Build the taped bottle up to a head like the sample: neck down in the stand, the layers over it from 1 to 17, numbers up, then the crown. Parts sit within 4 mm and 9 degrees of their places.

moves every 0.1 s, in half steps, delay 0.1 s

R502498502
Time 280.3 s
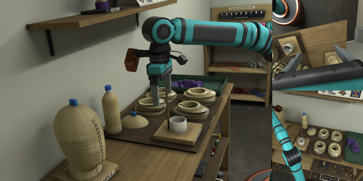C520 R515586469500600500459500409110

B500498500
B500493499
R504496502 B500485497
B501477496
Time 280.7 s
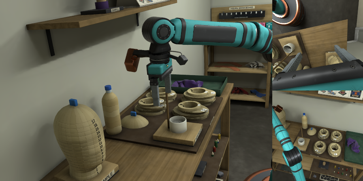C520 R516586472500600500459500409110

B501469495
B501462494
B500456493
B501450492
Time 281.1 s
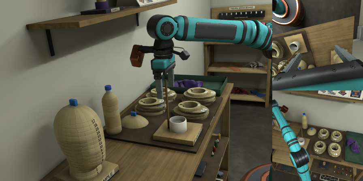C520 R521586489500600500457500410110

B501444491
B501439490
B501435489
B501432489
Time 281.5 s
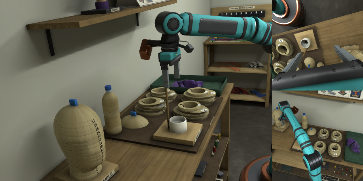C520 R530586516500600500455500411110

B501429488
B501428488
B501427488
B501426488
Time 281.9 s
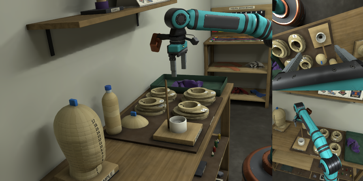C520 R544586554500600500451500413110

B501426488
B501428488
B501431488
B501434489
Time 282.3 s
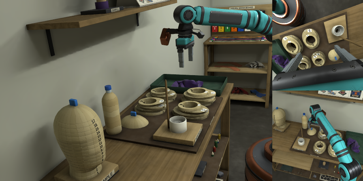C520 R556586582500600500448500414110

B501437490
B501442491
B500447491
B500453492
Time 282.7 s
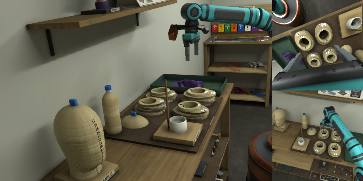C520 R569586611500600500446500416110

B501459493
B501467495
B501474496
B500481497
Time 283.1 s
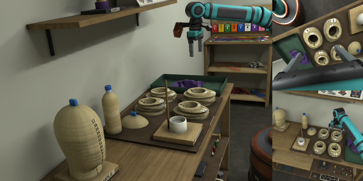C520 R576586625500600500445500417110

B500488498
hold
hold
hold
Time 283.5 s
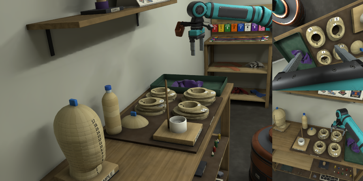C520 R576586627500600500444500417110

hold
hold
hold
hold
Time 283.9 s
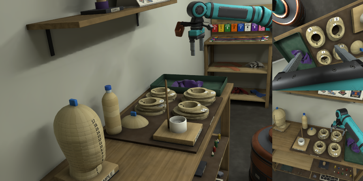C520 R577586627500600500444500417110

R498500500504496500500
R490504499508492501500
R477512497516482502500
R467516496522476501500
R459520495529470503500
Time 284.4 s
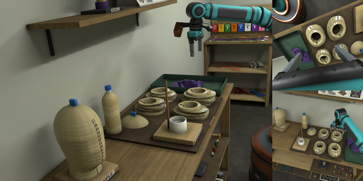C520 R574588627500600507451506413110

R455522495531468502500
R455520495531466502500
R455520493530466500500
R453520494530468500500
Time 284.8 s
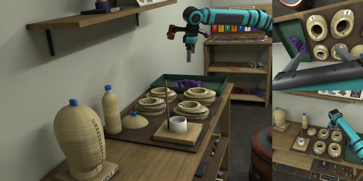C520 R564593626495596527472525407110

R451518492530468500500
R451516492530468500500
R450514490530466500500
R450514490530466500500
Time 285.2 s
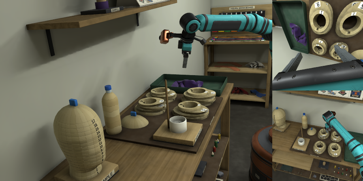C520 R554597624488589544492543410110

R450512490530466500500
R450512488530468500500
R448512488530468498500
R448510486530468498500
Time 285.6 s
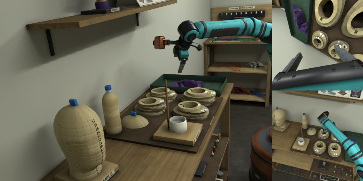C520 R545599622479581555508558419110

R448508484530468498500
R448508484532468498500
R448506484532468498500
R447506482532468498500
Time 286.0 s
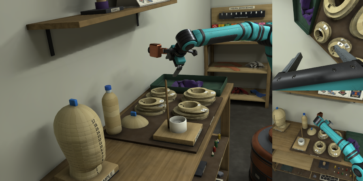C520 R534601619466567566527574438110

R447506480532468496500
R447506480532468496500
R447506480532470496500
R447506478532470496500
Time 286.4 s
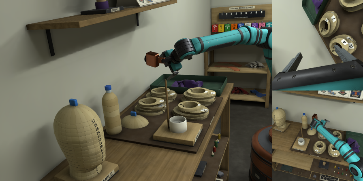C520 R524603616456556570538582458110

R447502478532470496500
R449502476534468496500
R449504474534470496500
R450504472534470496500
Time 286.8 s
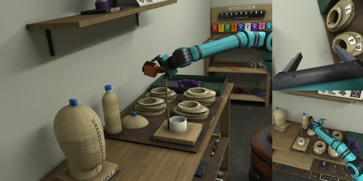C520 R514604611444543571547587485110

R450502472534470496500
R450502472534470496500
R452502470534470496500
R452502468534470496500
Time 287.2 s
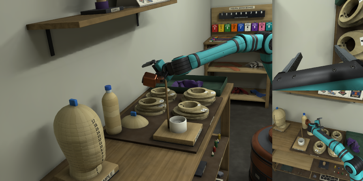C520 R503606605430528566550585516110

R454502467534472496500
R456502465534472496500
R457504463534472496500
R459502461534472496500
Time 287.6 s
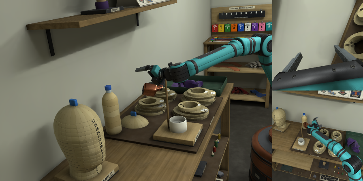C520 R494607599420517557547577543110

R461502458534472498500
R463502456536472498500
R464504454536472496500
R468504451536472496500
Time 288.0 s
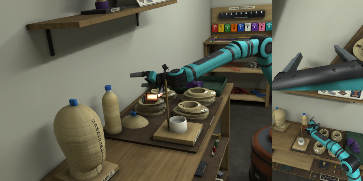C520 R486608590411508545539563567110

R472506449534472496500
R473506447534472498500
R475506447536472498500
R477506444536472498500
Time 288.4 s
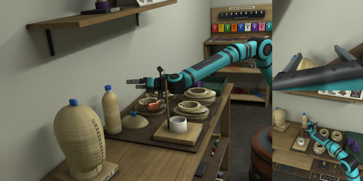C520 R480610581404502530527545585110

R481508442536472496500
R483508440536472498500
R483508440536472498500
R485506441534474498500
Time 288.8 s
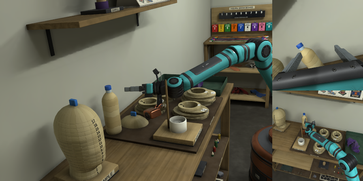C520 R477612571401499515514525596110

R487506445532476498500
R490504453526478499500
R491504463522482499500
R495502476514488500500
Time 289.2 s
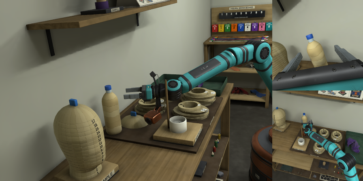C520 R474614561400500500500506600110

R498500484510492499500
hold
hold
hold
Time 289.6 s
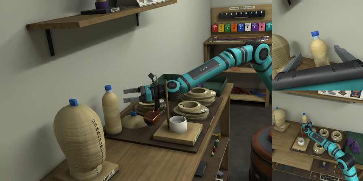C520 R473614558400500495495500600110

hold
hold
R504494502
R506492501
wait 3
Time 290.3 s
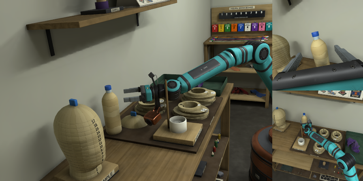C520 R473614559400500495495500600110

R492500501
R480504500
R458512499
R443518497
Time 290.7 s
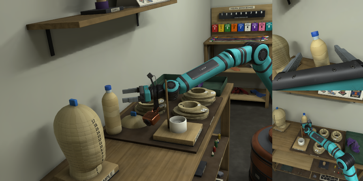C520 R468615558400501495495500600110

R433524496
R433522498
R443518499
R454514500
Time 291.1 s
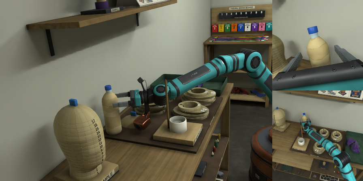C520 R456620558400501495495500600110

R470508500
R482502500
R494498499
hold
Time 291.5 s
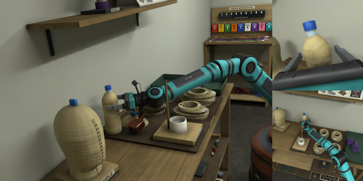C520 R452622558400501495495500600110

hold
hold
R502496502500500502460
hold
hold
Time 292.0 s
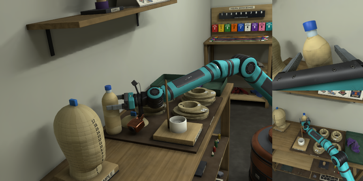C520 R452622558400500495495500600083

R504496502500500500500
hold
hold
hold
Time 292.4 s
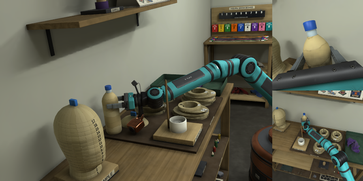C520 R452622558400500495495500600075

hold
R502478500
R502462500
R504446500
R504444500
R504458500
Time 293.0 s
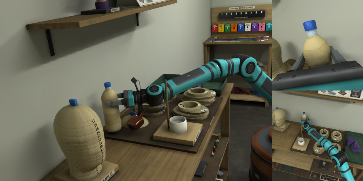C520 R452614558400500495495500600075

hold
hold
hold
R508480501494498501500
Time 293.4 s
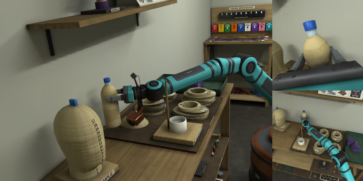C520 R452612557400500495495500600075

R514460498488496501500
R524426495476492503500
R531400490468490504500
R537380486460488505500
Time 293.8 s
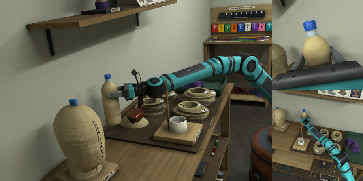C520 R455601556400498491491513599075

R540372481458488505500
R543376475456488505500
R545382470456488505500
R550390466457488507500
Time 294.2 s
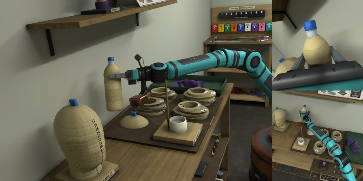C520 R461582553401493486484536592075

R554400461457490507500
R559416455455490507500
R563428450455490509500
R564438448457490511500
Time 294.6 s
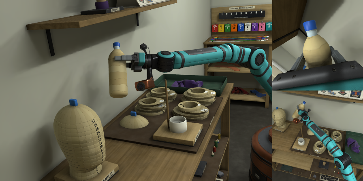C520 R470565545403484483476560577075

R564450444457490511500
R561460440457488511500
R561468440457488511500
R561476438457488513500
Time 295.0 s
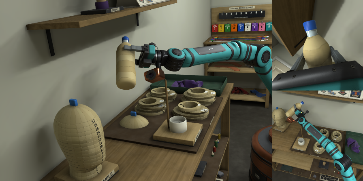C520 R482556534406472482467576556075

R559486439458488515500
R557494439458490515500
R556500443458490515500
R556510447457490513500
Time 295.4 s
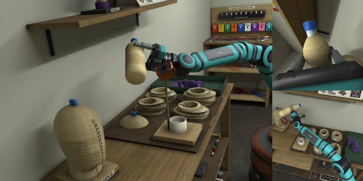C520 R492555523410460485457585531075

R555518453455490513500
R556526461455492513500
R556534465455492511500
R557542473457494511500
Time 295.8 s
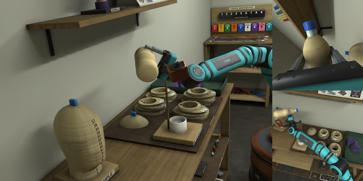C520 R502559514414449493449586503075

R560546481457494509500
R561554489455494509500
R564558496455492509500
R565562502455492507500
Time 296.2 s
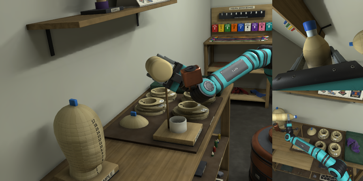C520 R512569510417444504445580476075

R566564510455492507500
R564564516454494505500
R559566525454494504500
R554564530456496501500
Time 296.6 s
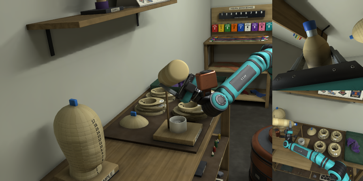C520 R524581512419443516443567452075

R551562536456496499500
R541558541455496495500
R533554542453496494500
R523548542454496489500
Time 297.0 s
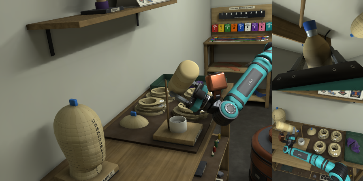C520 R532593518418450528446550432075

R515546541454498487500
R509542543456498485500
R505542542456498485500
R503538538456498485500
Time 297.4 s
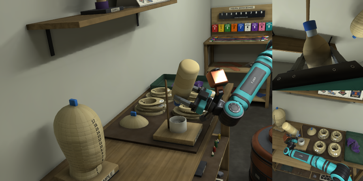C520 R535603527414468539451530418075

R502534536456498485500
R500532536458498485500
R500530534462496484500
R499526528466496486500
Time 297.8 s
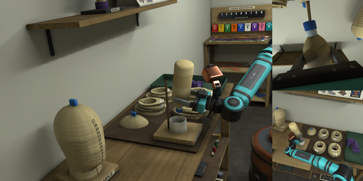C520 R534610533411488544455511411075

R501520522472498487500
R502512516481500492500
R503508510489500495500
hold
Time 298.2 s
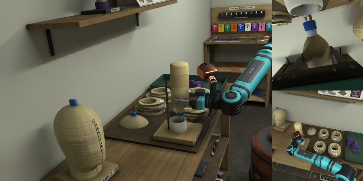C520 R534613537410498544456501410075

R502498502498500498500
hold
hold
hold
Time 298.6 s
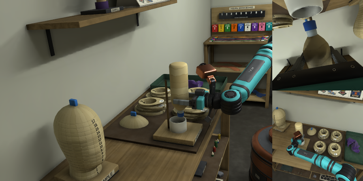C520 R534614537410500544456500410075

R498496504
R493502507
R487516508
R487532508
R491546505
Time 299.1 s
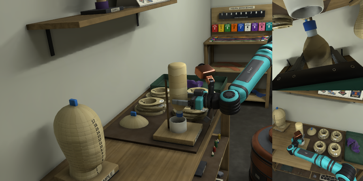C520 R532617538410500544456500410075

R497554504
R502554502
R504548502
R504538502
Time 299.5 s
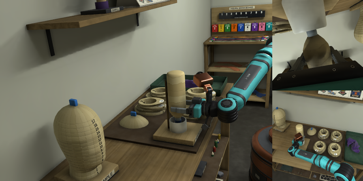C520 R531627538410500544456500410076

R502532502
R502520500
R502512500
hold
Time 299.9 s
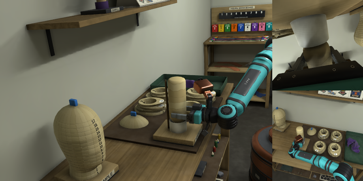C520 R531632538410500544456500410075

R502502502500500500529
hold
hold
hold
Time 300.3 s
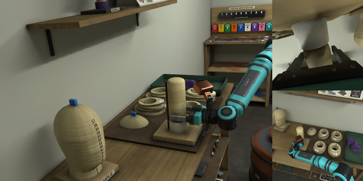C520 R531633538410500544456501410104

hold
hold
R506496499
R513494494
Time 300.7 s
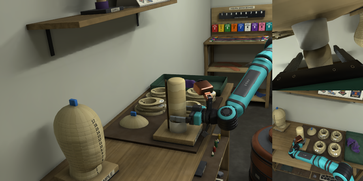C520 R531633539410500544456501410104

R527492489
R548490480
R565490474
R580488480497498492500
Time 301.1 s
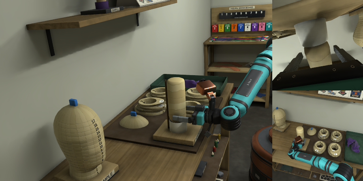C520 R537632536410500544456501410104

R584488496494500485500
R581488524491500473500
R570494546490500465460
R558496566487498459460
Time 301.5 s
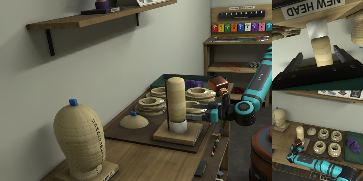C520 R551631536411512543457502410103

R549496575487498457460
R540496582487500455476
R535498588489500455500
R527498593487498455500
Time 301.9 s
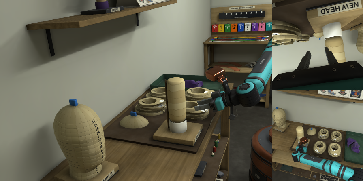C520 R560631550417539541458506409047

R524498598487498457500
R520498600487498457500
R520500600487496457500
R518498601487494457500
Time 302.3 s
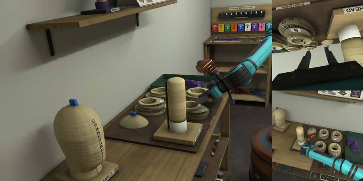C520 R564631568431563535462510408047

R518498603487494457500
R520498602487494457500
R521500604485494458500
R523502608485492459500
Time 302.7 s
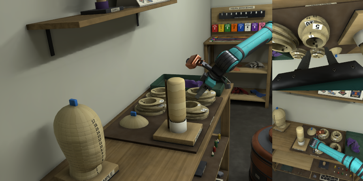C520 R567632590453585524470511405047

R525504610485492459500
R528506612485490459500
R529508611483490460500
R529508609483490462500
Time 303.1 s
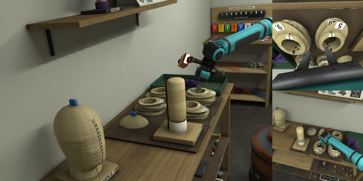C520 R572634610476596513478507403047

R531506603484490464500
R527506589486492469500
R521504572489494477500
R516502550494496485500
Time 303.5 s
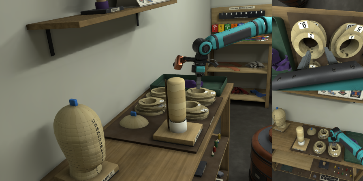C520 R576635626494600502484501401047

R512500531497496490500
R506498515499498494500
R503498506
R502498502
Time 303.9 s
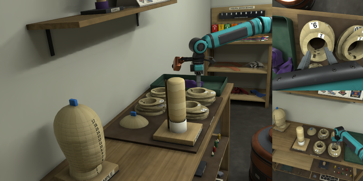C520 R578635631500600500486500401047

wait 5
R502498500
hold
hold
R502510502
R500522502
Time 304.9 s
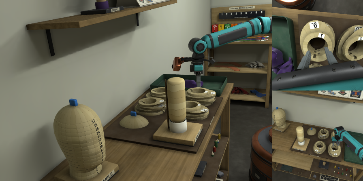C520 R578636631500600500486500401047

R500536502
R500542500
R502540500
R502532500
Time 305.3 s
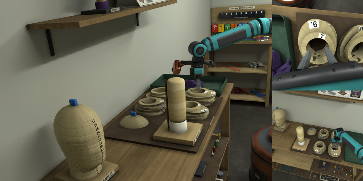C520 R577643631500600500486500401047

R502522500
R502514502
hold
R502498502500500500518
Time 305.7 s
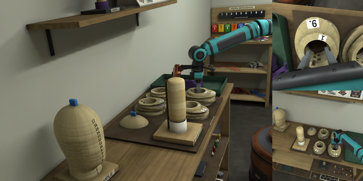C520 R577647632500600500486500401047

hold
hold
hold
hold
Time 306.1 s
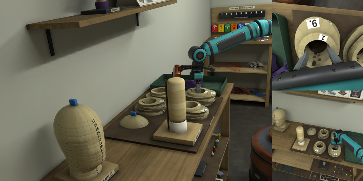C520 R577647632500600500486500401062

hold
R504492500500500500505
R506486497
R521486491500494500500
R538492483500486500500
R559498475500476500500
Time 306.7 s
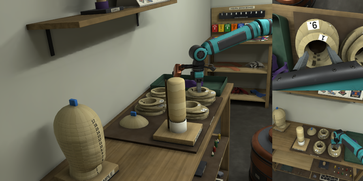C520 R580646630500600500490500401063

R567502470500470500500
R557504475498474500500
R538506483498482500500
hold
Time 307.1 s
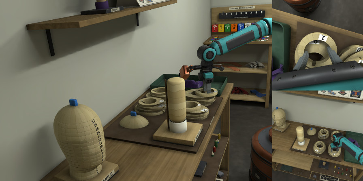C520 R590647625500600500507500400063

R508500497
hold
R502498500500500500490
R502498500500500500490
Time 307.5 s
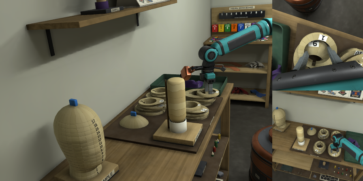C520 R591647625500600500507500400053

R502498500500500500495
hold
hold
hold
R502482502500500502500
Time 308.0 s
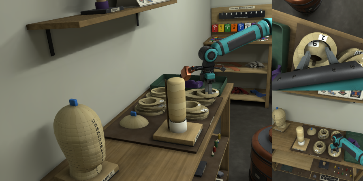C520 R591647625500600500507500400050

R502468502502498504500
R506458499509494507500
R510462497518490512477
R517474494526484519500
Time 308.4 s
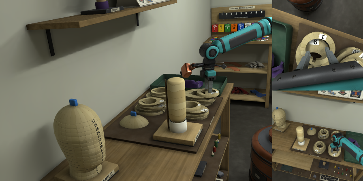C520 R591641625495600507511507401030

R525486489533482522500
R533494486535480524500
R534496484535480524500
R536498484533478522500
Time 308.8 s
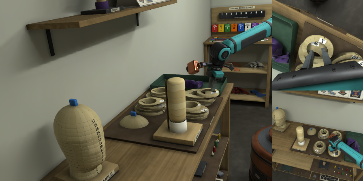C520 R597640622478594527521532407027

R536498484533480522500
R534498484533480522500
R536498484533480524500
R535498486533480524500
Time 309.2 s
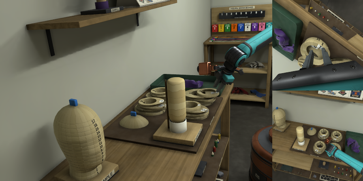C520 R602640619463584540526551418027

R535500486533480524500
R527502489535480522500
R521508491535480522500
R512510497533480522500
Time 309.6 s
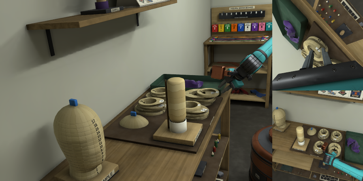C520 R607641617446566551526572435027

R506512499533478524500
R504512500533478524500
R502512500533480522500
R502512500533480522500
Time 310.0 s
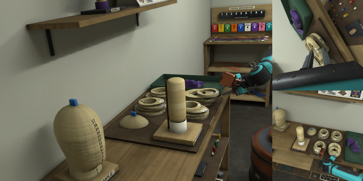C520 R607644616428543555521588458027

R502512502533480524500
R504510502535480524500
R502506502535480524500
R496502502535480522500
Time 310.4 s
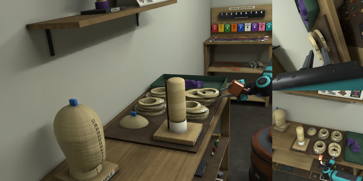C520 R607646617418522552512597479027

R491502505533480522500
R481500510526484519500
R474498515520488516500
R476496515511492509500
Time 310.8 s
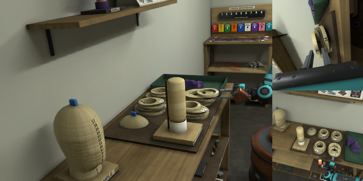C520 R604646618411503545502600498027

R483498510
R493498505502500502500
hold
hold
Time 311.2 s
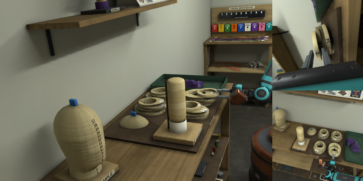C520 R601646619410500544500600500027

hold
R504496502500500500480
hold
hold
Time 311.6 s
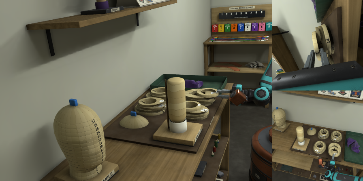C520 R601646619410500544500600500013

R502498500
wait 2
R502474502
R502446500
R497410490
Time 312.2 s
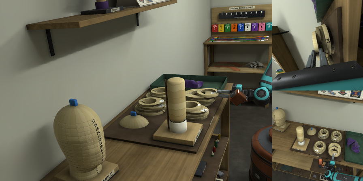C520 R601644619410500544500600501013

R489390477
R477384458
R467388444
R459394430
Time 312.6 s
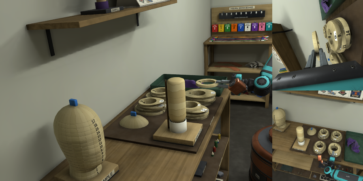C520 R598625614410500544500600500013

R455400425
R452404421
R452406421500498502500
R454406421
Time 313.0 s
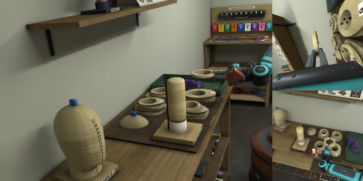C520 R588605599410500544500600500013

R452408419
R447420412
R442436404
R439460397
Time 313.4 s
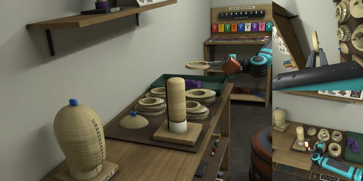C520 R578590582410500544500600500013

R437480393
R434492389
R432496389
R433496391
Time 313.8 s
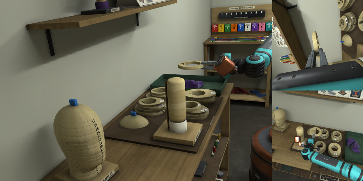C520 R567588565410500544500600500013

R435496391
R437496395
R442498400
R450498415
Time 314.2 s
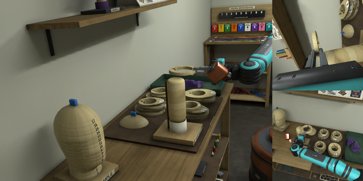C520 R554588545410500544500600500013

R459496430
R474494453
R485496472
R494496487
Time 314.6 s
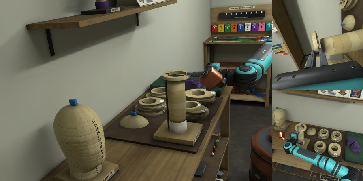C520 R546588533410500544500600500013

hold
hold
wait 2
R502500502
R502508502
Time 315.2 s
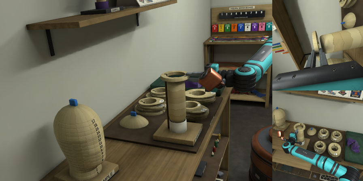C520 R545588531410500544500600500013

R502520502
R502530502
R502540502
R502556500
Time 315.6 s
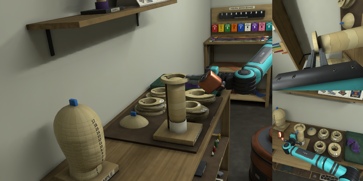C520 R545594532410500544500600500013

R504574500
R504594500
R504608502
R502618502
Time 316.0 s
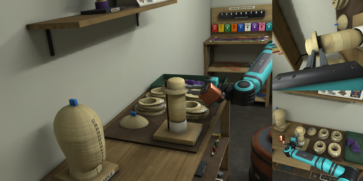C520 R545610531410499544499600500013

R502624502
R502626502500500498500
R502620502
R502606502495500493500
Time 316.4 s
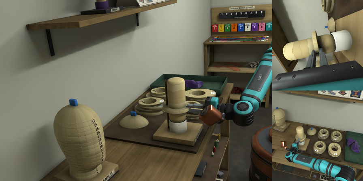C520 R545634532410500543500600500013

R502590500492500487500
R504562502492500487500
R504538500497500490510
R502518500498500496506
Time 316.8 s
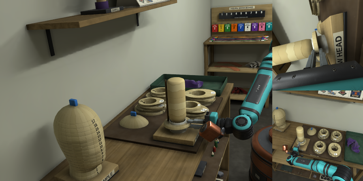C520 R545647532410507543506600497013

hold
hold
hold
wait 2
R512496497
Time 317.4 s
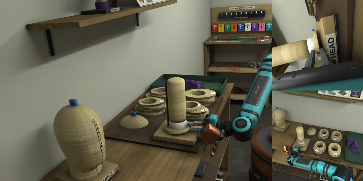C520 R545649532410509543508600496019

R525496491
R543494487500500498500
R553492488497502494500
R555486507490504485500
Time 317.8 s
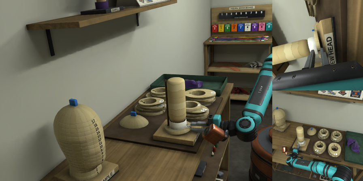C520 R551649529410510543509600496019

R550478532483506476500
R545468555476508471500
R542466565474508467500
R539466572474508465500
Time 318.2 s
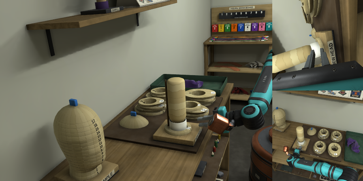C520 R560644537416530545525595482019

R537468574476508465500
R537474574476508465500
R537482572474510465528
R537488574474510465500
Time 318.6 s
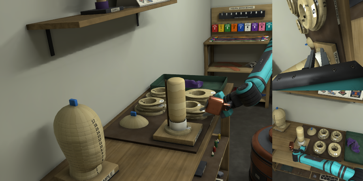C520 R567640553430558541546581464040

R535492574474510465500
R526494580476508465500
R514496585476508465500
R503498590474508465500
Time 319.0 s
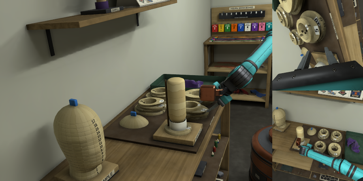C520 R571639566445576535558565451047

R495498591474508465500
R488496586474508465500
R483496577476510465500
R475496559476510465500
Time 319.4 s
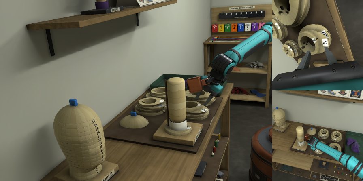C520 R569639582465591523567541438047

R469498544476508465500
R463498531476508467500
R465496524476508469500
R468496518481508472500
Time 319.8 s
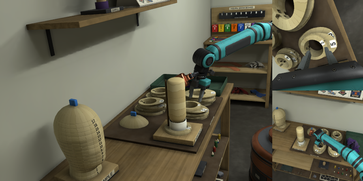C520 R562639588487599509570516430047

R476496515483506478500
R483498510488504483500
R491496507493502489500
hold
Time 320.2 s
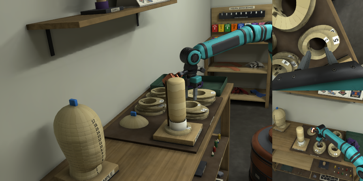C520 R558639591500600500569500427047

hold
hold
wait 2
R502516502500502500500
R502534502
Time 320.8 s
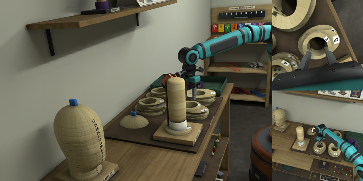C520 R558640591500600500569500427047

R502548502
R502548502
R502538502
R502524502
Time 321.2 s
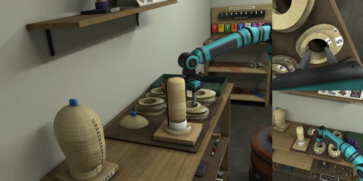C520 R558649591501600500568500427047

R502510500
R502502500500500502518
hold
hold
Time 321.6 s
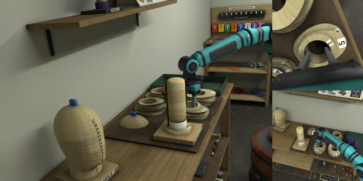C520 R558651591500600500568500427062

hold
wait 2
R502490502500500500506
R506486499500502500500
R521486493500506500500
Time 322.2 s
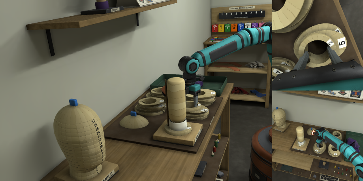C520 R558650591500600500568500427063

R538492483500510500500
R559496473500516500500
R569500468498520500500
R557504475498518500500
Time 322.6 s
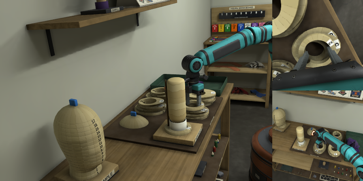C520 R567650587500600500561500421063

R538504483500512500500
R517504492500506500500
R508500497
hold
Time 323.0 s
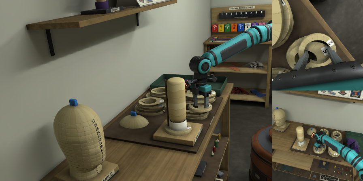C520 R571651584500600500556500417063

hold
R502496502500500500490
R502498502500500500490
R502498502500500500490
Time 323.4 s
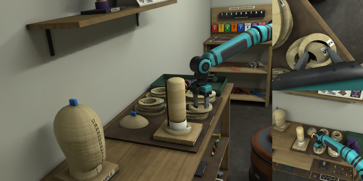C520 R571651584500600500556500417053

R502498500500500500497
hold
hold
hold
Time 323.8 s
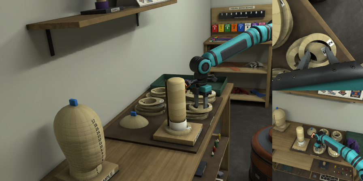C520 R571651584500600500556500417050

hold
R502482502
R504468502502500502500
R506458499507498509500
R510460497514494518477
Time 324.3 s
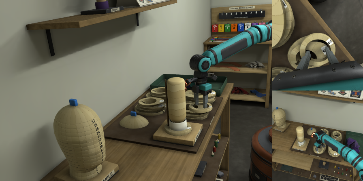C520 R571646584497600503557504418050

R519472492521490526500
R531486486528490531500
R538494481528490533500
R542496479528490535500
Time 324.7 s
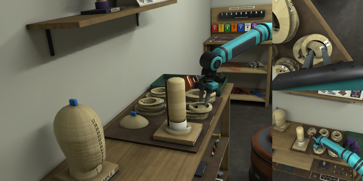C520 R577644582477596518559528424027

R544498481528488533500
R544498481528488533500
R542498481528488533500
R540500481528488533500
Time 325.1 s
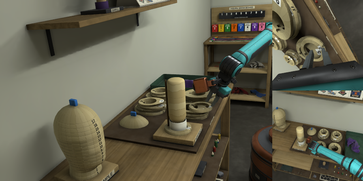C520 R583643578459586531556551434027

R533504486530490533500
R521508491528490535500
R512510497528490535500
R506512499528488533500
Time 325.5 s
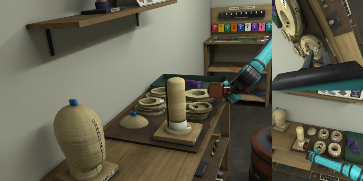C520 R587645576439568542546573450027

R504512500530488533500
R502512500528488533500
R502512500528490533500
R502510502528490533500
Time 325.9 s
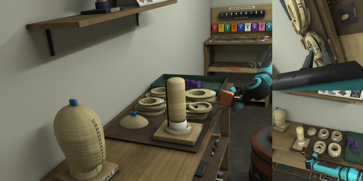C520 R588648576423542548531590470027

R502508500528490533500
R502506500528488535500
R496504502528488535500
R491500507528490533500
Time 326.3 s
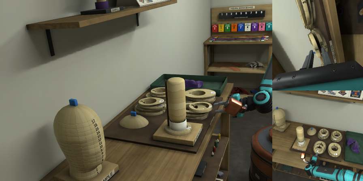C520 R587650576414519547514598487027

R481498512523492527500
R476498515519494520500
R477496513511496511500
R485496510
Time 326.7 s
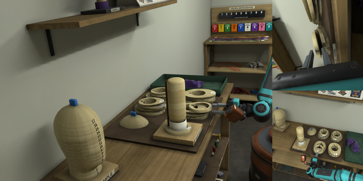C520 R582650579410501544501600500027

R495496505500500502500
hold
hold
hold
R502498502500500500480
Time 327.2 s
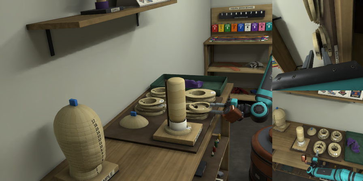C520 R582650579410500544500600500027

hold
hold
hold
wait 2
R502474500
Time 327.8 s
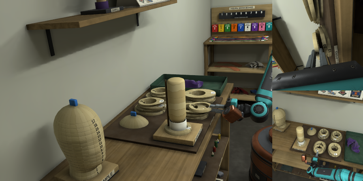C520 R582650579410500544500600500013

R502448500
R504412500
R504388500
R504374500
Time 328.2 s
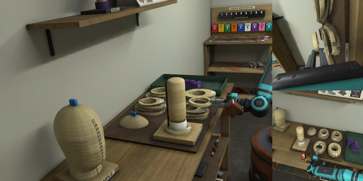C520 R582634579410500545500600500013

R502368500
R497370492
R490374485
R476380467
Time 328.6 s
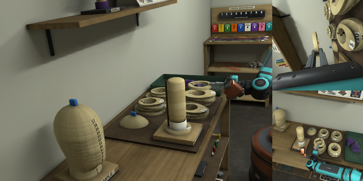C520 R580610577410501545501600500013

R466390452
R454402437
R447412428
R438430417
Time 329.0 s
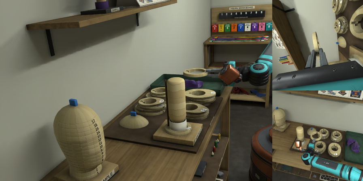C520 R573595567411501545501600499013

R433446409
R430470404
R428486402
R430496406
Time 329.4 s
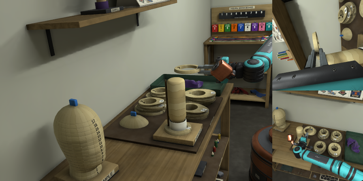C520 R557588547411501545501600499013

R433498411
R445496426
R456496439
R471496459
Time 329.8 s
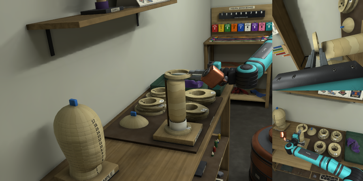C520 R548588535411501545500600500013

R483496474500498502500
R495496489
hold
hold
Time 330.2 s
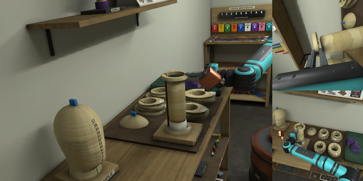C520 R545588532410500544500600500013

hold
R502498500
R502500500
R502508500
R502516502
R504528502
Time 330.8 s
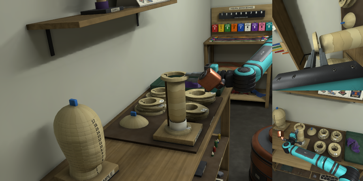C520 R545590532410500544500600500013

R504536502
R504552500
R502568500
R502588500
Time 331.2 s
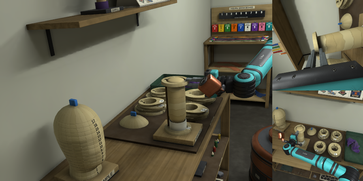C520 R545600531410500544500600500013

R502604502
R504614502
R504618502
R502620500
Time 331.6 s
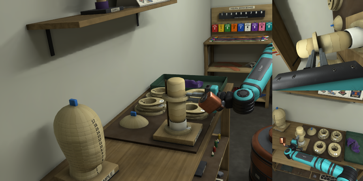C520 R545620532410500544500600500013

R502616500
R502602502
R502586502
R502558502
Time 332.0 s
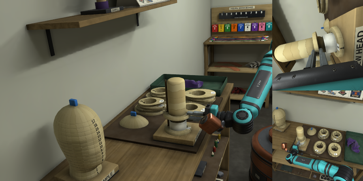C520 R545639532410500544499600500013

R502536500500500500510
R504516500500498500508
hold
R502498502500500500500
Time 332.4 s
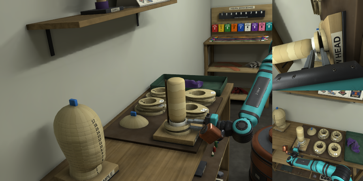C520 R545646532410500543499600500021

hold
hold
hold
R514496496
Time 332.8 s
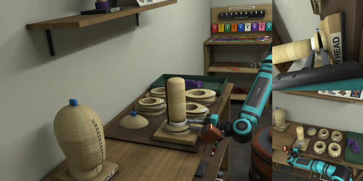C520 R545646532410500543500600500021

R525496491
R543494487500500498500
R554492494498504496500
R557484521493510491500
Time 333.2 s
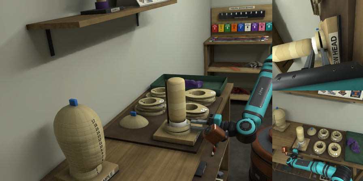C520 R552645530411501545501600499021

R553480558486516488500
R549474593482520482500
R546474613479524476500
R539474622479524472500
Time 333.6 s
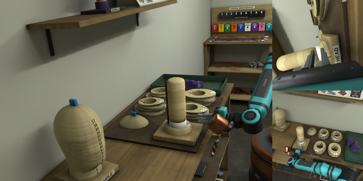C520 R561641547418518555513598487021

R531476625477522473526
R523480626477520473500
R513484627476518471500
R499486625474516469500
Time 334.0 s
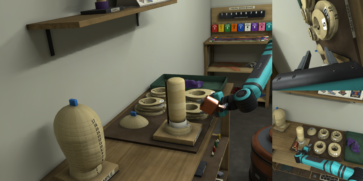C520 R564639567429537560525593473047

R484486621474514467500
R470486616474512465500
R457486610474510465500
R446486605474508467500
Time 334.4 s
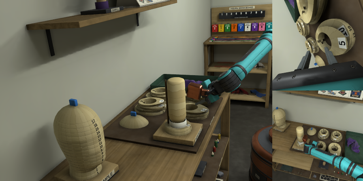C520 R559637589444561556542579455047

R440488602474506467500
R436490600472504469500
R436490600472502469500
R438492602472502471500
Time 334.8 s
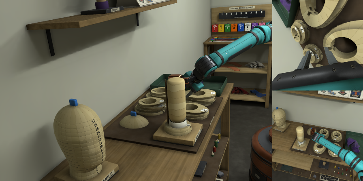C520 R548635608461580545555560441047

R440496602472500471500
R442500604472500471500
R446502605470498471500
R450506607471498473500
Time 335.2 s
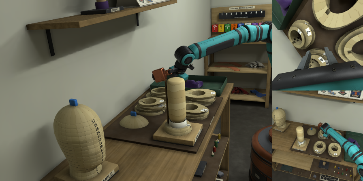C520 R536636627478593529564537433047

R452506606471498475500
R456508604471496477500
R461508597473496479500
R470508584478496483500
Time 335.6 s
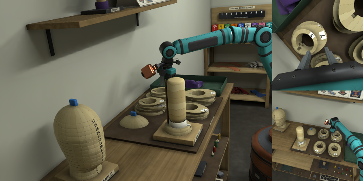C520 R527638649494599508570511429047

R476506567482498486500
R486504548487498490500
R492502531491500493500
R498498514
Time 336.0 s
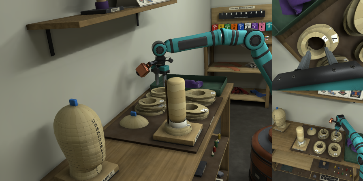C520 R524639657500600500571500430047

hold
hold
hold
R502514502
R500534502
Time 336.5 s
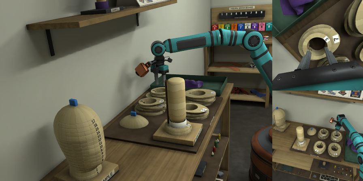C520 R524640657500600500571500429047

R500548502
R500550500
R502536500
R504524500
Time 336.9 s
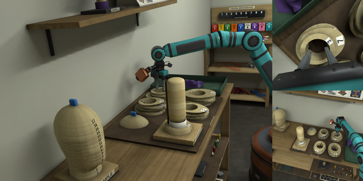C520 R523649658500600500571500429047

R502510500
R502502500500500500518
hold
hold
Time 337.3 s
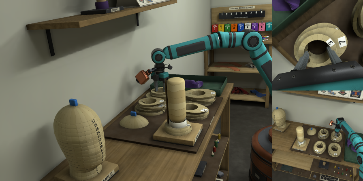C520 R523651657500600500571500429062

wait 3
R504472502500500500506
R506452497
R514450484500502502500
R526470465500504502500
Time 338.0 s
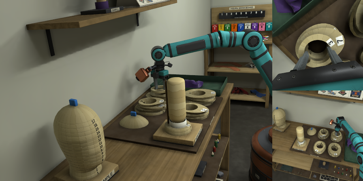C520 R524645657500600500571500429063

R545488436500506500500
R560494414500506500500
R568496399500506500500
R572496399500506500500
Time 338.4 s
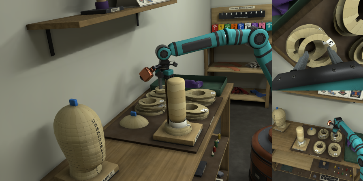C520 R533644642500600501568500427063

R570496399498508500500
R570496399498508500500
R572496397498508500500
R572498397500506500500
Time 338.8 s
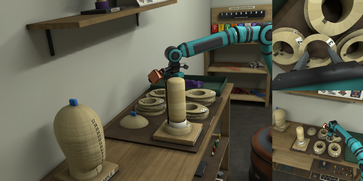C520 R547644621500600500564500423063

R570498397500506500500
R570496397500508500500
R570496397498508500500
R570496399498508500500
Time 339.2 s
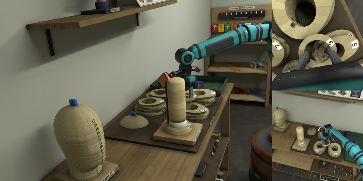C520 R558644604500600501560501420063

R567498403498506498500
R562502412500506498500
R548518432500506500500
R535530454
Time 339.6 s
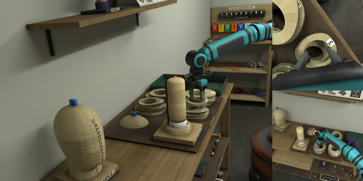C520 R569645587500600501557501418063

R517532478498504500500
R509526493
R502512500
hold
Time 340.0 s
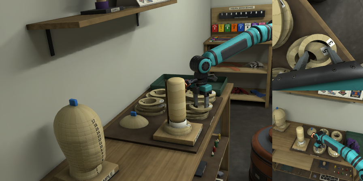C520 R571651584500600500556500417063

hold
R504498500500500500490
R504498500500500500490
R502496500500500500492
R502496502
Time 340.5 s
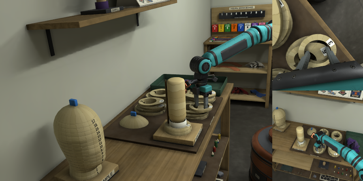C520 R571651584500600500556500417050

hold
hold
hold
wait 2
R502484500
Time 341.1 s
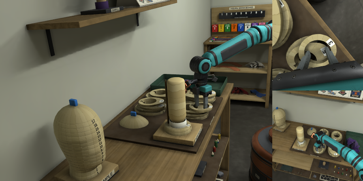C520 R571651584500600500556500417050

R502470500502498502500
R504458500507496509500
R510460497514494518477
R521472491521492528500
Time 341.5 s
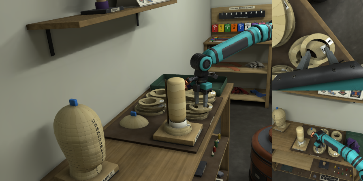C520 R572645584495600504557506418048

R531486486526490531500
R538494481528488533500
R542496481530488533500
R544496481530488533500
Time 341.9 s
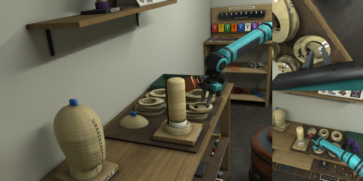C520 R578643581475595520559532426027

R544498481528488535500
R542498481528490535500
R540500481528490533500
R530504484528490533500
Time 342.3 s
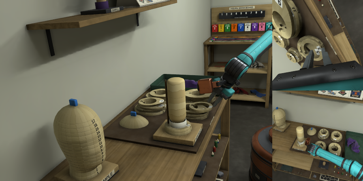C520 R586644577451580536553560440027

R521508491528488533500
R512510497528488533500
R506512499528488533500
R502512500528490533500
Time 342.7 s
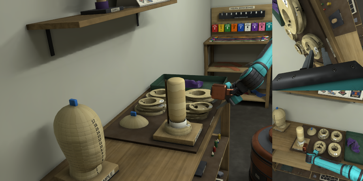C520 R588646576435563543544577454027

R502512500528490533500
R502512500528488533500
R504512502530488533500
R504508502530488535500
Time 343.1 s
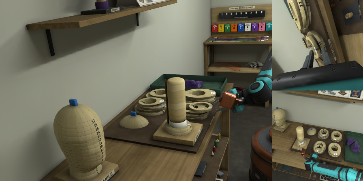C520 R588648576421539548529592472027

R500506502528490535500
R496502502528490533500
R491500505528490533500
R483498510523492527500
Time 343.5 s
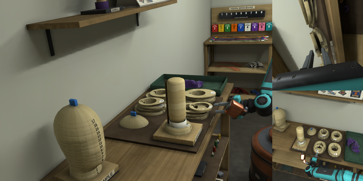C520 R587650576412512547509599492027

R475498513517494520500
R477496513509496511500
R485496510505498505500
R495496507
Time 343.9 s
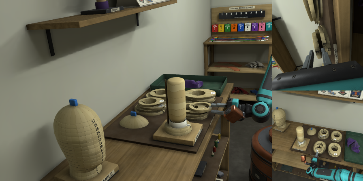C520 R582650579410500544500600500027

hold
hold
R502498500500500500481
hold
hold
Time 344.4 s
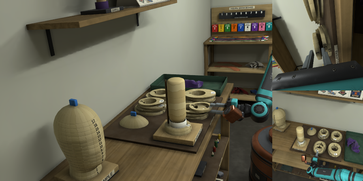C520 R582650579410500544500600500016

hold
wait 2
R502476502
R502452502
R502416502
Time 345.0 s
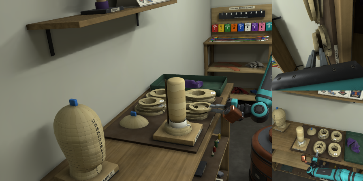C520 R582646579410500544500600500013

R504390500
R502376500
R500372496
R490378485
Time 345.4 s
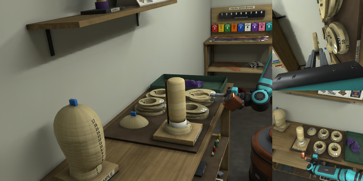C520 R582629579410501544501600500013

R480382470
R468392453
R459398442
R452406435
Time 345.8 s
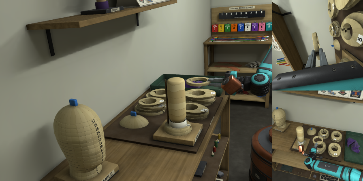C520 R577608573410501545501600500013

R449412430
R445422424
R440434419
R433454411
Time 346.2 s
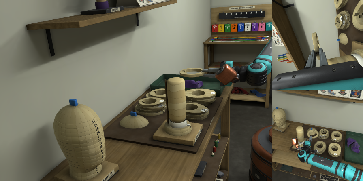C520 R565591557411501545501600500013

R430474408
R433488409
R438494417
R447496430500498502500
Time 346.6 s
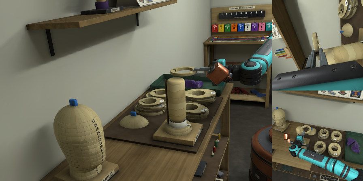C520 R552588541411501545501600500013

R459496442
R473496461
R485496476
R495496489
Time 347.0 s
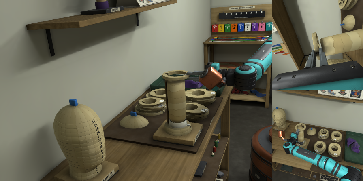C520 R546588533410500544500600500013

hold
hold
hold
R502498502
R502500502
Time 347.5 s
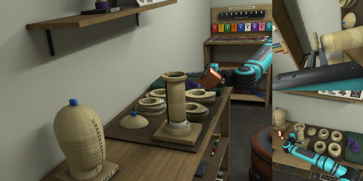C520 R545588531410500544500600500013

R502508502
R504516500
R504526500
R502534500
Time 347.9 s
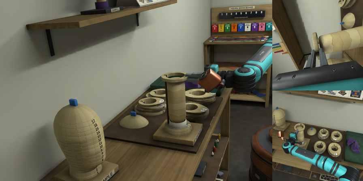C520 R545591531410500544500600500013

R502546502
R502560502
R504580502
R504596500
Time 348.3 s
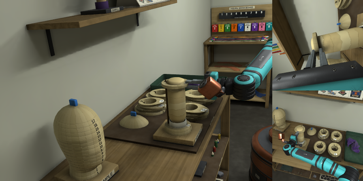C520 R545600532410500544500600500013

R502608500
R502612500
R502616502
R504612502
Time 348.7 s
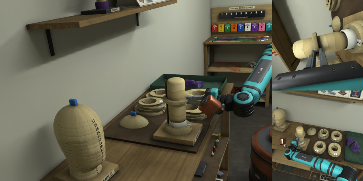C520 R545621531410500544500600500013

R504596502
R502580502
R502556502
R502534502500500500510
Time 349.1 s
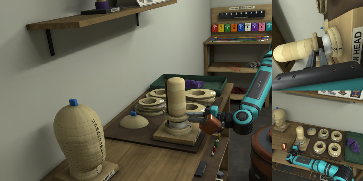C520 R545640532410500544500600500013

R502514500500500500508
hold
R502498500
hold
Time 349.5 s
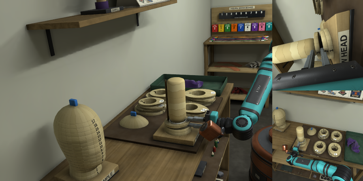C520 R545642532410500544500600500021

hold
R514496496
R525496491
R541496489498500498500
R554496494495500495500
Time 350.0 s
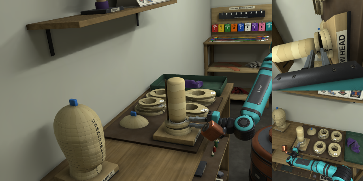C520 R550642530410501544501600499021

R561492523490502485500
R561488555485504476500
R559486588478506468500
R556488600476508465500
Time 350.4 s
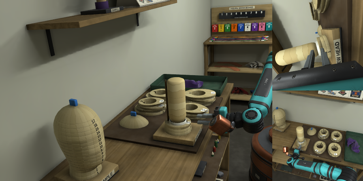C520 R559641538412516545513599491021

R555490608476508465500
R553490608476506465500
R555490608476506465500
R553490608475506463526
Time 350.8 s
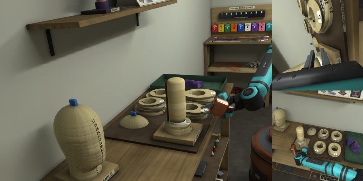C520 R569640558420542544534591475021

R541494608475508463500
R521496608475508463500
R486496602476508465500
R453496594476506465500
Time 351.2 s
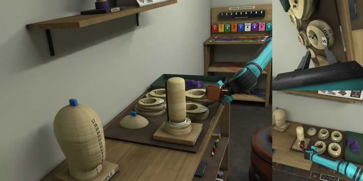C520 R572639580437568538554573458047

R423496578478506466500
R407498564478506466500
R400498554478506466500
R398496553476506467500
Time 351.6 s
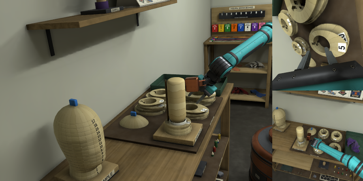C520 R557639591453583530565556448047

R398496553476506467500
R399496550478506466500
R399496550478506466500
R399496548478506468500
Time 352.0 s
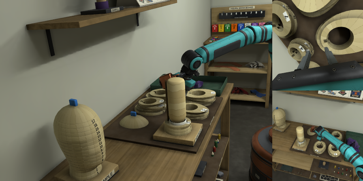C520 R535639602476596516573528438047

R397496551478506468500
R399498550480506470500
R401498550483504474500
R409498545485504480500
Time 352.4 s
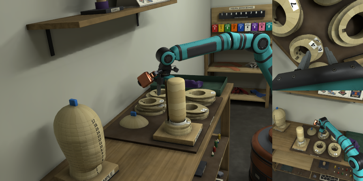C520 R518639610493600505574508433047

R424496539490502487500
R439498531495502493500
R458496521
R473496513
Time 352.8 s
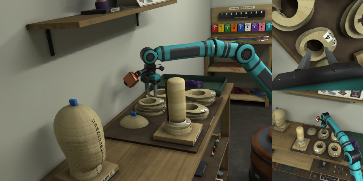C520 R506639616500600500574500432047

hold
R498496502
hold
hold
R502508502
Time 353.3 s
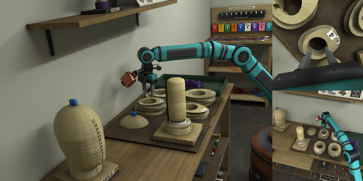C520 R504639617500600500573500432047

R502520502
R502534502
R502540500
R502540500
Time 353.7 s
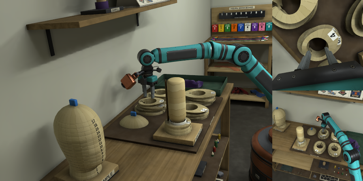C520 R504645617500600500573500432047

R502532500
R502520500
R504510500
R504504502
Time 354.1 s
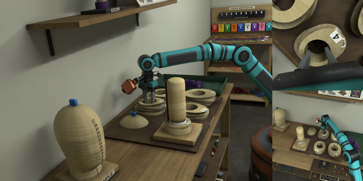C520 R504650617500600500573500432047

R504500502500500500518
hold
R502496500
hold
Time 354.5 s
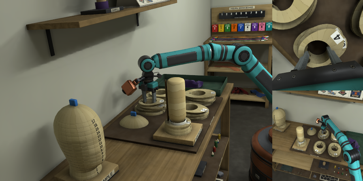C520 R504651617500600500573500432062

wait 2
R502472502500500500505
R506452501
R520452502500502500500
R541470503498504500500
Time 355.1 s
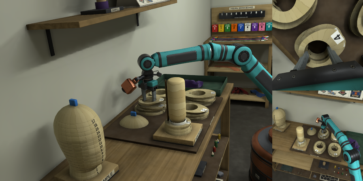C520 R505645617500600500573500432063

R571486508500506500500
R598492510500506500500
R616494510500508500500
R620496512500508500500
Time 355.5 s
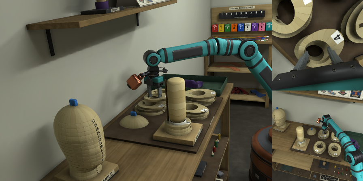C520 R517644618500600500571500429063

R620498512500508500500
R620496512500508500500
R620496512500508500500
R620496512500508500500
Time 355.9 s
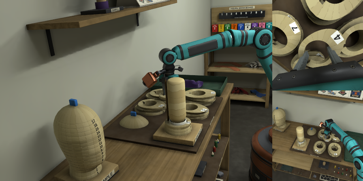C520 R539644620500600500567500426063

R620496512500508500500
R620496512500508500500
R620496514500508500500
R618496512500508500500
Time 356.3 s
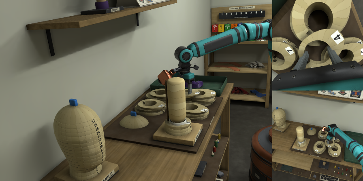C520 R564644622499600500562501422063

R618496512500508498500
R614498510500508498500
R598504510500508500500
R577510507500508500500
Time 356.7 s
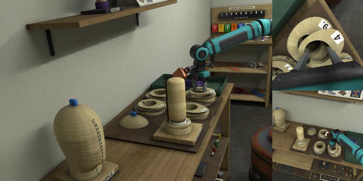C520 R583644624500600500559500419063

R549514504
R527514503
hold
R504502502
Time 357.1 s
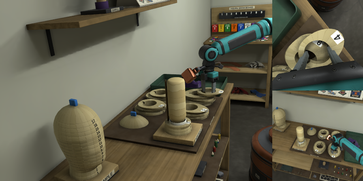C520 R591647625500600500556500417063

hold
R502498500500502500490
R502496500500502500490
R502496500500500500495
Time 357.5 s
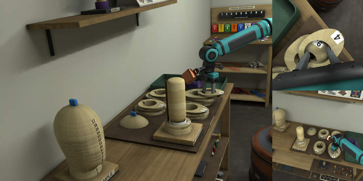C520 R591647625500600500556500417053

hold
hold
R502498502
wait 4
R502484500
R504470500500500502500
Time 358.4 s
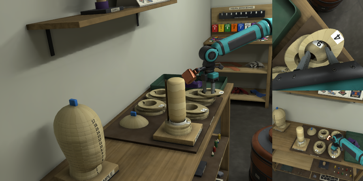C520 R591647625500600500556500417050

R506460499507498509500
R512460497514494518477
R527472489521490526500
R540486481526490531500
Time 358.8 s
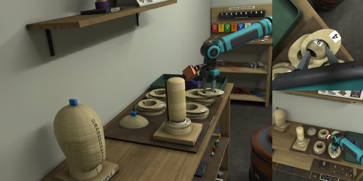C520 R592641624493600506558509419036

R551494476528490533500
R557496473528488533500
R559498471528488533500
R559498473528488533500
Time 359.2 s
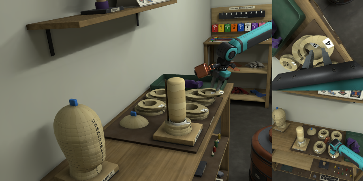C520 R601640620472593522559535427027

R557500473528490533500
R555500475528490533500
R544504481528490533500
R531508486528488533500
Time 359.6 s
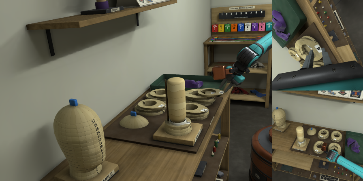C520 R612640614449578537552562442027

R515512492528488533500
R508512497528488533500
R504512500528490533500
R502512502528490533500
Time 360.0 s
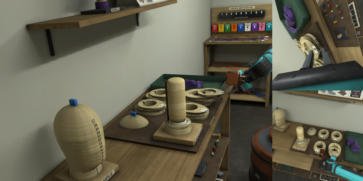C520 R614643613433560544542579456027

R502512500528488533500
R502512500528488533500
R502510500528488533500
R500508502528490533500
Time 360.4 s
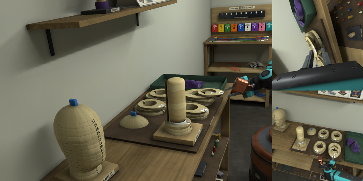C520 R614645613420536548527593475027

R497502504528490533500
R489500507528490533500
R473498513523490527500
R460498521519492522500
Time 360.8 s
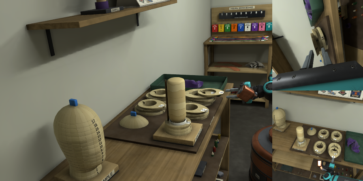C520 R612646614412510546508599493027

R456496523512496513500
R458498523
R470496518
R481496512
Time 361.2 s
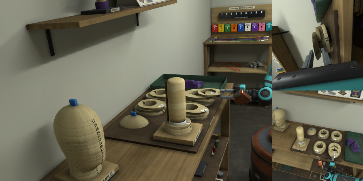C520 R603646619410500544500600500027

R493498505
hold
hold
R502498502500500502480
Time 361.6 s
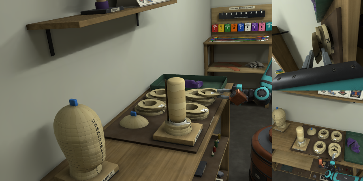C520 R602646619410500544501600500027

hold
hold
hold
hold
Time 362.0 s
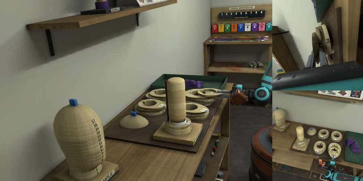C520 R602646619410500544500600500013

hold
R502474500
R502446498
R497410490
R489388479
R477382460
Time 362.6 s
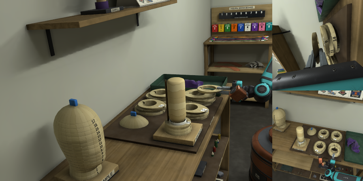C520 R601633618410500544500600500013

R467386444
R457396431
R453400425
R452404423
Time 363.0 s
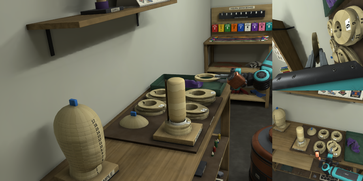C520 R593613606410500545500600500013

R452404421
R452406421
R452410417
R447420412
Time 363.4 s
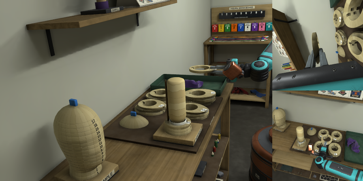C520 R583597591410500545500600500013

R442436404
R437460399
R435480393
R435492391
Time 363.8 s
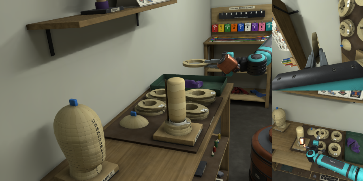C520 R573588575411500545500600500013

R432496389
R433496391
R433496391
R437496395
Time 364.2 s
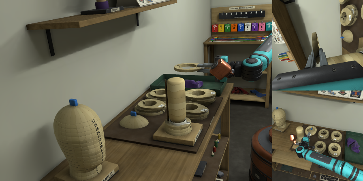C520 R558588552411500545500600500013

R442496400
R450496415
R460496432
R472496453
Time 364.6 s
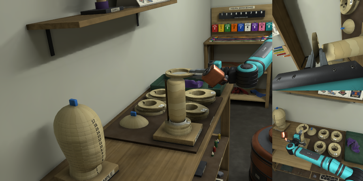C520 R548588536410500545500600500013

R484496470
R494496487500498500500
R500496496
hold
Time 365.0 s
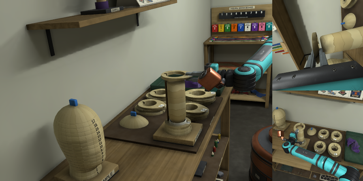C520 R545588532410500544500600500013

hold
hold
R504502500
R504510500
R504520500
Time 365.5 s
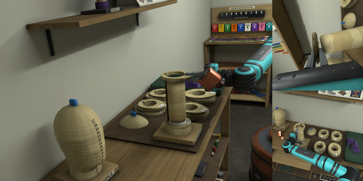C520 R545588532410500544500600500013

R502532500
R502542502
R502560502
R504576502
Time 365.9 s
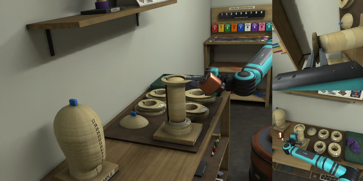C520 R545595532410500544500600500013

R504598500
R504614500
R502622500
R502622502
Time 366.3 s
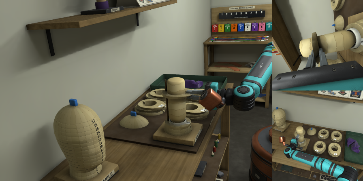C520 R545617531410500543500600500013

R502610502
R504592502
R504566502
R502542500500500500510
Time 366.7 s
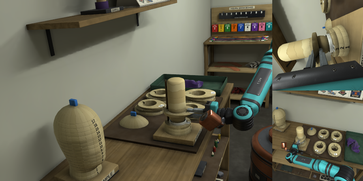C520 R545636531410500544500600500013

R502518500500500500508
hold
hold
hold
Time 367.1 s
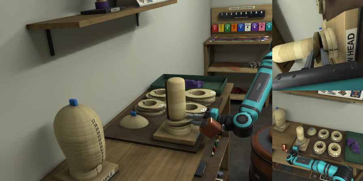C520 R545639531410500544500600500021

hold
R514496496
R525496491
R546496480
R561496474
R568496476498500496500
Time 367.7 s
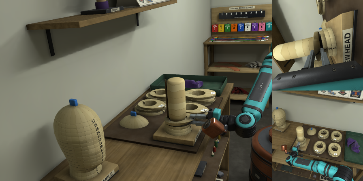C520 R552639528410500543500600500021

R565496486493502493500
R556498511488502481500
R549498538483504472500
R543494559478506466500
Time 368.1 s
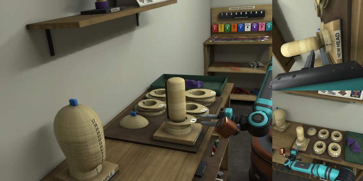C520 R561639528411509544507600496021

R540496568475506463500
R537498570475506461500
R537496572475506461526
R537498572475506463500
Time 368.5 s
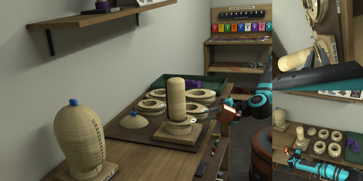C520 R568639540417536544530593480022

R537496570475506463500
R533496573475506463500
R527496575475506461500
R514498583475506461500
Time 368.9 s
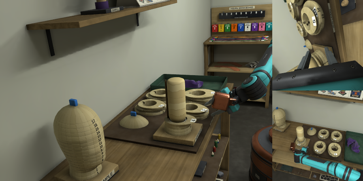C520 R574639554431560539550580465047

R501496589475506463500
R489496594475506463500
R485496594475506463500
R480496589475504463500
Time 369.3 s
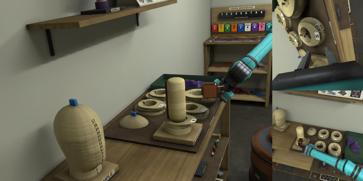C520 R574639570449581530565559452047

R475496580475504463500
R467500564477506462500
R460506551477506462500
R456510537477506462500
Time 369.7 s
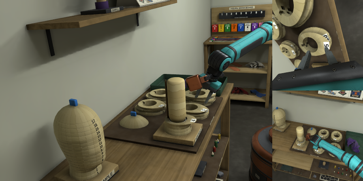C520 R568639585474595516575530441047

R455512530478506464500
R462512523480504470500
R470510518485504476500
R481506512490502483500
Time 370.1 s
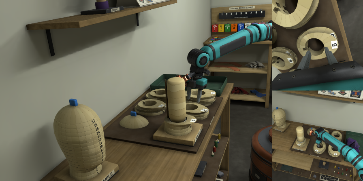C520 R560642590495600503577506437047

R489502507493502489500
R496500502
R500498502
R502498500500500500500
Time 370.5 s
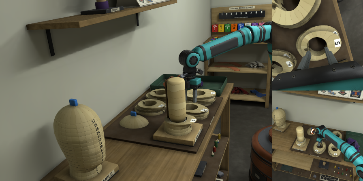C520 R558643591500600500577500436047

hold
hold
R502514502
R500532502
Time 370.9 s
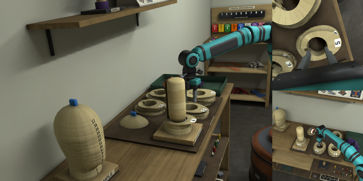C520 R558643591500600500577500436047

R500548502
R502550502
R502538502
R504524502
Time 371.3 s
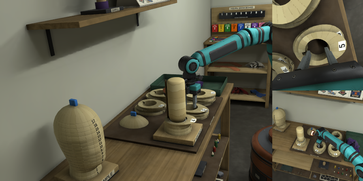C520 R558653591500600500577500436047

R502510500
R502502500500500500518
hold
hold
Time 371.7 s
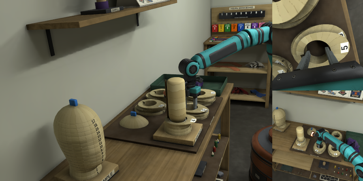C520 R558654591500600500577500436062

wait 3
R504490500500500500505
R504486500500498500500
R514486496500492500500
R523492491500484500500
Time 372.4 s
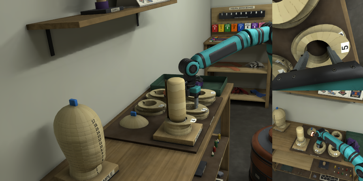C520 R558653591500600500578500437063

R535496486500474500500
R540500483500468500500
R535504486500470500500
R523506491500480500500
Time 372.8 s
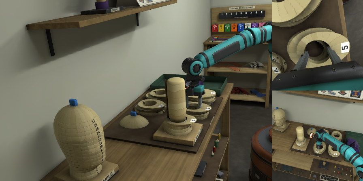C520 R564653588500600500587500450063

R510504497498490500500
hold
R502496500
R502496500500500500500
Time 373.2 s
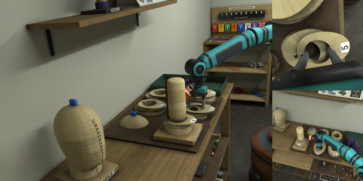C520 R565654587500600500590500456063

R502496500500500500490
R502496500500500500490
R504496500500500500490
R504496500500500500497
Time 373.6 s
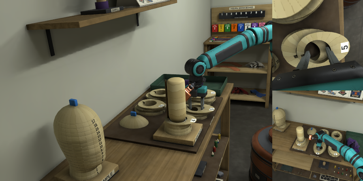C520 R565654587500600500590500456053

hold
hold
hold
R502498502
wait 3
R502482500
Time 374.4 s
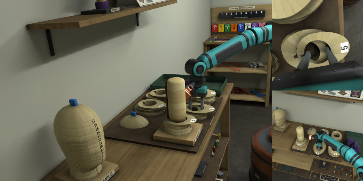C520 R566654587500600500590500456050

R502470500502500504500
R506460499505500511500
R514460496511500521477
R531470488514500531500
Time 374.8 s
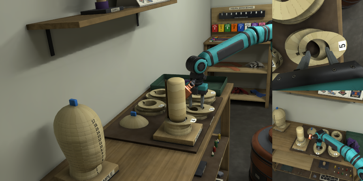C520 R566649587494600503590506456047

R548484478516500536500
R563494470519500540500
R571496467519500542500
R573498467519500542500
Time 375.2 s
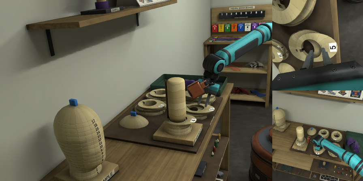C520 R576647582471594515585533459027

R573498467519500540500
R565500470519500540500
R557502475519498540500
R540506483519498540500
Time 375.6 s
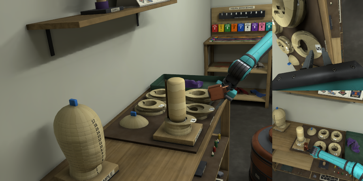C520 R588647576447581526573559465027

R523510491519500540500
R510512497519500540500
R504512500519500540500
R502512500519500540500
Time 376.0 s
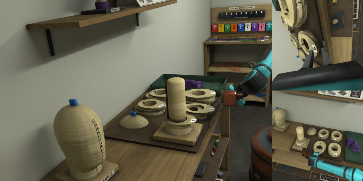C520 R591650575429561534555579473027

R502512500519500540500
R502512500519500540500
R502508500519500540500
R502506502519500540500
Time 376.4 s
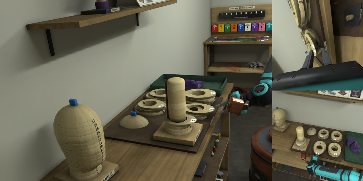C520 R590652575416537540533593484027

R500504502521500540500
R491500507519500540500
R477498513519500538500
R466498518514500531500
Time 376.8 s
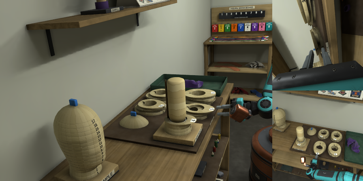C520 R589653576410510543509599495027

R464498518511500521500
R472496515
R481496512
hold
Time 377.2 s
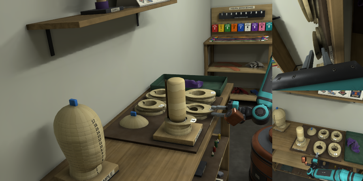C520 R582653579410500543500600500027

R498498502
hold
R502498500500502500481
hold
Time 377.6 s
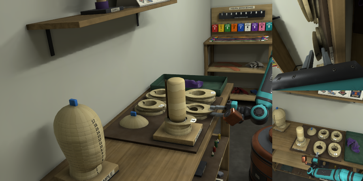C520 R582653579410500544500600500013

hold
R502496502
hold
R502496502500498500495
hold
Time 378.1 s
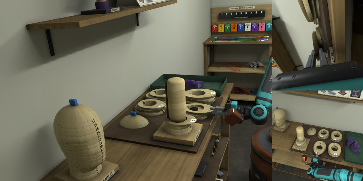C520 R582653579410500544500600500013

hold
hold
hold
R502474500
R502448500
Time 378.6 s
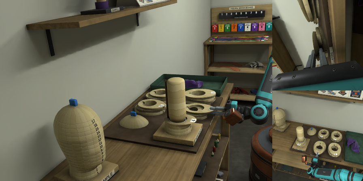C520 R582651579410500543500600500013

R504412500
R504388502
R502372500
R502368500
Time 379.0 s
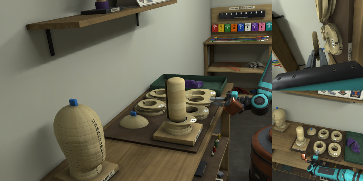C520 R582634579410501543501600500013

R497370492500500502500
R492372481
R480382464
R471388447
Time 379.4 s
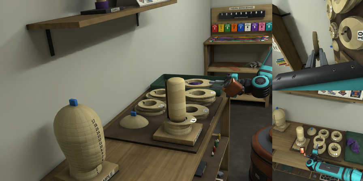C520 R579608575410500544500600500013

R462398432
R457406425500500502500
R452420415
R447432410
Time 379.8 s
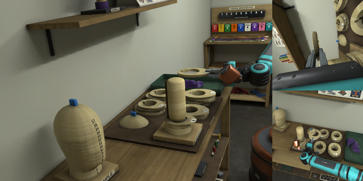C520 R572594563410501544501600500013

R442454400
R439474397
R441490396
R444494402
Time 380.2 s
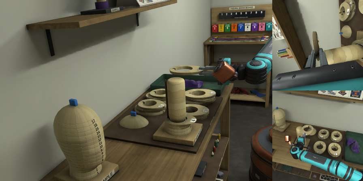C520 R560588544410501544500600500013

R454496417
R462496434
R477496456
R487496473
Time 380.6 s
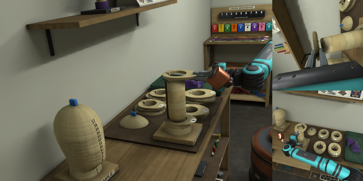C520 R552588530410500544500600500013

R494496487
hold
hold
hold
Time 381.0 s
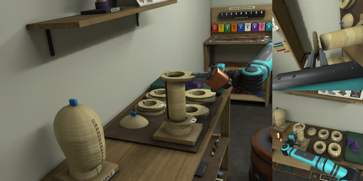C520 R551588529410500544500600500013

R504498502
R504500502
R504508502
R504518502
R504530502
R504538500
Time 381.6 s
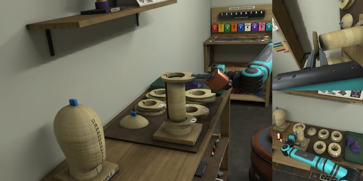C520 R551592529410500543500600500013

R502552500
R502570500
R502592502
R504608502
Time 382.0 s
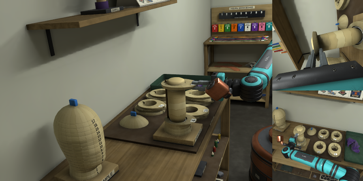C520 R551604529410500543500600500013

R502616500
R502616500
R502604502
R504588502
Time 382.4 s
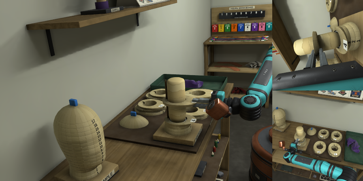C520 R551624529410500543500600500013

R504560502
R504536500500500500510
R502516502500500500508
hold
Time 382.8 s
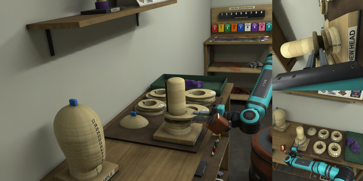C520 R551635529410500543500600500023

hold
hold
hold
R511496495
R525496489
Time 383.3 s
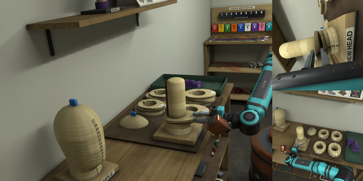C520 R551635529410500543500600500021

R544496481
R556494477498500498500
R555482487495500495500
R545466505491500489500
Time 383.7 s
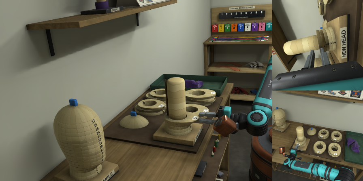C520 R560635525410501543501600499021

R524444533482500484500
R505428558477500477500
R485420578473500473500
R472422584472500471500
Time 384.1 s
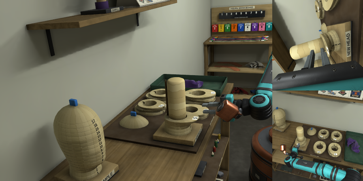C520 R561622536412522542516597484021

R460430587472500471500
R454436588472500471526
R450444591472500471500
R447450593472500469500
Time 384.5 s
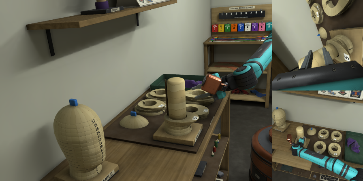C520 R553612550417542537532590469047

R441462594474500469500
R439474596474500467500
R437492596476500467500
R437508596476502465500
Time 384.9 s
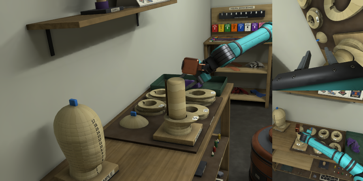C520 R540607570430566527551572454047

R437526594477502462500
R437538592479502462500
R438552588481500462500
R440558584484500464500
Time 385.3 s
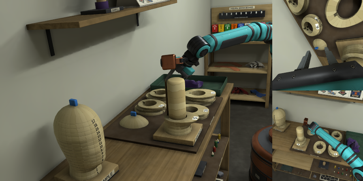C520 R529614585447582519564554446047

R441566580485502461500
R443566577485502461500
R441568576487502461500
R443566575487502461500
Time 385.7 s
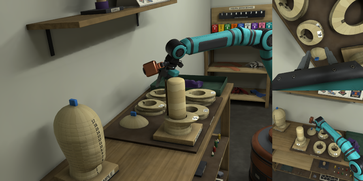C520 R516628602472595509575528441047

R444564571488502463500
R448560567488502465500
R457548558490500469500
R465538546493500475500
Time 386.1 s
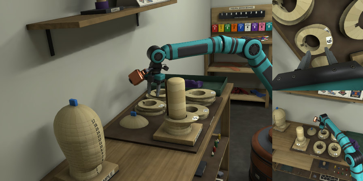C520 R508639612491600503579509439047

R478526531494500483500
R488516520497500490500
R497504510
R500498504
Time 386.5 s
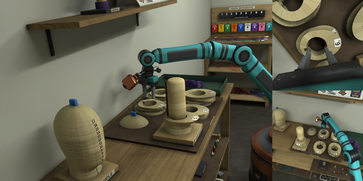C520 R504643617500600500579500439047

hold
hold
R502508500
R502520500
R502534500
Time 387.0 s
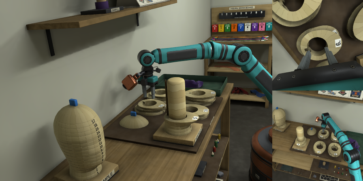C520 R504644617500600500579500439047

R502540500
R502540500
R502532502
R502522502
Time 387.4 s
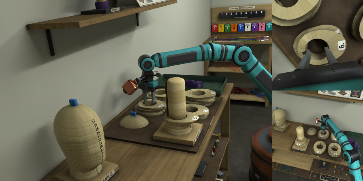C520 R504652617500600500579500439047

R502510502
R502504500
R502500500500500500518
hold
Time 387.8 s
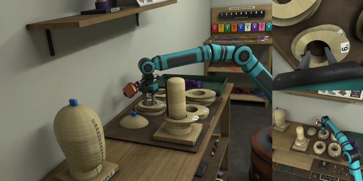C520 R504654617500600500579500439048

hold
hold
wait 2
R504482502500500500505
R506470499
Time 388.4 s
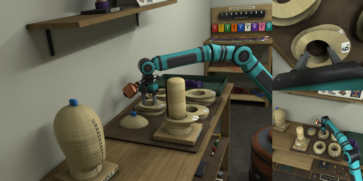C520 R504653617500600500579500439063

R519472494
R538484483500496500500
R567492470500494500500
R590496457500492500500
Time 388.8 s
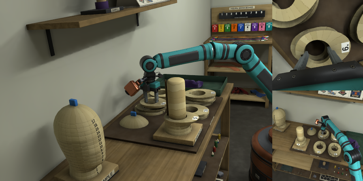C520 R509651614500600500580500440063

R605494451500490500500
R609496451498490500500
R609496449498490500500
R609496451500490500500
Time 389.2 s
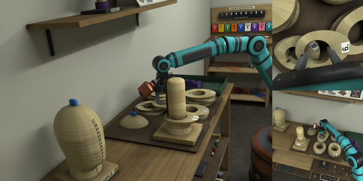C520 R531651604500600500584500446063

R611496448500490500500
R611496448500490500500
R609496449500490498500
R605498451500490498500
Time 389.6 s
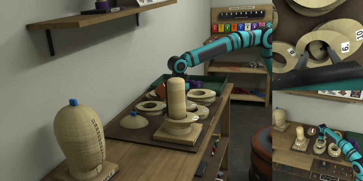C520 R551651594500600501588500452063

R590504459498492500500
R573510467498492500500
R544514481
R523514489500496498500
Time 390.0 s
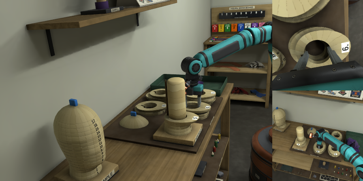C520 R563653588500600500590500456063

R510508497
hold
hold
R502496502500500500490
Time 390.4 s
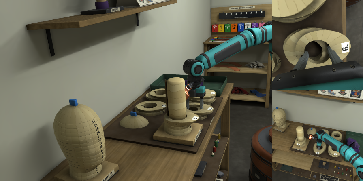C520 R563654588500600500590500456063

R502496502500500500490
R502496500500500500490
R502498500500500500497
R502498500
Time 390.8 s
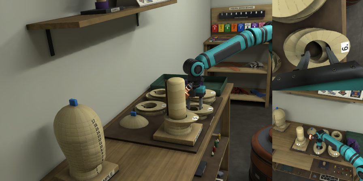C520 R563654588500600500590500456050

hold
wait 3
R502484502500500502500
R502470500500500504500
R506460499503500512500
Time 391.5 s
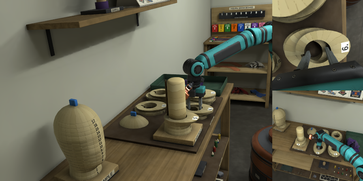C520 R563653588500600500590500456050

R512460497508500519477
R531470488514500531500
R548482478518500536500
R563492470519500540500
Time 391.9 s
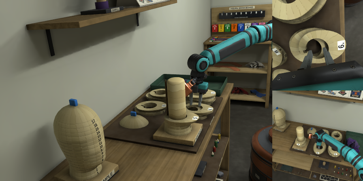C520 R566647587487599506589515457027

R569496468519500540500
R573498467519500540500
R573498467519500540500
R567498470519500540500
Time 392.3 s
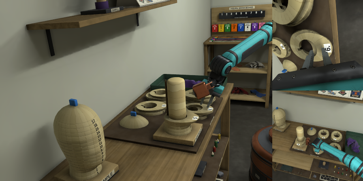C520 R579647581462591519582542460027

R559502473519500540500
R542506481519500538500
R527508489519500538500
R512510497519500538500
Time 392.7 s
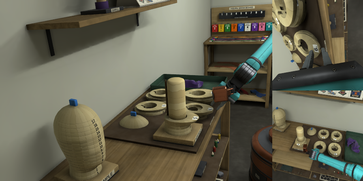C520 R588648576439573530566568468027

R506512499519500540500
R504512500519500540500
R502512500519500540500
R502510500519498540500
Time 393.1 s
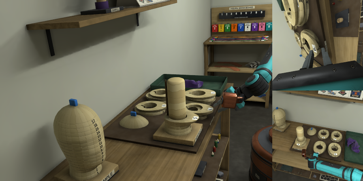C520 R589651575423551538546586477027

R502510502519500540500
R502506500519500540500
R500504500519500540500
R495502505519500540500
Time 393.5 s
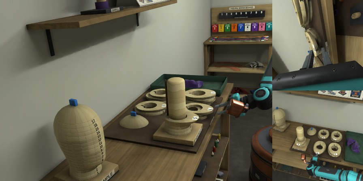C520 R589653575413526542523597488027

R489500507519500538500
R477498513516500532500
R474498515513500523500
R478496515508500513500
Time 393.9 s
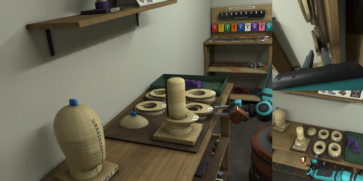C520 R586653577410504543504600498027

R485496510
R493496505
hold
hold
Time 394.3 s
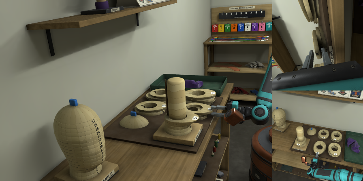C520 R583653579410500543500600500027

R504496500498502500481
hold
R502498500500500500500
hold
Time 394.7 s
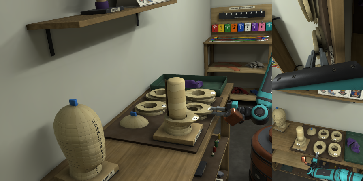C520 R583653578410500544500600500013

R502498502
R502496502500500500495
hold
hold
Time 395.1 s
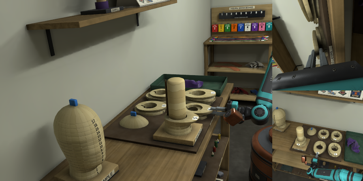C520 R583653579410500544500600500013

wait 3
R502476500
R502450500
R504412500
R504388502
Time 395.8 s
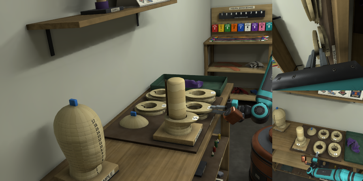C520 R582648578410500544500600500013

R504372502
R502370500
R497370490
R492372481
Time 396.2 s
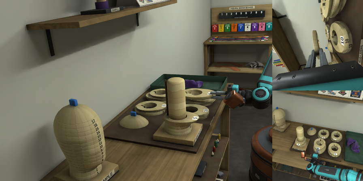C520 R582622578410501544501600500013

R482380464
R474388449
R466398434
R461406424
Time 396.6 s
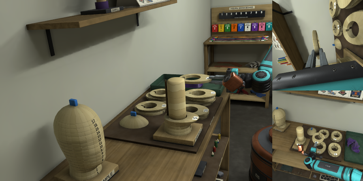C520 R578604571410501544501600500013

R454418415
R449432407
R445454398
R445474394
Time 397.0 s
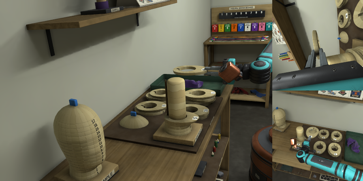C520 R569590555410501544501600500013

R445488394
R448494402
R456496417
R466496434
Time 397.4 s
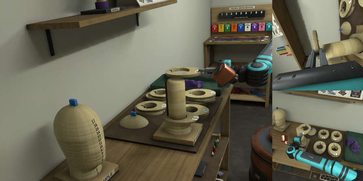C520 R558588536410501544501600500013

R476496454
R486496471
hold
R502496496
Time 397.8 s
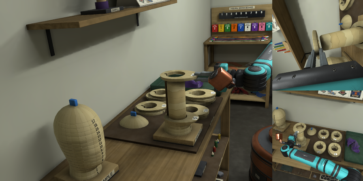C520 R553588528410500544500600500013

hold
hold
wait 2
R502500502
R502508502500502502500
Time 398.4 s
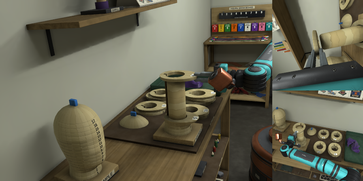C520 R553588527410500544500600500013

R504516500
R504526500
R504534500500500500500
R502548502
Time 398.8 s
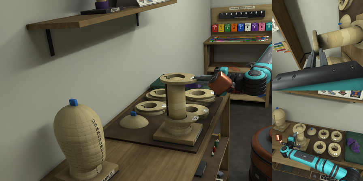C520 R553593527410500544500600500013

R502562502
R502582500
R502598500
R502610500
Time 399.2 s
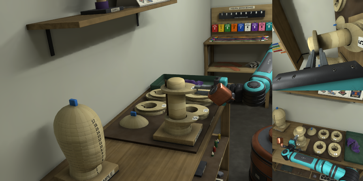C520 R553610527410500544500600500013

R504610502
R504598502
R504582502
R502558500
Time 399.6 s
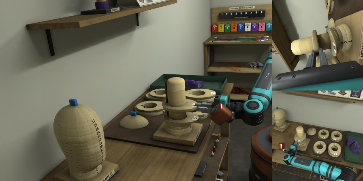C520 R553627527410500544500600500013

R502534500500500500510
R502512502500500500508
hold
R502498502
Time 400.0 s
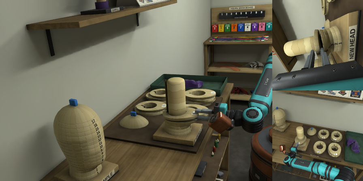C520 R553632528410500544500600500021

hold
hold
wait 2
R513496494
R525496489
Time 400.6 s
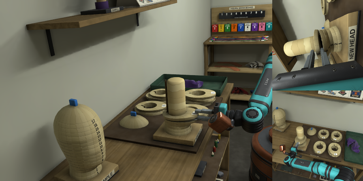C520 R554632527410500544500600500021

R542494483498500498500
R551488486498500496500
R544470501496498486500
R531452520495496476500
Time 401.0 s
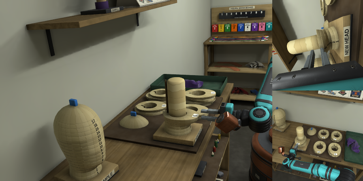C520 R562629525410505543505600499021

R510438547492494467500
R493432563489492461500
R481430575489492457500
R473432580489492455526
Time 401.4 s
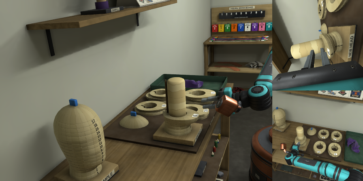C520 R561619535412526539526596494021

R466434585489494457500
R458436590487494457500
R451440593487496459500
R447448597487496459500
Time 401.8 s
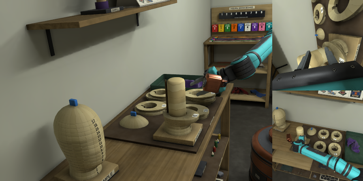C520 R552606554423555532555583488047

R443460599487498459500
R442470604485500459500
R442482606485500461500
R445494609486502463500
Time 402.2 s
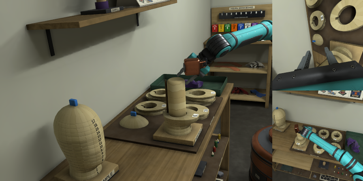C520 R541602573440576526574565482047

R451508613488504465500
R455520614488506467500
R461528615488508471500
R465538615489512473500
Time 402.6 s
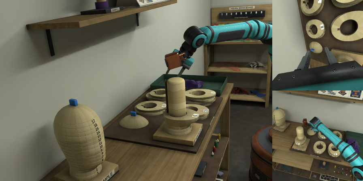C520 R533605591456587521584548475047

R469542614489514475500
R471548614489516475500
R473550614489516475500
R475552614489516477500
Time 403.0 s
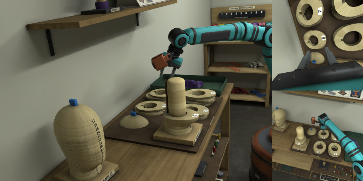C520 R526616615475595517588530462047

R479554611487516477500
R483558611487516479500
R489562608486516482500
R495566607486516484500
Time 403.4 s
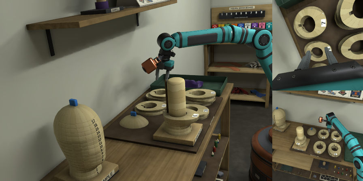C520 R523626633487599511587516453047

R500566603486514486500
R504562596488514487500
R506554580489512489500
R506542564491510491500
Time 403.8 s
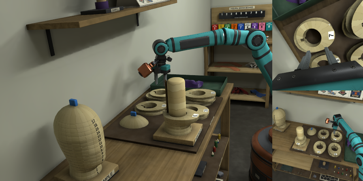C520 R523639652497600502582503444047

R503528544493506495500
R504518530498504496500
hold
R503500506
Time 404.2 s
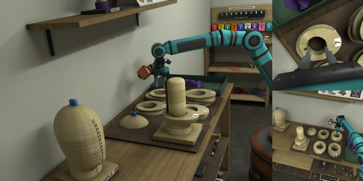C520 R524643657500600500581500441047

R502496500500500500500
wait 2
R502514502
R502532500
R502548500
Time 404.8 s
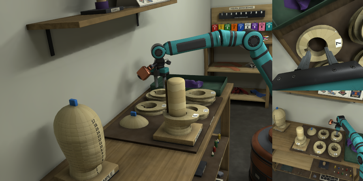C520 R523646658500600500581500441047

R502548500
R502538502
R502524502
R502510500
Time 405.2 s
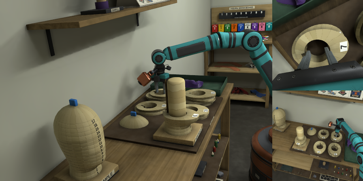C520 R523654658500600500581500441047

R502502500500500500518
hold
hold
hold
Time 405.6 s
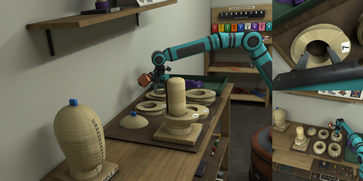C520 R523654657500600500581500441062

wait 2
R504468500500500500505
R506444497
R512434484500498502500
R524450465
R539470437500496500500
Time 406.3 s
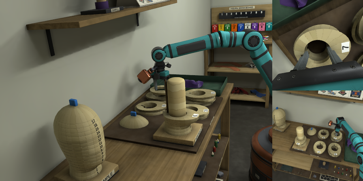C520 R524646656500600500581500442063

R552486413500494500500
R560494398500492500500
R564496396498492500500
R564498398498494500500
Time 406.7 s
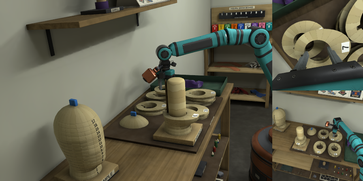C520 R535644637500600501584501446063

R564498398498494500500
R564496396500492500500
R564496394500492500500
R564496396500492500500
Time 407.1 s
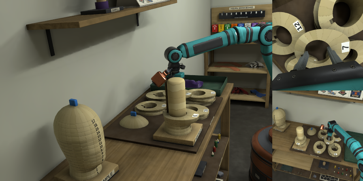C520 R546644618500600501586501450063

R564496396498494500500
R562496398498494498500
R561498400498494498500
R554506413500494498500
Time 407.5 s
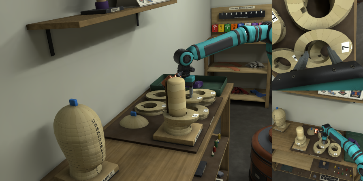C520 R556644601500600500588500453063

R544518430500494500500
R529536454
R515548476498496500500
R507542491
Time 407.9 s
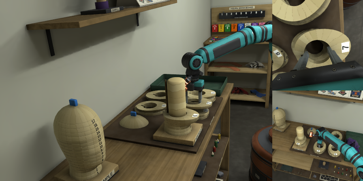C520 R563649589500600501590500456063

R504528500
R502512502
hold
hold
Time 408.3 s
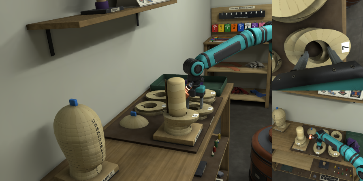C520 R563654588500600500590500457063

R502496500500500500490
R504496500500500500490
R504496500500500500490
R502498502500500500497
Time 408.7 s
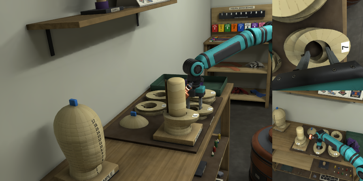C520 R563654588500600500590500457052

hold
hold
hold
R504482500
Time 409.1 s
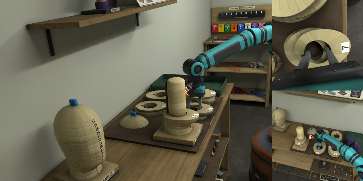C520 R563654588500600500590500457050

R504470500500500504500
R506460499505500511500
R512460497509500521477
R529470486514500531500
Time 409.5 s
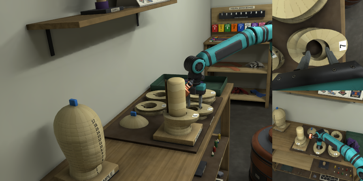C520 R564649588494600503590506457047

R548482478516500536500
R563494472519500538500
R571496469519500540500
R573496467519500540500
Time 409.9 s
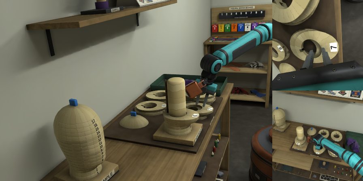C520 R573647583471595514585532459027

R573496467519500540500
R567500470519500540500
R559502473519500540500
R542506481519500540500
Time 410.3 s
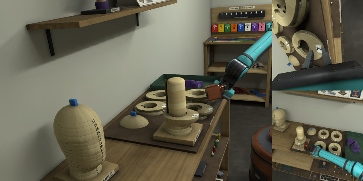C520 R587647577446580526572560465027

R527508489519500538500
R512512497519498538500
R506512499519498538500
R502512500519500540500
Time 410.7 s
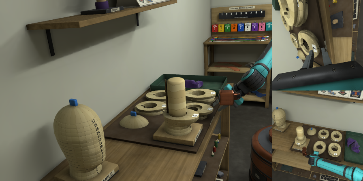C520 R589650576430563534557578473027

R502510500519500540500
R502510498519500540500
R502510502519500540500
R502508500519500540500
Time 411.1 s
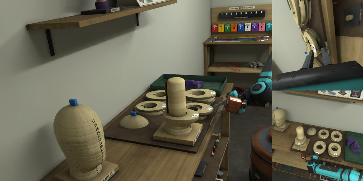C520 R589652576416536540532593485027

R500506502519500540500
R497500504519500540500
R489498507519500538500
R477498511514500533500
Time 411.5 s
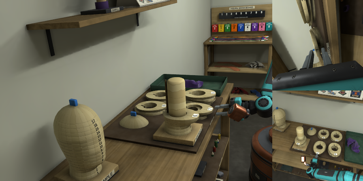C520 R587653576410512543511599495027

R472498515511500525500
R476498515
R485496510
R495496505
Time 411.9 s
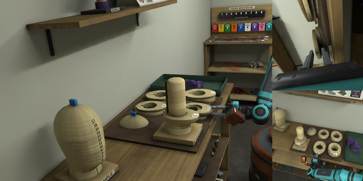C520 R583653579410501543500600499027

hold
hold
R502496500500500502481
hold
hold
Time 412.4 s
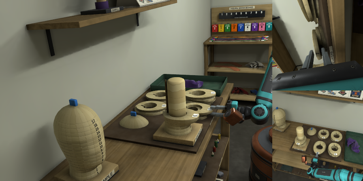C520 R582653579410500543500600500013

R502498502
hold
R502498502500500500495
hold
R502496500
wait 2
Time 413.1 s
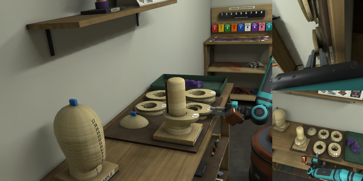C520 R582653579410500543500600500013

hold
hold
R502474502
R502446502
R504408502500500500500
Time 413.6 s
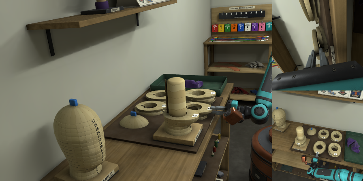C520 R582649579410500543500600500013

R504386500
R504368500
R502366500
R500364498
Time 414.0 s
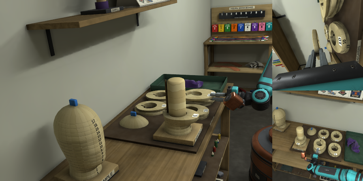C520 R582627579410501543500600500013

R497366492
R491372477
R481380458
R468392437
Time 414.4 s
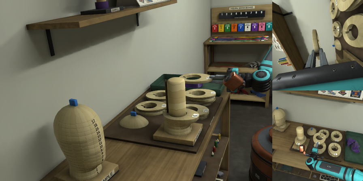C520 R580604575410501543501600500013

R460406422
R453426409
R448444400
R442468390
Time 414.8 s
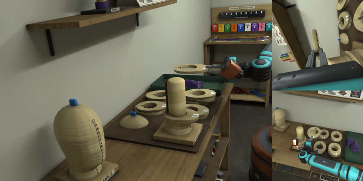C520 R571589559410501543501600500013

R442484388500500502500
R442494390
R445496398
R453498413
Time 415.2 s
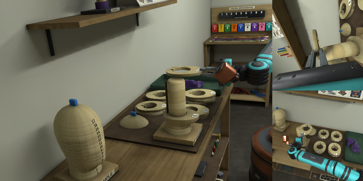C520 R560588539410501544501600499013

R465496430
R478496450
R486496469
R494496485
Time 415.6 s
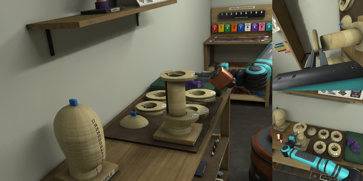C520 R554588528410500544500600500013

R500496496
hold
hold
hold
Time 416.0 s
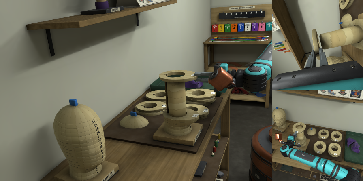C520 R554588527410500543500600500013

hold
R504500500500502500500
R504506502
R504514502
R502524502
R502532500
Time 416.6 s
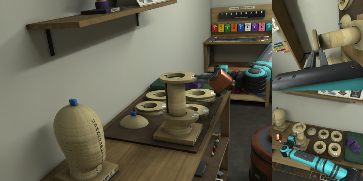C520 R554592527410500544500600500013

R502544500
R504556500
R504574502
R502588502
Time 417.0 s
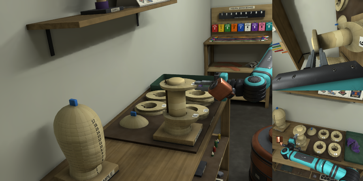C520 R554603527410500544500600500013

R502600502
R502602500
R504592500
R504574500
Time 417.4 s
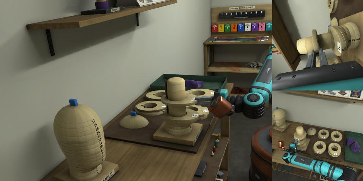C520 R554620527410500544500600500013

R502552502
R502532502500500500510
R502514502500500500508
hold
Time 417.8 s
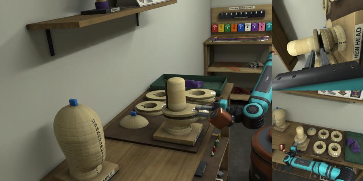C520 R554628527410500544500600500021

hold
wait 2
R513496494
R525496491
R543496487
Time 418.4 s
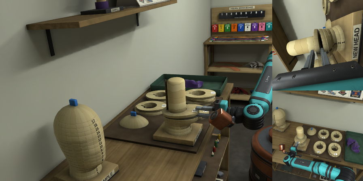C520 R555628526410500544500600500021

R551498492498500498500
R554500518493502491500
R546500551488504481500
R531500591483506474500
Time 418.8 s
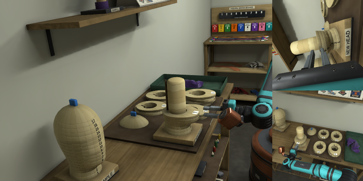C520 R565629531411509545507600495021

R518502617478506468500
R507506626476506467500
R499504629476506467500
R491504626476508467500
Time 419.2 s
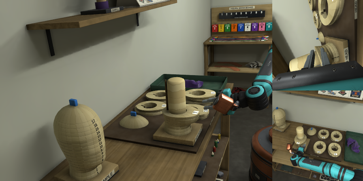C520 R566630551416530545525595482021

R485504627478508466526
R477504624476508465500
R468504619476508465500
R455504608476510465500
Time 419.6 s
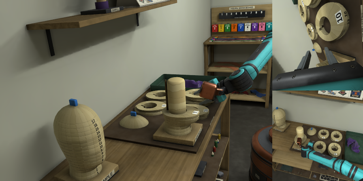C520 R561631577430557542545582464047

R443506597476510465500
R432508585475510463500
R422510576475510463500
R411510567476508465500
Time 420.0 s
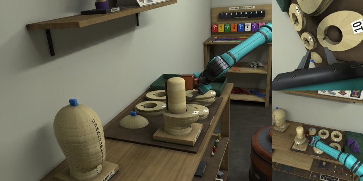C520 R547634592449578535560562449047

R407512562476508465500
R402514556476508465500
R402516554474508465500
R402518552474508465500
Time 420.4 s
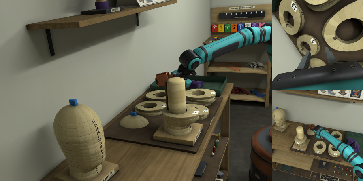C520 R531636602467591525568541439047

R404518554474506467500
R407518551474506467500
R413516549476504471500
R428514541479504474500
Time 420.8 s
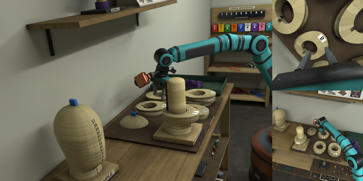C520 R513640611489599510571515432047

R444512533483504480500
R465506524488504485500
R478504517493502491500
R491500507
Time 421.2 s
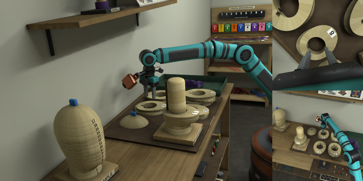C520 R505642617500600501571501429047

R498498502
hold
hold
hold
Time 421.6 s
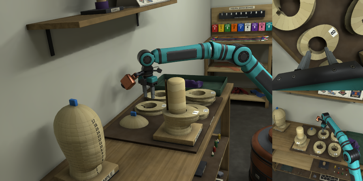C520 R504643617500600500571500429047

R502512502
R502528502
R502546502
R502552500
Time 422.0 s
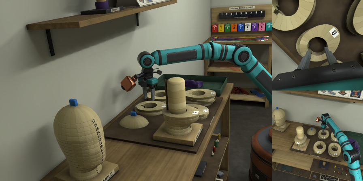C520 R504649617500600500571500429047

R502552500
R502542500
R502528502
R502516502
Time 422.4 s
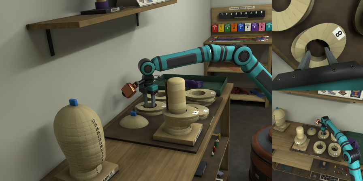C520 R504657617500600501571500429047

R502506500
R502500500498500500518
hold
hold
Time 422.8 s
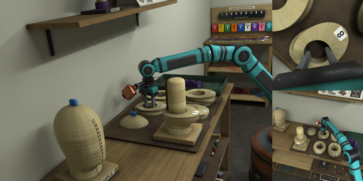C520 R504658617500600500571500429062

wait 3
R504474500500500500506
R506452499
R519450494500502502500
R539468485500504500500
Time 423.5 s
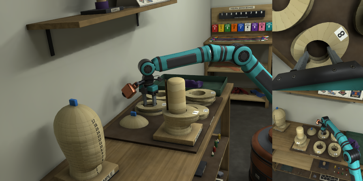C520 R504653617500600500571500429063

R567486470500506500500
R588494457500508500500
R605494449500508500500
R609496451500508500500
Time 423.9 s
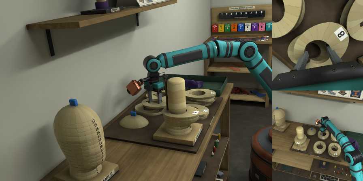C520 R516651611500600500568500426063

R609496449500508500500
R609496451500510500500
R611496448500510500500
R611496450500510500500
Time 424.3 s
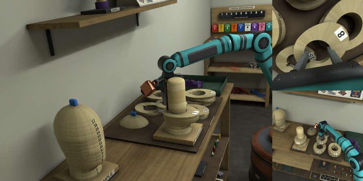C520 R536651601500600500563500423063

R609496449500508500500
R605498451500508500500
R590504459500508500500
R571510467498508498500
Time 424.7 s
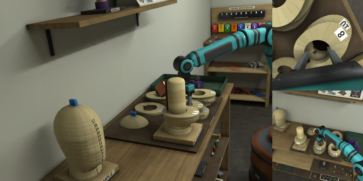C520 R558651591499600501558501419063

R544514481498506498500
R523514489
R510508497500502500500
hold
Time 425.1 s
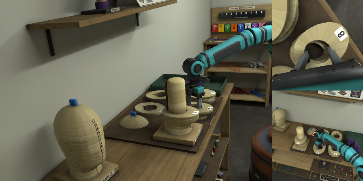C520 R563654588500600500556500417063

hold
hold
R502496502500500500490
R502496500500500500490
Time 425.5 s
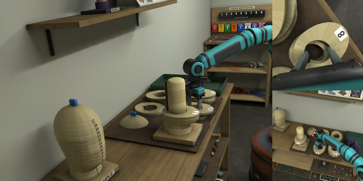C520 R563654588500600500556500417053

R502496500500500500490
hold
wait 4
R504484502
R504470502502498502500
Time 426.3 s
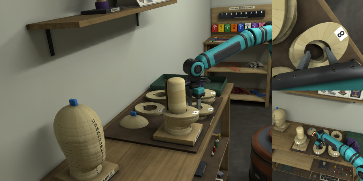C520 R563654588500600500556500417050

R506460499507496509500
R511460495514494518477
R529472486521492528500
R548484478526490531500
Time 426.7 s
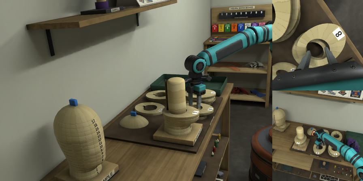C520 R564648587493600506558509419027

R561494473528488533500
R565496470530488533500
R567496468528488535500
R567498468528490533500
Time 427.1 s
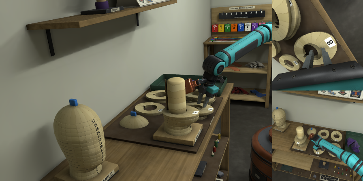C520 R576647581469592524558539428027

R567498470528488533500
R561502473528488533500
R548504478528488533500
R532508484528490533500
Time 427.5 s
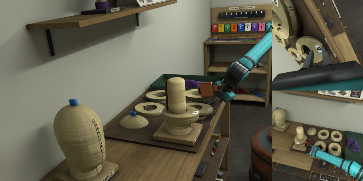C520 R586647577451580535553560440027

R517510492528490533500
R508512497528490533500
R504512502528488533500
R502512502528488533500
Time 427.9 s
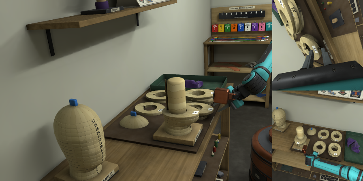C520 R589650575433560544542579456027

R502510502528488535500
R502510500528490535500
R502510500530490533500
R500508500530490533500
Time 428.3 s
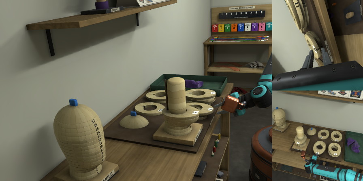C520 R589652575419535548526593475027

R497502504528488533500
R489498507526490533500
R477498513523492527500
R470498516519494522500
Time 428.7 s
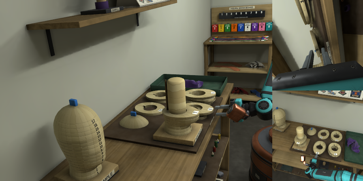C520 R587653576412509546507600493027

R474498515512496513500
R483498512
R493496507
hold
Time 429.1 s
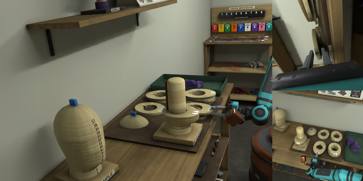C520 R582653578410500544500600500027

hold
R502498500500500500481
hold
hold
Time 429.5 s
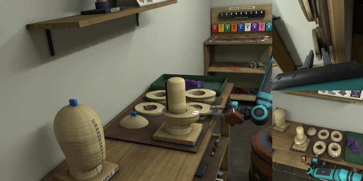C520 R582653578410500544500600500013

hold
hold
R502496500500500500495
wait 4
R504474502
R504446502
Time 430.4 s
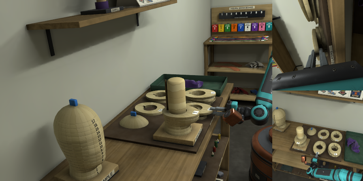C520 R582652578410500544500600501013

R504408502
R502386500
R502370500
R502366500
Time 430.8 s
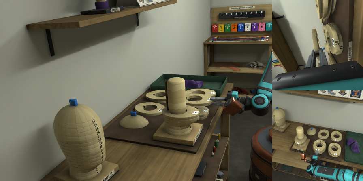C520 R582634578410500544500600500013

R502366498
R499366492
R491372477
R481378460
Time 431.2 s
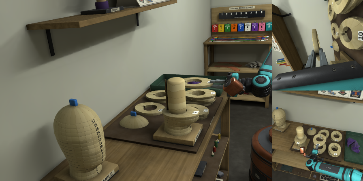C520 R581609577410500544501600500013

R469392439
R459404424
R451424409
R448444400
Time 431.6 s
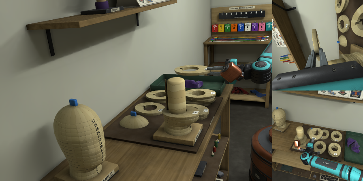C520 R574592564410501544501600500013

R443468392500498502500
R442484388
R442494390
R445498398
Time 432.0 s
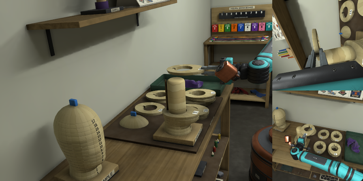C520 R562588543410501544501600500013

R453498413
R463496430
R478496452
R488496469
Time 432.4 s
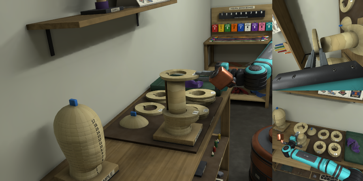C520 R554588529410500544500600500013

R496496486
R499496494
hold
hold
R502498502
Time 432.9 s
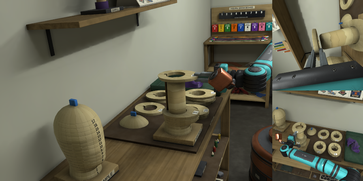C520 R553588527410500544500600500013

R502500502
R502508502
R502518502
R502530502
R502540500
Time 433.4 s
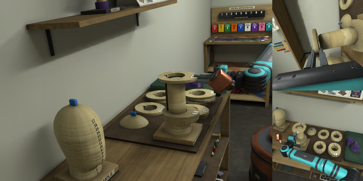C520 R553591528410500544500600500013

R502554500500502500500
R504572500
R504592502
R504606502
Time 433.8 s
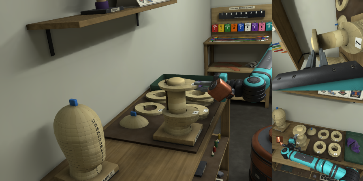C520 R553602527410500544500600500013

R502604502
R502588500
R502562500
R502540500500500500510
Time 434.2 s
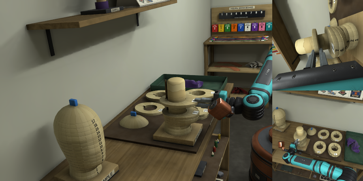C520 R553621528410500544500600500013

R502518502500500500508
hold
hold
hold
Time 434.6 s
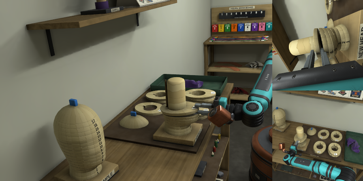C520 R553625528410500544500600500021

hold
R513496494
R525496489
R542496485
R553496490498500496500
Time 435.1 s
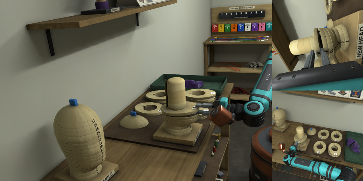C520 R557625526410500544500600500021

R562496515490502487500
R564496545483504478500
R560494579478506470500
R556496600476506467500
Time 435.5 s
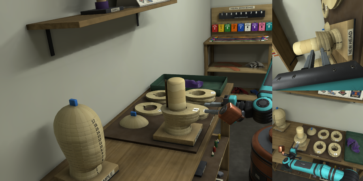C520 R568625532412514545512599492021

R555498608476506465500
R556498610475506463500
R555498608475508463500
R556496610475508463526
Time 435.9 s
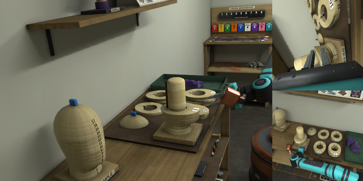C520 R577625552420540544533591476021

R556496610475506463500
R554496610475506463500
R542496614476506465500
R530498617476508465500
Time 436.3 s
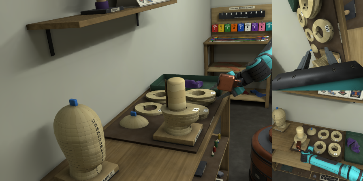C520 R586625570432562540549579463047

R515496621476506467500
R507496622478506466500
R501496623478506468500
R498498621478506468500
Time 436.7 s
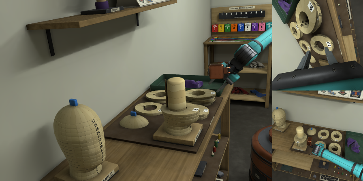C520 R588625593449580531563560450047

R496498621478506468500
R496502619480506466500
R489514612480506466500
R482528601478506466500
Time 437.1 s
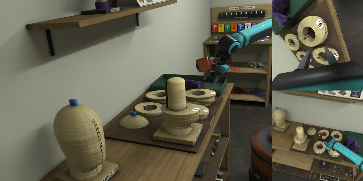C520 R587625615468593520571538441047

R473544580478506466500
R466552556478506466500
R466548534480506470500
R470538522485504476500
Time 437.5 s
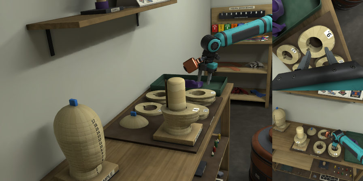C520 R581635629492600505574510434047

R479526513490504485500
R487516508495502491500
hold
hold
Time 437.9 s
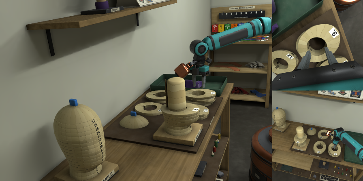C520 R578639631500600500574500432047

hold
R502508502
R500522502
R500536502
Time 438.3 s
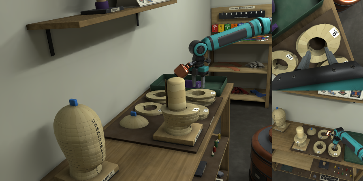C520 R578641631500600501574501432047

R500542502
R502540502
R502532500
R502520500
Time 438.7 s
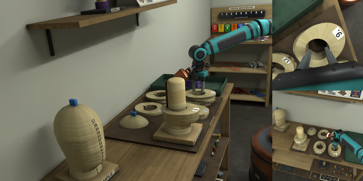C520 R577649632500600501574500432047

R502512500
hold
R502500502498502500518
hold
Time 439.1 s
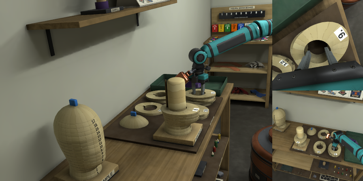C520 R577651631500600501574501432047

hold
hold
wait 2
R504484500500500500505
R504472498
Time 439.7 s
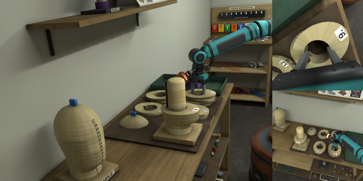C520 R577650632500600500573500432063

R498474486500502500500
R492486469500504500500
R483496440500508500500
R476496414500512500500
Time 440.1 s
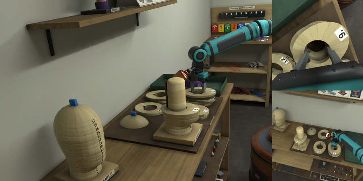C520 R576647626500600500571500430063

R472496399500514500500
R469498393500514500500
R469498393500514500500
R469498393498514500500
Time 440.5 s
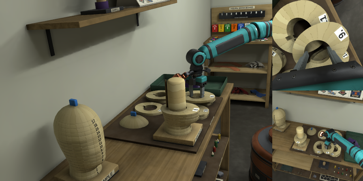C520 R569647604500600501564500423063

R470500401498514500500
R476504414498514502500
R482518438500512502500
R491530461500508500500
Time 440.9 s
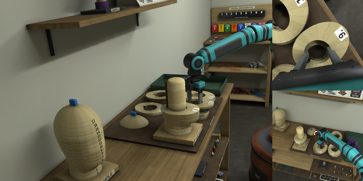C520 R564649591500600500558500418063

R496532480
R499522494
R502510500
hold
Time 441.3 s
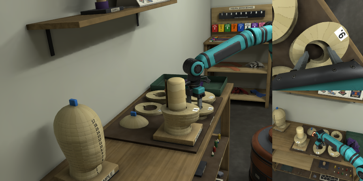C520 R563654588500600500556500417063

hold
R502498502500500500490
R502498502500500500490
R502498500500500500490
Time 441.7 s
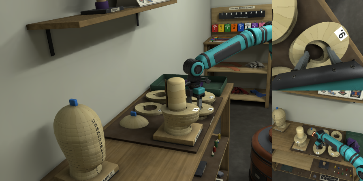C520 R563654588500600500556500417053

hold
hold
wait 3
R502482502
R504468502500500504500
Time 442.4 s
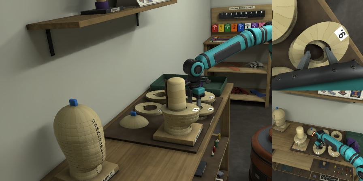C520 R563654588500600500556500417050

R508458499507498511500
R513460494514494518477
R529472486521490526500
R546484478526490531500
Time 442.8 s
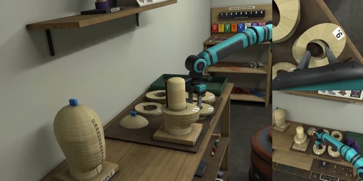C520 R565647587490599508558512420027

R561494473528490533500
R567496470528488535500
R567498470528488533500
R567498470528488533500
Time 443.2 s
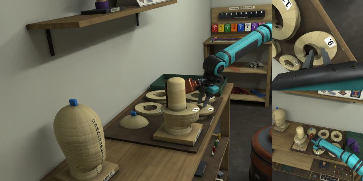C520 R575647582471593522559535427027

R565498470528490533500
R561500471528488533500
R548504478528488533500
R533508486528488533500
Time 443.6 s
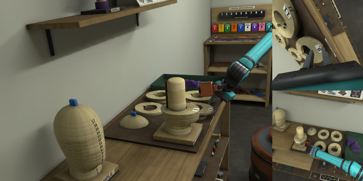C520 R586647577451580535554560440027

R517510494528490533500
R508512497528490533500
R504512500528490533500
R504512500528488533500
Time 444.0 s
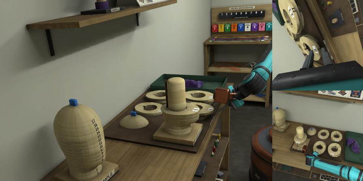C520 R589650575431557545541581458027

R502510502528488535500
R502510500528488535500
R502508502528490535500
R502506500528490533500
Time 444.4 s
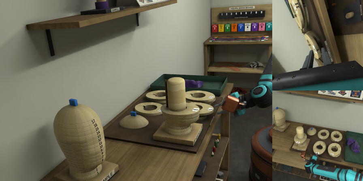C520 R589652575419535547526593475027

R497504504530490533500
R487500508528490533500
R475498513523490527500
R470498516519492522500
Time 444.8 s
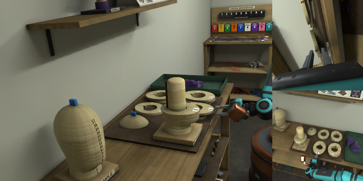C520 R587653576411507545505600495027

R474496515
R481498512
hold
R498496502
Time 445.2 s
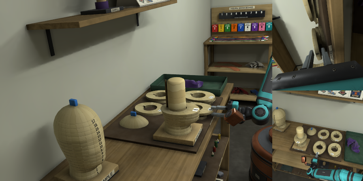C520 R582653579410500543500600500027

hold
R502496500500500500481
hold
hold
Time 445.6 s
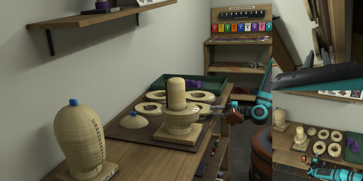C520 R582653579410500543500600500013

hold
hold
R502498502500500502495
hold
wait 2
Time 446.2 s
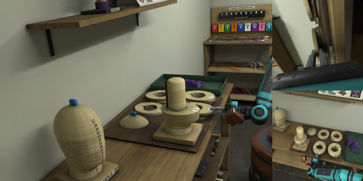C520 R582653579410500543500600500013

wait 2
R504472500
R504446500
R504408500
R502386500500500500500
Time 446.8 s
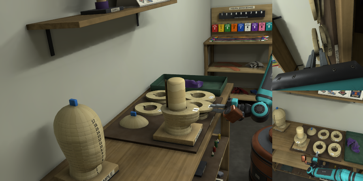C520 R582642579410500543500600500013

R502368500
R502366500
R502366498
R499366492
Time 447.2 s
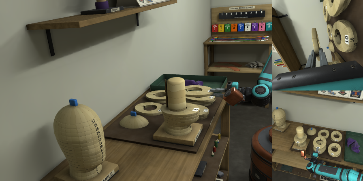C520 R582618578410500544500600500013

R491372477
R479378460
R469392439
R458404422
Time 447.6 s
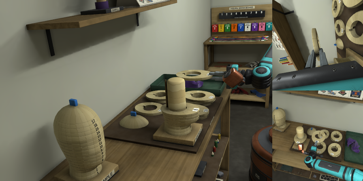C520 R578599572410501544501600500013

R453426409
R446444400
R443468392
R440484388
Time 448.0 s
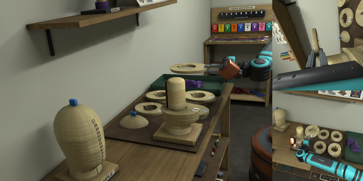C520 R567588551410501544501600500013

R442494390
R445496398
R455496413
R463496430
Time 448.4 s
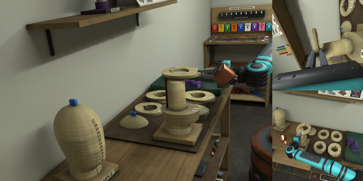C520 R557588535410500544500600500013

R476496453
R486496469
R496496486
hold
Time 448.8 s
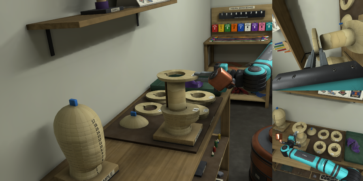C520 R553588527410500543500600500013

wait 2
R502498500
R502502500500502500500
R502508500
R502516500
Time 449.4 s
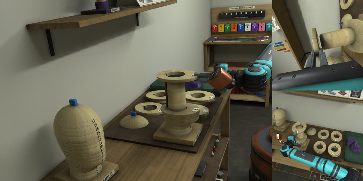C520 R553588527410500544500600500013

R502526502
R502536502
R502550502
R502564500
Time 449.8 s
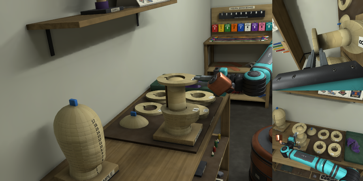C520 R553596528410500544500600500013

R502584500
R504596500
R504594502
R504580502
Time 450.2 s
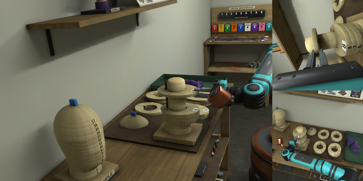C520 R553610527410500544500600500013

R502556502
R502534500500500500510
R502516500500500500508
hold
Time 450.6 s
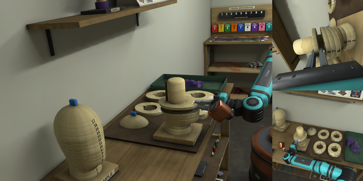C520 R553621527410500544500600500023

hold
hold
hold
R512496497
R523496491
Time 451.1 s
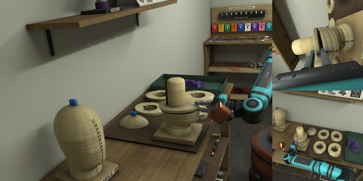C520 R553621527410500544500600500021

R542496485
R554496483498502496500
R556496499491504489500
R553496518483506480500
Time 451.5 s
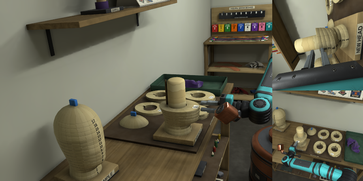C520 R563621525411505545504600497021

R544496545479508472500
R539496558474508469500
R536496566474508467500
R534496566474510467500
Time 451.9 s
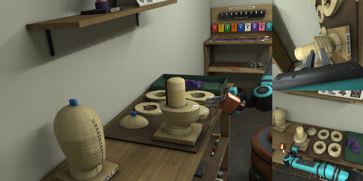C520 R570621536417529547523595481021

R534498566474510465500
R534498566474510465526
R536496568472508467500
R534496568472508467500
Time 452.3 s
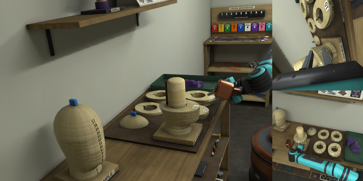C520 R575621547427551545539586466047

R525496572474510467500
R513496577474510467500
R498498583474510467500
R489498590474508467500
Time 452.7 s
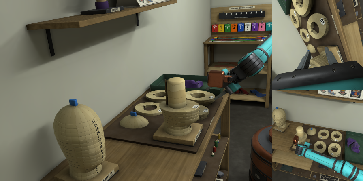C520 R577621563445574537554566448047

R481508593474508465500
R479520591474510467500
R474538586474510467500
R471552574474510467500
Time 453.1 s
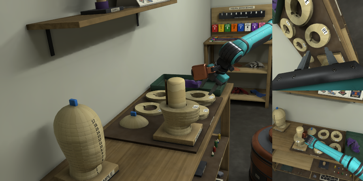C520 R573625577462588527562546436047

R463560559474508467500
R457560545474508467500
R454558536474508469500
R455556528476508471500
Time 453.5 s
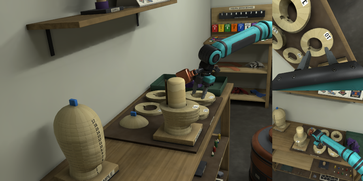C520 R565637587483598513565521427047

R462548521479508474500
R470538516483506478500
R481526512488504485500
R489516507493502491500
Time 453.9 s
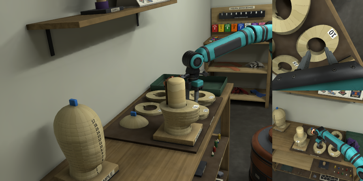C520 R559645590498600502564503423047

hold
hold
hold
R502496502
hold
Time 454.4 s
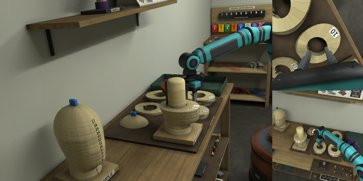C520 R558646591500600500564500423047

R502500502
R502516500
R502532502500502500500
R500546502
R502548502
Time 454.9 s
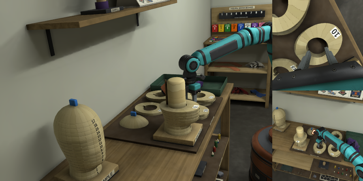C520 R558652591500600500563500422047

R502540500
R502524500
R502510500
R502502502500500500518
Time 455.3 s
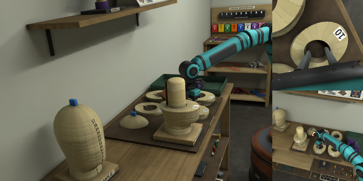C520 R558658591500600500563500422047

hold
hold
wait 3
R502470500500500500506
R504444503
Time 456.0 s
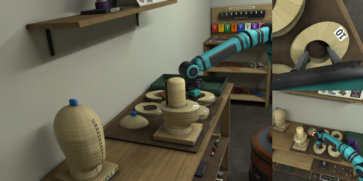C520 R558658591500600500563500422062

R514434516
R526448535500502500500
R542470561500504500500
R554486584500506500500
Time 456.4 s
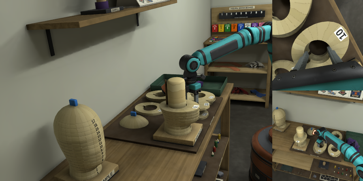C520 R561648596500600500562500422063

R564496599500506500500
R567496603500506500500
R568498601500506500500
R566498599500506500500
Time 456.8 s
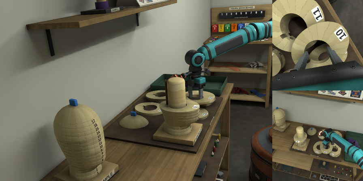C520 R572647612500600500559500420063

R557504586500506500500
R544510567
R527514541502504500500
R517514522
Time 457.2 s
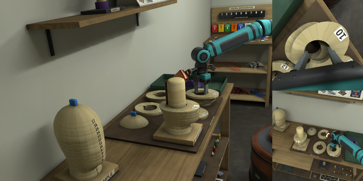C520 R582649628500600499556500417063

R507508509
hold
hold
R502496500500500500490
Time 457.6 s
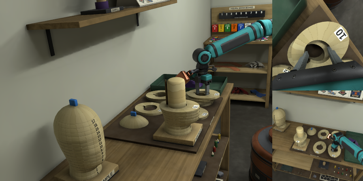C520 R583651629500600500556500417063

R502496500500500500490
R502496500500500500492
hold
hold
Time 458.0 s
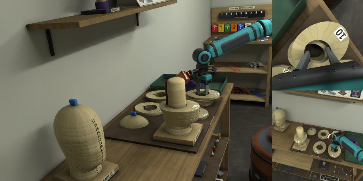C520 R582651629500600500556500417050

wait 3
R502484500
R504470500500500502500
R508460499507496509500
R514462496514494518477
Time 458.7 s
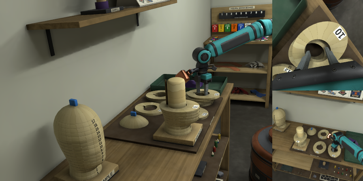C520 R582648629499600500556501417050

R529472488523490525500
R546486478526490531500
R559494473528488533500
R565496470528488535500
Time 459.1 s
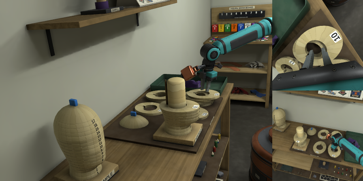C520 R588644626483597514559522422027

R567496470528488535500
R569498468528490535500
R567500470528490533500
R561502471528488533500
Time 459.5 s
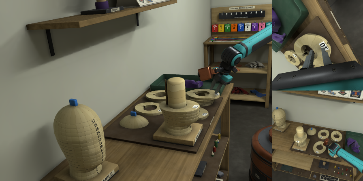C520 R600644620461587530556548433027

R548504478528488533500
R533506486526488533500
R517510494528490533500
R508512497528490533500
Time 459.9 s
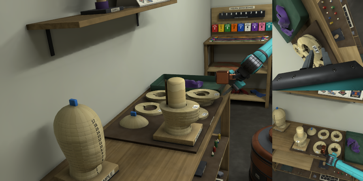C520 R608645616441570540548570448027

R504512500528490533500
R502512500528488533500
R502512500528488533500
R502512500528488533500
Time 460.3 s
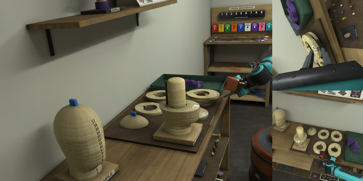C520 R608648616424545547533589468027

R502508502528488533500
R500506502528488533500
R495504505528490533500
R487500508528490533500
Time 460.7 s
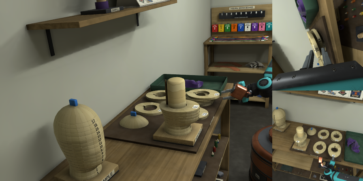C520 R608649616415522547517597484027

R477498513523492527500
R470498516519494522500
R472498515
R481498510505498505500
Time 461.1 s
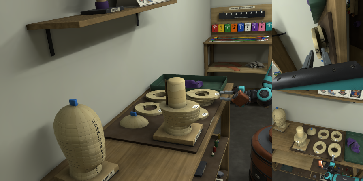C520 R603650619410502544501600499027

R493496507
hold
hold
R502496500500500500481
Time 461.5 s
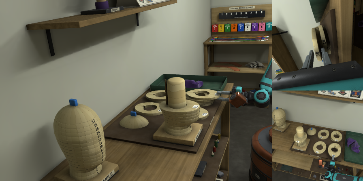C520 R601650620410500544500600500027

hold
hold
hold
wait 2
R502474500
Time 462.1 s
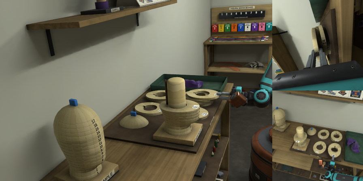C520 R601650620410500544500600500013

R502446500
R497410490
R491390477
R479382456
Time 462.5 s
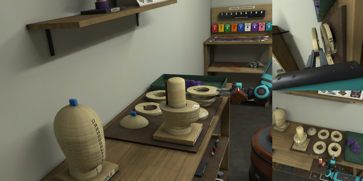C520 R600636618410501544501600500013

R471388439
R465394426
R462400420
R460402418
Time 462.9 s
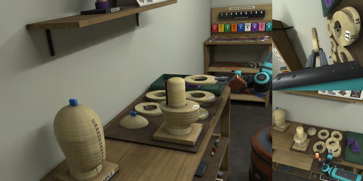C520 R594617605410501544501600500013

R460404418
R460404418
R462406416
R457412410
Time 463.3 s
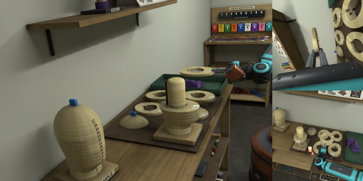C520 R586600590410501544501600500013

R454422405
R449444395
R446466390
R444482386
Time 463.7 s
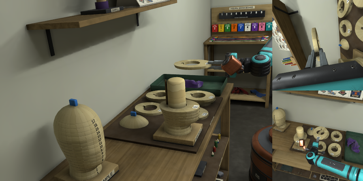C520 R577589574410501544501600500013

R444492384
R442496384
R442498384
R446496388
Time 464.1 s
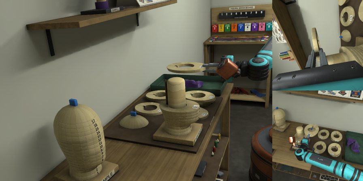C520 R564588549410501544501600500013

R449496395
R457496410
R465496428
R478496450
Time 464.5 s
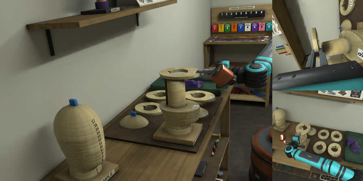C520 R555588532410501544501600500013

R488496467
R496496484
hold
hold
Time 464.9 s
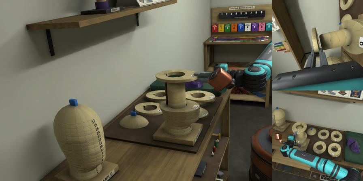C520 R553588527410500544500600500013

hold
R502498502
R502500502
R502506502
R502514502
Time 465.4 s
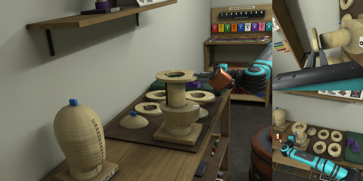C520 R553588528410500544500600500013

R502524502
R502532500
R504542500
R504556500
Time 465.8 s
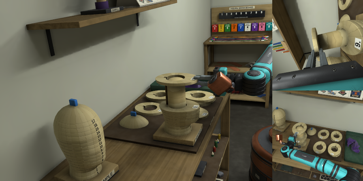C520 R553594528410500543500600500013

R504572502
R502584502500502500500
R502584500
R502574500
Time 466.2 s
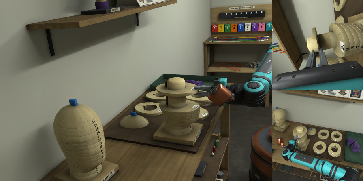C520 R553610528410500544500600500013

R504550500
R504530502500500500510
R502512502500500500508
R502504502
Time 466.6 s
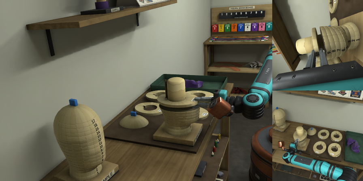C520 R553617528410500544500600500023

hold
hold
hold
R513496494
R525496489
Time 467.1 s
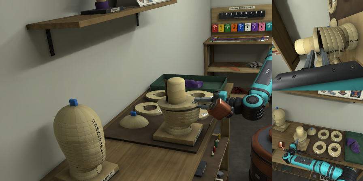C520 R553618528410500544500600500021

R542496485498500500500
R555496487498500496500
R564496512492502487500
R566496544485502478500
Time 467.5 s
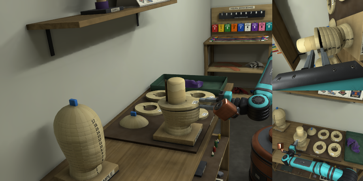C520 R561618525410502544502600499021

R562496579480504470500
R558496600478504464500
R555498608477506462500
R556498610475506461500
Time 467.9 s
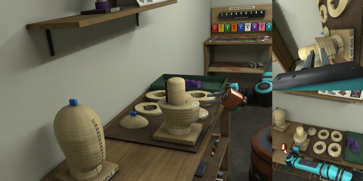C520 R572618540414524545520597487021

R556498610475506463500
R556496610475504463526
R556496612477504462500
R552496613477504460500
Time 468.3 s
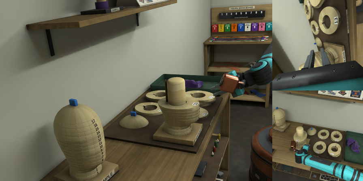C520 R582618560424550541542586472037

R542496616477506462500
R528498617477506462500
R515498621478506464500
R505502622478504466500
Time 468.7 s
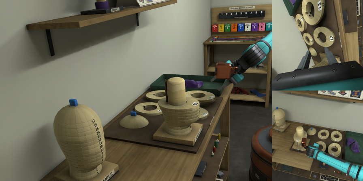C520 R588618582440572534560569459047

R499512623480504466500
R496524621480504468500
R496536617480504468500
R495546613480504470500
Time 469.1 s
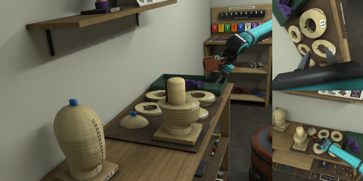C520 R588621604458587524571549449047

R491552608480504468500
R484556599480504466500
R473560580480504464500
R467558558480504466500
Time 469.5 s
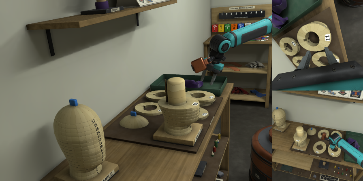C520 R585631624478597513578526443047

R464550539482504470500
R471540524487504475500
R480528515490502483500
R487516508495502489500
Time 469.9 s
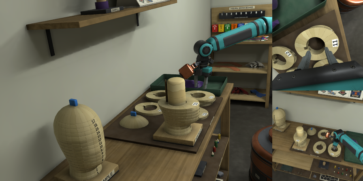C520 R578642631497600501579503439047

R495506505
hold
hold
hold
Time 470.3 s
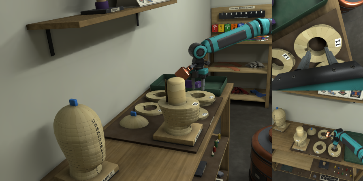C520 R577643631500600500579500439047

R502516500
R502534500
R502548502
R502548502
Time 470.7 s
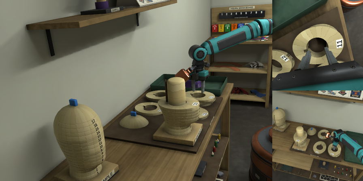C520 R577648631500600500579500439047

R502538502
R502526500
hold
R502500500498500500518
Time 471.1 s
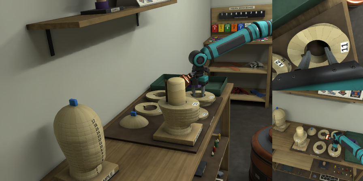C520 R577654631500600500579500439047

hold
hold
R504498502
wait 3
R502484500500500500505
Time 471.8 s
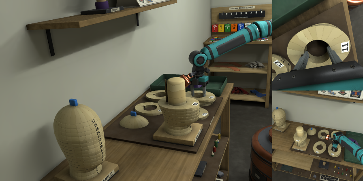C520 R577654631500600500579500439062

R502472498
R500472484500498500500
R496484466500494500500
R490496435500490500500
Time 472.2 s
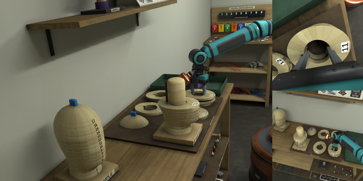C520 R577651630500600500579500439063

R487498409500488500500
R485498393500488500500
R484496387500488500500
R484496387500488500500
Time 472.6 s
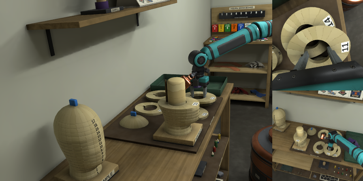C520 R574651611500600500584500446063

R484498387498486500500
R485500395498486500500
R489504407498488500500
R492518431498490500500
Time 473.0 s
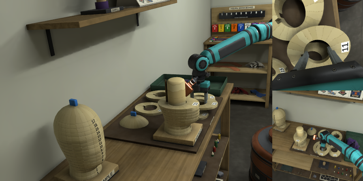C520 R570651591500600500588500453063

R495532454498492500500
R499532478
R501522492
R502510500
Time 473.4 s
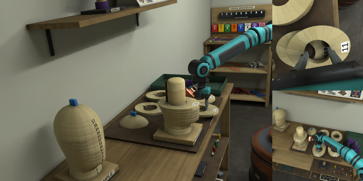C520 R569657585500600500590500457063

hold
R502498502
R502496502500500502490
R502496502500500502490
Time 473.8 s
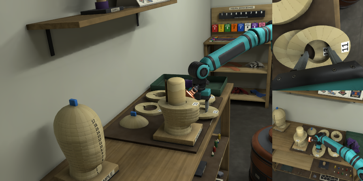C520 R569658585500600500590500457057

R502496500500500500493
R502498500
hold
hold
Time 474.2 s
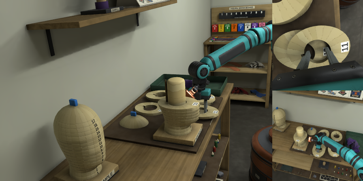C520 R569658585500600500590500457050

hold
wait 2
R504484502
R504470502502500504500
R506460499505500511500
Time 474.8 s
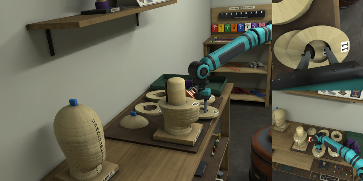C520 R569655585499600501590501456050

R511460495509500521477
R529472486514500529500
R548482478516500536500
R563494472519500540500
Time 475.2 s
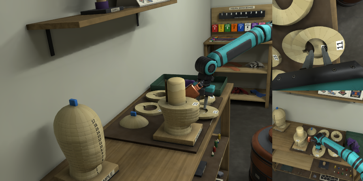C520 R574651583484598508588518457027

R571496469519500540500
R575496467519500540500
R573498467519500540500
R569500470519498540500
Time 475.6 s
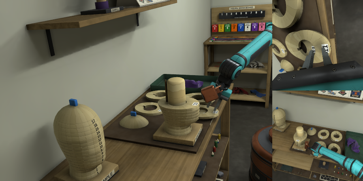C520 R588650576456587521579549462027

R559502475519500538500
R542506481517500538500
R525510489517500540500
R511512495519500540500
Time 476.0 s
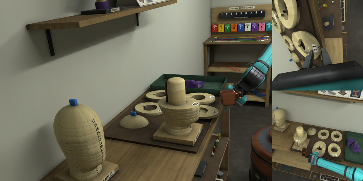C520 R595652573436571530564571469027

R506510499519500540500
R504510500519500540500
R502510500519500540500
R502512502519500540500
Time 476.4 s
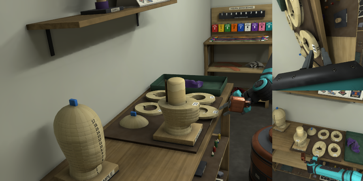C520 R595655572421548538543588479027

R502512500519500540500
R502508502519500540500
R502504500521500540500
R495500505521500540500
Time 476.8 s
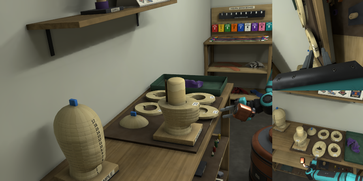C520 R595656573413525542523597489027

R485500510519500538500
R472498515514500531500
R466498518511500523500
R472496515508500513500
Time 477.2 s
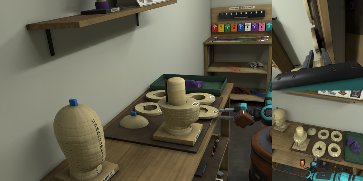C520 R590657575410503543503600498027

R481498510
hold
hold
hold
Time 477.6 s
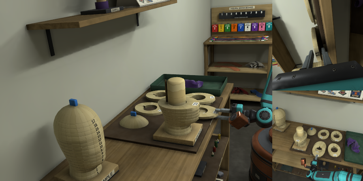C520 R588657576410500543500600500027

R502496502500500500480
hold
hold
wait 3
R504476500
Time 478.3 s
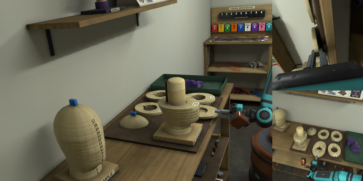C520 R588657576410500543501600500013

R504452500
R504418500
R502394500
R502378500498500502500
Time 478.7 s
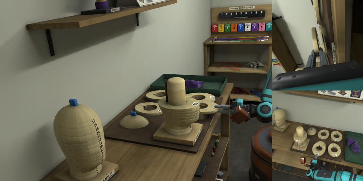C520 R588641576410501543501600500013

R502374502
R502374500500500502500
R500374498
R492378487
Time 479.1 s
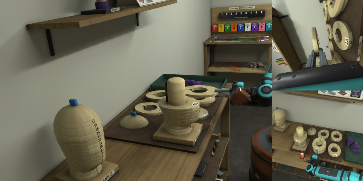C520 R588622576410500543500600500013

R485382476
R473390457
R463398444
R454408433
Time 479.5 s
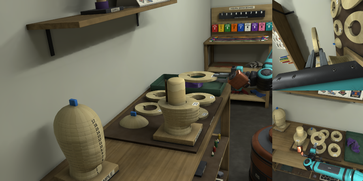C520 R582599568410501543501600500013

R449420426500500502500
R444436418
R439454411
R434474405
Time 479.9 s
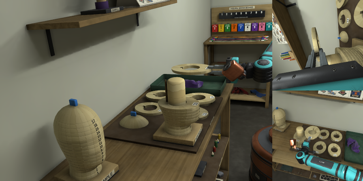C520 R572589554410501544500600499013

R432486403
R436494407
R441496414
R453496429
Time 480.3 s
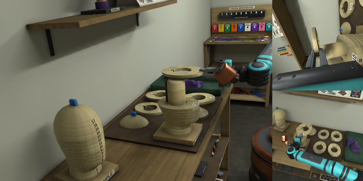C520 R558588535410500544500600500013

R463496444
R475496461
R485496476
R495496489
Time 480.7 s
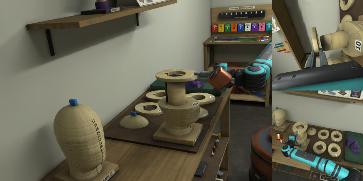C520 R553588528410500543500600500013

R500496496
hold
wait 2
R504498502500502500500
R504500502
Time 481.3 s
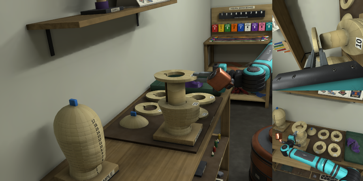C520 R552588528410500544500600500013

R504508500
R504518502
R504532502
R502542502
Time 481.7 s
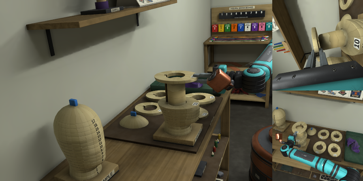C520 R553591528410500544500600500013

R502558500
R502572500
R504582500
R504580502
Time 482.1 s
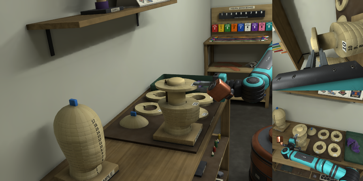C520 R552602528410500544500600500013

R504562502
R502540502500500500510
R502518500500500500508
hold
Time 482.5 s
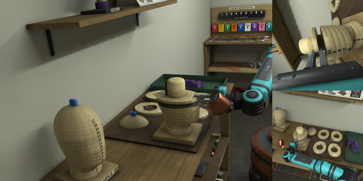C520 R552614528410500544500600500021

hold
hold
hold
R514496496
R527496491
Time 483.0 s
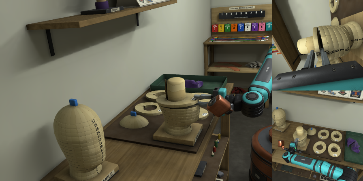C520 R553614527410500544500600500021

R546496484
R557496485500500498500
R558500509497500488500
R549502540491500479500
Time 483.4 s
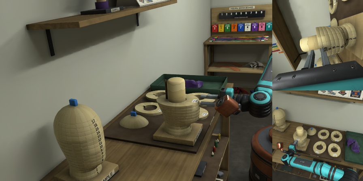C520 R562615526410502544502600500021

R530506583488500469500
R513510611486498463500
R497516625485498458500
R487518626485498458500
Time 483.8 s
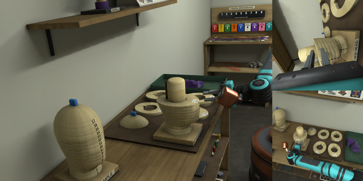C520 R565617544413525542524597492021

R477520624485498458500
R471522624485498459526
R466522623483498462500
R464524621484498464500
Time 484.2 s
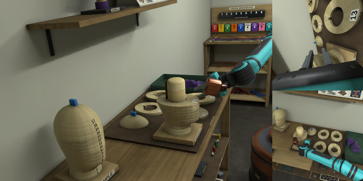C520 R559621567422551537548586483047

R462524619486498463500
R460524618486498463500
R458524616486498463500
R456526616486498463500
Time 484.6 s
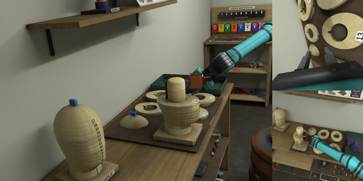C520 R551627591438573529569568476047

R456528616486498465500
R456530616486498465500
R455528614486498465500
R455530612486498465500
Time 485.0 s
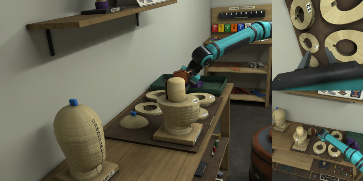C520 R543633610454586522581551472047

R453530612486498465500
R455530612486498465500
R455530612486496465500
R457530612486496467500
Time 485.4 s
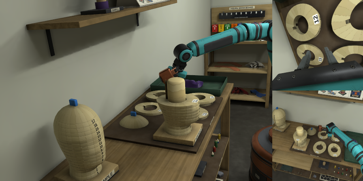C520 R534639631474596512591529470047

R459528610486496469500
R462526603488498469500
R466522589489498473500
R474518572491498479500
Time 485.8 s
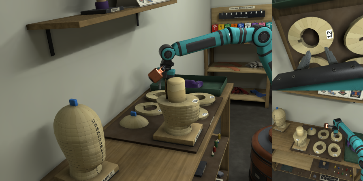C520 R526644650493600503595508470047

R484510550494498487500
R492504531497500492500
R498500514498500496500
R499498506500500498500
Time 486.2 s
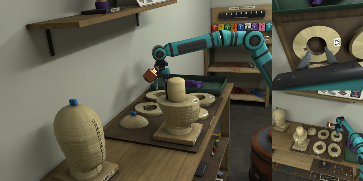C520 R524646657499600500596500471047

hold
hold
hold
R502514500
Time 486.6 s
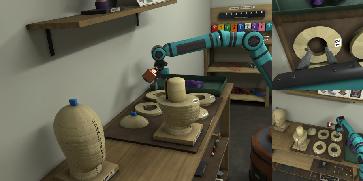C520 R524646657500600500596500471047

R502534500
R500550500
R500548502
R502538502
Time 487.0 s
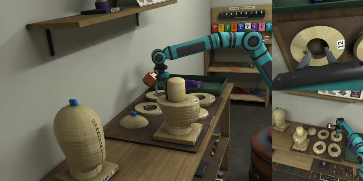C520 R523655658500600500596500471047

R502522502
R504510500
R502502500500500500518
hold
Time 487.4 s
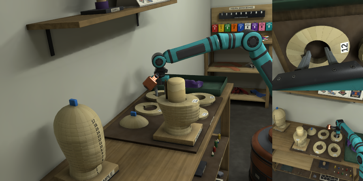C520 R523658657500600500596500471055

hold
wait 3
R504472500500500500505
R506452497
R514450484
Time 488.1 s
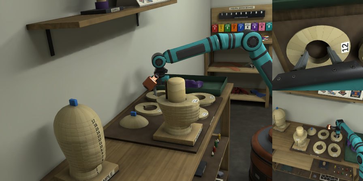C520 R523656657500600500596500471063

R526470467500502502500
R543486438500504502500
R556494415500506500500
R566496399500506500500
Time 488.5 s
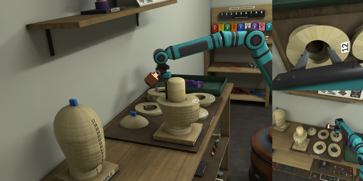C520 R528651650500600500595500469063

R568498397498506500500
R570496399498506500500
R568496399498506500500
R568496397500506500500
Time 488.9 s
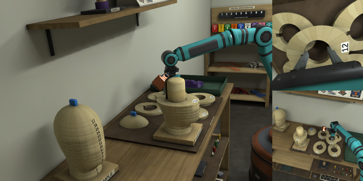C520 R542651628500600500594500465063

R568496397500506500500
R570496399500506500500
R568496399498506500500
R568496399498506500500
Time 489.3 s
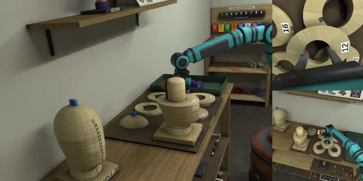C520 R553651611500600501592501462063

R568496399498506498500
R565498404500506498500
R560500412500506500500
R546516432
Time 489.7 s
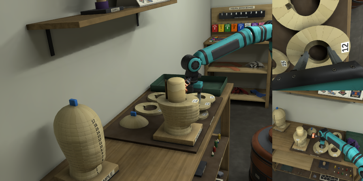C520 R566651591500600501591500458063

R531532456498504500500
R515536478
R507526493
R504510500
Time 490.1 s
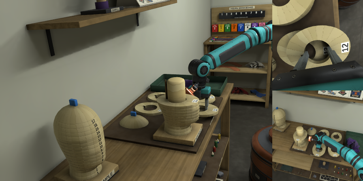C520 R570657585500600500590500456063

hold
R502498500
R502498500500500500490
R502498500500500500490
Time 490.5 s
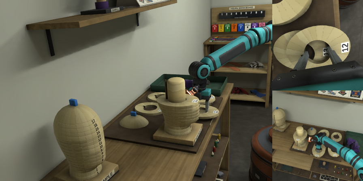C520 R570658585500600500590500456062

R502496502500500500490
R502496502500500500497
hold
hold
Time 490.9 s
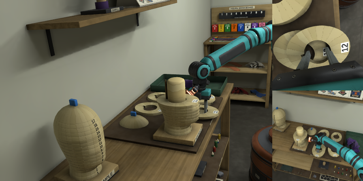C520 R570658585500600500590500456050

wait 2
R502484500
R504470500500500502500
R506460497505500511500
R512460497509500521477
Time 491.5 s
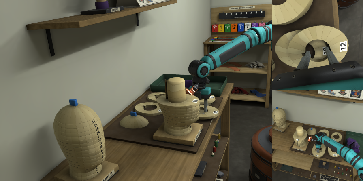C520 R570654585498600501590502456050

R529472488514500531500
R548482480516500536500
R563494470519500538500
R569496468519500540500
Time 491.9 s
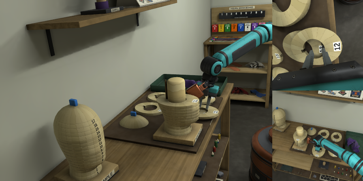C520 R577650581477597511587525457027

R570498465519500540500
R571496467519498540500
R567500468519498540500
R559502473519500540500
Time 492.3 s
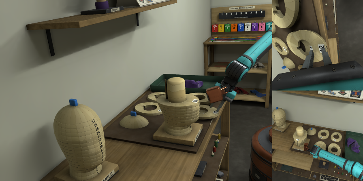C520 R589651575454586522577551463027

R544506481519500540500
R527510489519500538500
R512512497519500538500
R504512500519500538500
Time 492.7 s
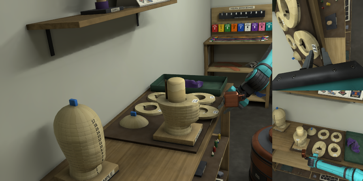C520 R595653572434568532561573470027

R502510500519500540500
R504510500519500540500
R502510502519500540500
R502510502519500540500
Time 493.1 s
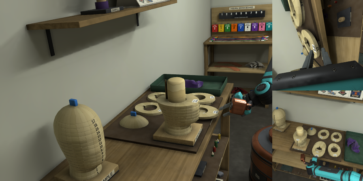C520 R595655572418542539538591481027

R502508502519500540500
R502506500519500540500
R495502505519500540500
R483500508519502538500
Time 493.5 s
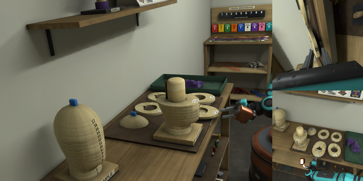C520 R595657573411519542517598491027

R474498515516502532500
R468496518513500525500
R472496517
R481496510503500506500
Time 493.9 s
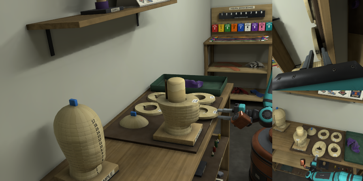C520 R589657575410501543501600500027

R493496505
hold
hold
R502498502500500500480
hold
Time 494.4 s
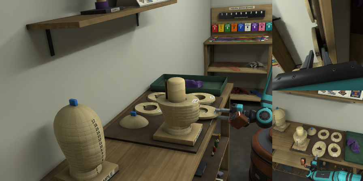C520 R588657576410500544500600500027

hold
hold
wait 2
R502472500
R502444500
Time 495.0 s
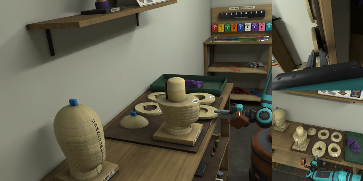C520 R588654576410500544500600500013

R504406500
R504382500
R502366500
R502364502
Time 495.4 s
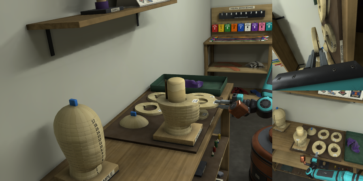C520 R588636576410500544500600500013

R500364498
R497364492
R485370476
R473378459
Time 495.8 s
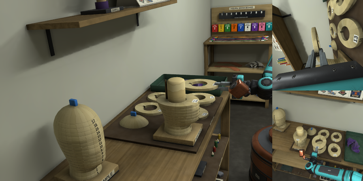C520 R586612574410501544501600499013

R461390440
R451400429
R444414418
R437430409
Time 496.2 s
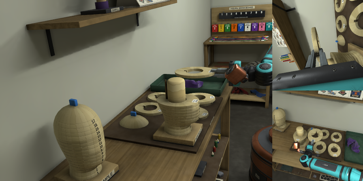C520 R576592560410501544501600499013

R432456401
R427476396
R427490398
R432494401
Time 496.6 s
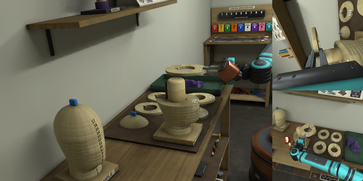C520 R563588543410501544501600499013

R444496416
R456496433
R470496455
R483496472
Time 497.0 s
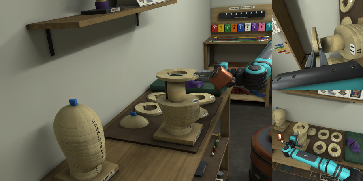C520 R554588530410500544500600500013

R492496485
hold
hold
hold
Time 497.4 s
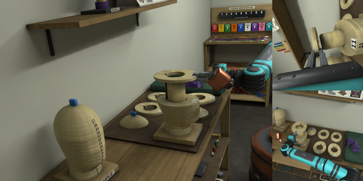C520 R552588528410500544500600500013

R504498502
R504500503
R504508503
R504516502
R502528502
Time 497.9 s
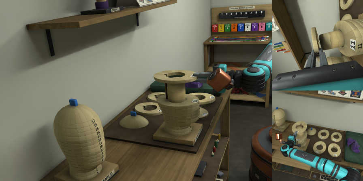C520 R552590528410500544500600500013

R502536500
R502550502
R504562500
R504570500
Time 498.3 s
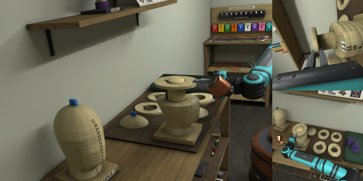C520 R552601528410500543500600500013

R502568500
R502554502
R502536502500500500510
R504514502500500500508
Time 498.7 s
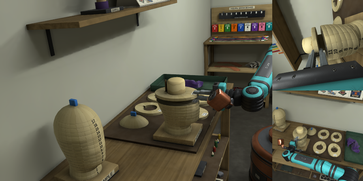C520 R552610528410500543500600500023

hold
hold
hold
hold
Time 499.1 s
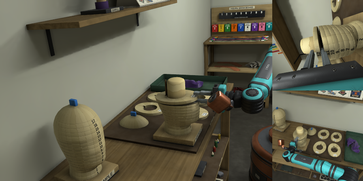C520 R552611528410500543500600500021

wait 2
R514496496
R525498491
R544496483
R556496483498500496500
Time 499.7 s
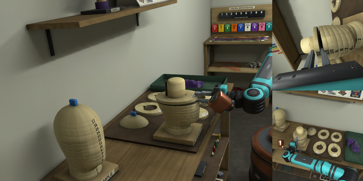C520 R556611527410500543500600500021

R560496499492500487500
R557498523485502476500
R548496551480504466500
R540496566477504462500
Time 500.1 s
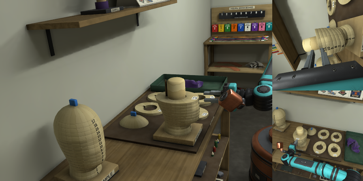C520 R565611528411511544510599494021

R537496572477504460500
R537498574477502458500
R539498572477502458500
R537498572477504458526
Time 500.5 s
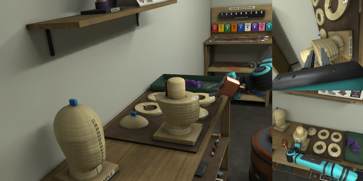C520 R573611543420543541537590478021

R535506572477504460500
R531516575477504460500
R518534582477504460500
R505550590477504460500
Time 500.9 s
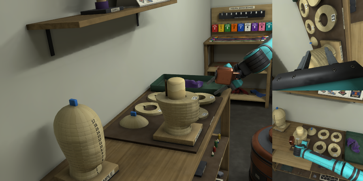C520 R578614557434567535557574465047

R489562596477504460500
R482566599477502460500
R475564596477502458500
R470566588477504458500
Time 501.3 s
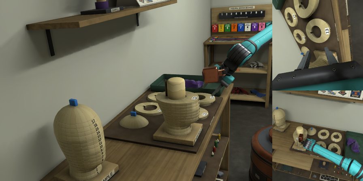C520 R575627575455586524573551454047

R462564571477504460500
R456566556479504460500
R453564542479502462500
R449564532479504462500
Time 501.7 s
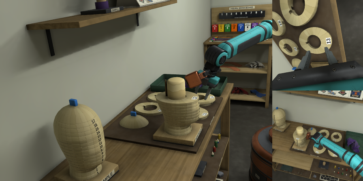C520 R567639586479597512582524447047

R455552526480504468500
R464542518485502474500
R477528513490500481500
R487518508493500489500
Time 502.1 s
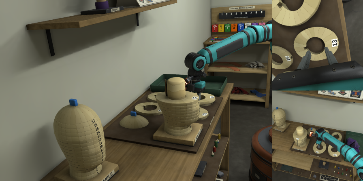C520 R559648590497600502583503445047

hold
R500500502500502498500
hold
R502498500500500500500
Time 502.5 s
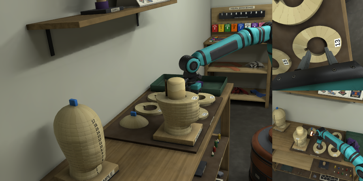C520 R558650590500600500583500444047

hold
hold
R502514502
R502534502
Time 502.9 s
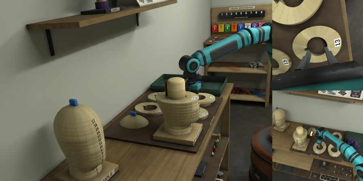C520 R558650590500600500583500444047

R500548502
R500548502
R502538502
R502526502
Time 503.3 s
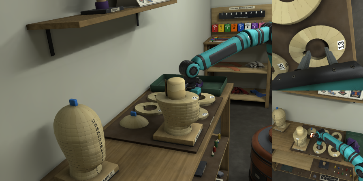C520 R558660591500600500583500444047

hold
R502502500500500500518
hold
hold
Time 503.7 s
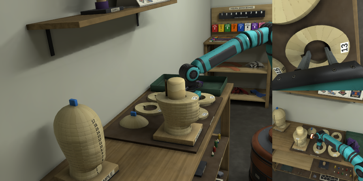C520 R558661591500600500583500444047

hold
hold
hold
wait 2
R502484502500500500505
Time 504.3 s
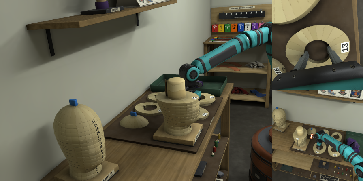C520 R558661591500600500583500444063

R504472500
R515472494500496500500
R529484486500494500500
R553494475500488500500
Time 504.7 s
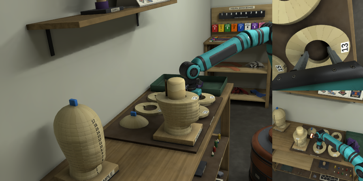C520 R560658590500600500584500446063

R571498467500486500500
R575504467500484502500
R561512473500486500500
R538514483500490500500
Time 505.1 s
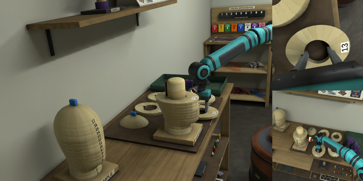C520 R573660583500600500589500455063

R519514492
R508506499500498500500
R504500500
hold
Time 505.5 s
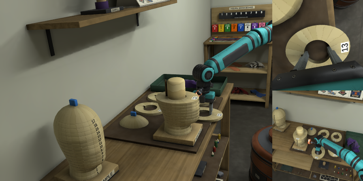C520 R574661583500600500590500456063

R502498500500500500490
R502498500500500500490
R502496502500500500490
hold
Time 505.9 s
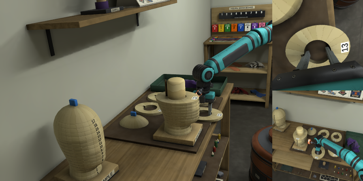C520 R574661583500600500590500456050

hold
R502498500
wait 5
R502484500
R504470500500500504500
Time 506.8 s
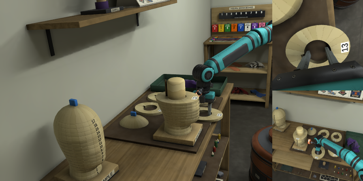C520 R574661583500600500590500456049

R506460499503500512500
R514460496509500521478
R529472488514500529500
R546484480518500536500
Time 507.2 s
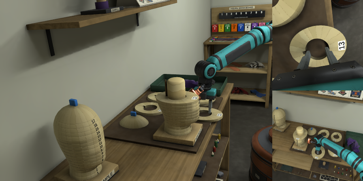C520 R575655582492600504589509456037

R561492473519500540500
R569496468519500540500
R573498467519500540500
R571498467519498540500
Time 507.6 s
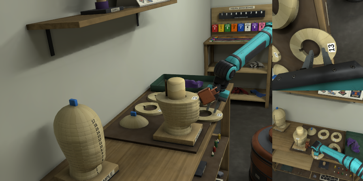C520 R586654577468593516584536459027

R567498470519498540500
R559502473519500538500
R542506481519500538500
R525510489519500538500
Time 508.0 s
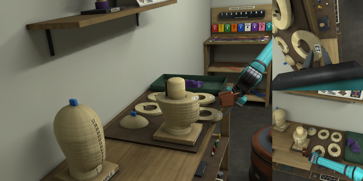C520 R598654571446580526572560465027

R512512497519500540500
R506512499519500540500
R504512500519500540500
R502510500519500540500
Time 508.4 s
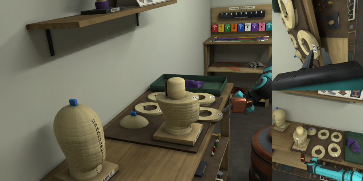C520 R600657570428560535554580474027

R502510502519500540500
R502510502519500540500
R502508500519500540500
R500506500519500540500
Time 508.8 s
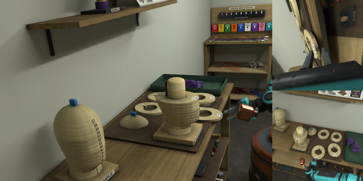C520 R600659571416535541532594485027

R495502505519500540500
R485500510519500538500
R474498515516500530500
R468496518511500523500
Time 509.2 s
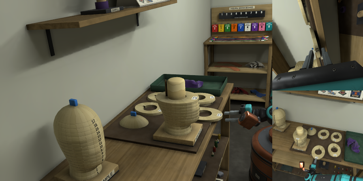C520 R598660571410509543508600496027

R472496515506500513500
R483496510
R493496505
hold
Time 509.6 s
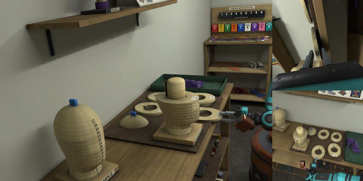C520 R592660574410500543500600500027

hold
R502498502500502500480
hold
hold
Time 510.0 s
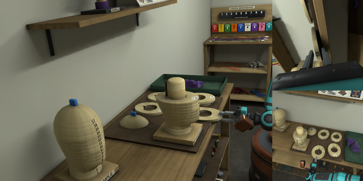C520 R592660574410500544500600500013

hold
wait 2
R502476500
R502448500
R504412500
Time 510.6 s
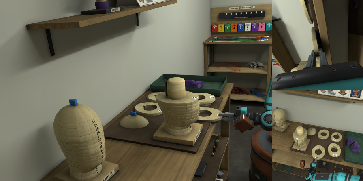C520 R592657574410500544500600500013

R504386502500498502500
R502372502
R502368500
R502370500
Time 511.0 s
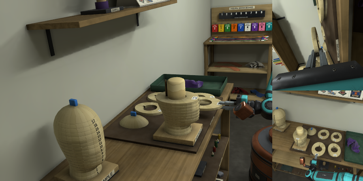C520 R592638574410500543500600500013

R502370498
R497370494
R490372485
R476380469
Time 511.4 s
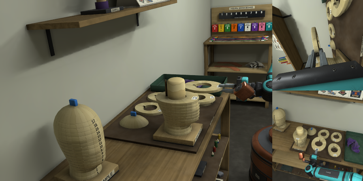C520 R591612573410500543500600500013

R464388454
R450402439
R441416429
R432438418
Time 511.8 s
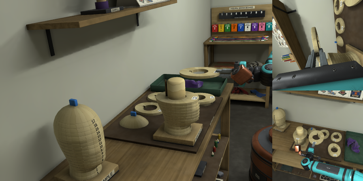C520 R582593563410501543500600500013

R427456410
R422476407
R422488405
R425496408
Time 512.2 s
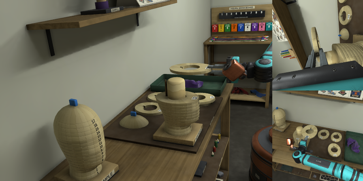C520 R568588546410501544500600500013

R429496414
R441496429
R453496441500500502500
R469496459
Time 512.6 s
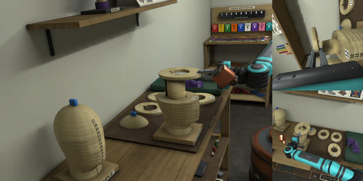C520 R555588531410500544500600500013

R481496474
R493496489
hold
hold
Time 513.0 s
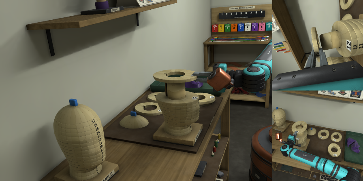C520 R552588528410500544500600500013

hold
R504498502
R504500502
R504506502
R502514502
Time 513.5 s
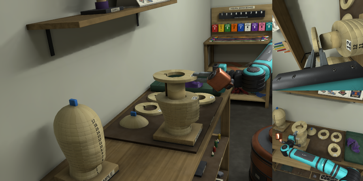C520 R552588528410500544500600500013

R502524502
R502532502
R504542500
R504550500
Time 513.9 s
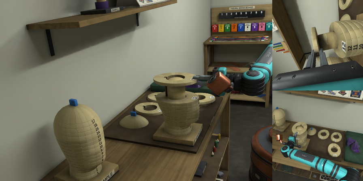C520 R552594528410500544500600500013

R504556500
R502556502
R502546502
R502530502500500500510
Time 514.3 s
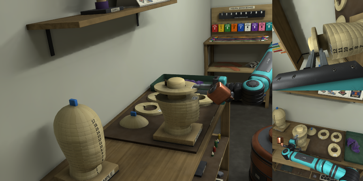C520 R552604528410500544500600500013

R504512500500500500508
hold
hold
R502496502
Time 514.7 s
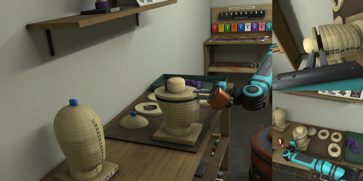C520 R552607528410500544500600500021

hold
hold
hold
R514496496
R525496491
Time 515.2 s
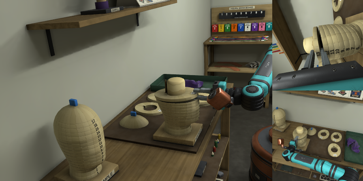C520 R553607528410500544500600500021

R544496483500500498500
R557498485500498496500
R564498510494498487500
R566496544491496475500
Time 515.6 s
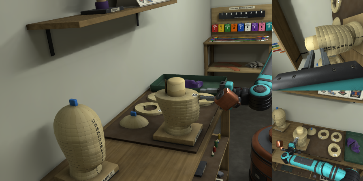C520 R562608526410503543503600499021

R562494581488496465500
R561496602487496459500
R558498610485496458500
R558498612485496458500
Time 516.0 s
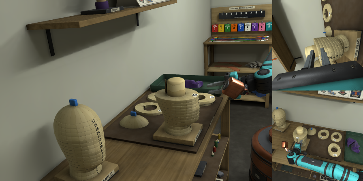C520 R573607543412527539526596492021

R556498612485496458500
R556498612485496456526
R556502612485494456500
R554510612485494458500
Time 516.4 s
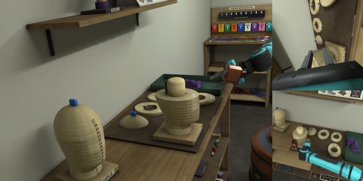C520 R583608564422554533552584484047

R542524616485496459500
R528540615485496459500
R512550617487496461500
R504552616488496463500
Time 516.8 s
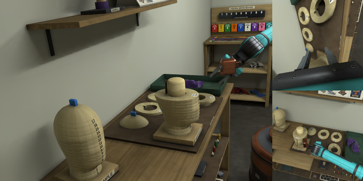C520 R588615585438574524572567480047

R500552615488498465500
R500552615488498465500
R500552617490496465500
R498552615490496465500
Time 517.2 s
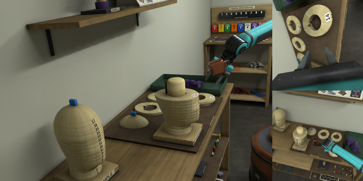C520 R588626609458589515587545477047

R491556610488496463500
R484560601487496461500
R474562582487496459500
R467560560487496461500
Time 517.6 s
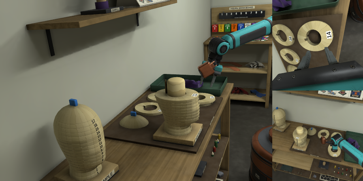C520 R585636625478597507594523477047

R464552539490496465500
R469542524491496473500
R479528513494498481500
R489516507497500488500
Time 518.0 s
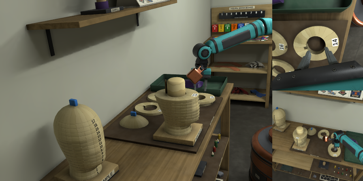C520 R578645631497600500598503478047

R497506504499500494500
hold
hold
R502498500500500500500
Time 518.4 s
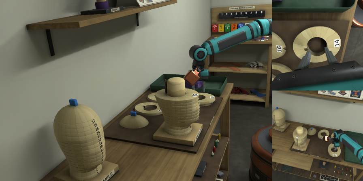C520 R578646631500600500598500478047

hold
R502500500
R500514502
R500532502
R500546502
R502550500
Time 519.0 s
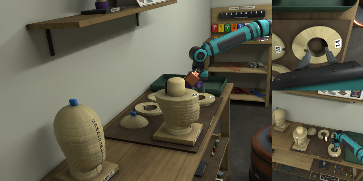C520 R577650631500600500598500478047

R502538500
R502524500
R502510502
R502502502500500500518
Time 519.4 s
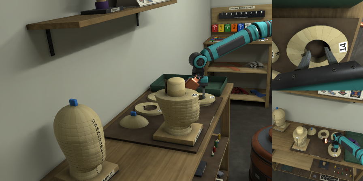C520 R577658631500600500598500478047

hold
hold
hold
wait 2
R502484500500500500505
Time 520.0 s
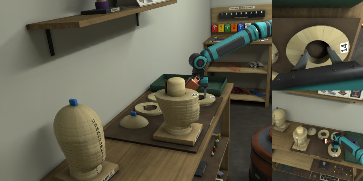C520 R577658631500600500598500478063

R502472498
R502472484500504500500
R502484464500506500500
R500496430500510500500
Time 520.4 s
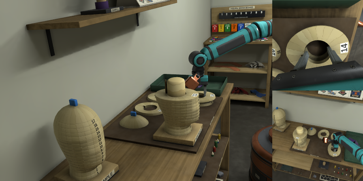C520 R577654627500600500597500476063

R498498403500512500500
R497498388500514500500
R498496383500514500500
R498496381498514502500
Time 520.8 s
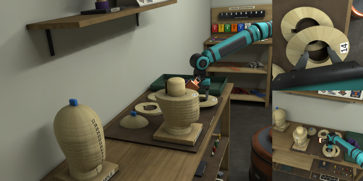C520 R576654607500600501594500467063

R498496383498514502500
R497500392498514500500
R496502402498512500500
R499518426498510500500
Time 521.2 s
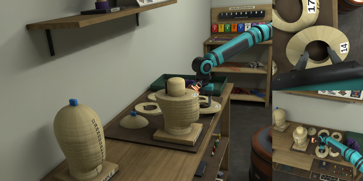C520 R575655587500600500591500459063

R502530451500508500500
R501534478500506500500
R501526492
hold
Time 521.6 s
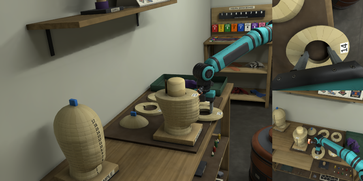C520 R575661582500600500590500456063

hold
R502496500
R502498500500500500490
R502498500500500500490
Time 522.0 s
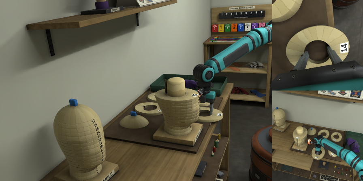C520 R575661582500600500590500456062

R502496500500500500490
R502496500500500500497
hold
hold
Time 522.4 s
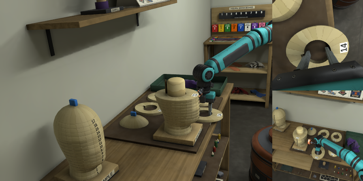C520 R575661582500600500590500456050

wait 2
R502484502500500502500
R504470502500500504500
R506460499503500512500
R514460496508500519477
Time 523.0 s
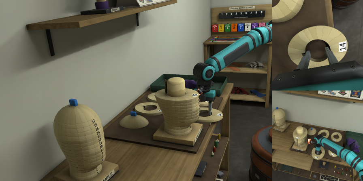C520 R575657582498600501590502456050

R529472486514500531500
R546484478518500536500
R561492471519500540500
R569496468519500540500
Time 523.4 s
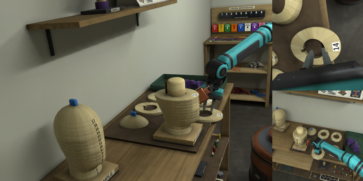C520 R582654579477597511587526458027

R573498467519500540500
R573498467519500540500
R567500470519500540500
R557504473519500540500
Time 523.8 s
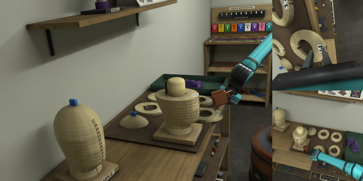C520 R594654573453585523577552462027

R540506481519500538500
R523510489519500538500
R512512497519500540500
R506512499519500540500
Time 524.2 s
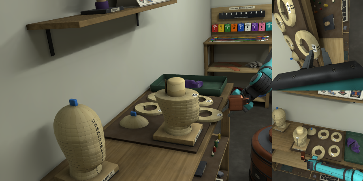C520 R600656570434568532561573470027

R502510500519500540500
R502510500519500540500
R502512500521500540500
R502510500521500540500
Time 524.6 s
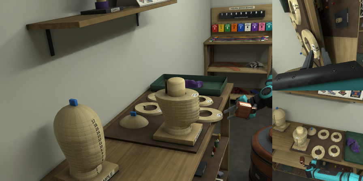C520 R600659570418541540537591482027

R502508500519500540500
R502504502519500540500
R493500507519500540500
R481500510519500538500
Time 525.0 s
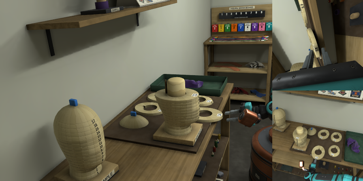C520 R599660570411515543513599493027

R472498515516502530500
R466498518511502523500
R472496517
R481496512503500506500
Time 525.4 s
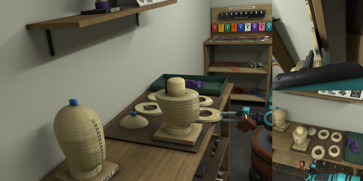C520 R593660573410500544500600500027

R493496507
hold
hold
R502498500500500500480
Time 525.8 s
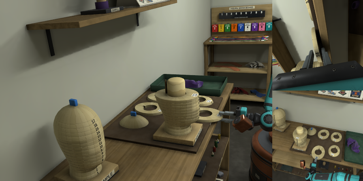C520 R592660574410500544500600500027

hold
hold
hold
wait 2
R502474500
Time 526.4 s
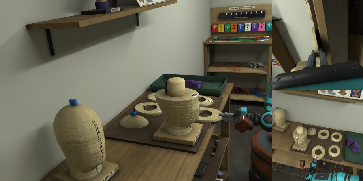C520 R592660574410500544500600500013

R502448500
R502412502
R504388502
R504372502
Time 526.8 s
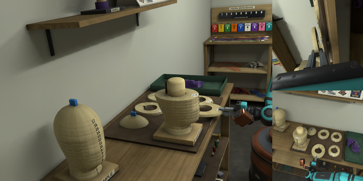C520 R592644574410500544500600500013

R504366500
R502368500
R502370500
R497372494
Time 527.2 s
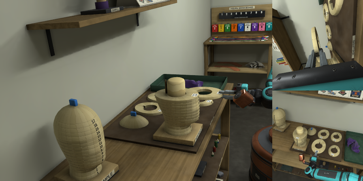C520 R592623574410501544501600500013

R490372485
R474380469
R462388454
R448402440
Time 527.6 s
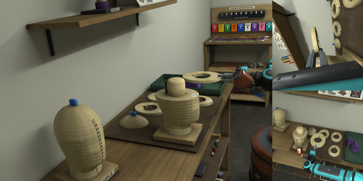C520 R588601569411501545501600500013

R441416429
R432438420
R427456412
R422476407
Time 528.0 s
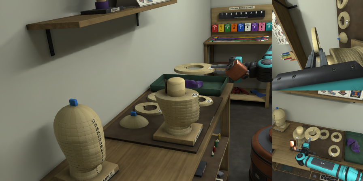C520 R575589555411501545501600500013

R420488405
R423496409500498502500
R429496416
R441496429
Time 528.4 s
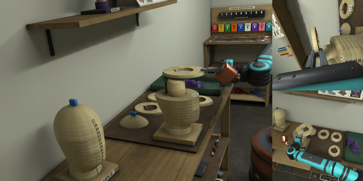C520 R560588538410501544501600500013

R453496443
R469496461
R481496476500498502500
R493496489
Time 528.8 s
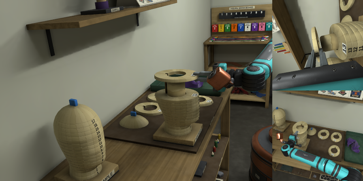C520 R552588529410500544500600500013

hold
hold
R504496500
hold
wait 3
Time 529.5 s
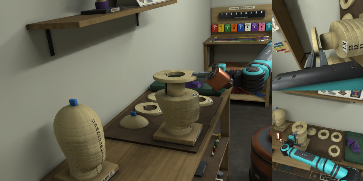C520 R552588528410500544500600500013

R502500502
R502506502
R502512502
R504520500
R504526500
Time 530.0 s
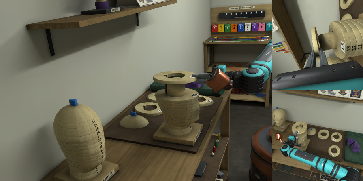C520 R552591528410500544500600500013

R504534500
R502540502
R502546502
R502544502
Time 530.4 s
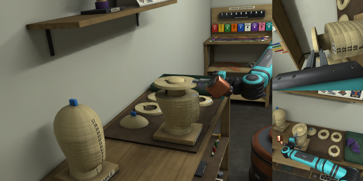C520 R552598528410500543500600500013

R504536500
R504522500500500500510
R502510500500500500508
R502502502
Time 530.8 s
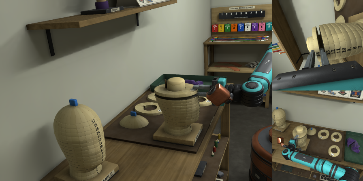C520 R552604528410500543500600500021

R502498502
hold
hold
R514496496
R527496489
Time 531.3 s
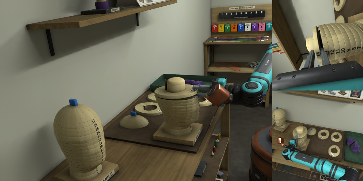C520 R553604528410500543500600500021

R546496482
R558496483498500496500
R566496510492502487500
R568494542485504478500
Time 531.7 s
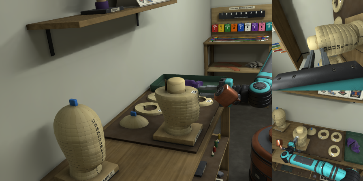C520 R561604526410503544503600498021

R564494579480506470500
R560496600478506464500
R556498612475506463500
R558498614475506461500
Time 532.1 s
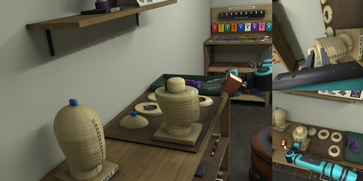C520 R574604545416531544525595483021

R558498614475506461500
R556498614475506461526
R544496614475506461500
R524498614475506461500
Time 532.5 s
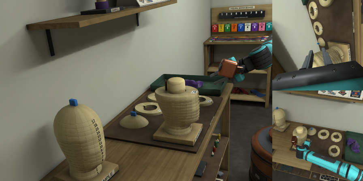C520 R583604566428557540547582467047

R485504607475506463500
R449514597475506463500
R421530578478506464500
R407544562478504466500
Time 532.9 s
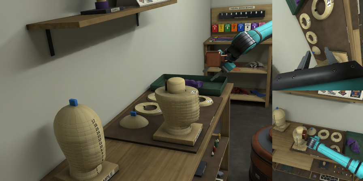C520 R575607582443576533561565456047

R404552552478504466500
R403554550478506466500
R403556550480506468500
R403556548480504468500
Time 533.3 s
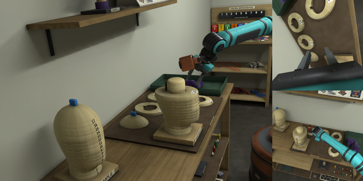C520 R556617591463590523572544445047

R403556548480504468500
R405556548480504468500
R405556548480506468500
R405556548480504470500
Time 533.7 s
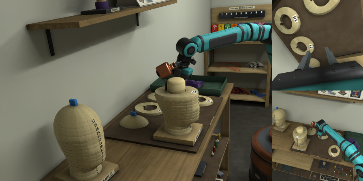C520 R536630601485598510577517438047

R403556548483504474500
R403558548485504480500
R405558548490502485500
R407558547493502491500
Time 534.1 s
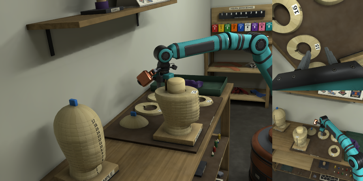C520 R517641610499600501577502436047

R418550542
R434542534500500498500
R454528524
R471518514
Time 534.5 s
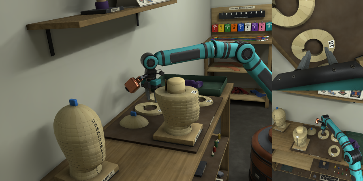C520 R506649616501600500577500436047

R487506506
hold
R502496502
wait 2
R502508500
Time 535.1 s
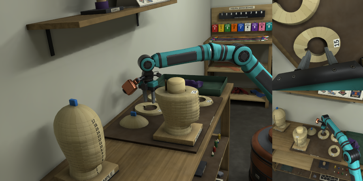C520 R504650617500600500577500436047

R502520502
R502534502
R502540502
R502538500
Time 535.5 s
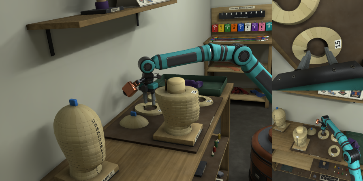C520 R504655617500600500577500436047

R502532500
R502520500
R504512502
hold
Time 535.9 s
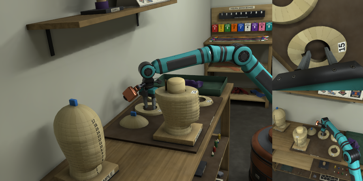C520 R504661617500600500577500436047

R502498500500500502518
hold
hold
hold
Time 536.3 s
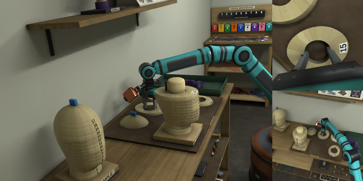C520 R504661617500600500577500436063

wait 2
R502484502500500500505
R506472499
R519472494500498500500
R540484483500496500500
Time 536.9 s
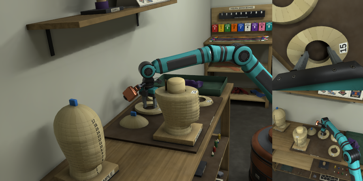C520 R505658617500600500577500436063

R569494470500494500500
R593496457500492500500
R609494449500490500500
R613494448498490500500
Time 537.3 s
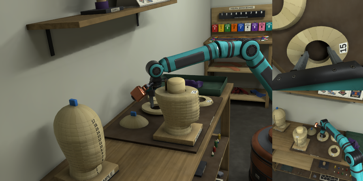C520 R520658609500600501580500440063

R613496448498490500500
R611496448500490500500
R610496446500490500500
R613498448500490500500
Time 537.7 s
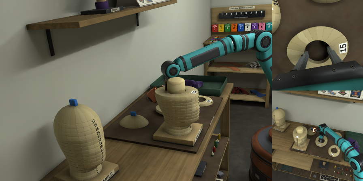C520 R540658599500600500584500446063

R613496448498490500500
R613496448500490500500
R611496448500490498500
R607498451500490498500
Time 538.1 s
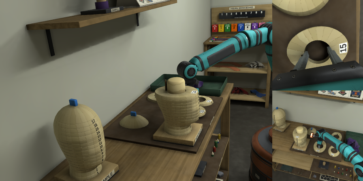C520 R560658589499600500587501451063

R594504459498492498500
R575510467498492500500
R546514478
R525514489500496500500
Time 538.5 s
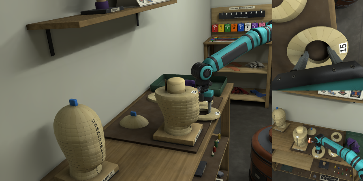C520 R575660583500600500590500456063

hold
hold
hold
R502498500500500500490
R502498500500500500490
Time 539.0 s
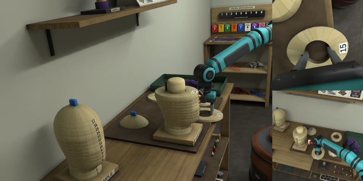C520 R575661582500600500590500457062

R502498500500500500490
R502496500500500500497
hold
hold
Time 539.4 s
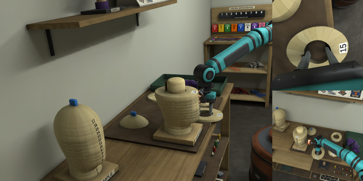C520 R575661582500600500590500457050

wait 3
R502484502
R504470502500500502500
R506460499505500511500
R514460496509500521477
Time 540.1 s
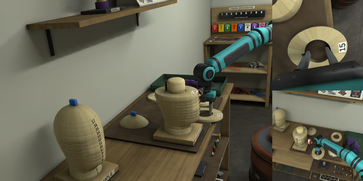C520 R575658582499600500590501457050

R529472488514500531500
R546484480516500536500
R561494471519500538500
R567496468519500540500
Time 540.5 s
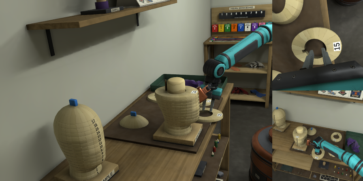C520 R581654580480598509588522458027

R571498467519500540500
R571498469519500540500
R565500470519500540500
R555502473519500540500
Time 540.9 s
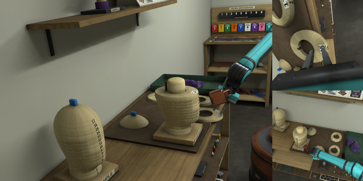C520 R595654573453586523577552463027

R540506481519500540500
R525510489519500540500
R512512497519500538500
R506512499519500538500
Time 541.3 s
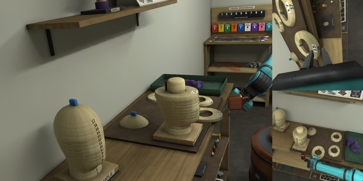C520 R600656570434568532561574470027

R502512502519500540500
R502510500519500540500
R502510500519500540500
R502510500519500540500
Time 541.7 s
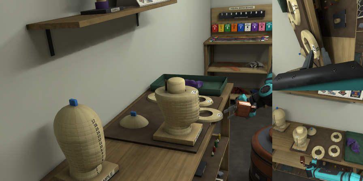C520 R600658570420545539540589480027

R502508502519500540500
R502506502519500540500
R493500507519500540500
R483500508519500538500
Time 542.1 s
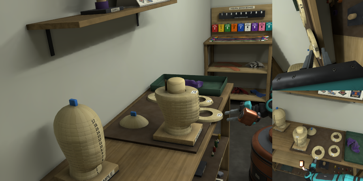C520 R600660570412522542519598490027

R472498515516500532500
R466498518511502523500
R470496518506502513500
R481496510
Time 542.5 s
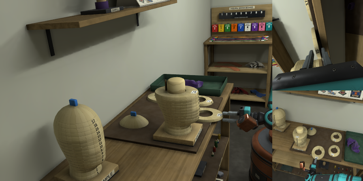C520 R594660573410501544501600499027

R493496505
hold
hold
R502498502500500500481
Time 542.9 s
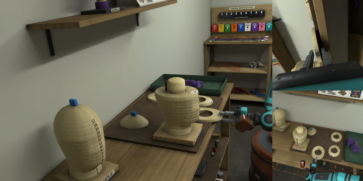C520 R592660574410500544500600500027

hold
hold
hold
hold
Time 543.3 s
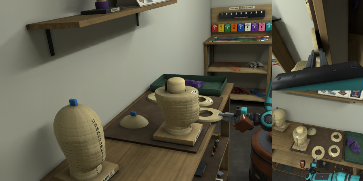C520 R592660574410500544499600500013

R502498500500500500494
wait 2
R502474500
R502448500
R502410502
R504386502
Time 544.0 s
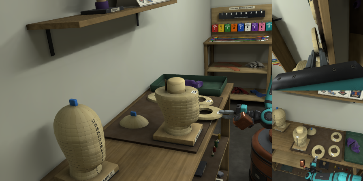C520 R592652574410500544500600500013

R504372502
R504368500
R502368500
R500370498
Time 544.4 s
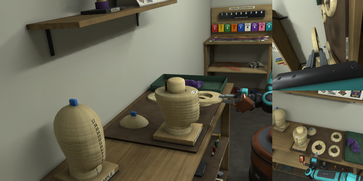C520 R592626574410500544500600500013

R495370495
R488372485
R476380471
R462388454
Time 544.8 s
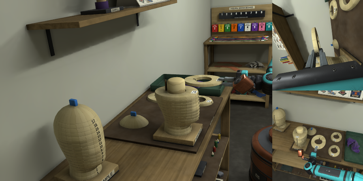C520 R590606571410501544500600499013

R448402438
R439416427
R430438418
R425458412
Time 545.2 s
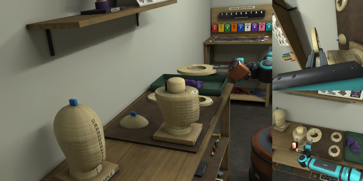C520 R578590559410501544501600499013

R421478409
R420490407
R423496411
R427496416
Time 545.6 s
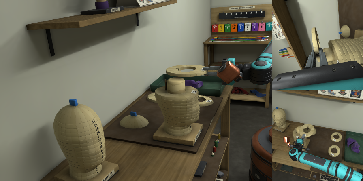C520 R563588542410501544500600499013

R439496429
R453496443
R469496461
R481494476
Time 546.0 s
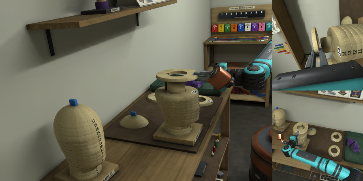C520 R553588530410500544500600500013

R490496487
hold
hold
R504496502
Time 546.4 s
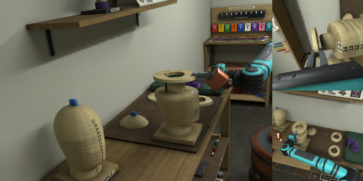C520 R551588529410500544500600500013

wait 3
R504498502500498500500
R504500502
R504506503
R504514502500498500500
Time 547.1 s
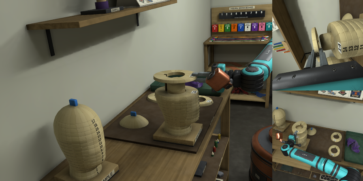C520 R551589529410500543500600500013

R502524502
R504528502
R502530502
R504530500
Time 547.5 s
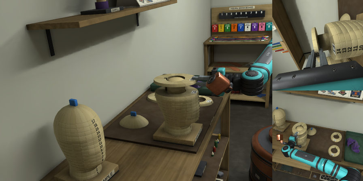C520 R551595529409500542500600500013

R502528500
R504524500
R502518502
R502512502500500500510
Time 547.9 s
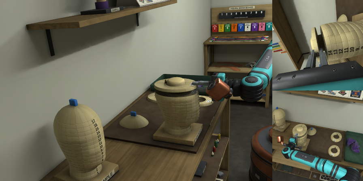C520 R551599529409500542500600500013

R502504502500500500508
hold
hold
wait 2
R513496494
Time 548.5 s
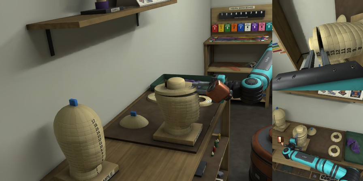C520 R551600529409500542500600500021

R525496491
R544498483
R556500483
R560510499498498498500
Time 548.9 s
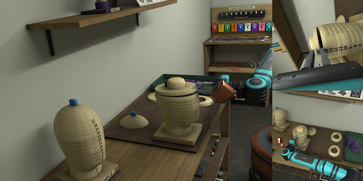C520 R558601526409500542500600500021

R556524528494498497500
R542540563489496493500
R529552589487496490500
R517558607486496486500
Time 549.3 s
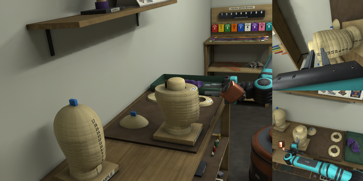C520 R566609538408507540505600493021

R507560612484496486500
R500560615484496486500
R494560616484496486526
R488556614484498484500
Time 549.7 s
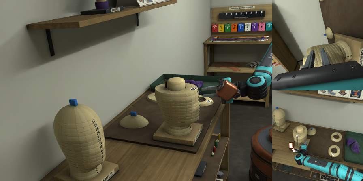C520 R565621559408519536514598484033

R484554615484498482500
R477552614483500478500
R474550616483500476500
R469548614483504472500
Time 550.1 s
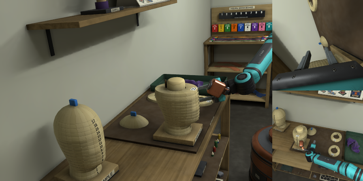C520 R561630578411533533525593475047

R465546613484504470500
R457542610484506466500
R451538609483506462500
R448532607481508460500
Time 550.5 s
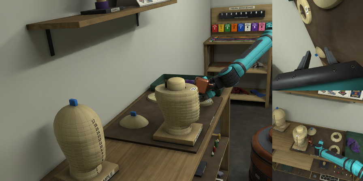C520 R552639601424557531546581463047

R448526603481508460500
R447522599481508460500
R449522597483508460500
R453520594483506460500
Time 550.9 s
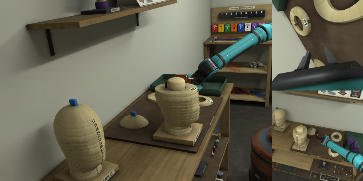C520 R543644617440576527560564453047

R456518590483504460500
R456514588481504460500
R458512586481504460500
R458510586481504460500
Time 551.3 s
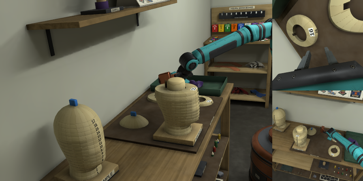C520 R535647634463591518573541445047

R462508583481504462500
R463506581481502462500
R467504576482502464500
R472502566484502470500
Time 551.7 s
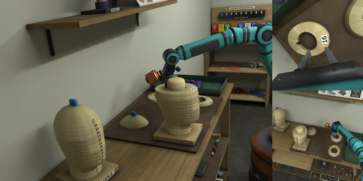C520 R527649651489599505579512440047

R478502553489502475500
R488498536494502483500
R493498523495500491500
R497496512498500496500
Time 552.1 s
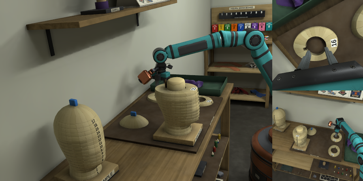C520 R524650657499600500579501439047

R501498506
hold
hold
hold
R502514500
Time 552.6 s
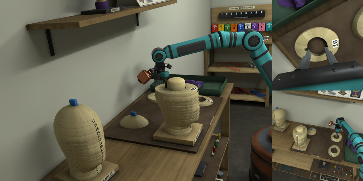C520 R524650657500600500579500439047

R502532500
R500548500
R500548502
R502538502
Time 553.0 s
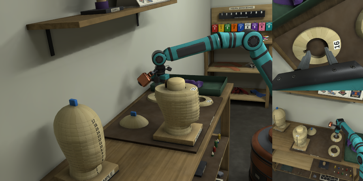C520 R523658657500600500579500439047

R502524502
R502510500
R502502500500500500518
hold
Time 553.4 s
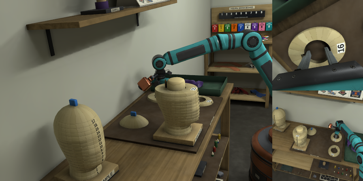C520 R523661657500600500579500439047

hold
hold
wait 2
R504474500500500500505
R506454497
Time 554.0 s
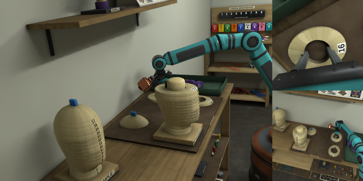C520 R523661657500600500579500439063

R512452486
R523468471500498500500
R542486445500496500500
R557492425500494500500
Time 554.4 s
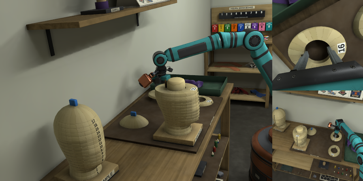C520 R527654652500600500580500440063

R568494409500492500500
R569496407500492500500
R569498405500492500500
R569498405498494500500
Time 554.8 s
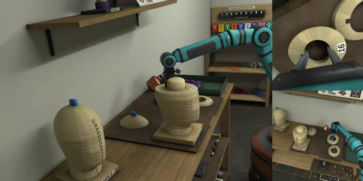C520 R539654635500600501583500444063

R569496405498494500500
R571496405498492500500
R571496403500492500500
R571496403500492500500
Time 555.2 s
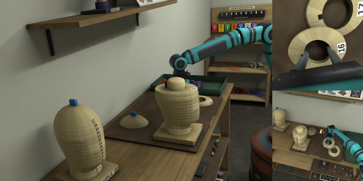C520 R552654617500600500585500448063

R569496405500494500500
R569496405498494500500
R569496405498494500500
R569496407498492500500
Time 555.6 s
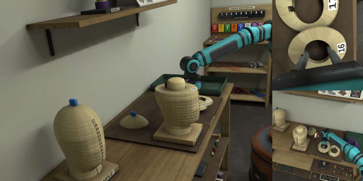C520 R565654597499600500588501452063

R566500412500492498500
R559502422500494498500
R545518442500494498500
R530530462498496500500
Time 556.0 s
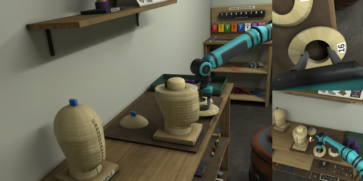C520 R575656584500600501590500456063

R516534480
R507524493
R504510500
hold
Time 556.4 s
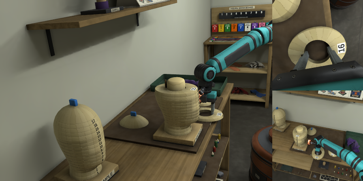C520 R576661582500600500590500456063

R502498500
R502498500500500500490
R502498500500500500490
R502496502500500500490
hold
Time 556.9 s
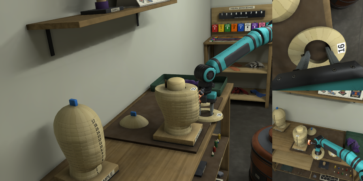C520 R576661582500600500590500456049

hold
hold
R502484500
R502470500500500502500
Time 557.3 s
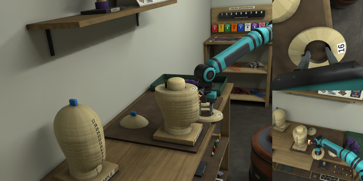C520 R576661582500600500590500456049

R506460497505500511500
R512462497511500521478
R529472488516500530500
R546484480516500536500
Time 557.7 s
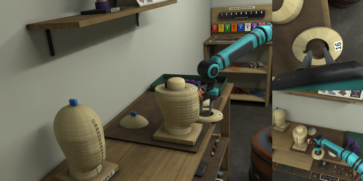C520 R578654581489599506589512456027

R559492473519500540500
R567496470519500540500
R569498468519498540500
R569498470519498540500
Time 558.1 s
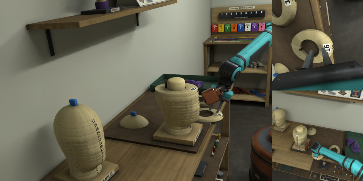C520 R591654575462591519582542461027

R565500470519500540500
R555502475519500540500
R540508481519500540500
R523510491519500540500
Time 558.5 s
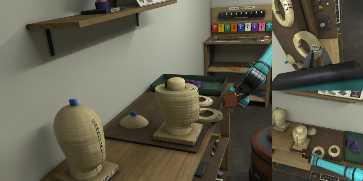C520 R600655570440575529567566468027

R512512497519500540500
R504510500519500540500
R502510500519500540500
R502510500519500540500
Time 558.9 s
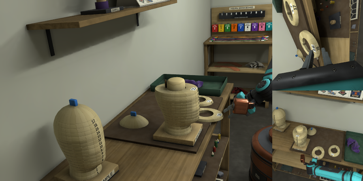C520 R600657570426556536551583475027

R502512500519500540500
R502510502519500540500
R502508502519500540500
R502504502519500540500
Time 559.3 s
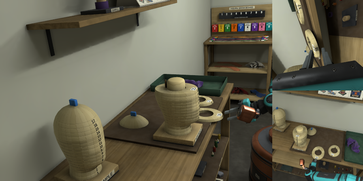C520 R600660570413528542525596488027

R493502505519500540500
R481500508519500538500
R470498516516502530500
R466496518511502521500
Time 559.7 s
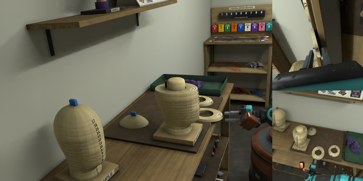C520 R597660571410506543505600497027

R472496517505500511500
R481496512
hold
R498498502
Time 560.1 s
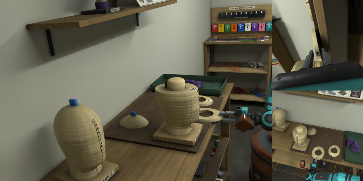C520 R593660574410500543500600500027

hold
R502498502500500500480
hold
hold
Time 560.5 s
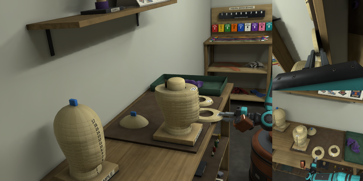C520 R593660574410500543500600500013

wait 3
R502474500
R502448500
R502410500
R502386500
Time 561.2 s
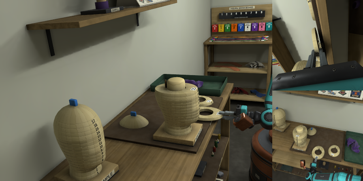C520 R592652574410500543500600500013

R502372500
R502368500500500502500
R504368502
R502370500
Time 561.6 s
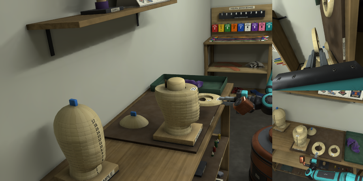C520 R592629574410500544500600500013

R497370494
R488372485
R474380469
R460388454
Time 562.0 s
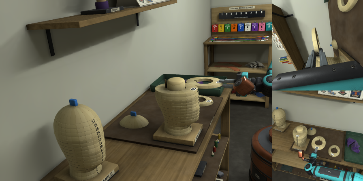C520 R591609572410500544500600500013

R446402438
R437416429
R430440420
R425460412
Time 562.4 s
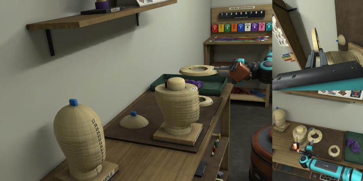C520 R580591561410501544501600500013

R420478407
R418488407
R421496411
R425496416
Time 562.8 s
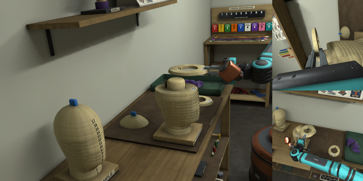C520 R563588542410501544501600500013

R437496429
R451496443
R467496462
R481496476
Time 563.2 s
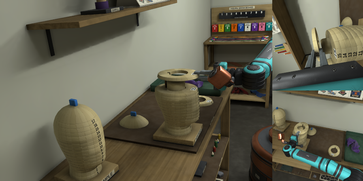C520 R552588530410500544500600500013

R493496489
R500496496
hold
hold
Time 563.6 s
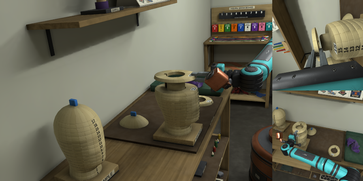C520 R551588529410500544500600500013

hold
R502500502
R502506502
R502514502
R502522500
R502528500
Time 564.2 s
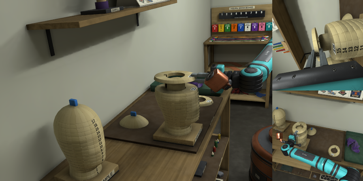C520 R550591529410500544500600500013

R504528500
R504524502
R504518502
R502510502500500500510
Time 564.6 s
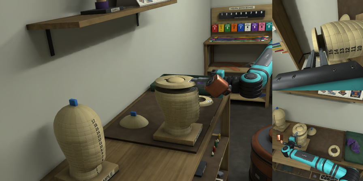C520 R551596529410500544500600500013

R502504500500500500508
hold
hold
hold
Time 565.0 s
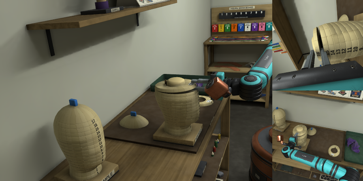C520 R550597529410500544500600500021

hold
R514496496
R527496491
R546496482
R560496483498500496500
R567496508493502489500
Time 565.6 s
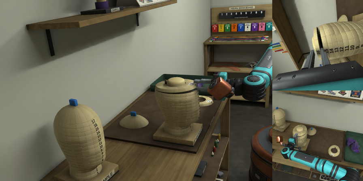C520 R555597527410500543500600500021

R567496540487502477500
R564496577482504468500
R560498600478504464500
R558504612475504461500
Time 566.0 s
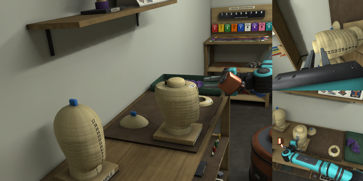C520 R567597535412517544515599492021

R556516614475504461500
R556534612477504460500
R555550608477504462526
R555558608477504462500
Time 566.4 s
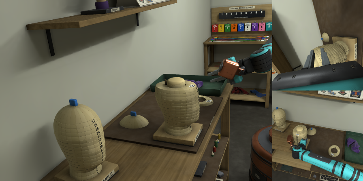C520 R578603558422547541540588475033

R551560609477504462500
R544560612479504462500
R532560613479504462500
R518558615480504464500
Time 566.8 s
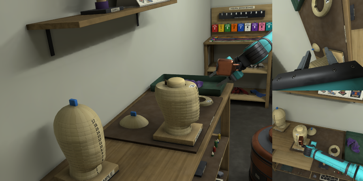C520 R586613576434566535556575464047

R508554616480504466500
R504552616480504468500
R502554617482504468500
R502554617482504468500
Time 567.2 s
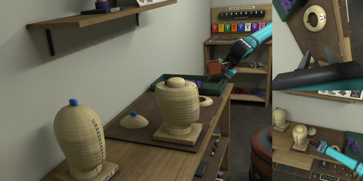C520 R587624598451583527569556454047

R500554615482504466500
R495556611480504466500
R488558604480504464500
R478562585480504464500
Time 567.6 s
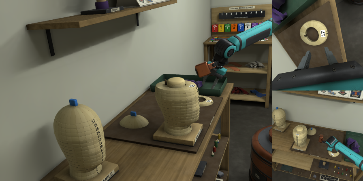C520 R586635619471594516578533447047

R469560564480504464500
R467554540482504468500
R471544524485502474500
R479528513490502481500
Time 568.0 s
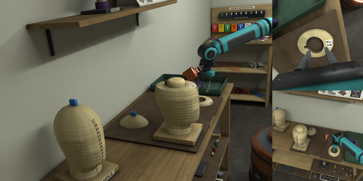C520 R581646630493600504581508442047

R489516509493502489500
R495506505
hold
hold
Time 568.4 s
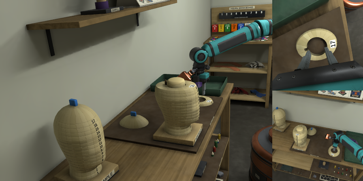C520 R578650631500600500581500441047

hold
R502514500
R500534500
R500548502
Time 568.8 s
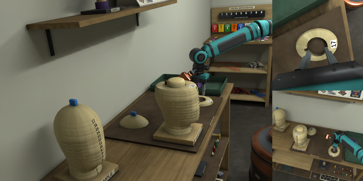C520 R578653631500600500581500441047

R500548502
R502538502
R502524500500500500500
R502512500
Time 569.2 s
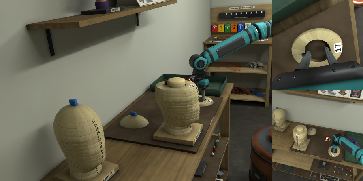C520 R578661631500600500581500441047

R502502500500500500518
hold
hold
hold
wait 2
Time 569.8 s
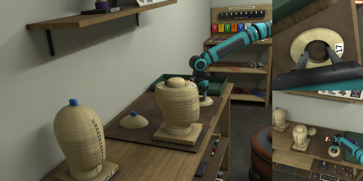C520 R577661631500600500581500441062

R504484502500500500505
R504472500
R503474488500498500500
R502486468500496500500
R501494437500494500500
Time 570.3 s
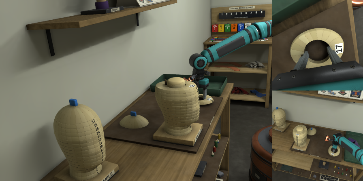C520 R578658630500600500581500442063

R502496413500492500500
R504496397500490500500
R505498391500490500500
R503496387500490500500
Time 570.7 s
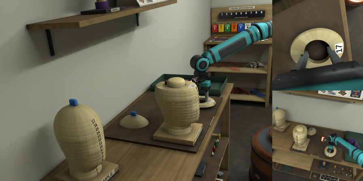C520 R578658611500600500585500447063

R503496387498490500500
R503498389498490500500
R503498395498490500500
R504506413498490500500
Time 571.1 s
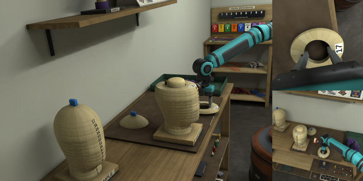C520 R577658593500600500588500452063

R502514433498492500500
R503516459500494500500
R504512479
R501506494
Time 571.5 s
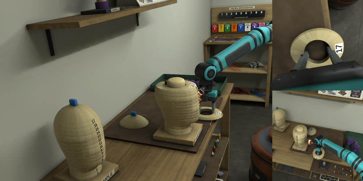C520 R578660581500600501590500456063

hold
hold
R502496500498500502490
R502496500498500502490
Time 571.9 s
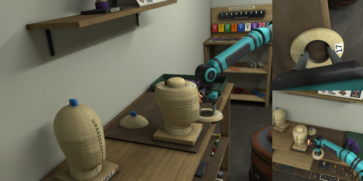C520 R577661581500600500590500457053

R504496502500500500500
R504498502500500500497
hold
R502498500500500500500
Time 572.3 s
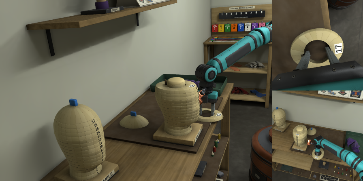C520 R578661581500600500590500457050

hold
hold
hold
hold
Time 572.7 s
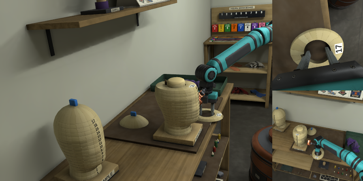C520 R577661581500600500590500457050

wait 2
R502484502
R502470502500500502500
R506460499505500511500
R511460495509500521477
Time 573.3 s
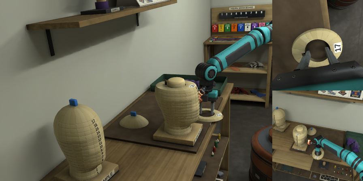C520 R578657581496600502590504457048

R527470489514500531500
R542482483516500536500
R557494475519500540500
R563496470519500540500
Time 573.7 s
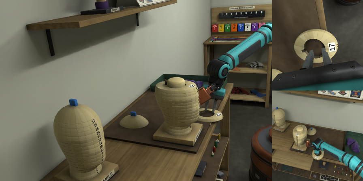C520 R585654577474596513586529458027

R565498470519500540500
R565498472519500540500
R561500474519500540500
R553502475519500540500
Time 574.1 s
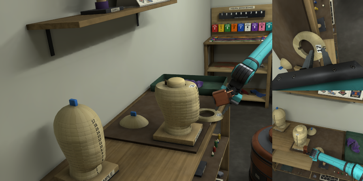C520 R595654573453586523577552462027

R536506484519500540500
R521510489519500540500
R510510497519500540500
R506512499519500540500
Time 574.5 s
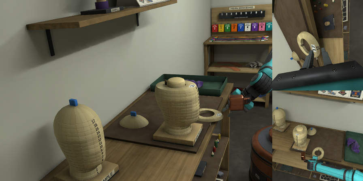C520 R600656570432565533558576471027

R504512502519500540500
R502512500519500540500
R502510500519500540500
R502510500519500540500
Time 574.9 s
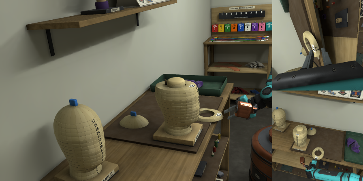C520 R600659570418541540537591481027

R502508502521500540500
R500506502521500540500
R493500507519500540500
R481498510519500538500
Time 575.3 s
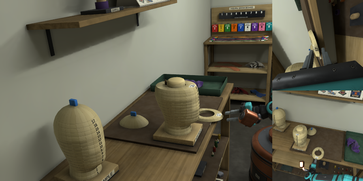C520 R600660570411518543516598492027

R472498515516500530500
R466498516511500521500
R470498516505500511500
R481496512
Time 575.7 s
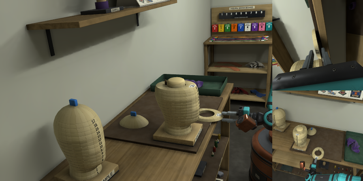C520 R594660573410501543501600500027

R493496507
hold
hold
R502498500500500500481
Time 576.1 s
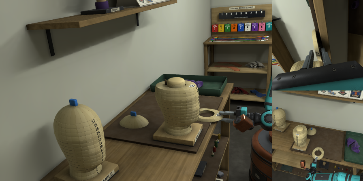C520 R592660574410500543500600500027

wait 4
R502498502500500500495
hold
hold
R502496500
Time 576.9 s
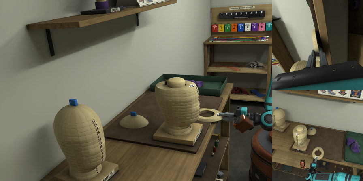C520 R592660574410500543500600500013

hold
hold
R502476500
R502450500
R502414502
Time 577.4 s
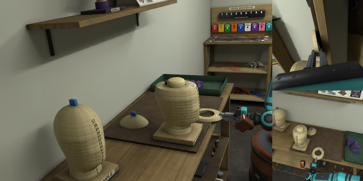C520 R592658574410500543500600500013

R502390502
R502376502
R502370500
R502370500500500502500
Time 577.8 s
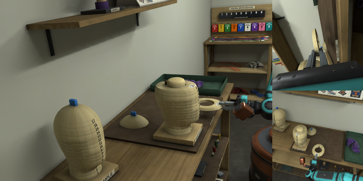C520 R592639574410501543501600500013

R500372496
R490376485
R477380473
R463388458
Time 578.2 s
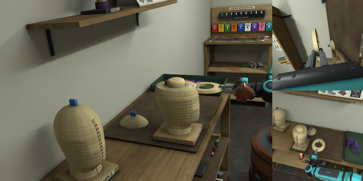C520 R590613572410501544501600500013

R451398447
R444406438
R440414433
R433426427
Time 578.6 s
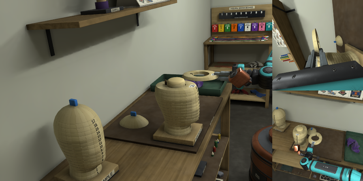C520 R581597563410501544501600500013

R428442422
R421464415
R419482413
R421494415
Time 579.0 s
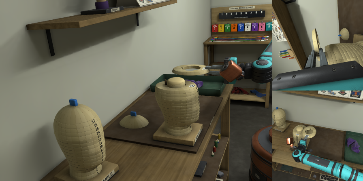C520 R565588546410501544501600500013

R428496422
R440496433
R451496447
R467496464
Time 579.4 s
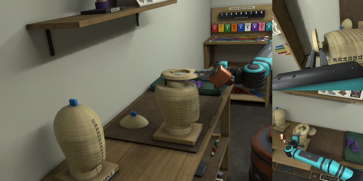C520 R552588533410500544501600500013

R481494478
R493496489
hold
hold
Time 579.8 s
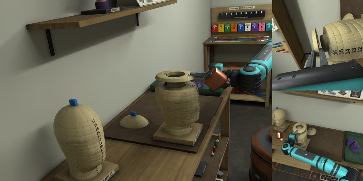C520 R549588530410500544500600500013

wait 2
R504498502
R504506502
R502512502
R502518500
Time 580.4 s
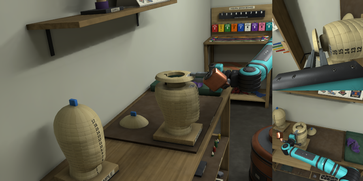C520 R549589530410500543500600500013

R502520500
R504516500
R504510502500500500510
R504502502500500500508
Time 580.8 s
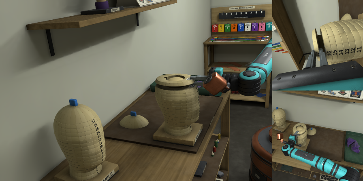C520 R549593530410500543500600500016

hold
hold
R502498500
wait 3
R514496496
R525496491
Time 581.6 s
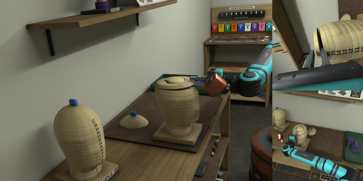C520 R549593529410500543500600500021

R544496483
R556494479498500498500
R559486489493498493500
R551474508490494485500
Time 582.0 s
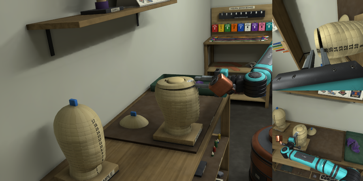C520 R557593526410501543501600500021

R533464536483490476500
R513460559478488470529
R491460574476488467500
R473462578474488465500
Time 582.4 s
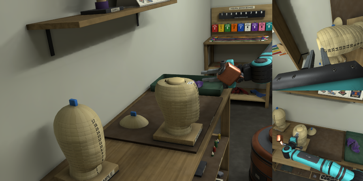C520 R562587533409519537516598489042

R455468578474488465500
R439474580472488465500
R423484580472488467500
R413494579470490467500
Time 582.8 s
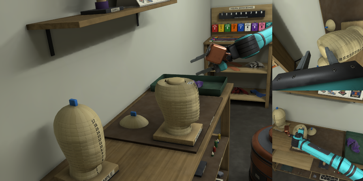C520 R552583548414545525539589475050

R408504575470490467500
R408514572472490467500
R407524564472488469500
R408536557472488469500
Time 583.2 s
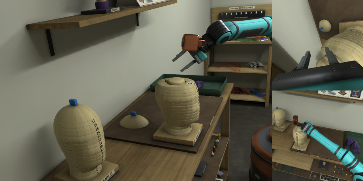C520 R533585563426567507560570462050

R409550549470488469500
R412562541470488467500
R413574533472490469500
R416582524474492471500
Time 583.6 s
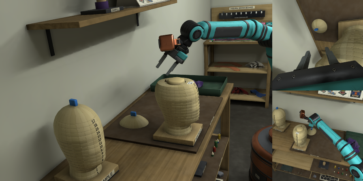C520 R517594571439579490574551456050

R420590518474492471500
R421592516476494471500
R421592516477494473500
R421592514479494474500
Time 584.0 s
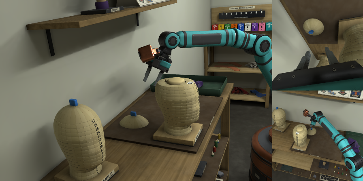C520 R500614575458587473584526453050

R423586513479492474500
R429580513479492476500
R439568509481494480500
R453554508486496486500
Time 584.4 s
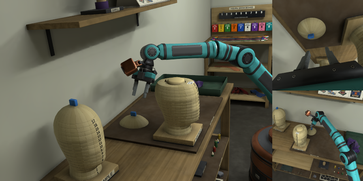C520 R487628577471588461589509455050

R470536506491496489500
R482522504493498493500
R492508503
hold
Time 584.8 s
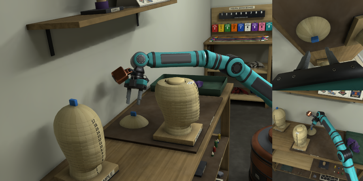C520 R481635578478587455590500456050

hold
hold
R502512500
R502526500
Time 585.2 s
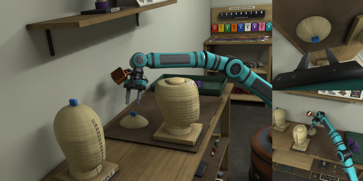C520 R481637578478587455590500456050

R502544500
R504552502
R504550502
R504540502
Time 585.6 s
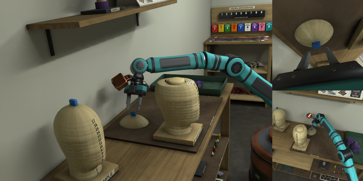C520 R481646578478587455590500456050

R502526502
R502516500
hold
R504500500
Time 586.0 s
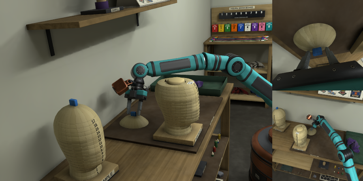C520 R481650578478587455590500456050

hold
R502496502500498500472
R502496502
hold
hold
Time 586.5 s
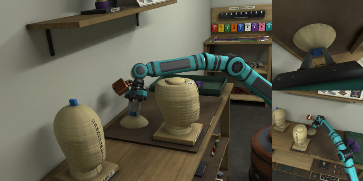C520 R481650578479587455590500457029

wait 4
R504478500
R504458500
R504436500
R502434502
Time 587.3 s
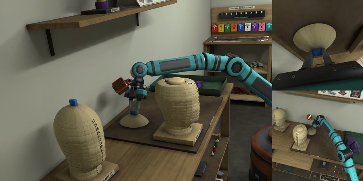C520 R481646578479587455590500457029

R502452502
hold
hold
hold
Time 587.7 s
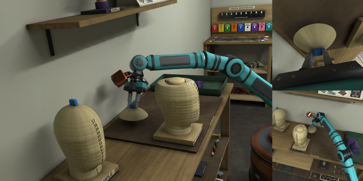C520 R481639578479587455590500457029

R512482501
R523464503
R543434507500502502500
R560412511
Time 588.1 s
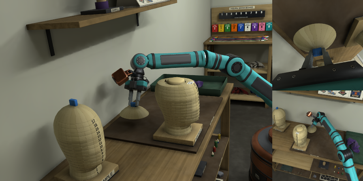C520 R484634578478587455590500457029

R574394513
R578390513500502500500
R578390511
R580388509
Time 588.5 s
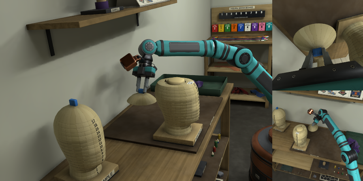C520 R497615580477586455589500455029

R582390510
R584392510500502500500
R588396508
R591396501
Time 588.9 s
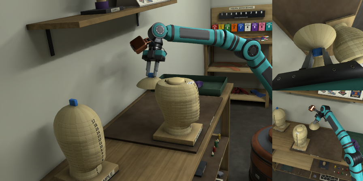C520 R512595582477587455589500454029

R587398484
R578402460
R560416426
R545428404500498500500
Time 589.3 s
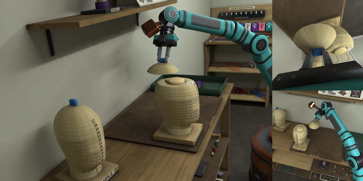C520 R526578575477587456589500454029

R532450383
R528470378
R525490376498498500500
R524506384
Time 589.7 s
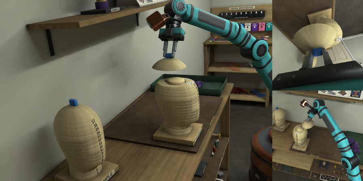C520 R532572550477587455589500455029

R521518403498498500500
R517526425
R514522452
R511516473500498500500
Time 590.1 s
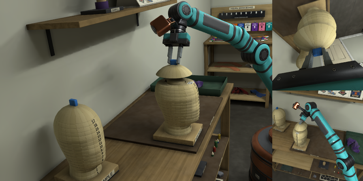C520 R534576538478586455590500456029

R507508487
hold
hold
hold
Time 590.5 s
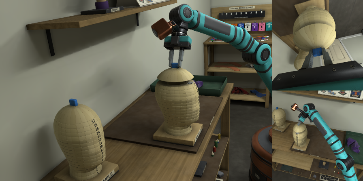C520 R534577536478587455590500457029

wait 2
R504496502500502500500
R504498502
R504506500
R504514500
R504522502
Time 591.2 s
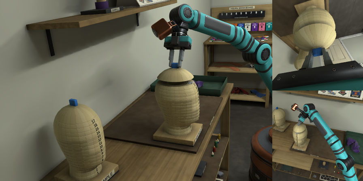C520 R534579536478587455590500456029

R504520502
R502516502
R502510500
hold
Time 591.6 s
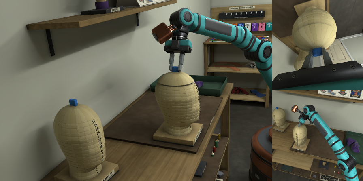C520 R534583536478587455590500456029

R504498502500502500531
hold
hold
hold
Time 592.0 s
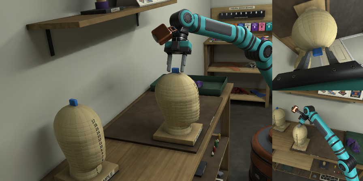C520 R534583536478587455589500455060

hold
hold
R504488502
R504478502
R513466505
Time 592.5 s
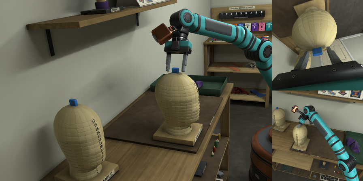C520 R534582536478587455589500455060

R523458509500500502540
R549464520500500502540
R572474532500500500540
R592486541500500500523
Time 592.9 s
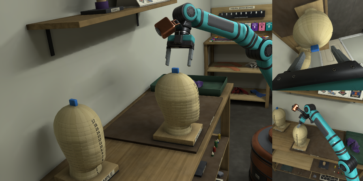C520 R541576539478587456589500455106

R600494544
R600498544
R600498544
R594496543
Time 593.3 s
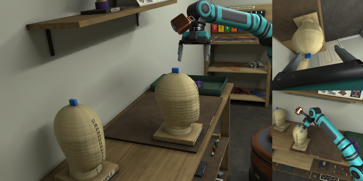C520 R561576548477587455589500455110

R587496540
R568496530
R547498521
R523498509
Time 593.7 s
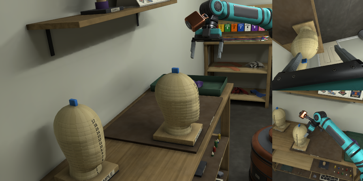C520 R572576553477587455589500455110

hold
hold
hold
hold
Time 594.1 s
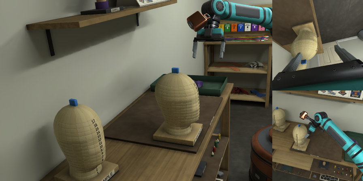C520 R573576553478587456589500455110

hold
hold
hold
hold
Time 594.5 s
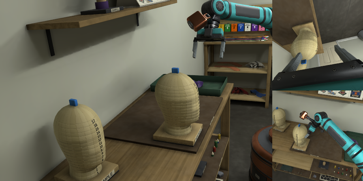C520 R573576553478587456589500455110

hold
hold
hold
hold
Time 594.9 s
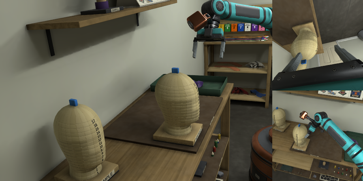C520 R573576553478587456589500455110

done
